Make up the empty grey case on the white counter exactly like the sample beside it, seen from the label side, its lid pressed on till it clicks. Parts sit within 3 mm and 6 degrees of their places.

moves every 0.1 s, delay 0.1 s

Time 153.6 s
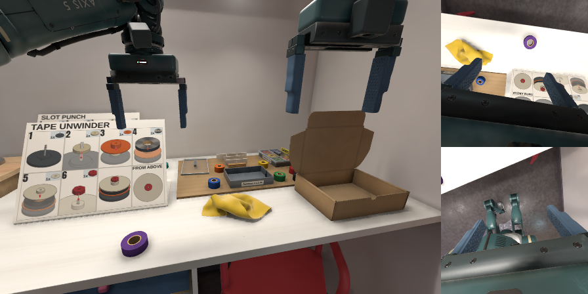C516 R542507315499600500599501510110e590487270 L466516338500600500401500490110e433496280 E494517

hold
R500499500 L500498500
R500495500e500495500 L500495500e500495500
R500489500e500489500 L500490500e499489500
R500484500e501483500 L500484500e499483500
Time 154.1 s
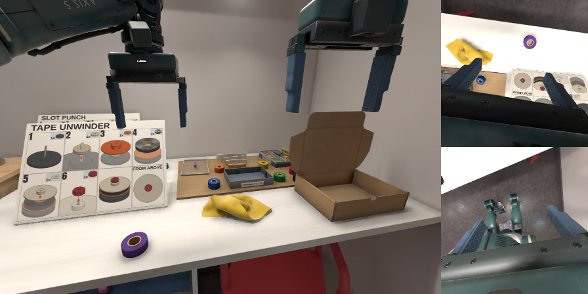C516 R542506315499600500599501510110e590488270 L466516338500600500401500490110e434497280 E494517

R500481500e500480500 L500480500e500480500
R500477500e499479500 L500476500e502479500
R500474500e497478500 L500474500e505478500
R500476500e498479500 L500477500e503479500
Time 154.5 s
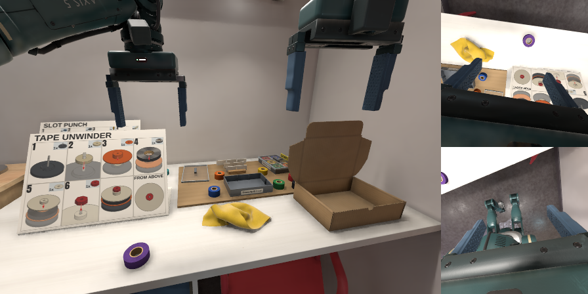C516 R542505315499600500599501510110e590488270 L466515338500600500401500490110e434497280 E494517

R500480500e500480500 L500480500e500480500
R500480500e500480500 L500480500e499480500
R500480500e500480500 L500480500e500480500
R500481500e501481500 L500481500e499480500
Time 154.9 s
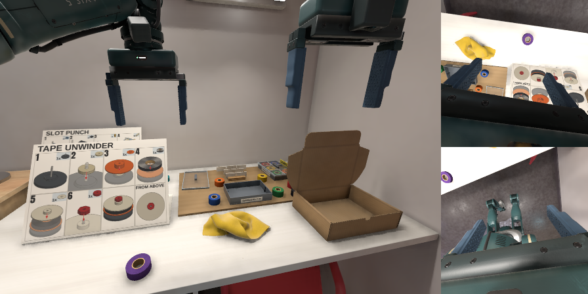C516 R542505315499600500599501510110e589488270 L466515338500600500401500490110e435497280 E494517

R500480500e500480500 L500480500e500480500
R500481500e500481500 L500481500e500481500
R500480500e499480499 L500480500e501480500
R500481500e500481500 L500481500e500480500
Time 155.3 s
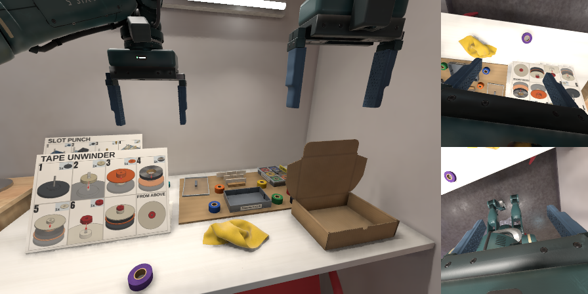C516 R542505315499600500599501510110e589488270 L466515338500600500401500490110e435497280 E494517

R500480500e500480500 L500480500e500480500
R500482500e501481500 L500481500e499481501
R500481500e501481500 L500481500e499481501
R500480500e500480500 L500480500e500480500
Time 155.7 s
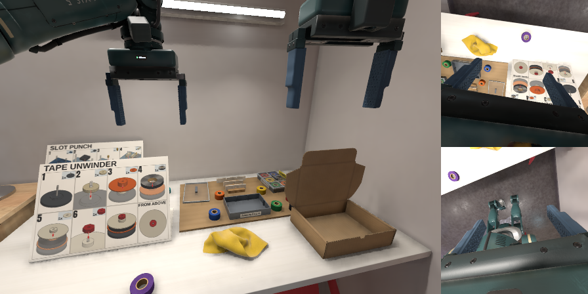C516 R542505315499600500599501510110e589488270 L466515338500600500401500490110e435497280 E494517

R500479500e500480500 L500479500e501479500
R500480500e500480500 L500480500e499480500
R500480500e500480500 L500480500e500480500
R500481500e501481500 L500482500e499481501
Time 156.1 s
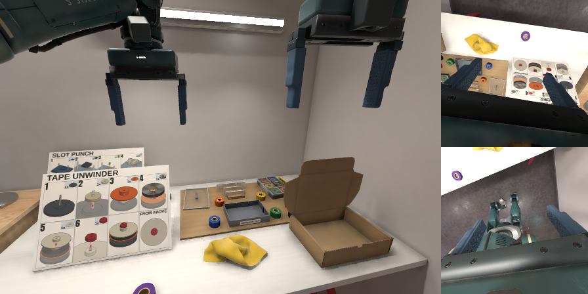C516 R542505316499600500599501510110e589488270 L466515338500600500401500490110e435497280 E494517

R500483500e502481500 L500483500e497481500
R500488500e504482500 L500487500e494482500
R500492500e502488500 L500491500e496488500
hold
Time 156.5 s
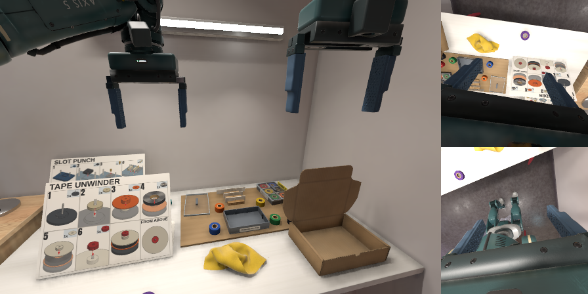C516 R542507315499600500599501510110e590488270 L466516338500600500401500490110e433497280 E494517

hold
hold
hold
E502501
E517506
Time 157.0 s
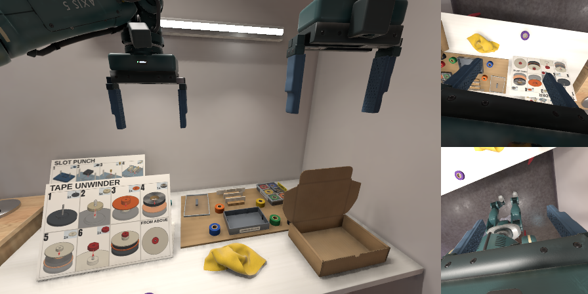C516 R542507315499600500599501510110e590487270 L466516338500600500401500490110e433496280 E494517

E542515
E574527
E605538
E630547
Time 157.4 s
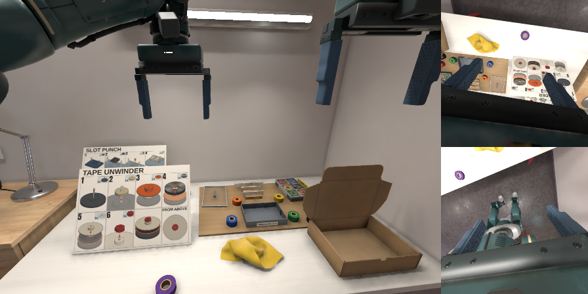C519 R555505308499600500600501495110e596486256 L483515342500600500400500505110e442495290 E503520

E646553
E653555
E650554
E636549
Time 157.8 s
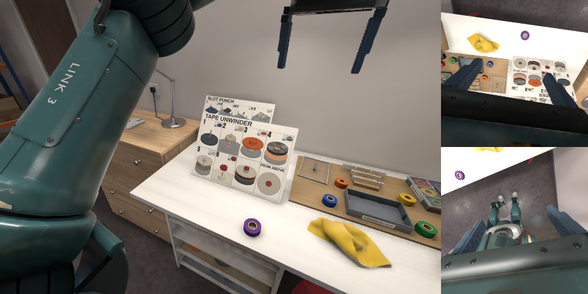C532 R593500265499600501580501439110e596480198 L553510333500600500420500560110e489490314 E538532

E613541
E583530
E549517
hold
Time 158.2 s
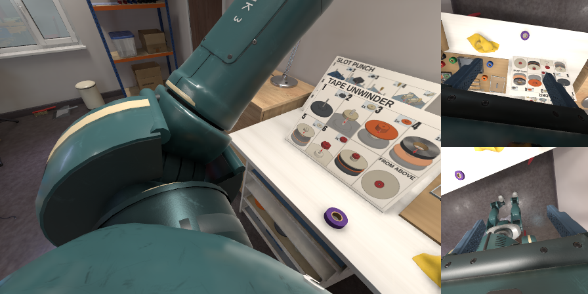C543 R599496215500600501538501407110e569476156 L600505294500600500462500593110e535485310 E568543

hold
hold
hold
hold
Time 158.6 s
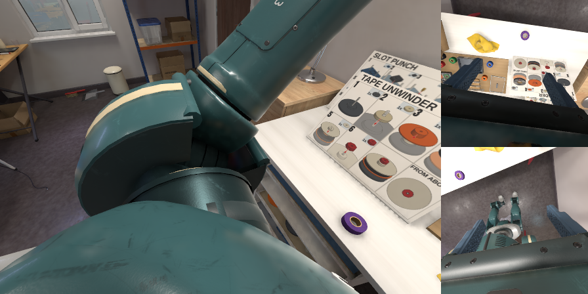C544 R598495208500600501530501405110e563476151 L604505286500600500470500595110e541485307 E573545

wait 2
B502500496
B505500488
B509500479
B513500472
B516499464
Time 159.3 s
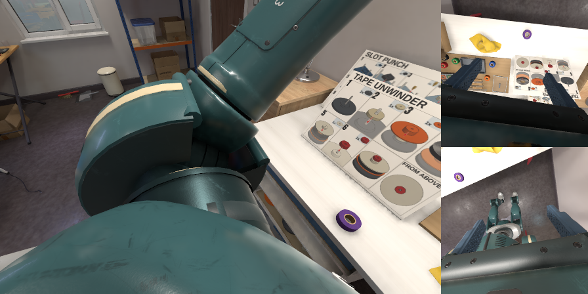C544 R598495207500600501530501405110e563476151 L604505286500600500470500595110e542485307 E573545

B519499456
B522499449
B525499443
B528499437
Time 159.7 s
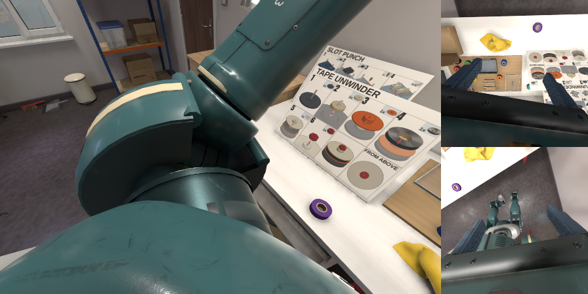C544 R598495207500600501530501405110e563476151 L604505286500600500470500595110e542485307 E573545

B530499433
B532498428
B533497424
B534497421
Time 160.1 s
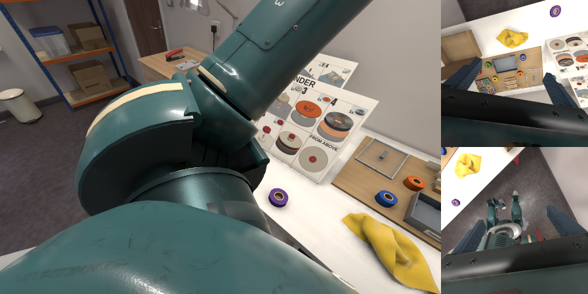C544 R598495208500600501530501405110e563476151 L604505286500600500470500595110e542485307 E573545

B535498420
B535498419
B535497419
B535497420
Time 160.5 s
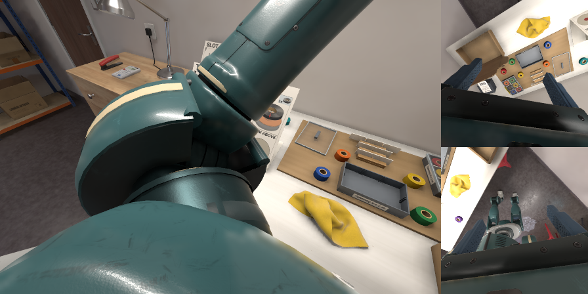C544 R598495207500600501530501405110e563476151 L604505286500600500470500595110e541485307 E573545

B534498421
B533498424
B532498427
L500500500 B530498431
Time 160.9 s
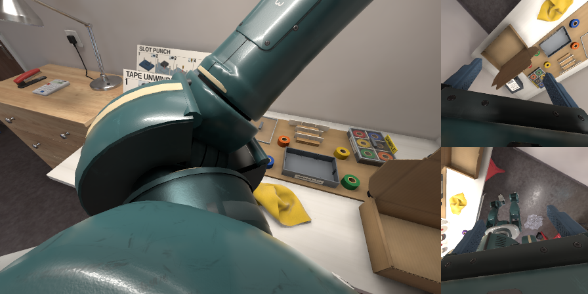C544 R598495208500600501530501405110e563476151 L604505286500600500470500595110e541485307 E573545

B528499437
B526499442
B522499448
B519499455
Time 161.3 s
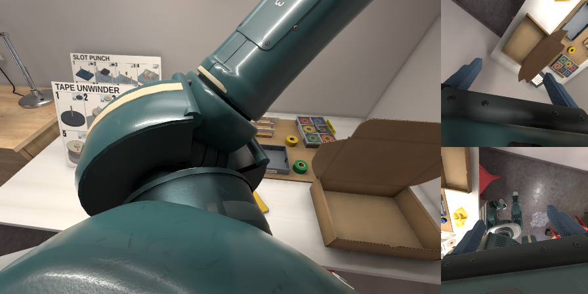C544 R598495208500600501530501405110e563476151 L605505286500600500470500595110e541485307 E573545

B517500462
B513500471
B509500479
B506500486
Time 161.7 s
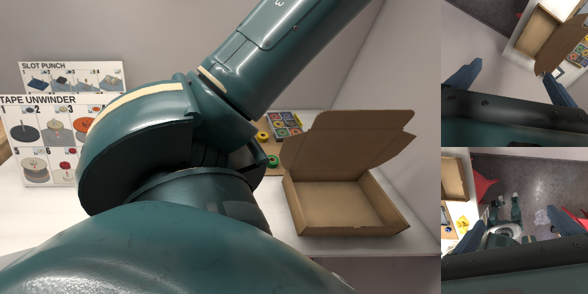C544 R598495208500600501530501405110e563476151 L605505286500600500470500595110e541485307 E573545

hold
hold
hold
hold
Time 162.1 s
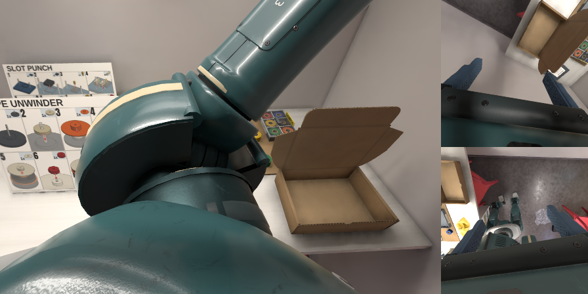C544 R598495207500600501530501405110e563476151 L605505286500600500470500595110e541485307 E573545

hold
hold
L500500501
L501501506499497500500
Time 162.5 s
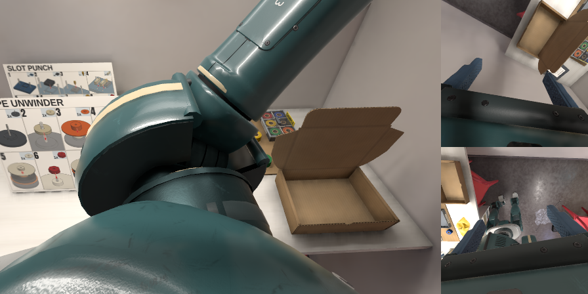C544 R598495208500600501530501405110e563476151 L605505286500600500470500595110e541485307 E573545

L504503514498493499500
L506506524497489498500e501510518
L508509536495484498500e502516526
L508513547494479498500e500518532
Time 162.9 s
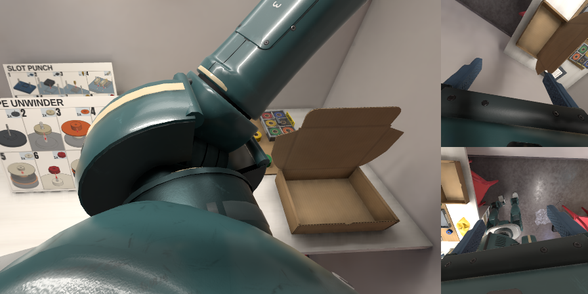C544 R598495207500600501530501405110e563476151 L606506292502600498461503592110e542487311 E573545

L507517557494474498500e497522536
L505521566493470498500e495527539
L501527577493465499500e491532542
L495533584493461500500e486534542
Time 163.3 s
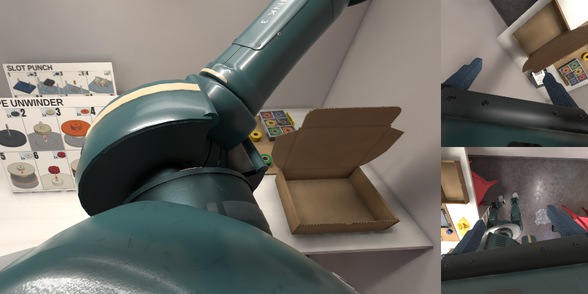C544 R598495207500600501530501405110e563476151 L609513317507599489429513569110e540497327 E573545

L486537589494458501500e480536541
L475542596495454502500e474539540
L463544597496453502500e468538539
L452545594497452503500e463536534
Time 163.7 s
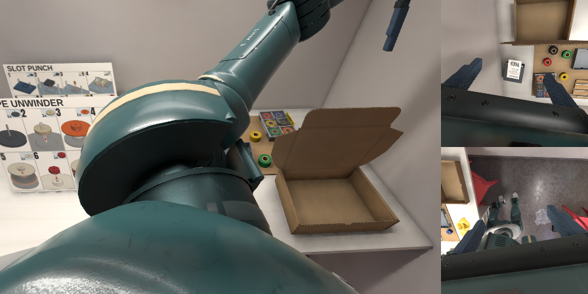C544 R598495207500600501530501405110e563476151 L602530356514598487402516511110e532513345 E573545

L440544591499451505500e460532529
L431540584500453506500e460528523
L426534575502455506500e460525518
L425528564503458506500e460519513
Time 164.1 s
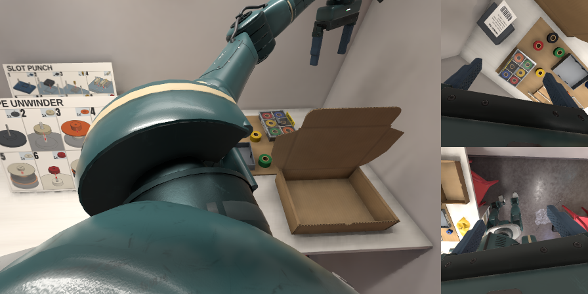C544 R598495208500600501530501405110e563476151 L577549395515599494419509442110e515527357 E573545

L427521552504463505500e463515511
L433515541504469505500e467512506
L443509531504475505500e473506503
L455506522504480504500e479504503
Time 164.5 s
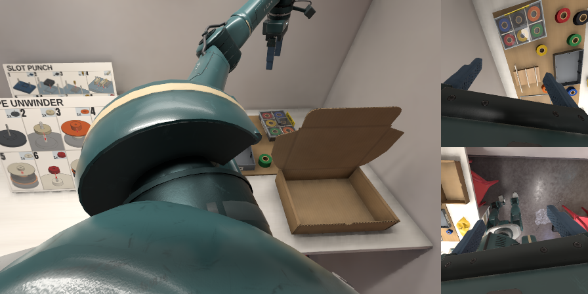C544 R598495208500600501530501405110e563476151 L544559419507600505464507407110e499535362 E573545

L470503513503487503500e486505501
L485501506501494501500e493502500
L496500502
hold
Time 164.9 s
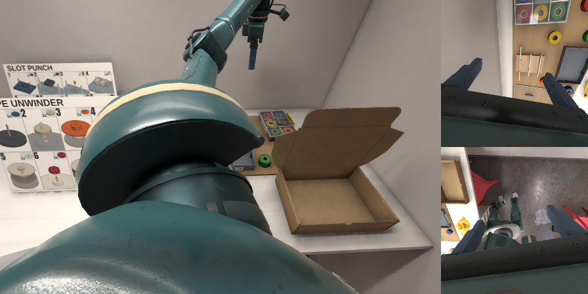C544 R598495208500600501530501405110e563476151 L530561426501600510484510402110e492536363 E573545

hold
hold
L497509499500499500460
L492520499499497500460
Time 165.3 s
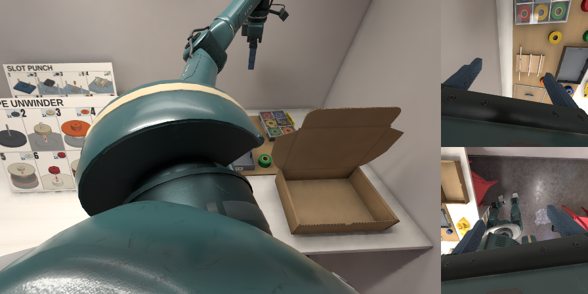C544 R598495208500600501530501405110e563476151 L530561426501600510484510402110e492536363 E573545

L486532499498496500460
L482540498497495500460
L480545498497494500460
L480546498497494499460
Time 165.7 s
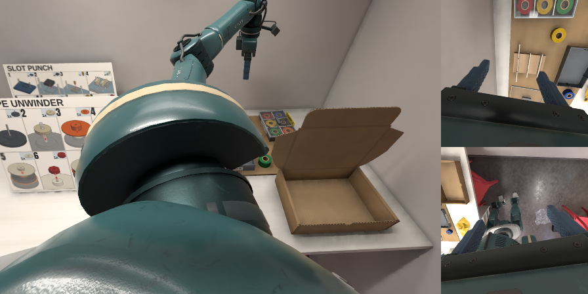C544 R598495207500600501530501405110e563476151 L524574425500600507490507401081e482540362 E573545

L480546498497494499460
L480546498497493500461
L480546498497494500500
L481542498497495499500
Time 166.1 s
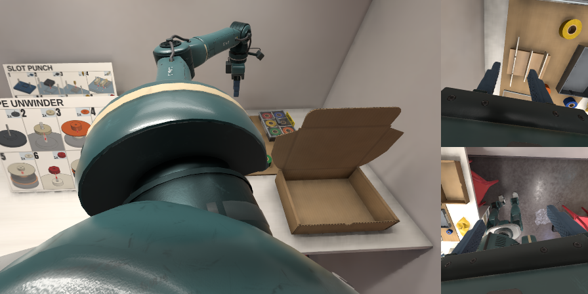C544 R598495208500600501530501405110e563476151 L515595425500600503500503400045e473540361 E573545

L485532498498495499500
L490521499499497500500
L496510500
L499504500
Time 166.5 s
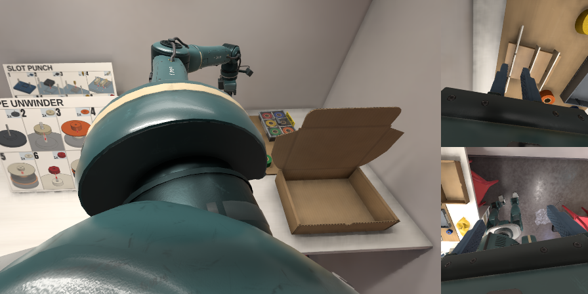C544 R598495208500600501530501405110e563476151 L509609424500600500506500400024e471540360 E573545

hold
hold
L501508500
L502517500
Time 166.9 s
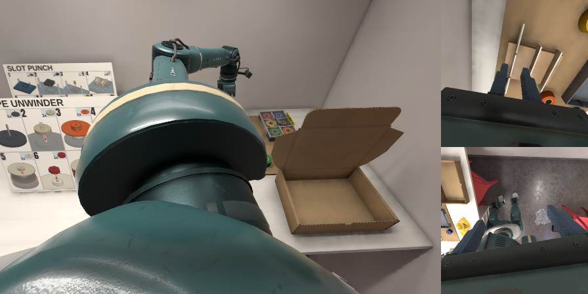C544 R598495207500600501530501405110e563476151 L508610424500600500506500400024e471540360 E573545

L502523500500501500500
L501525500
L501522500
L500517500
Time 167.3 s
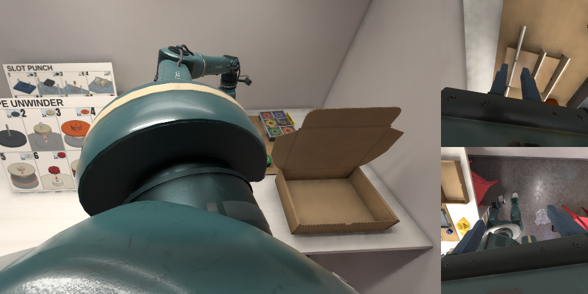C544 R598495208500600501530501405110e563476151 L509619424500600500505500400024e474543361 E573545

L500509500
L500503500
hold
L500500500500500500476
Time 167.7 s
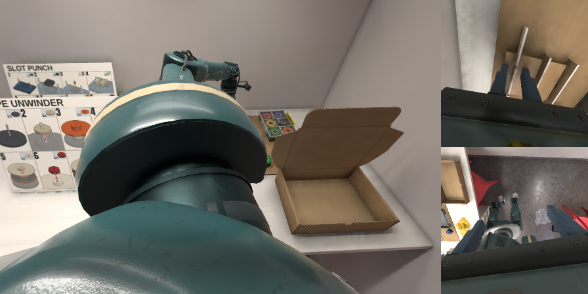C544 R598495208500600501530501405110e563476151 L509624424500600500505500400024e475546361 E573545

hold
hold
hold
hold
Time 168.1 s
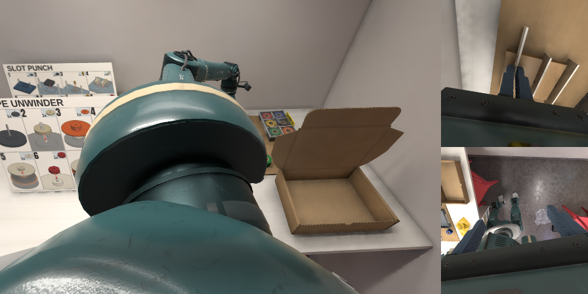C544 R598495208500600501530501405110e563476151 L509624424500600500505500400003e475546361 E573545

hold
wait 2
L500490500
L500480498
L500471490500500501500
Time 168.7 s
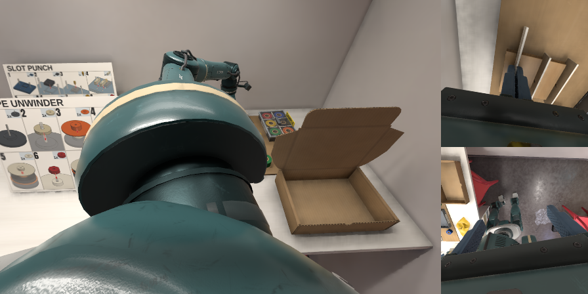C544 R598495208500600501530501405110e563476151 L509623424500600500505500400002e475545361 E573545

L501468479
L502477465
L502490453499500501500e471474489
L502497449
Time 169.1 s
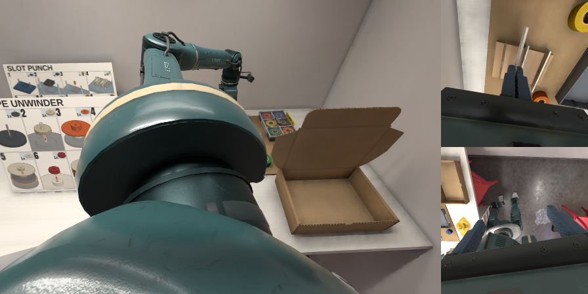C544 R598495208500600501530501405110e563476151 L510611415499600501505501400002e465534359 E573545

L502500448499500501500
L502501447499500502500
L502502448499499502500
L502502449
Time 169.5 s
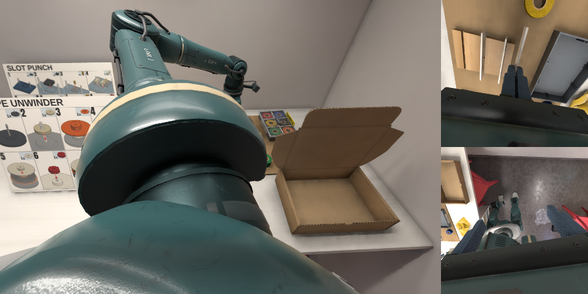C544 R598495208500600501530501405110e563475151 L511610392497600501505501400002e456524354 E573545

L503502450499500501500
L502503454499500502500
L502505461e497499498
L502509474499500501500
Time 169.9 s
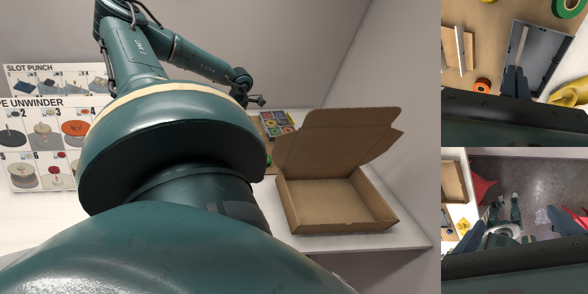C544 R598495208500600501530501405110e563475151 L512611371495600501506501400002e453519351 E573545

L501511487
L500508494
hold
hold
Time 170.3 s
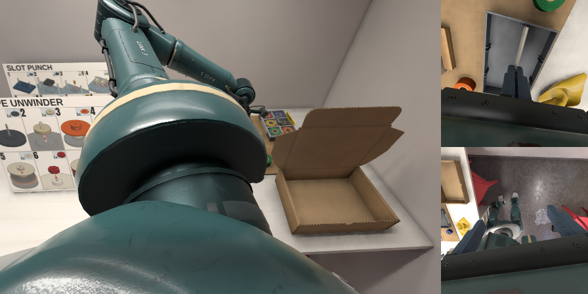C544 R598495208500600501530501405110e563475151 L513614363494600500506500400002e453520351 E573545

hold
L500502501
L500505502500501500500
L499506502
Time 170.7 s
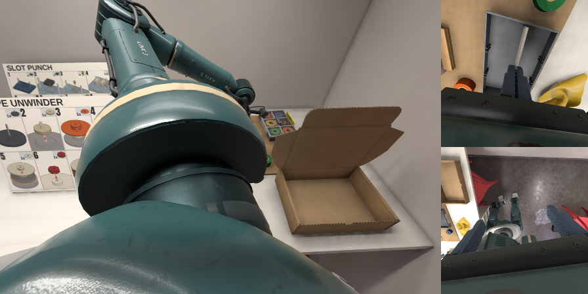C544 R598495208500600501530501405110e563475151 L513615363494600500505500400002e453520351 E573545

L500505501
L500505500
L501505500
L502505500
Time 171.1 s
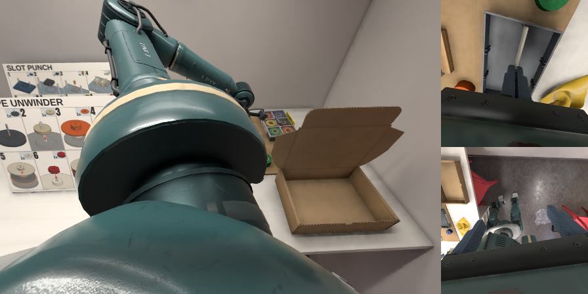C544 R598495208500600501530501405110e563475151 L512618364494600500505500400002e454521352 E573545

L502505500
L501505500
L500505500500500499500
L500505500500500497500
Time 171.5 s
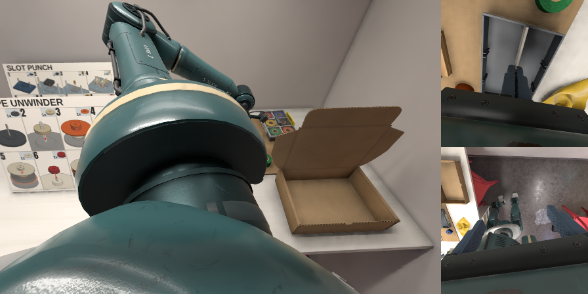C544 R598495208500600501530501405110e563475151 L513620364494600500505500400002e455522353 E573545

L500506500500500497500
L500505500500500497500
L500505500
L500505500500500498500
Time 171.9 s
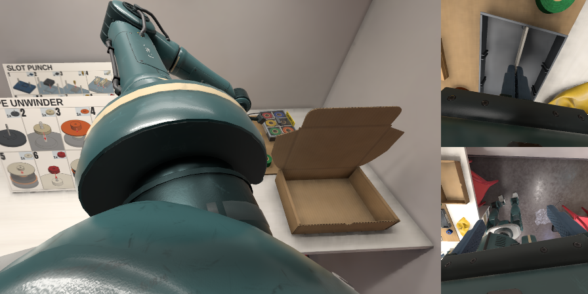C544 R598495207500600501530501405110e563475151 L513622364498600500505500400002e455522353 E573545

L499506500
L499506500
L500505500
L501503500
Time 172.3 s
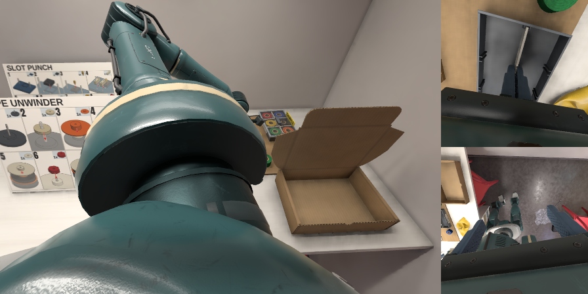C544 R598495207500600501530501405110e563475151 L513625364500600500505500400002e455522353 E573545

L500500500
hold
hold
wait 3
L500500500500500500514
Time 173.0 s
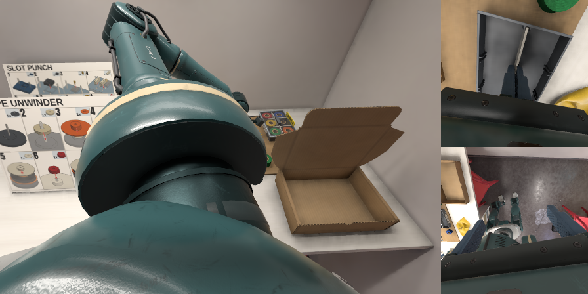C544 R598495207500600501530501405110e563475151 L513625364500600500505500400002e456523353 E573545

L500500500500500500510
hold
hold
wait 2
L500489500
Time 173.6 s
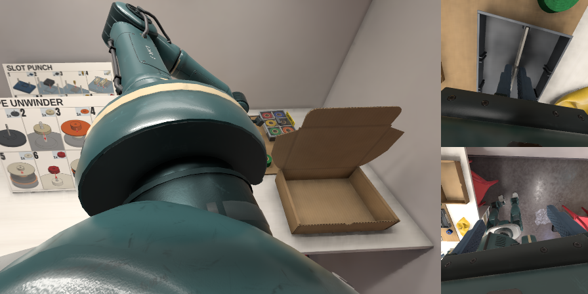C544 R598495208500600501530501405110e563475151 L513625364500600500505500400012e456523353 E573545

L500478502
L498472516
L498472532500500500512
L498482544
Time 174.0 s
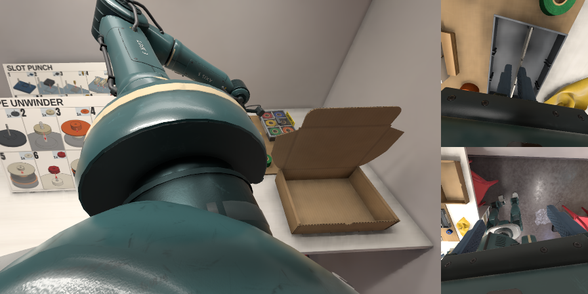C544 R598495207500600501530501405110e563476151 L512615369500600500505500400012e453519351 E573545

L497493551
L497499554
L497501555
L497501554501500500500
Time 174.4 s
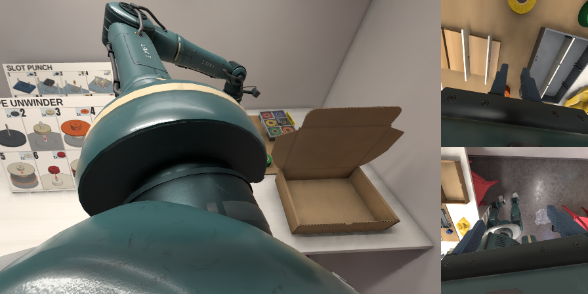C544 R598495208500600501530501405110e563475151 L511612391500600499505499400024e455522353 E573545

L497501551
L498501540
L499501527
L499501514
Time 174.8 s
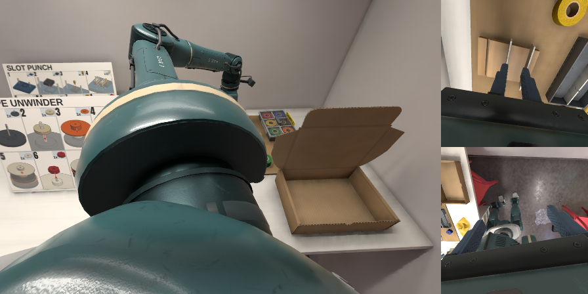C544 R598495208500600501530501405110e563475151 L510612410500600499505499400024e462531357 E573545

hold
hold
L500500500
L500501500
L500507500
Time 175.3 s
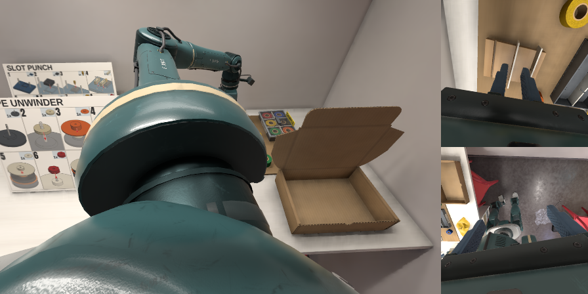C544 R598495207500600501530501405110e563475151 L509612413500600500505500400024e464533358 E573545

L500514500
L500519501500499500500
L500521501
L501518500
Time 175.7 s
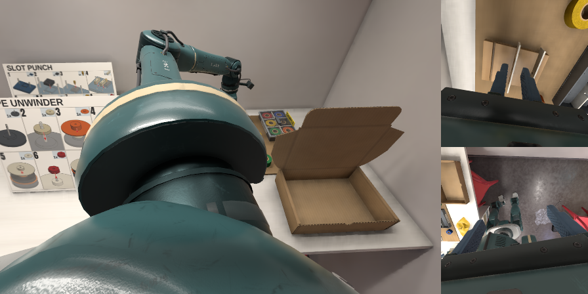C544 R598495208500600501530501405110e563475151 L509618413499600500505500400024e466535359 E573545

L500514499
L500508499
hold
hold
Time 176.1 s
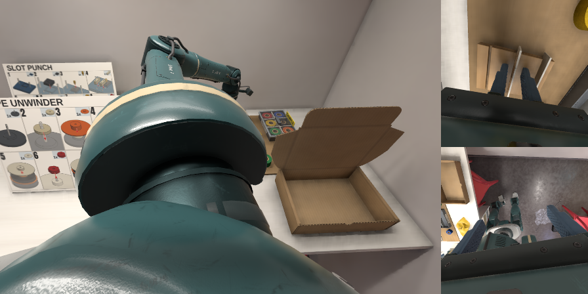C544 R598495208500600501530501405110e563475151 L509624413500600500506500400024e467537359 E573545

L500500501500500500476
hold
L500499500
hold
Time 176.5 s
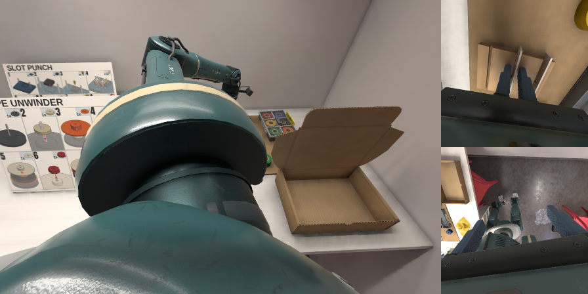C544 R598495208500600501530501405110e563475151 L509624413500600500506500400009e468538360 E573545

hold
hold
L500490500
L500479499500499500500
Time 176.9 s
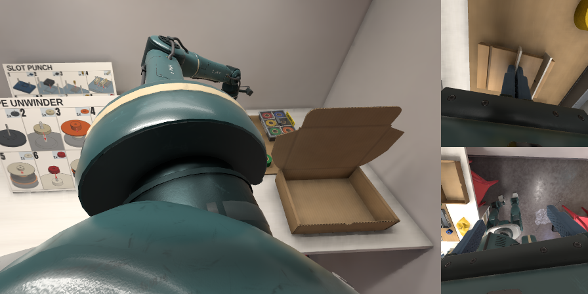C544 R598495208500600501530501405110e563475151 L509624413500600500506500400002e467537359 E573545

L501473494500495500500
L501473489499489500500
L502481485499485500500
L503490482499483500500e489492495
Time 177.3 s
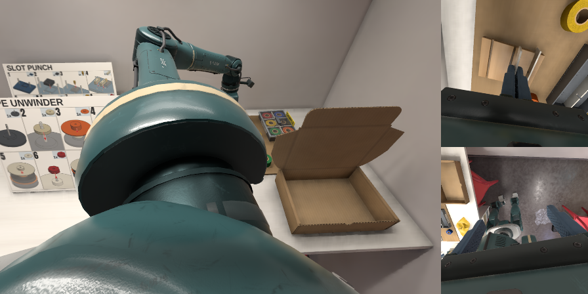C544 R598495208500600501530501405110e563475151 L510613411500600500514500401002e463532358 E573545

L503496481498482500500
L502498482498481500500
L502499482499481500500
L502499481499482501500
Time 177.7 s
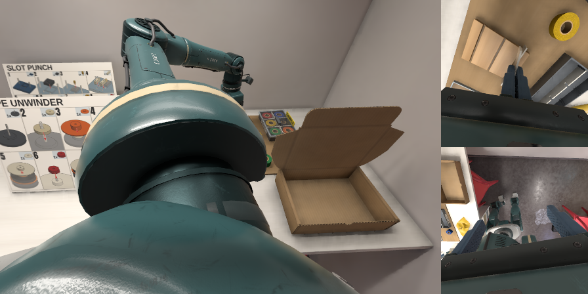C544 R598495207500600501530501405110e563475151 L511610402500600498541498409002e459528356 E573545

L502500481498482501500
L502500482498482500500
L503501482499482500500
L503501481499481501500
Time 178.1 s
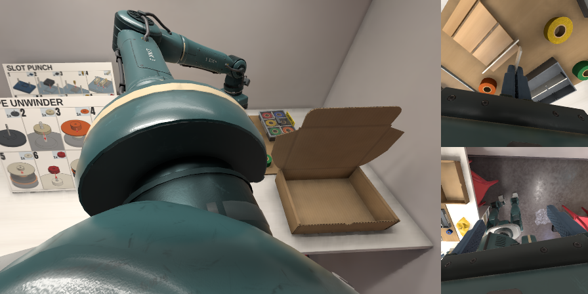C544 R598495208500600501530501405110e563475151 L512610394500600496564497424002e457525354 E573545

L503500481498481501500
L502500482498482501500
L502501482498482501500
L502501482499482501500
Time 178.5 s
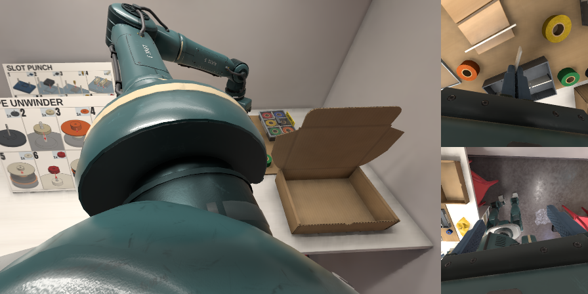C544 R598495208500600501530501405110e563475151 L513610386500600495583497445002e456522353 E573545

L502500481499481501500
L502500481498481502500e497498498
L502501482498482502500e498500499
L503503482499482501500e499499499
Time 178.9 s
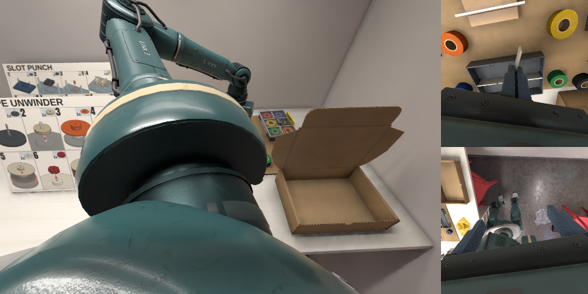C544 R598495208500600501530501405110e563475151 L514610378500600493596498471002e455520352 E573545

L503503482499482501500
L502505482498483501500
L501508488499488501500
L501510493499492501500
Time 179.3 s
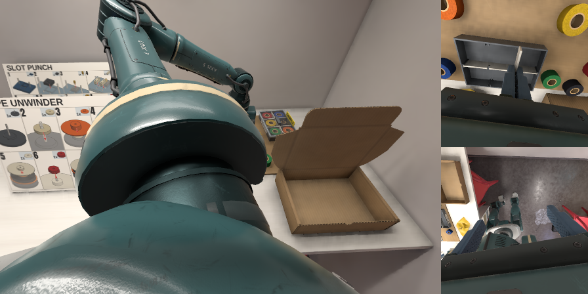C544 R598495207500600501530501405110e563475151 L515612370501600491600499497002e454520352 E573545

L501507497
L500502499
hold
L500500500501500500500
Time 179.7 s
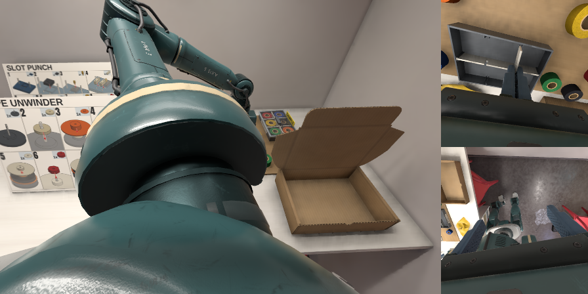C544 R598495208500600501530501405110e563475151 L516615368500600490600500505002e455520352 E573545

hold
hold
hold
L500502499
L501504498
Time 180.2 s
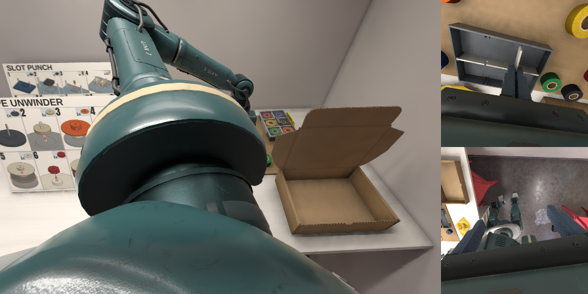C544 R598495208500600501530501405110e563475151 L516615368500600491600500505002e455520352 E573545

L501505499
L500505500
L500505501
L500505502
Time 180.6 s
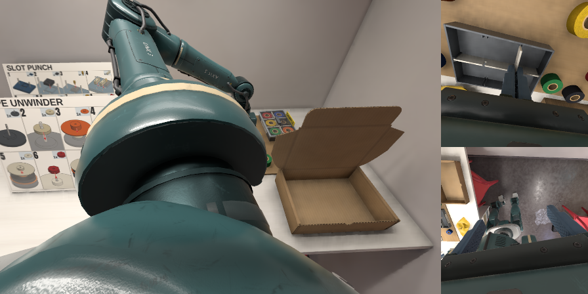C544 R598495208500600501530501405110e563475151 L516617368500600491600500505002e456521353 E573545

L500505502
L500506501
L500506500501500500500
L500505500503500500500
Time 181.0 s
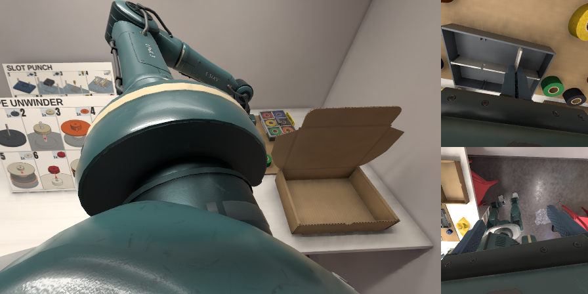C544 R598495208500600501530501405110e563475151 L516619368500600491600500504002e457522354 E573545

L500505499504500500500
L499505499504500500500
L500505500504500500500
L500505500503500501500
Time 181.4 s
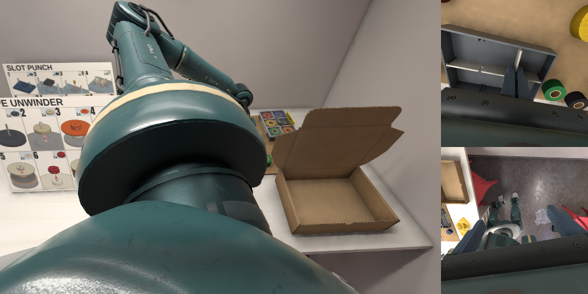C544 R598495207500600501530501405110e563475151 L516621368501600496600499505002e457522354 E573545

L500506500502500501500
L500506500
L500506500501500500500
hold
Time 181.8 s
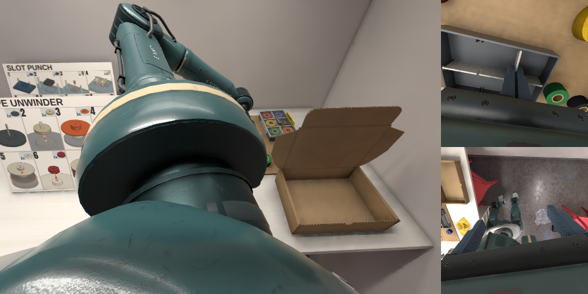C544 R598495207500600501530501405110e563475151 L516624368500600500600500505002e458523355 E573545

hold
hold
L500500500500500500514
L500500500500500500510
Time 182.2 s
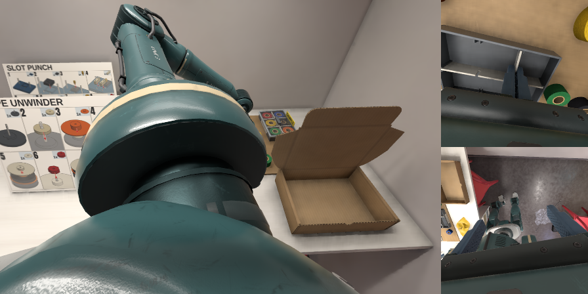C544 R598495208500600501530501405110e563475151 L516625368500600500600500505002e459524355 E573545

hold
hold
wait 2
L500490500
L499480501500501500500
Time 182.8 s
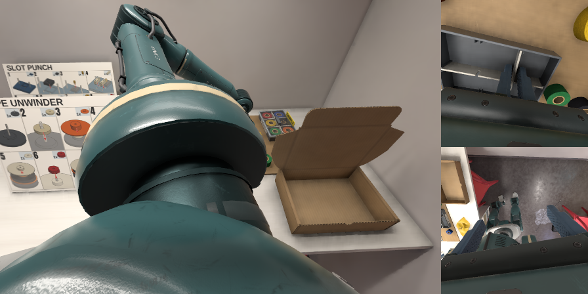C544 R598495208500600501530501405110e563475151 L516625368500600500600500505012e459524355 E573545

L499476505500507500500
L499477509500513500500
L498484513500516500500
L498491514500518500512
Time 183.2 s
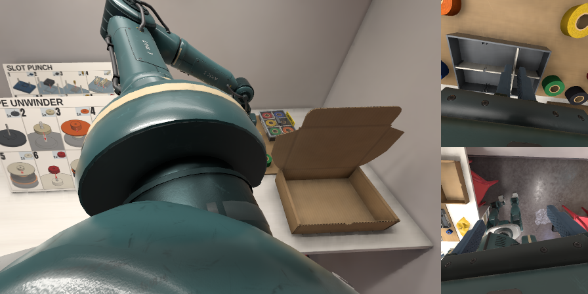C544 R598495207500600501530501405110e563475151 L516615370500600500600500495012e456519352 E573545

L498495514500518500500
L498497513500518500500
L498498513500518499500
L498498514500518499500
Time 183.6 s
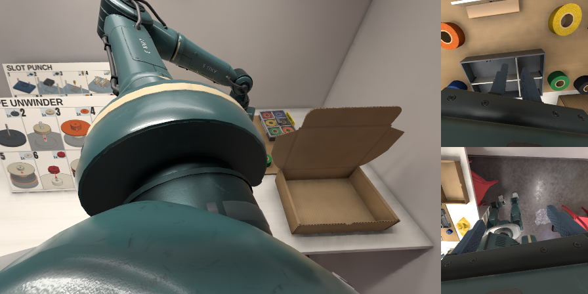C544 R598495208500600501530501405110e563475151 L515612376500600500595500468024e455519352 E573545

L498499514500518500500
L498500513500519500500e500507502
L498500513500518500500
L498500514500518500500
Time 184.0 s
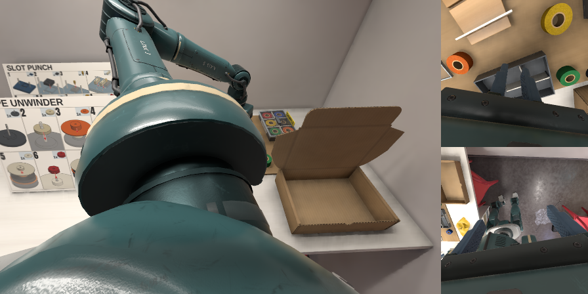C544 R598495208500600501530501405110e563475151 L514612382500600500582500443024e455521352 E573545

L497500514501518500500
L498500513501518500500
L498500513500518500500
L498500514500518500500
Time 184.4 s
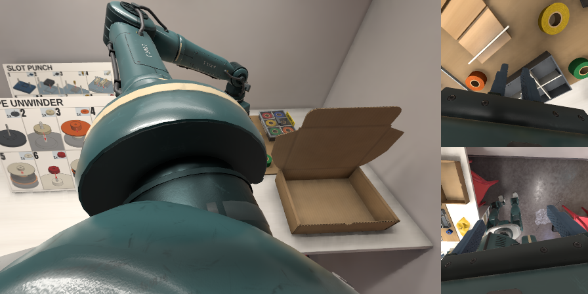C544 R598495208500600501530501405110e563476151 L512612388500600500563500422024e456522353 E573545

L498501514500518500500
L498501513500518500500
L497500513501518500500
L497500513501518500500
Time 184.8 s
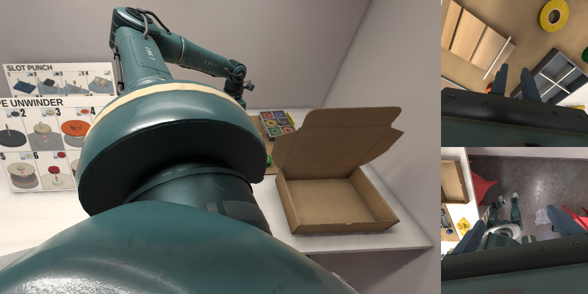C544 R598495207500600501530501405110e563476151 L511612394500600500539500408024e457525354 E573545

L498500514500518500500
L499501513500517500500
L499501510500513500500
L498500507500509500500
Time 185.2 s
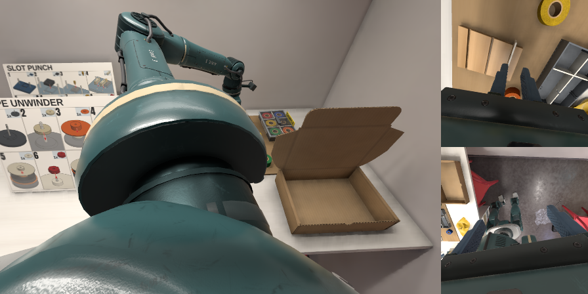C544 R598495207500600501530501405110e563476151 L511612400500600500513500401024e459527355 E573545

hold
hold
hold
L501507500
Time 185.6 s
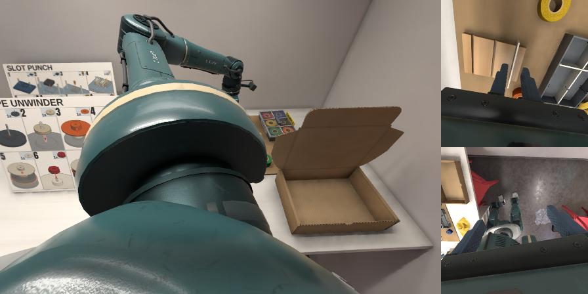C544 R598495208500600501530501405110e563476151 L510612401500600500505500400024e459527356 E573545

L501514501
L500519500
L500520500
L500519500
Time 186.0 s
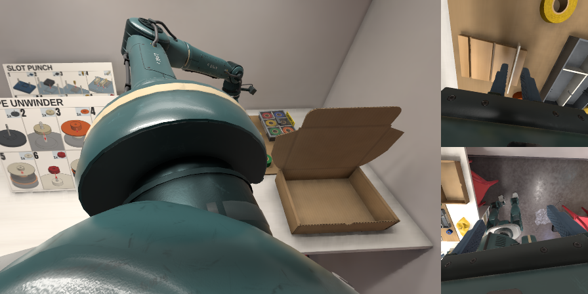C544 R598495208500600501530501405110e563476151 L510618402500600500505500400024e461529357 E573545

L500515500
L500508500
hold
hold
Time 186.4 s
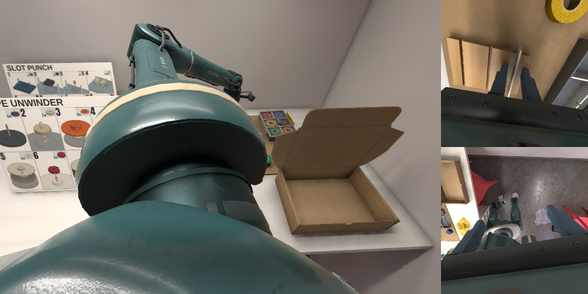C544 R598495208500600501530501405110e563476151 L510624402500600500505500400024e463532358 E573545

L500500500500500500476
hold
hold
hold
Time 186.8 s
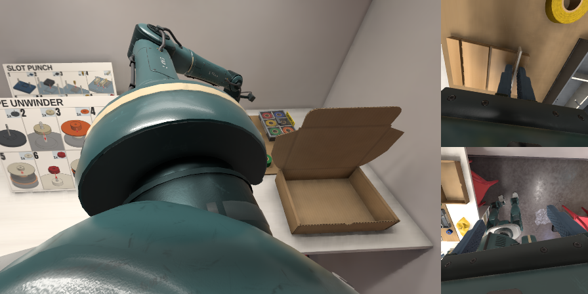C544 R598495208500600501530501405110e563476151 L510624402500600500505500400006e463532358 E573545

hold
hold
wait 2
L500489500
L500478499500499500500
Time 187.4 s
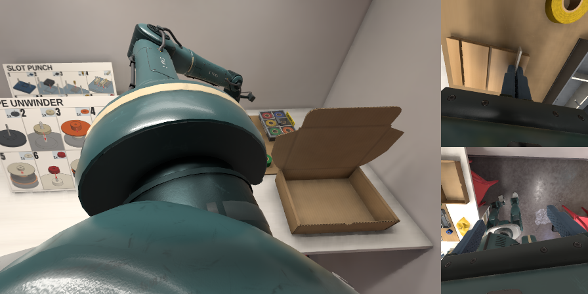C544 R598495208500600501530501405110e563475151 L510624402500600500505500400002e463532358 E573545

L498473495500494500500
L497474492500489500500
L497482489499485500500e489492494
L497491486498482500500
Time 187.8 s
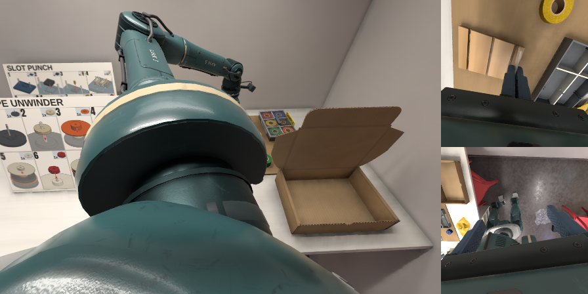C544 R598495208500600501530501405110e563475151 L510612399500600500517500401002e459526355 E573545

L496496486498481500500
L496498486499482501500
L497498486499482501500
L496498486498481500500
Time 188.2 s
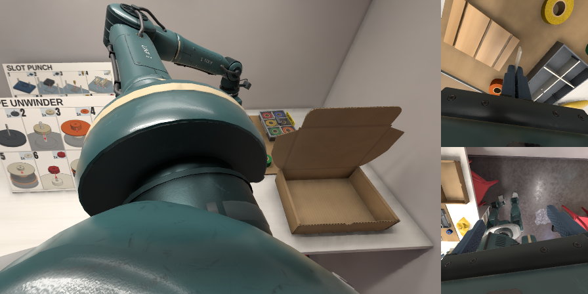C544 R598495208500600501530501405110e563475151 L508611393500600498544499410002e455523353 E573545

L496499486498481500500
L496500486499482501500
L496501485499482501500
L496501485498482501500
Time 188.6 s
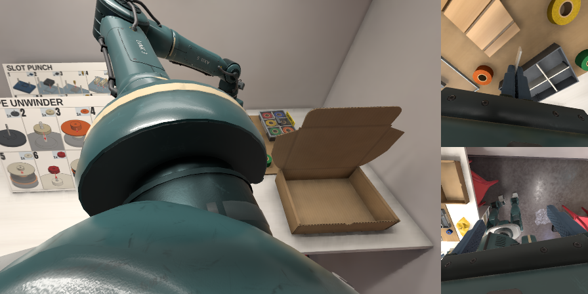C544 R598495208500600501530501405110e563475151 L507610387500600497567497426002e453519351 E573545

L496501486498482501500
L496500486499481501500
L496500486499481501500
L497501486499482501500
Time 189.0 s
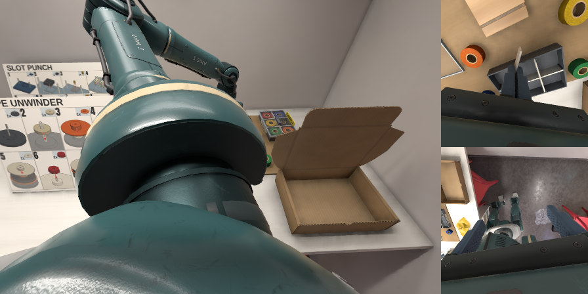C544 R598495208500600501530501405110e563475151 L505610380500600495586497448002e452516349 E573545

L497501486498482501500
L496501486498482501500e496496496
L496501486499482501500e496496496
L496502486499482502500e497494496
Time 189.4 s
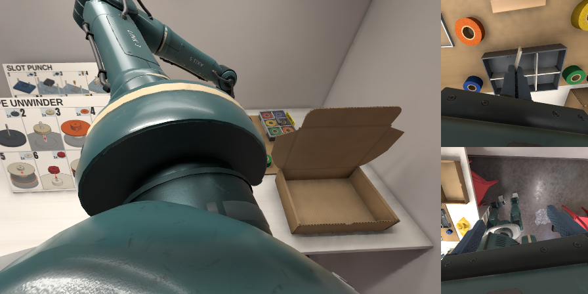C544 R598495208500600501530501405110e563475151 L503611374500600493597498474002e450513347 E573545

L496504486499482502500
L497505487499483502500
L498507491499487501500
L498509494499493500500
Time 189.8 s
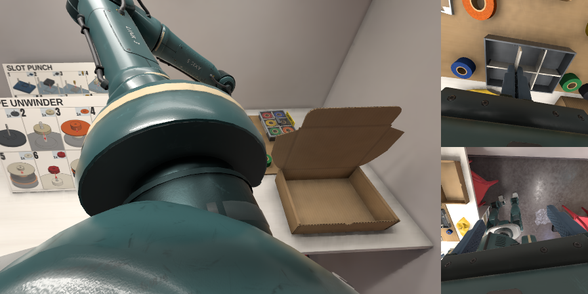C544 R598495207500600501530501405110e563475151 L502613368500600492600500500002e450511346 E573545

L499507497499497500500
hold
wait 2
L500501500
L500503500
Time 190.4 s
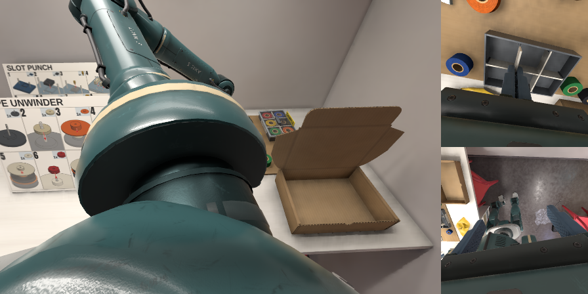C544 R598495208500600501530501405110e563475151 L501615367500600491600500505002e451511347 E573545

L499505499
L499506500501499500500
L500506500
L500505501500500500500
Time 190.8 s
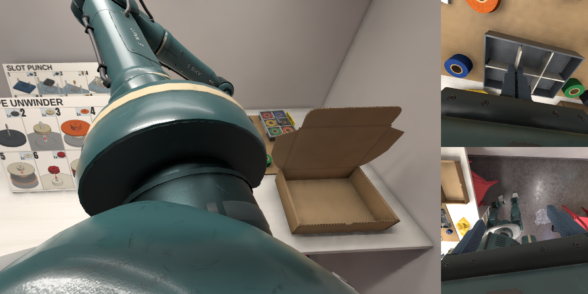C544 R598495208500600501530501405110e563475151 L501617367500600491600500505002e451512347 E573545

L500505502
L500505501
L500505501
L500505501502500500500
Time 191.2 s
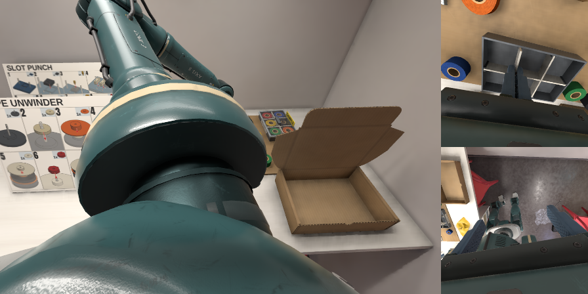C544 R598495208500600501530501405110e563475151 L501619368500600491600500505002e452513348 E573545

L500505500504500500500
L500505499505500500500
L500505500504500500500
L500506500503500500500
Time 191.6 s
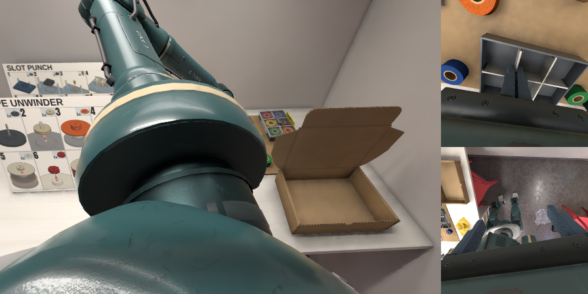C544 R598495208500600501530501405110e563475151 L501622368500600496600500505002e453513349 E573545

L500506499503500500500
L500505499
L500505500
L500505500
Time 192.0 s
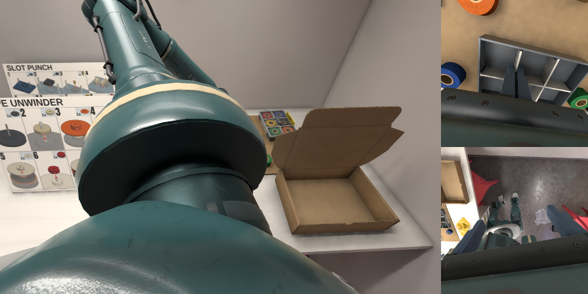C544 R598495208500600501530501405110e563475151 L501624367500600500600500505002e454513349 E573545

hold
L500500500
hold
hold
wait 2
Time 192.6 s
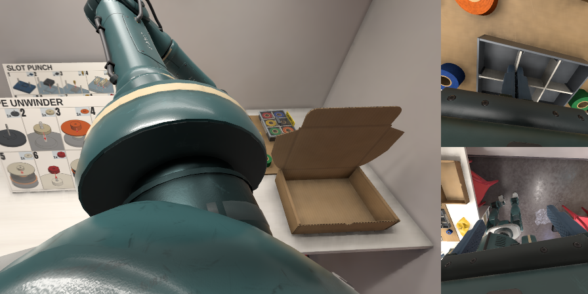C544 R598495207500600501530501405110e563475151 L501625368500600500600500505002e454514350 E573545

hold
L500500500500500500514
L500500500500500501510
hold
L500500500500500500500
hold
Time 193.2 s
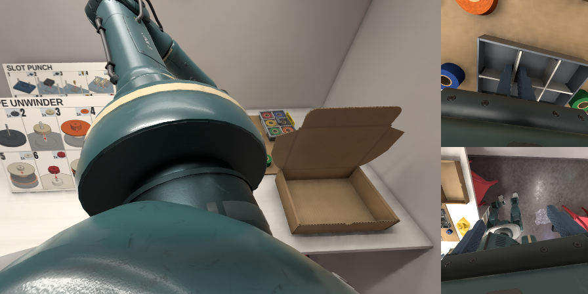C544 R598495208500600501530501405110e563475151 L501625367499600500600501505012e455514350 E573545

hold
L500491500
L498482499
L489475495
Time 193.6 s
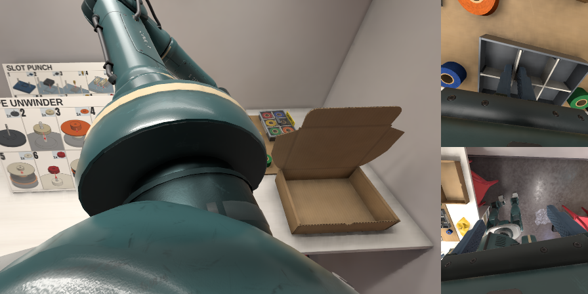C544 R598495208500600501530501405110e563475151 L501622367500600500600500505012e454513349 E573545

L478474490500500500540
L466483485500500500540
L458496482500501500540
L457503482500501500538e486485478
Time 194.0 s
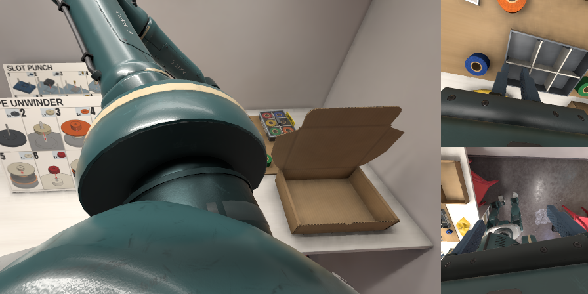C544 R598495208500600501530501405110e563475151 L490614362500600501600500505026e448502340 E573545

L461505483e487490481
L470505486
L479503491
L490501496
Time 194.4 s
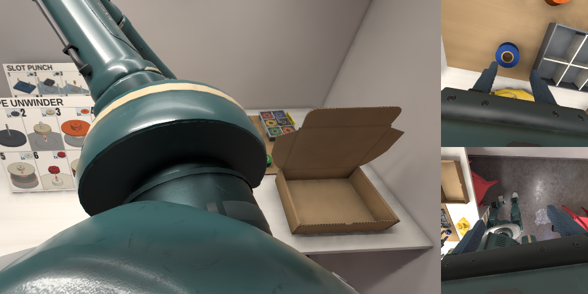C544 R598495208500600501530501405110e563475151 L474616355500600501600500504060e443497332 E573545

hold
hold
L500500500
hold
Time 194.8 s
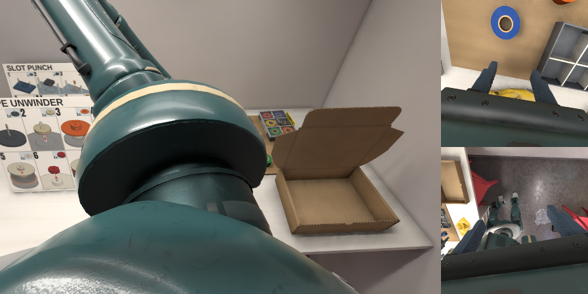C544 R598495208500600501530501405110e563475151 L473616355500600500600500504060e443496331 E573545

hold
L496502507
L492504515
L489506523
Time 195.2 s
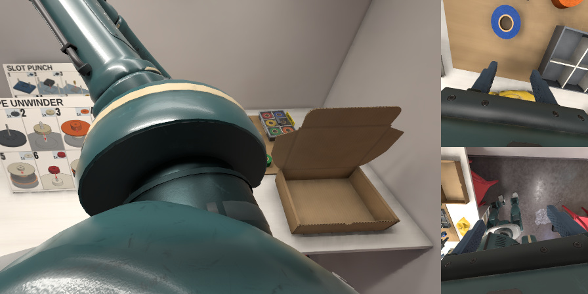C544 R598495207500600501530501405110e563475151 L471616357500600500600500504060e442497331 E573545

L486507529
L485508530
L486509528
L491511518
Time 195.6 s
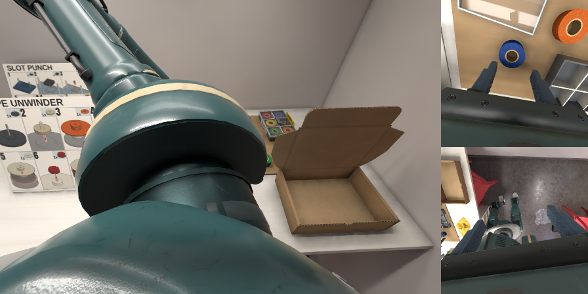C544 R598495207500600501530501405110e563476151 L465620369500600500600500504060e440502333 E573545

L497512507e500512507
L499508501
hold
L500500500
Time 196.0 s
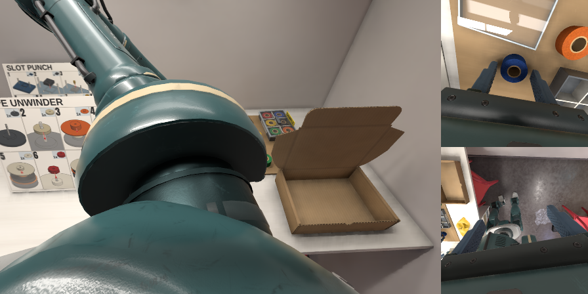C544 R598495207500600501530501405110e563475151 L464623372500600500600500504060e440507336 E573545

L500500500500500500476
hold
hold
hold
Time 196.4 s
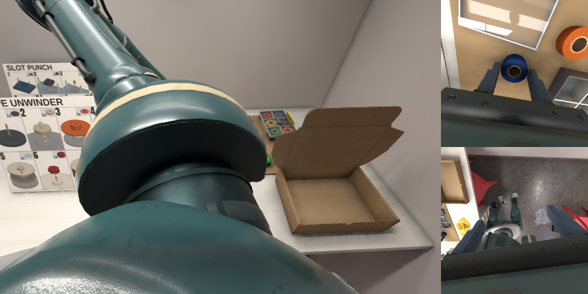C544 R598495208500600501530501405110e563475151 L464623372500600500600500504047e440507336 E573545

hold
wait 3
L500491500
L502482500
L510474499
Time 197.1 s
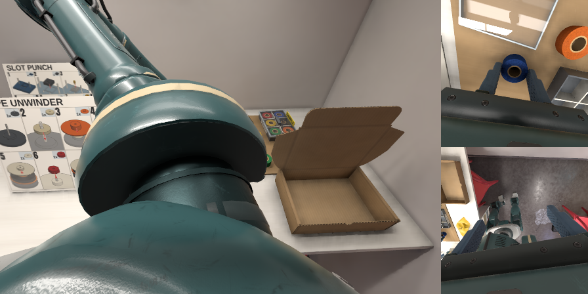C544 R598495208500600501530501405110e563475151 L464622372500600500600500504046e440506335 E573545

L521471498
L534480497
L544492497e513500513
L547500497e515507519
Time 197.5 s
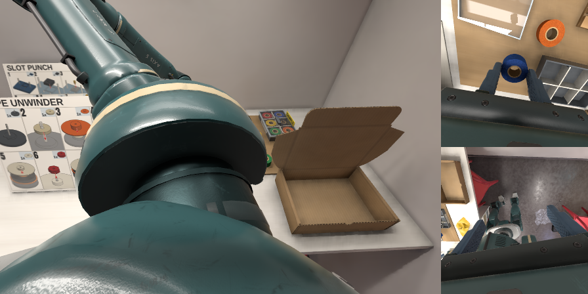C544 R598495208500600501530501405110e563475152 L473611372500600501600500504046e441500333 E573545

L544503497
L534503497
L522502498
L511501499
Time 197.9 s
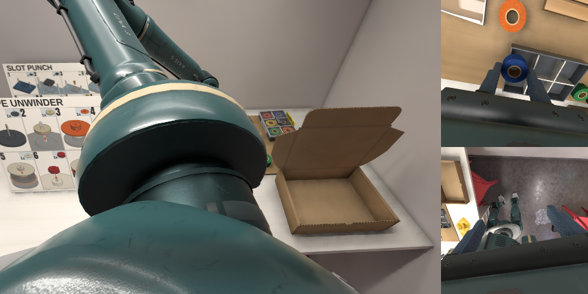C544 R598495208500600501530501405110e563475151 L491612370499600500600501504046e448503340 E573545

hold
hold
hold
L500506501
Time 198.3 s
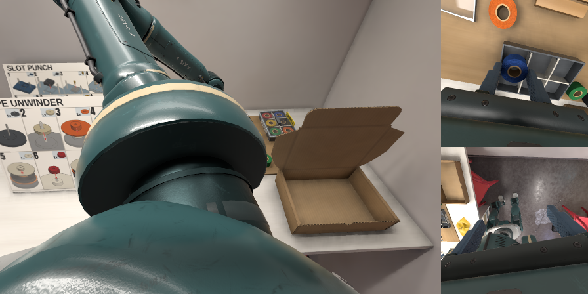C544 R598495207500600501530501405110e563475151 L494612370500600500600500504046e449504342 E573545

L500512502
L500515502
L499514501
L500512500
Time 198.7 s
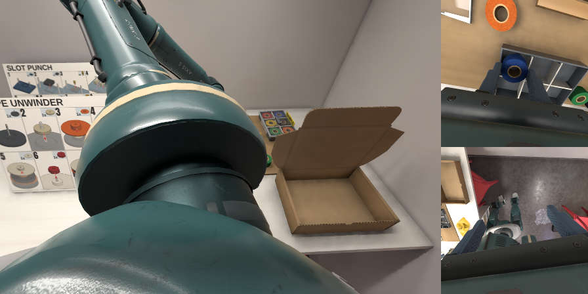C544 R598495208500600501530501405110e563475151 L494617371500600500600500504046e450506344 E573545

L500509500
L500506500
hold
hold
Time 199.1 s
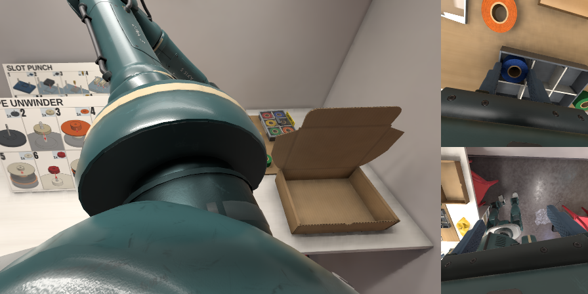C544 R598495208500600501530501405110e563475151 L494621371500600500600500504046e452509346 E573545

L500500500499500500514
hold
L500500500
hold
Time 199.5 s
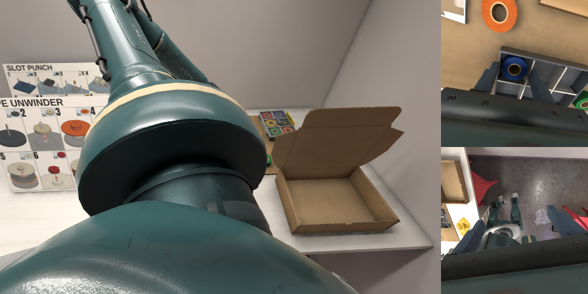C544 R598495208500600501530501405110e563475151 L494621371500600499600500504059e452509346 E573545

hold
hold
L501490500
L505482498
L520480494496500500500
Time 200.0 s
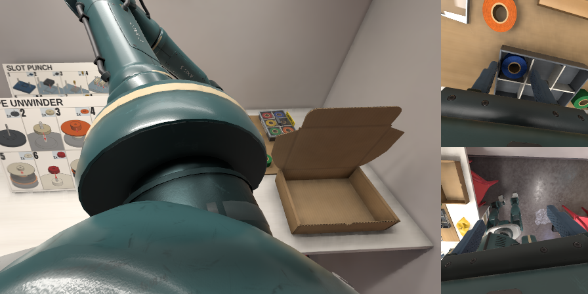C544 R598495208500600501530501405110e563475151 L494618371500600500600500504060e451508345 E573545

L535483490493500500500
L544491489491500500500e508522515
L548499487490500499500
L550502486490500499500
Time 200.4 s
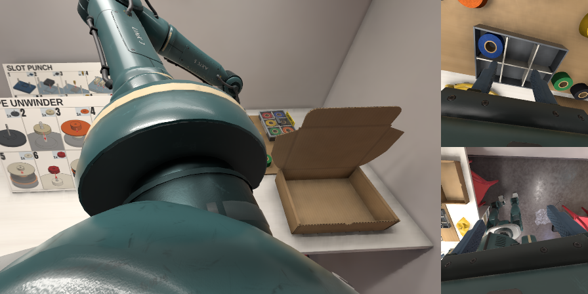C544 R598495207500600501530501405110e563475151 L510612366500599489600500504060e453511348 E573545

L549503487491500500500
L550504487491500500500
L549504486491500499500
L548503487491500499500
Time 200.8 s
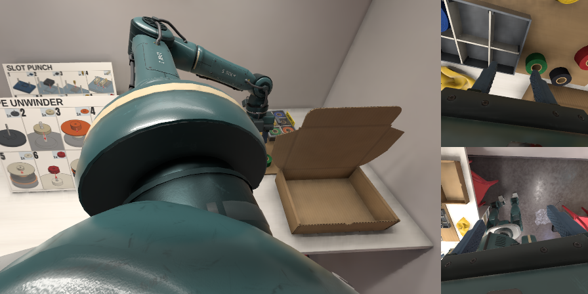C544 R598495208500600501530501405110e563475151 L532613361501597475600501504060e463528357 E573545

L549503487491500499500
L549503487491500499500
L545503488492500500500
L535502490493500500500
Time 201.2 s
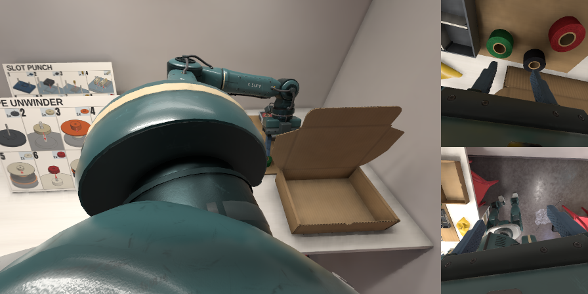C544 R598495208500600501530501405110e563475151 L553615355501592461600500504060e478549361 E573545

L523502493496500499500
L512501497498500499500
hold
L500500500
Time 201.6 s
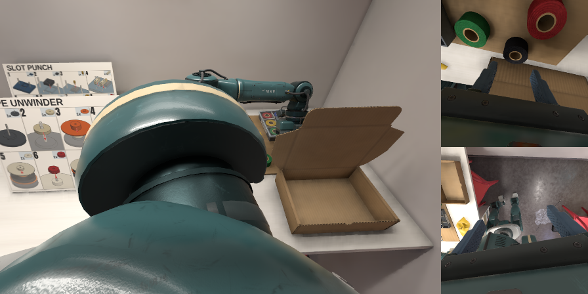C544 R598495207500600501530501405110e563475151 L562615353502590456600500504060e488557360 E573545

hold
L499501500
L499508500
L498516500
L498518500
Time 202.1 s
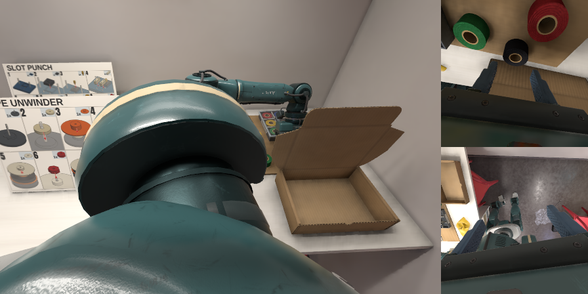C544 R598495207500600501530501405110e563475151 L562618353502590456600500504060e488558360 E573545

L499516501
L500509500
L500503500
hold
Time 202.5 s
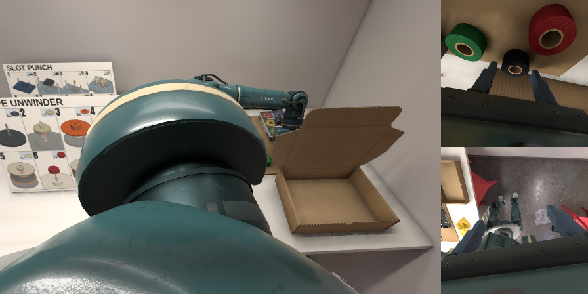C544 R598495208500600501530501405110e563475151 L561623353502590456600500504060e489560360 E573545

L500500500500500500476
hold
hold
hold
hold
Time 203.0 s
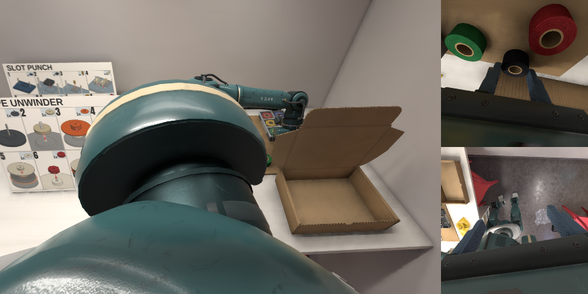C544 R598495208500600501530501405110e563475151 L561623353502590456600500504046e489560360 E573545

hold
L500490500
L498479501
L488471504
L477470508
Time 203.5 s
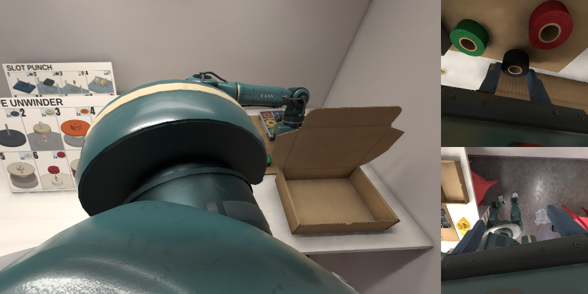C544 R598495208500600501530501405110e563475151 L561619353502590456600500504046e488558360 E573545

L464480512
L455492515
L452499516
L452501517
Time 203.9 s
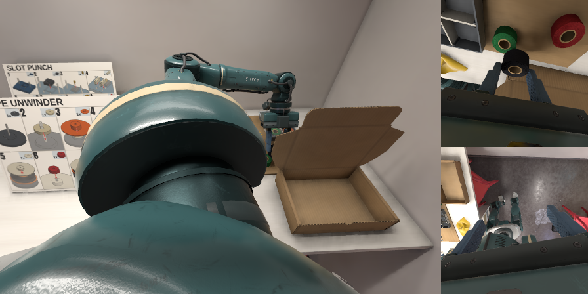C544 R598495208500600501530501405110e563475151 L546610358502590456600500504046e475545361 E573545

L451502517
L452502516e479468491
L453503517
L456503516
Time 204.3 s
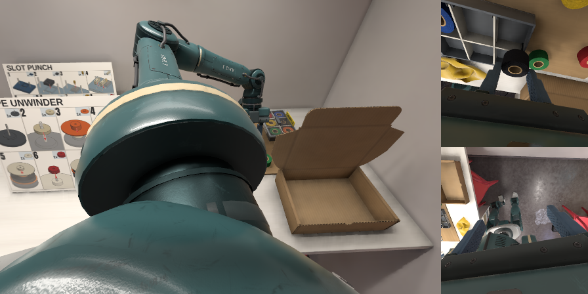C544 R598495208500600501530501405110e563475151 L525611365502590456600500504046e464529358 E573545

L465502512
L476501508
L488500504
hold
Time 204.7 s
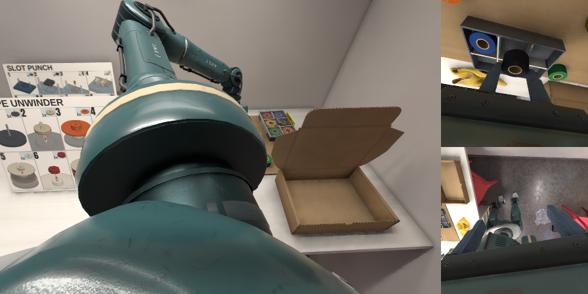C544 R598495208500600501530501405110e563476151 L509612370502590456600500504046e459522355 E573545

hold
hold
L500509499501499500500
L500518499
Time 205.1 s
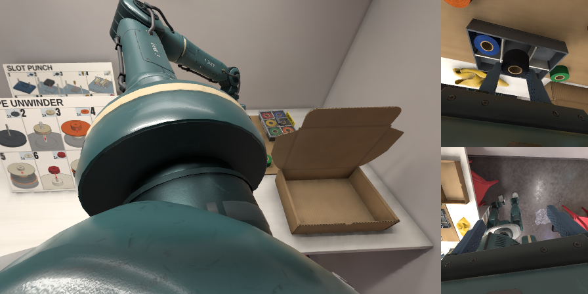C544 R598495207500600501530501405110e563476151 L509612370502590456600500504046e459521355 E573545

L500518499500500500500
L500514500
L500508500
hold
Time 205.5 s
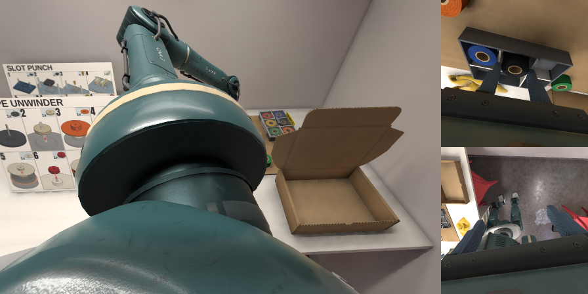C544 R598495208500600501530501405110e563476151 L508619370502590456600500505046e461524356 E573545

hold
hold
L500500500500500500515
L500500500500500500514
hold
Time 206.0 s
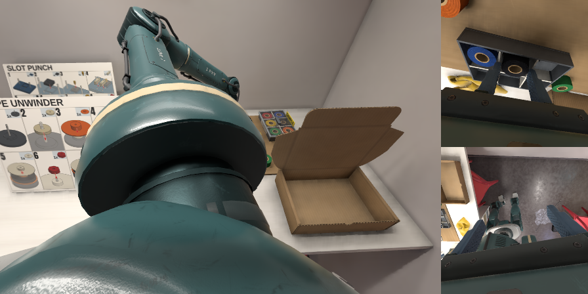C544 R598495208500600501530501405110e563476151 L508620370502590456600500505052e461525356 E573545

hold
hold
hold
L499491501501500500500
L495483504503500500500
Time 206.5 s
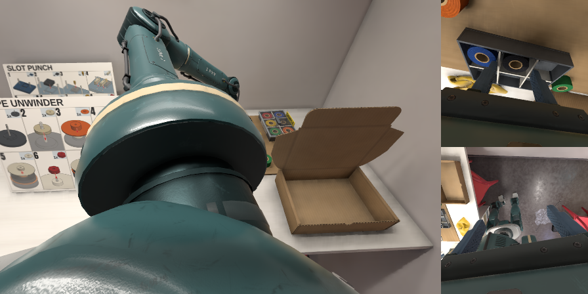C544 R598495208500600501530501405110e563476151 L508619370502590456600500505060e461525356 E573545

L484484513508500500500
L473490522513500501500
L467497526516500501500
L467503527517500500500
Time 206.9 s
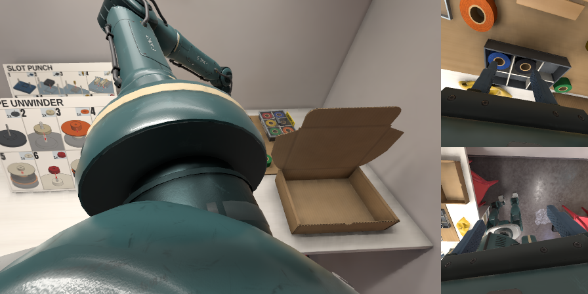C544 R598495208500600501530501405110e563476151 L500613377501596470600500505060e457516352 E573545

L468505527517500501500e490487489
L469505525516500501500
L476504520513500500500
L484503514508500500500
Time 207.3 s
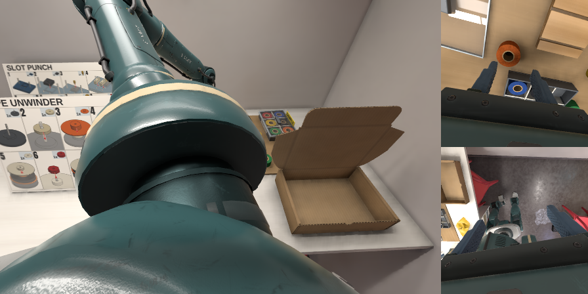C544 R598495207500600501530501405110e563475151 L486615388500600494600500505060e453510347 E573545

L492502507504500501500
L498500502
hold
hold
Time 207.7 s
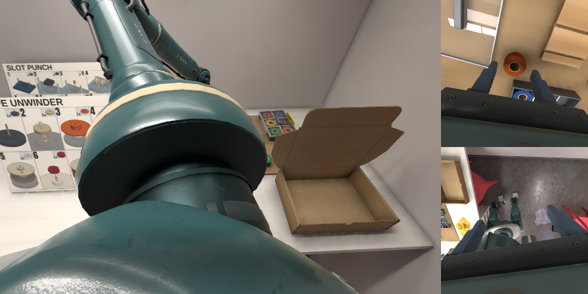C544 R598495208500600501530501405110e563475151 L483616391500600500600500505060e453508346 E573545

L501508497
L502516494
L501518495
L500516498
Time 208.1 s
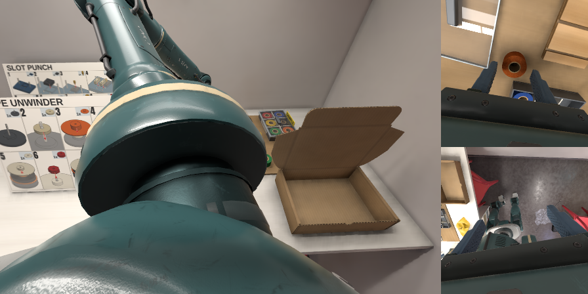C544 R598495208500600501530501405110e563475151 L483620389500600500600500504060e454509348 E573545

L500509499
L500503499
hold
L500500501500500499476
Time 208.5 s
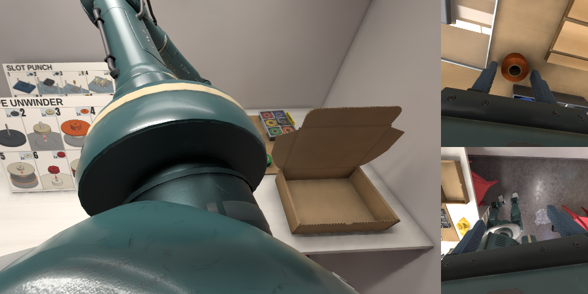C544 R598495208500600501530501405110e563475151 L483623389500600500600500504060e455512349 E573545

hold
L500500500500500500500
hold
hold
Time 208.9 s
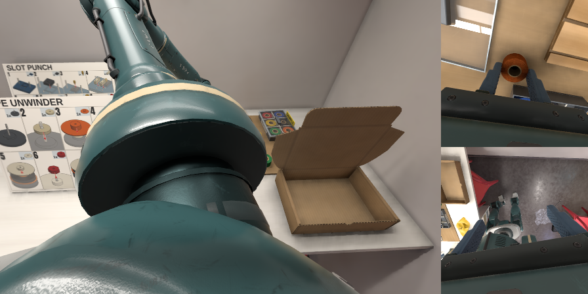C544 R598495207500600501530501405110e563475151 L483623389500600500600500505045e454512349 E573545

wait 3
L500490500
L502480499
L511472495
L522471490
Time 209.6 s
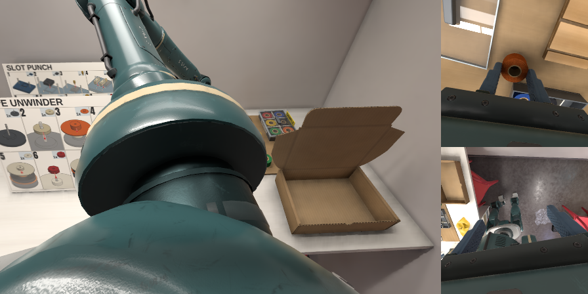C544 R598495208500600501530501405110e563475151 L484619389500600500600500504045e454509347 E573545

L534480485
L542492481e509500505
L546500479
L546502480
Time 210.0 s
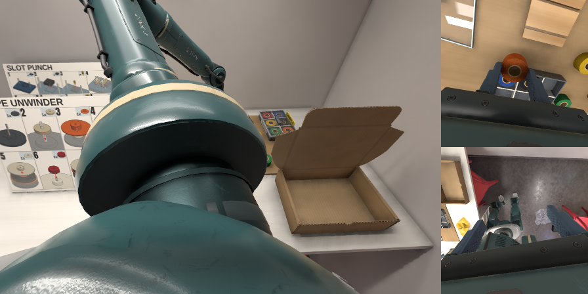C544 R598495208500600501530501405110e563475151 L497610383500600500600500505045e456505347 E573545

L545503480
L542503481
L532502485
L522501490
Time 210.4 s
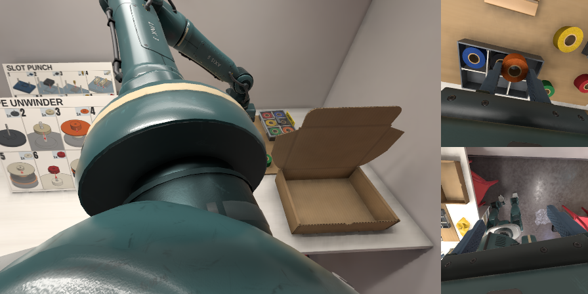C544 R598495208500600501530501405110e563475151 L517611374500600500600500505045e462510352 E573545

L511501495
hold
hold
hold
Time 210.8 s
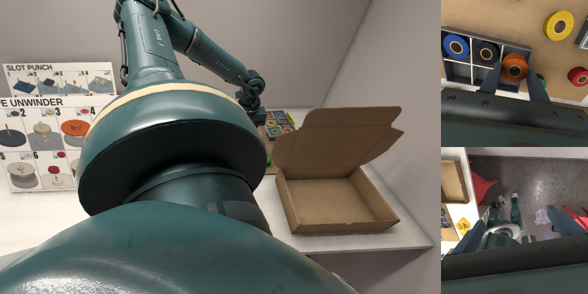C544 R598495208500600501530501405110e563475151 L523612371500600500600500505045e464514354 E573545

L500505501
L500512501
L500515501
L500515501
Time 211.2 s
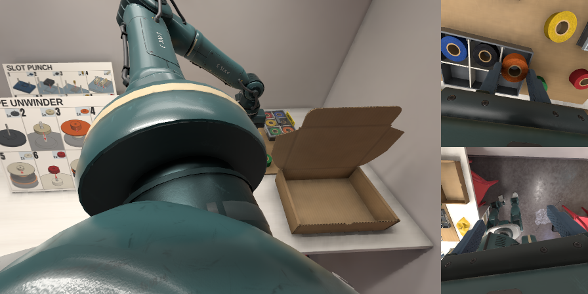C544 R598495207500600501530501405110e563475151 L523615372500600500600500505045e465515355 E573545

L500513500
L500510500
hold
L500501500
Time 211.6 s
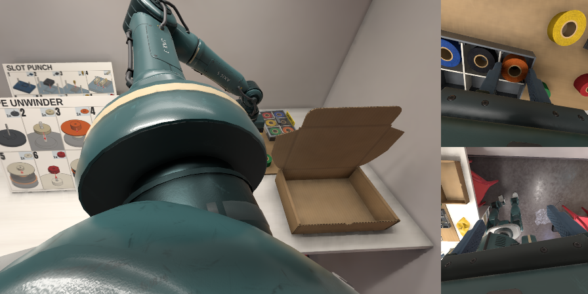C544 R598495207500600501530501405110e563475151 L523620372500600500600500505045e466519356 E573545

hold
hold
L500500500500500500514
hold
hold
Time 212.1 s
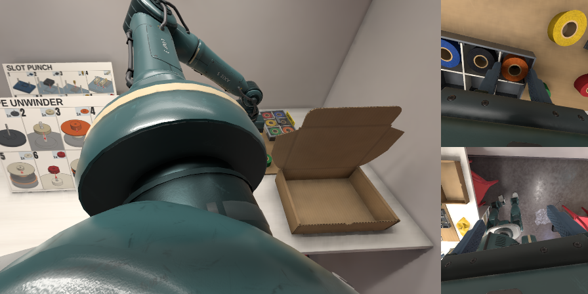C544 R598495207500600501530501405110e563475151 L523620372500600500600500505052e466519357 E573545

hold
hold
hold
L501492500
L505484500
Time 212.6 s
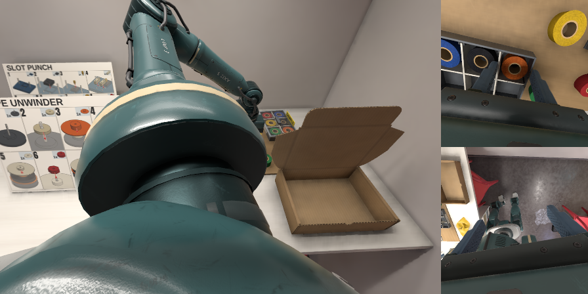C544 R598495208500600501530501405110e563475151 L523620372500600500600500505059e466519356 E573545

L519482499
L534485498
L542493499
L547500499
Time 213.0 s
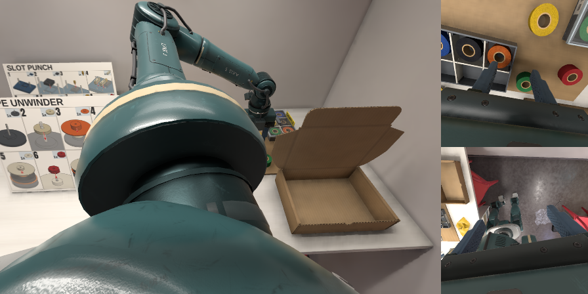C544 R598495208500600501530501405110e563475151 L534613372500600500600500505059e467523358 E573545

L548504499e525582505
L547505500e536571499
L547504499e543556494
L543504497e544540492
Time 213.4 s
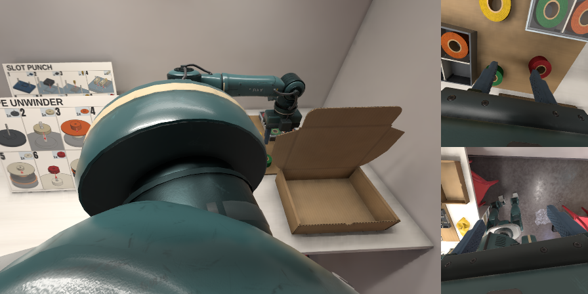C544 R598495207500600501530501405110e563475151 L554614371500600499600500505059e478554360 E573545

L533503498e535521494
L522502499501501500500e523510496
L511501500
hold
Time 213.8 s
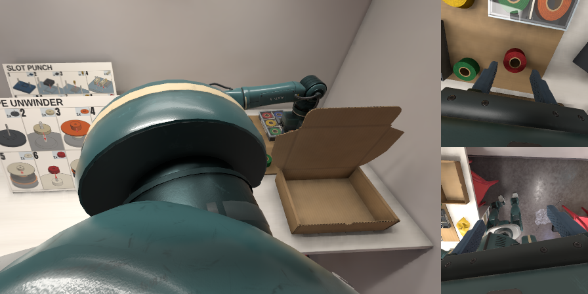C544 R598495207500600501530501405110e563475151 L567616371500600500600500504059e493566357 E573545

hold
hold
hold
L498508500
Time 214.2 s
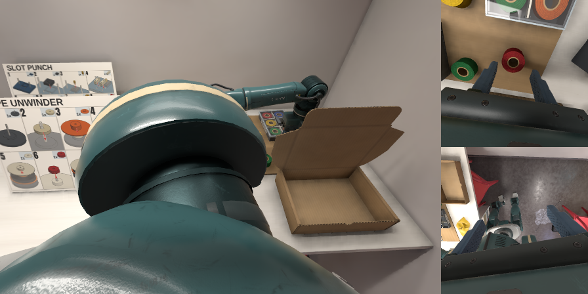C544 R598495207500600501530501405110e563475151 L567616371500600500600500504059e494566357 E573545

L497516500
L498519501
L500516500
L500509500
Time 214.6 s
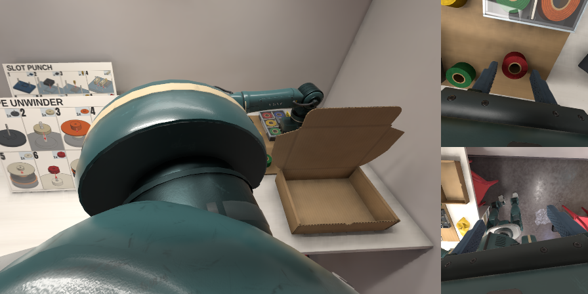C544 R598495208500600501530501405110e563475151 L567622371500600500600500504059e493568357 E573545

L500503500
L500500500
L500500500500500500477
hold
hold
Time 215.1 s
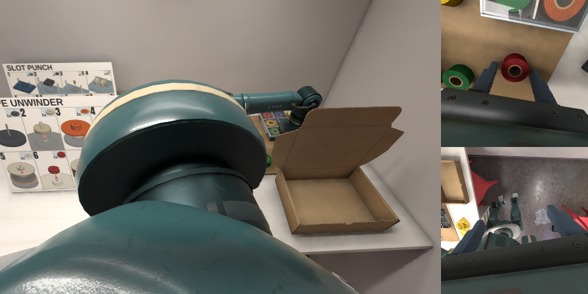C544 R598495208500600501530501405110e563475151 L567624371500600500600500504057e493568356 E573545

hold
hold
hold
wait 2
L500489500
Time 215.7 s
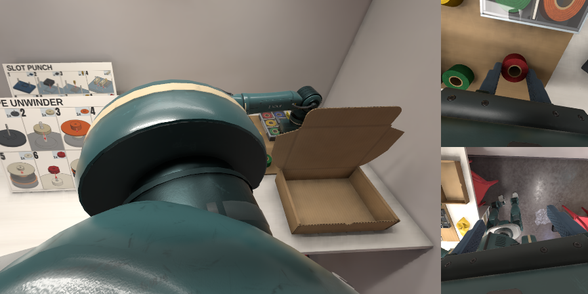C544 R598495208500600501530501405110e563475151 L567624371500600500600500504045e493568356 E573545

L497477499
L485470497
L470471494
L456481492499500500500
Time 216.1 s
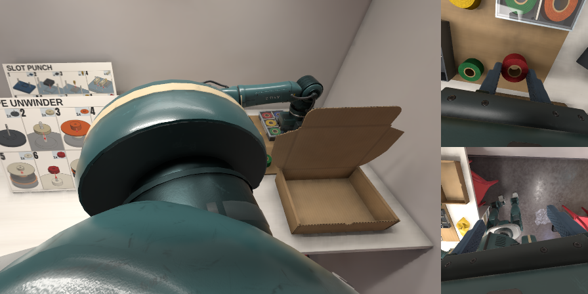C544 R598495207500600501530501405110e563475151 L562614370500600501600500504045e490564358 E573545

L448493491
L448499489
L451501488e475414493
L449501489e480419484
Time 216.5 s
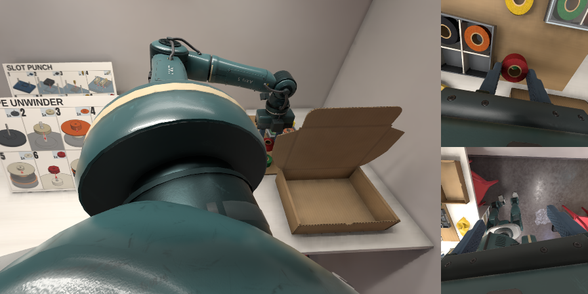C544 R598495208500600501530501405110e563475151 L541610366500600501600500504045e471539360 E573545

L446501490
L445502490
L445502490
L447501489
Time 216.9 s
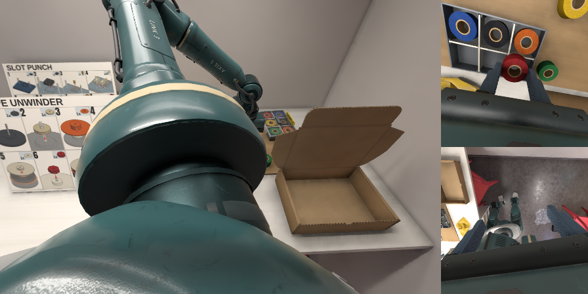C544 R598495207500600501530501405110e563475151 L517611361501600500600499504045e463508352 E573545

L447501489
L457501492
L470501495
L485501497
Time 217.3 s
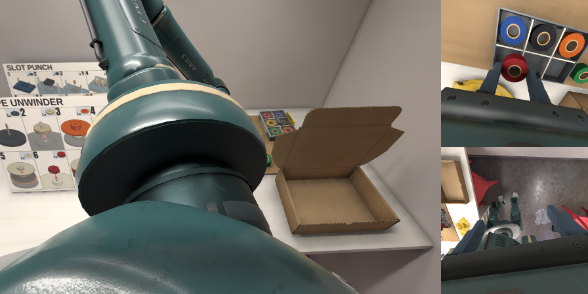C544 R598495208500600501530501405110e563475152 L497611357501600500600499504045e457496341 E573545

hold
L499500500
hold
hold
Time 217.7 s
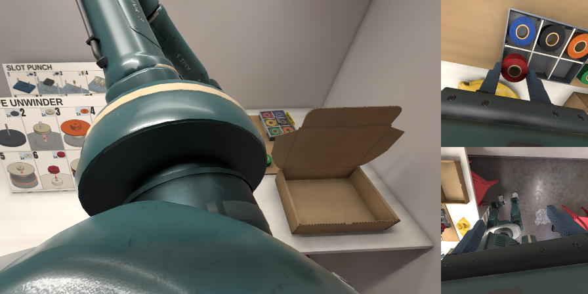C544 R598495208500600501530501405110e563475151 L494612356500600500600500504045e456494340 E573545

hold
L501506500
L501513500
L500516500
L500515500
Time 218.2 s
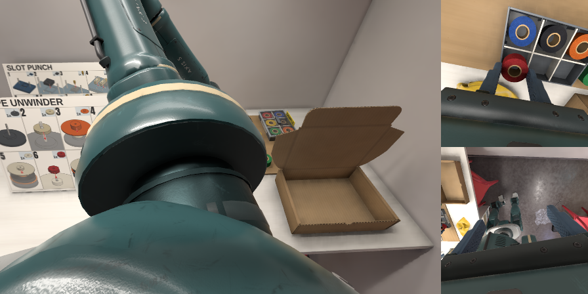C544 R598495207500600501530501405110e563475152 L495614356500600500600500504045e457496342 E573545

L500512500
L500509500
hold
L500501500
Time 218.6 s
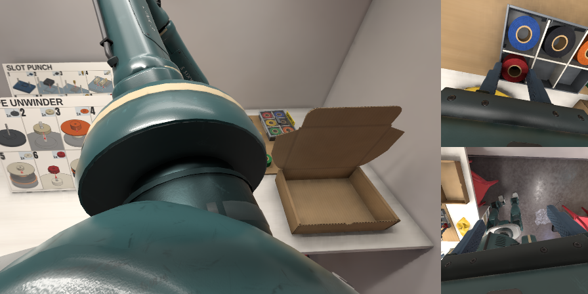C544 R598495207500600501530501405110e563475151 L495620356500600500600500504045e459500345 E573545

hold
hold
L500500500500499500514
hold
L500500500500500500500
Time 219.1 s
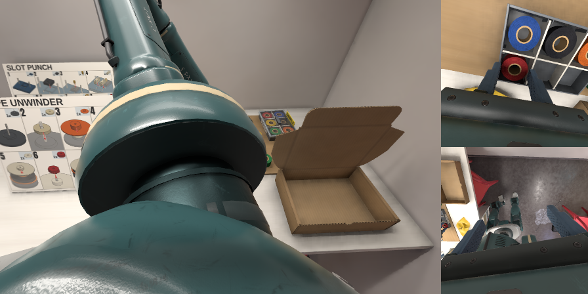C544 R598495207500600501530501405110e563475151 L495620356500600500600500505053e459500346 E573545

hold
hold
hold
L501491501
L505483503
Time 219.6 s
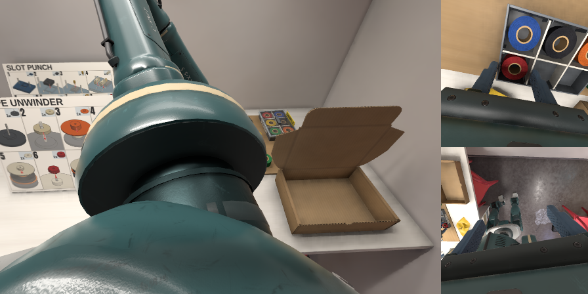C544 R598495208500600501530501405110e563475151 L495620356500600500600500505059e459500345 E573545

L516482513
L527485522
L535493529
L538499531e507528520
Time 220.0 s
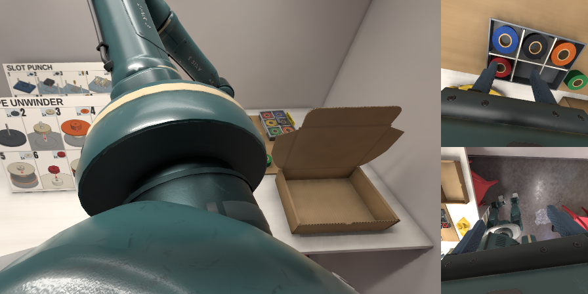C544 R598495208500600501530501405110e563475152 L503613363500600500600500505059e458499345 E573545

L538503531e509533521
L538504531e511535520
L537504531
L538503532
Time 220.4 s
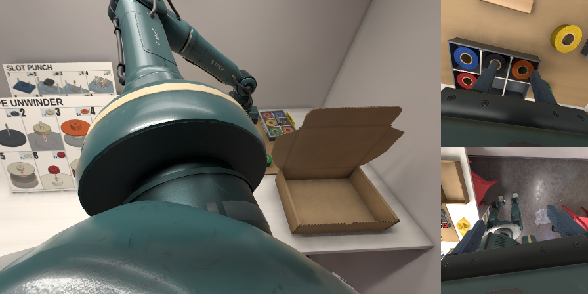C544 R598495208500600501530501405110e563475151 L520614377500600499600500505059e462513353 E573545

L538504531
L534504528
L526503522
L518502515
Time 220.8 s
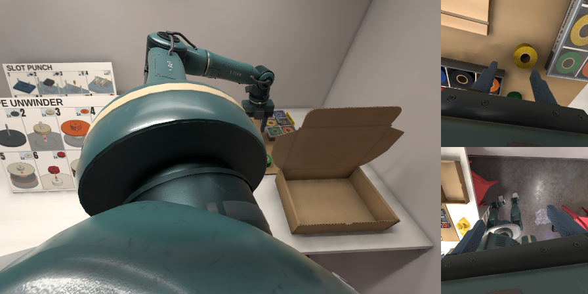C544 R598495207500600501530501405110e563475151 L535615390500600499600500505059e469535360 E573545

L509501507
hold
hold
L499507500
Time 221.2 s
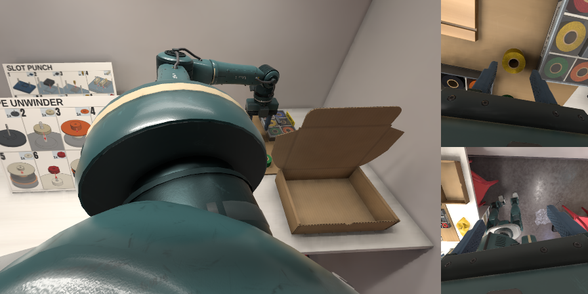C544 R598495207500600501530501405110e563475151 L538616392500600499600500505059e473545361 E573545

L499515500
L499518500
L500516500
L500510499
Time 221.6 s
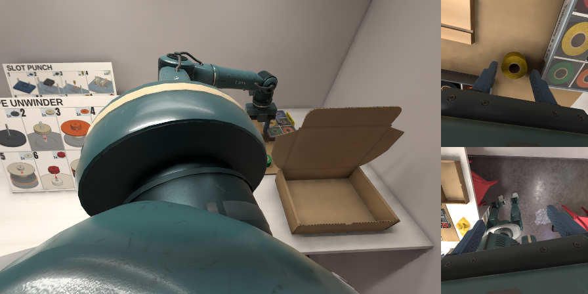C544 R598495208500600501530501405110e563475151 L538622392500600500600500505059e473547360 E573545

hold
L500500500
L500500500501501500476
hold
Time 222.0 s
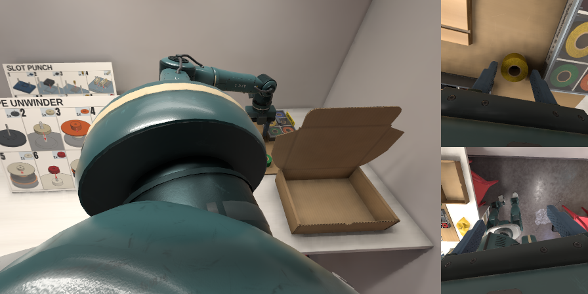C544 R598495208500600501530501405110e563475151 L538624392500600500600500505057e473548360 E573545

L500500500500500500500
hold
hold
hold
L500490500
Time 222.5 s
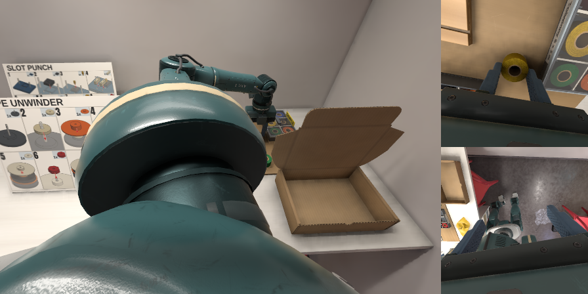C544 R598495208500600501530501405110e563475151 L538624392500600500600500504045e473548360 E573545

L498479499
L491471490
L483470479
L475480469
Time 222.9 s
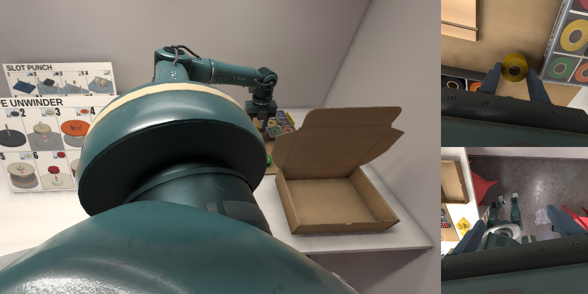C544 R598495208500600501530501405110e563475151 L536616390500600501600500504045e471540360 E573545

L470493462e483445486
L467500459
L466502459
L466503460
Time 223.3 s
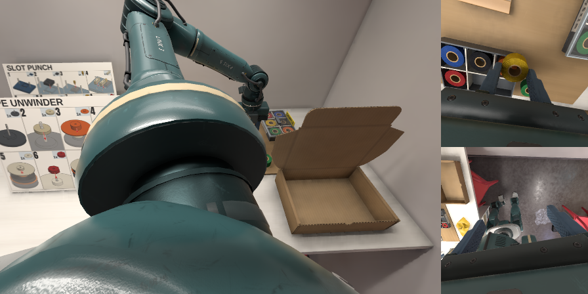C544 R598495207500600501530501405110e563475151 L524610375500600501600500504045e464516355 E573545

L468503462
L476502470
L485502480
L492501490
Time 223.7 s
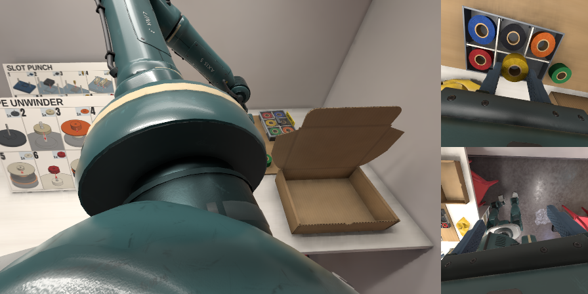C544 R598495208500600501530501405110e563475152 L511612359501600501600499504045e460503348 E573545

L497500497499500500500
L500500500
hold
hold
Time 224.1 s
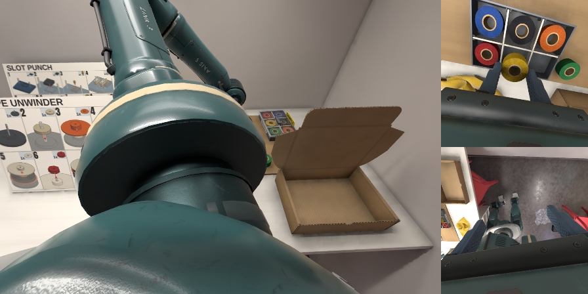C544 R598495208500600501530501405110e563475151 L509612357500600500600500504045e460501347 E573545

hold
L500506500
L500512500
L500515500
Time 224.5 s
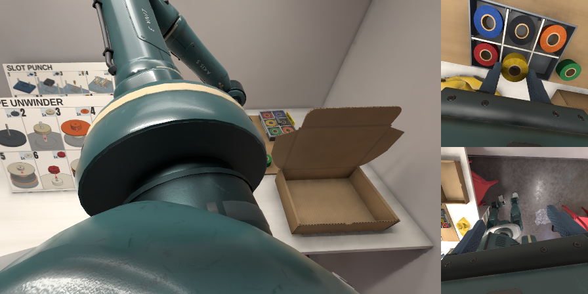C544 R598495207500600501530501405110e563475151 L509614357500600500600500504045e460502347 E573545

L500514500
L500512500
L500509500
L500505500
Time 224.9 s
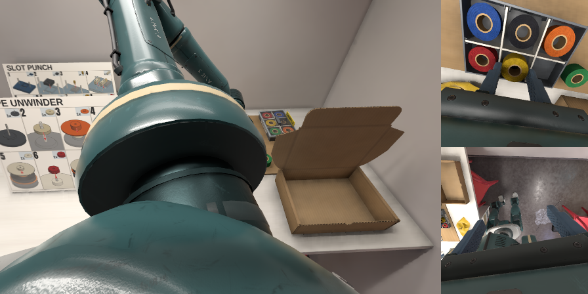C544 R598495207500600501530501405110e563475151 L509619357500600500600500504045e462506350 E573545

hold
hold
hold
L500500500500500500515
L500500500500500500514
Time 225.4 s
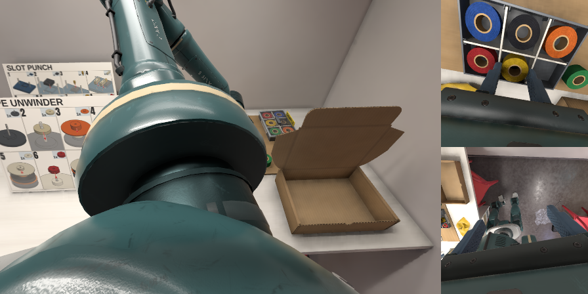C544 R598495207500600501530501405110e563475151 L509620357500600500600500504045e462507351 E573545

hold
hold
hold
hold
L501492500
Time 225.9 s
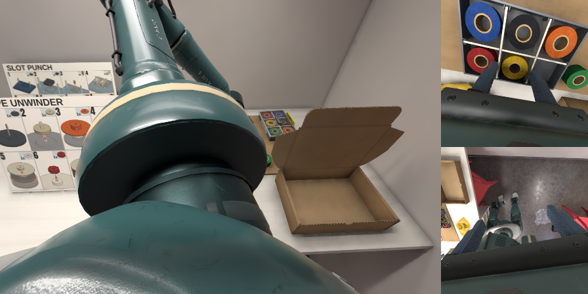C544 R598495208500600501530501405110e563475151 L509620357500600500600500504059e462507351 E573545

L505484501499500500500
L519482501495500500500
L534485501491500500500
L543494501489500500500
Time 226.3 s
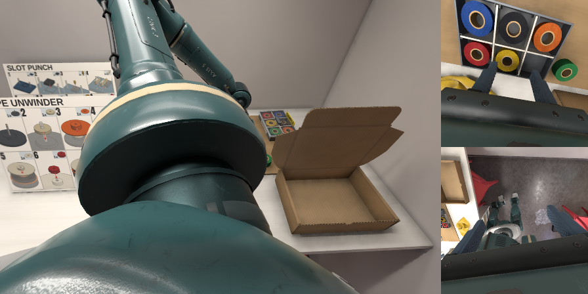C544 R598495207500600501530501405110e563475152 L515614357500600495600500504059e461506350 E573545

L546501501488500500500
L545505500487500499500
L542505501488500499500
L532504501492500500500
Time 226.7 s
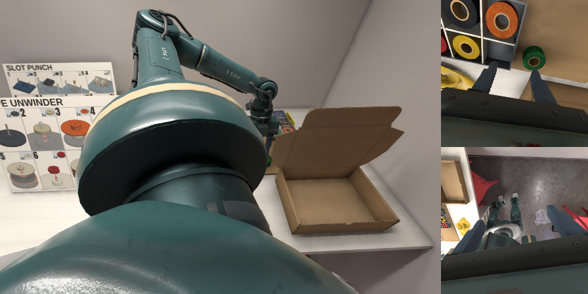C544 R598495208500600501530501405110e563475151 L535614357501597476600500505059e466526358 E573545

L522503500495500500500
L510502500
L503500500
hold
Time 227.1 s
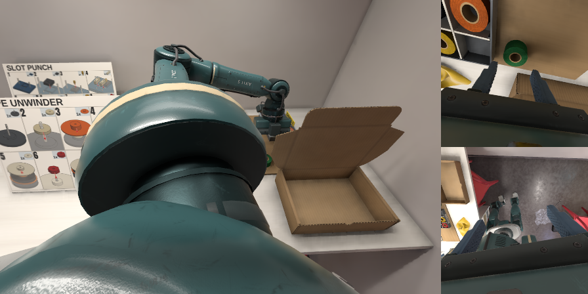C544 R598495208500600501530501405110e563475151 L543615357501595469600500504059e471542360 E573545

hold
L499509500
L499517500
L499518500
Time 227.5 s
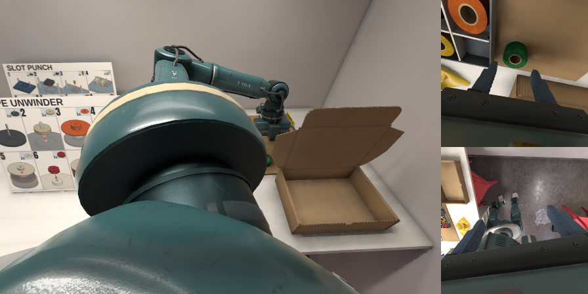C544 R598495207500600501530501405110e563475151 L543618357501595470600500504059e471543360 E573545

L499515500
L499509500
L500503500
hold
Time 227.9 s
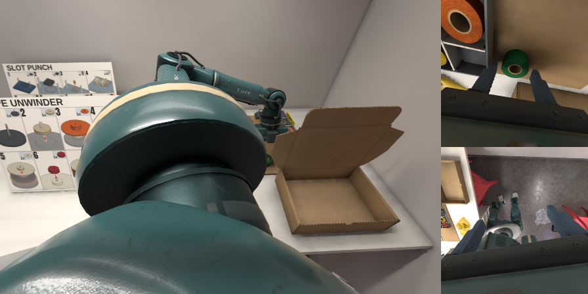C544 R598495208500600501530501405110e563475151 L542623358501595470600500504059e472546360 E573545

L500500500500500499476
hold
hold
hold
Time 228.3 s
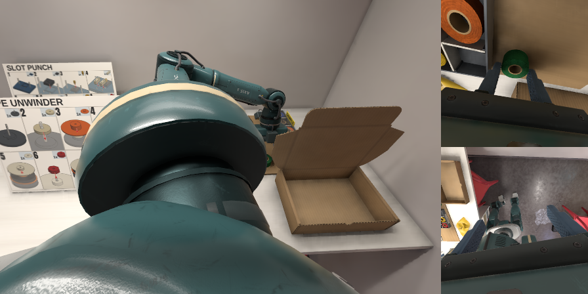C544 R598495208500600501530501405110e563475151 L542623357502595470600499504046e472545360 E573545

hold
hold
L500491500
L499482500
L491474499
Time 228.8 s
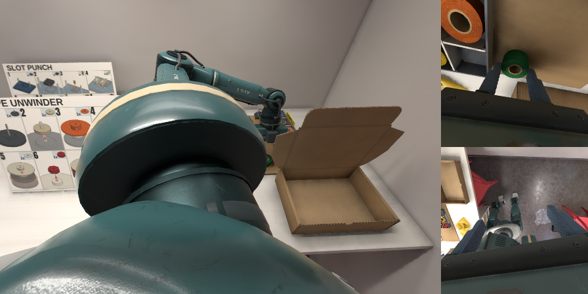C544 R598495208500600501530501405110e563475151 L542622357502595470600499504045e472544360 E573545

L480472499499500501500
L469481499
L463493499e485453489
L468499499e489468490
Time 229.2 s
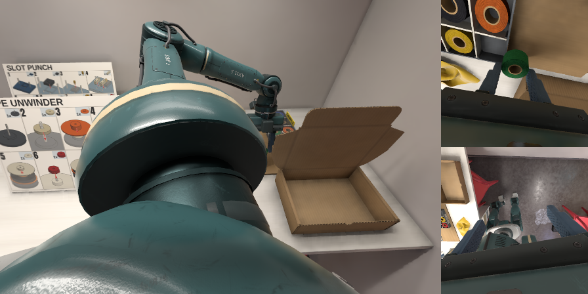C544 R598495208500600501530501405110e563475151 L534612357501595469600500504045e467528359 E573545

L479501500
L489501500
hold
hold
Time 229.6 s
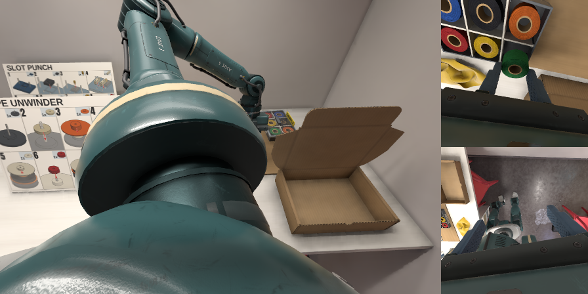C544 R598495207500600501530501405110e563475151 L524611357501595469600500504045e464518355 E573545

hold
L500506500
L500512500
L500515500
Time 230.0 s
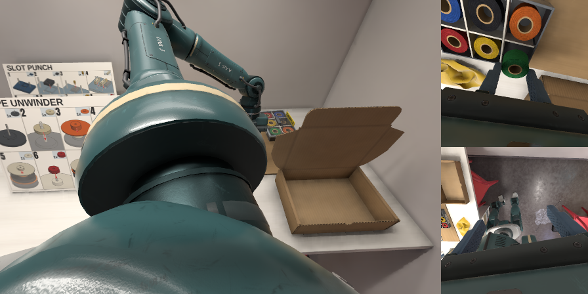C544 R598495208500600501530501405110e563475151 L524613357501595469600500504045e464518356 E573545

L500514500
L500512500
L500509500
hold
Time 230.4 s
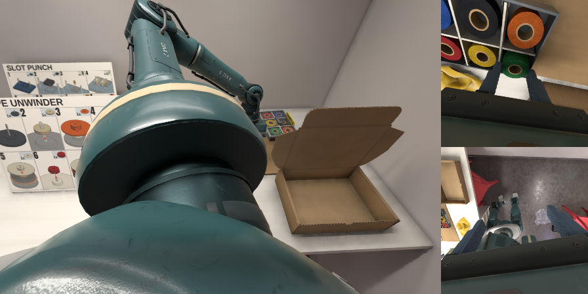C544 R598495208500600501530501405110e563475151 L524619357501595469600500504045e465522357 E573545

L500501500
hold
hold
L500500500500500500514
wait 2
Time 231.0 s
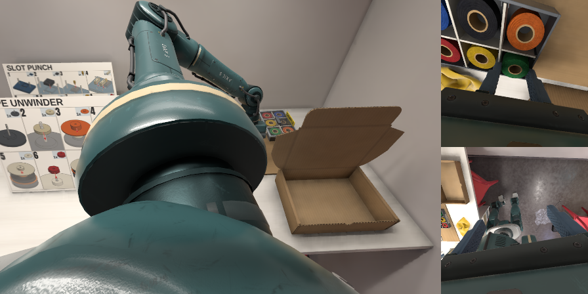C544 R598495208500600501530501405110e563475151 L524620357501595469600500504046e465523357 E573545

hold
hold
hold
L498491501
L494482504501500500474
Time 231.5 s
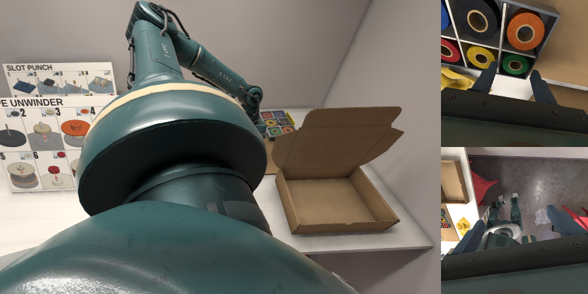C544 R598495208500600501530501405110e563475151 L524620357501595469600500504059e465523357 E573545

L481481514503500500500
L468485525504501500500
L461492531505501499500
L459498533506501499500
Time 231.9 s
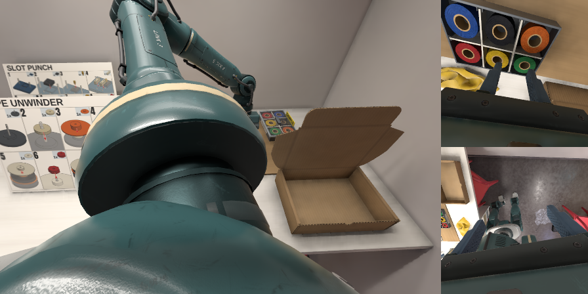C544 R598495207500600501530501405110e563475151 L516612363501596473600500504040e462513353 E573545

L458501532506502500500
L458502533506502501500
L459502533505501500500
L458502533505501500500e489501495
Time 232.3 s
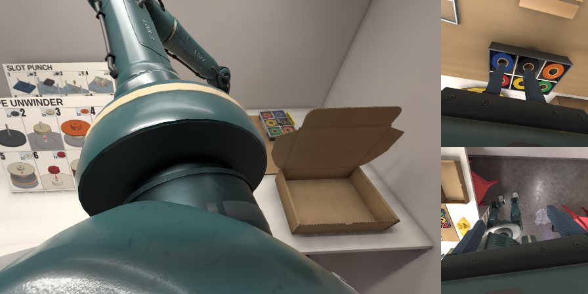C544 R598495208500600501530501405110e563475151 L498612377501598481600499501033e458507349 E573545

L459501532506501501500e489503496
L458501533506501501500
L459502532506502500500
L458502533506502500500
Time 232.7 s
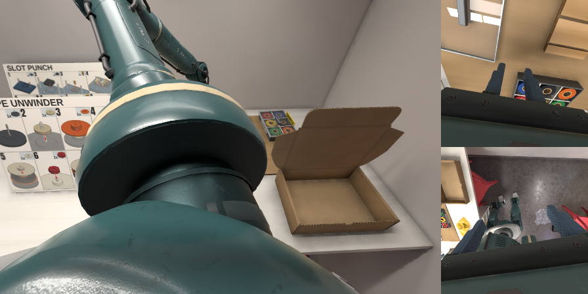C544 R598495208500600501530501405110e563475151 L479613391501599489600499500033e453509347 E573545

L460501532506501500500
L461501530506501501500
L470501524505501501500
L480501516
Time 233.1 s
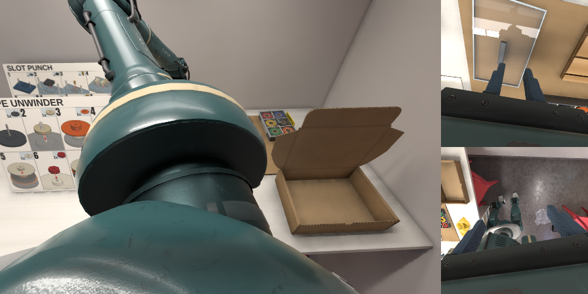C544 R598495208500600501530501405110e563475151 L461613405501600497600499497033e450513347 E573545

L490500508
L497500502501500500500
L500500500
hold
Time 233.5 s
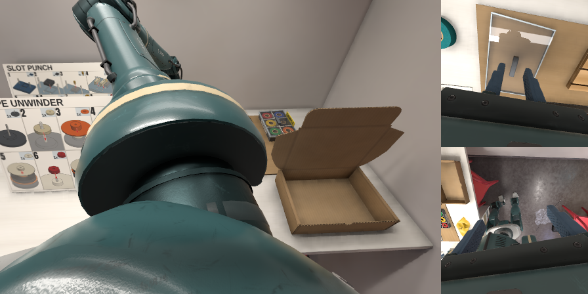C544 R598495208500600501530501405110e563475151 L455614409501600500600499497033e450516348 E573545

L500501499
L500507496
L500514492
L501519491
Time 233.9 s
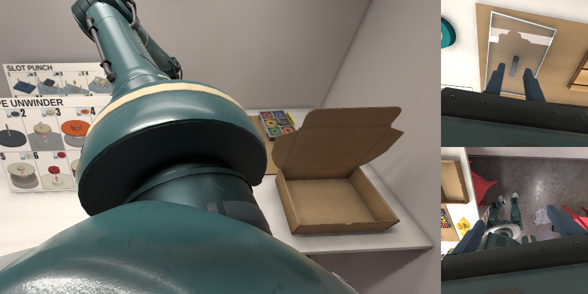C544 R598495207500600501530501405110e563475151 L455615408500600500600500497033e450516348 E573545

L501522493
L501521495
L500516498
L500508500
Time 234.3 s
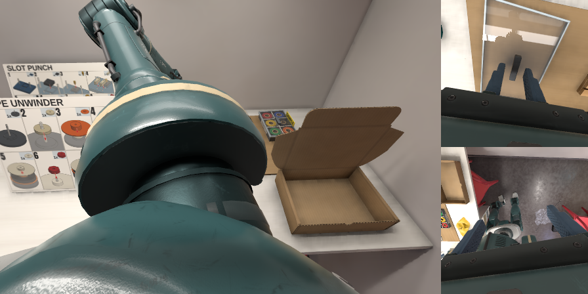C544 R598495208500600501530501405110e563475151 L455624405501600500600499497033e451519349 E573545

hold
hold
L500500500500501500466
hold
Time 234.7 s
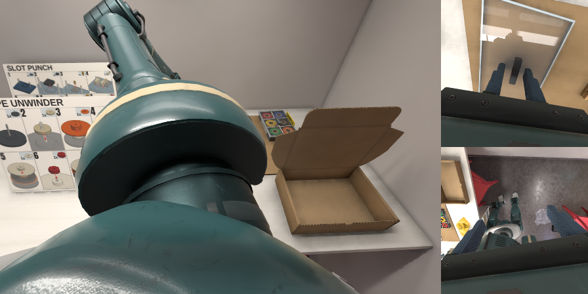C544 R598495208500600501530501405110e563475151 L455626405501600500600499497033e451520350 E573545

hold
hold
hold
hold
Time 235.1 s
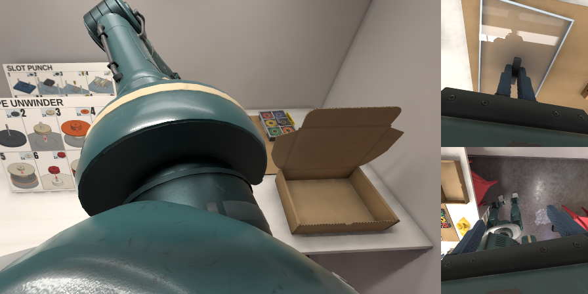C544 R598495208500600501530501405110e563475151 L455626405501600500600500496011e451520350 E573545

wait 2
L500489500
L501476499e493486491
L507467494500506500500e490479486
L515464488500512500500
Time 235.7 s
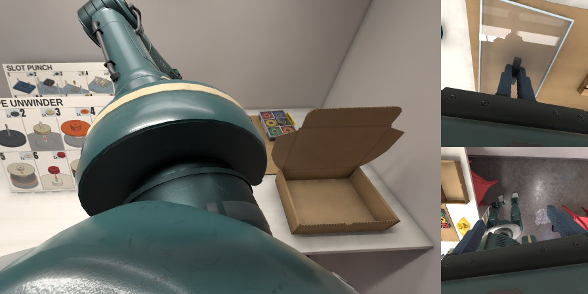C544 R598495208500600501530501405110e563475151 L456621405500600500600500496011e450517348 E573545

L520473484500516500500
L523486482500518500500
L524495481500519500500
L524498481500519500500
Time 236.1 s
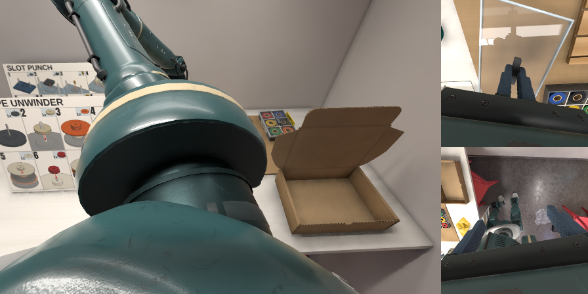C544 R598495208500600501530501405110e563475151 L464609399500600501596500474011e448507343 E573545

L523500481500519500500
L524501481500519500500
L524500482500519500500
L524500481499519500500
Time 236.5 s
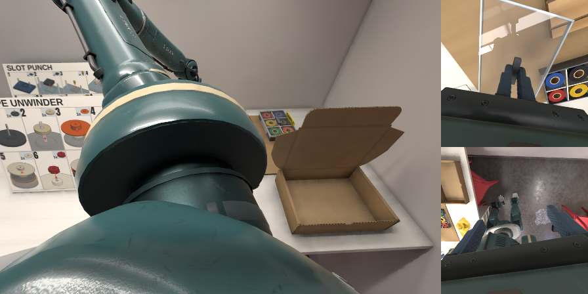C544 R598495208500600501530501405110e563475151 L474609391500600501584501447011e448503341 E573545

L524501481499519500500
L524501481500519499500
L524501481500519499500e500501501
L524500481500519500500
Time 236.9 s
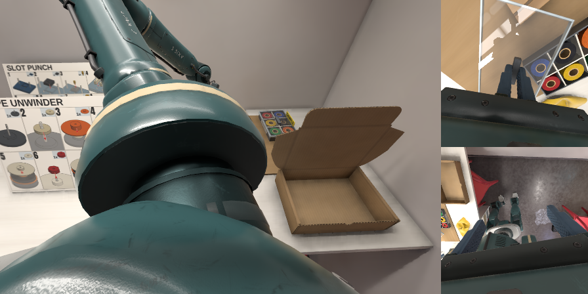C544 R598495208500600501530501405110e563475151 L485609382500600501565500424011e450502341 E573545

L524501481500519500500
L523501482500519500500
L523501482500519500500
L524501481500519500500
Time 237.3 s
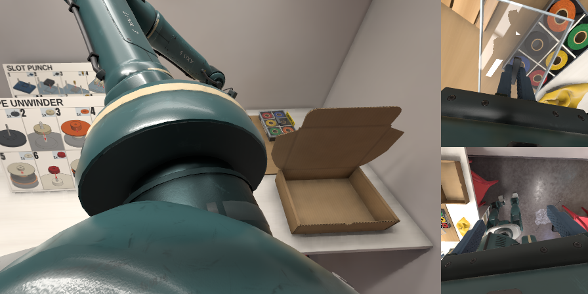C544 R598495208500600501530501405110e563475151 L496610374500600501540501408011e451503343 E573545

L524503481500519500500
L522505482500518500500
L516508487500513500500
L510511492500508499500
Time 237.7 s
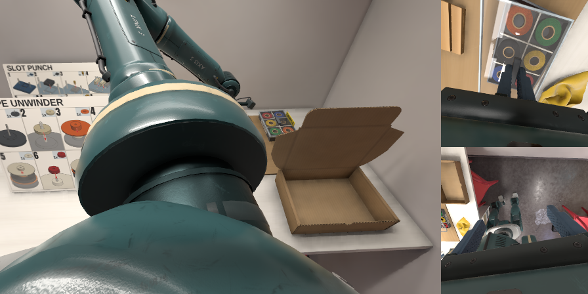C544 R598495207500600501530501405110e563475151 L506611366500600501512501401011e455505346 E573545

L505508496
hold
hold
L499500500499500501500
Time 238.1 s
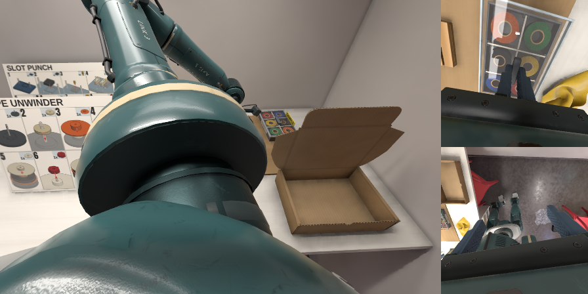C544 R598495208500600501530501405110e563475151 L509614364501600501505501400011e456508348 E573545

L500502501498500502500
L501503502497500503500
L501504502497501503500
L500505501498501501500
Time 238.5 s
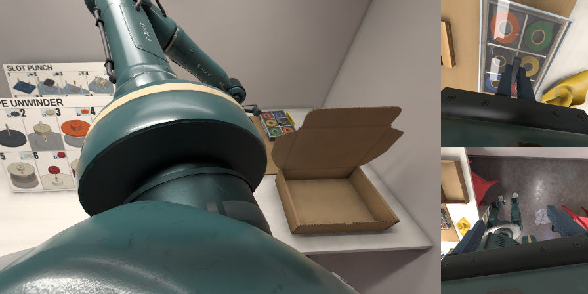C544 R598495208500600501530501405110e563475151 L509615364498600498505498400011e457510350 E573545

L499505500499500500500
L499504498
L498502497
L498501498501500500500
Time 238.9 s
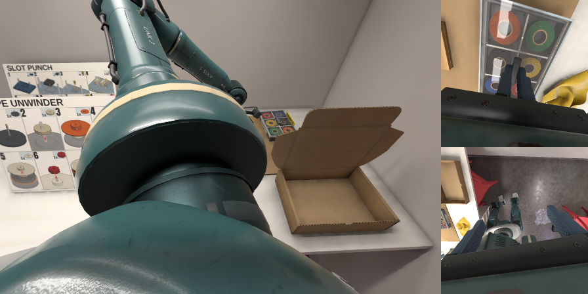C544 R598495208500600501530501405110e563475151 L509617364497600496504496400011e458511351 E573545

L499502499501500499500
L499502499502500499500
L499502499502500499500
L499502499502500499500
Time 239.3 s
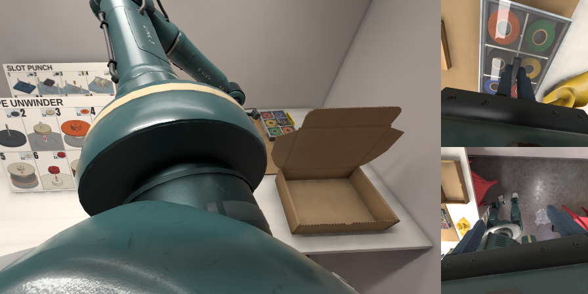C544 R598495208500600501530501405110e563475151 L508618364498600498504498400011e458511350 E573545

L499503499502500499500
hold
hold
hold
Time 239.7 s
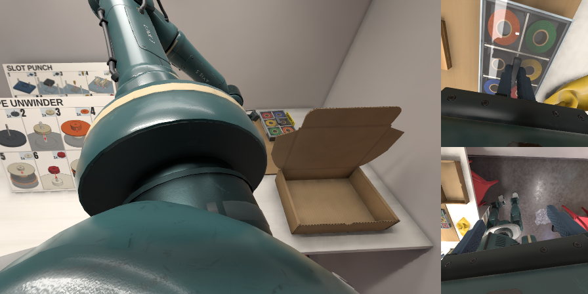C544 R598495208500600501530501405110e563475151 L508619364500600501504501400011e458510350 E573545

L500501500
L500503500
L500504500
L500506500
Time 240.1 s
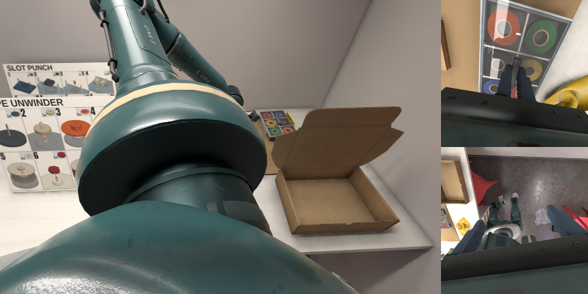C544 R598495208500600501530501405110e563475151 L508620364500600501504501400011e458511350 E573545

L500508500
L500510500
L500511500
hold
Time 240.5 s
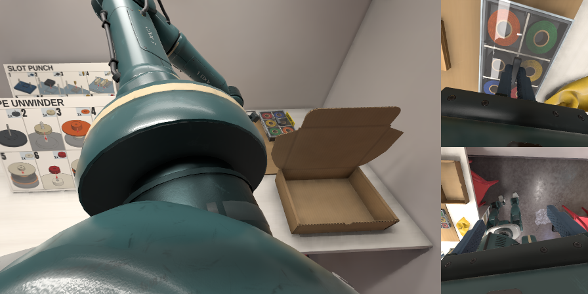C544 R598495207500600501530501405110e563476152 L508620364500600501504501400011e458511351 E573545

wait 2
L499507499
L499504499
L500501499
L500498499
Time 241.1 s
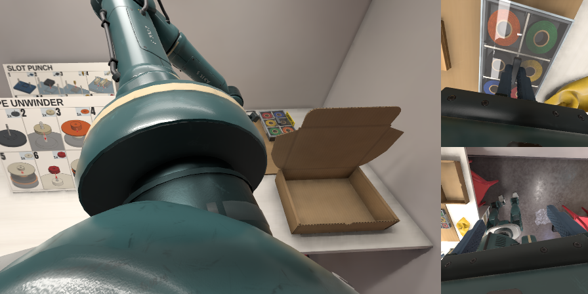C544 R598495207500600501530501405110e563475151 L508620364500600501504501400011e458511351 E573545

hold
L500498500
hold
hold
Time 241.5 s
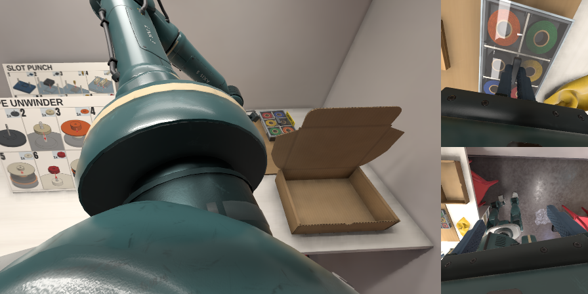C544 R598495208500600501530501405110e563475151 L508620363500600501504501400011e458510350 E573545

hold
L500501500
hold
L500500500
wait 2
L500500500500500500523
hold
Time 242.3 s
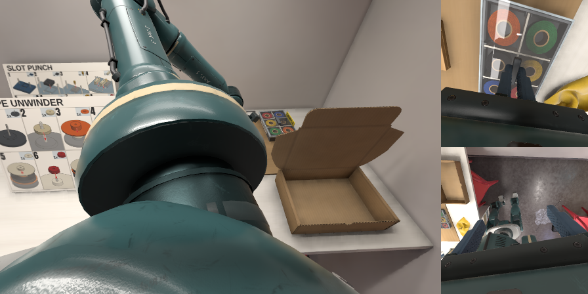C544 R598495208500600501530501405110e563475151 L508620364500600501504501400011e458511351 E573545

hold
hold
hold
hold
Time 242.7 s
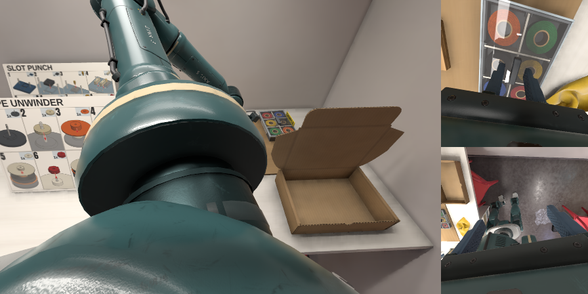C544 R598495208500600501530501405110e563475151 L508620364500600501504501400034e458511351 E573545

L500496500
L500488500
L498477498
L495466495
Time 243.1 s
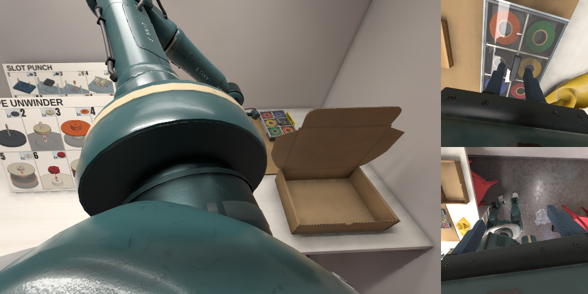C544 R598495208500600501530501405110e563475151 L508616364500600501504501400034e457509349 E573545

L491460490500500500536e481476475
L487461485
L483465481499500500500
L480467479
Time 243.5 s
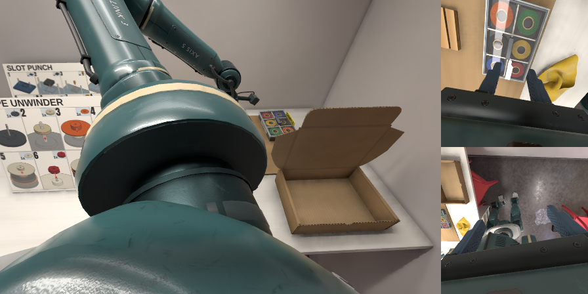C544 R598495207500600501530501405110e563475151 L503599358500600501504501400051e450498339 E573545

L482474480
L488483486499500500500e484494476
L493491492e487502487
L497497497
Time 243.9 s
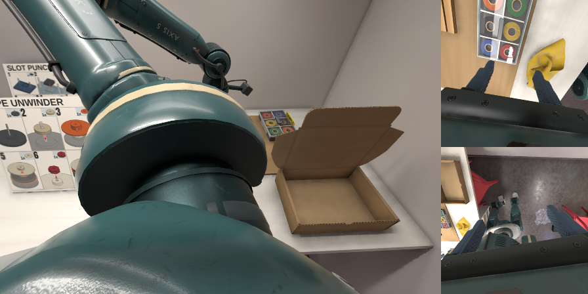C544 R598495207500600501530501405110e563475152 L497589351500600500504500400070e442491325 E573545

hold
hold
hold
hold
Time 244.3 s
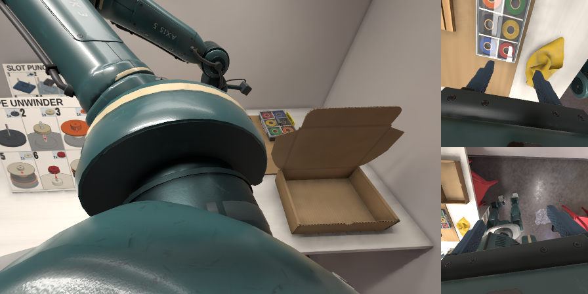C544 R598495208500600501530501405110e563475151 L496589350500600500504500400070e440492323 E573545

hold
hold
hold
hold
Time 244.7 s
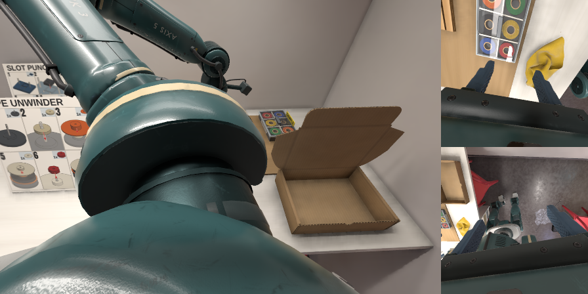C544 R598495208500600501530501405110e563475151 L496589350500600500504500400070e440492323 E573545

done
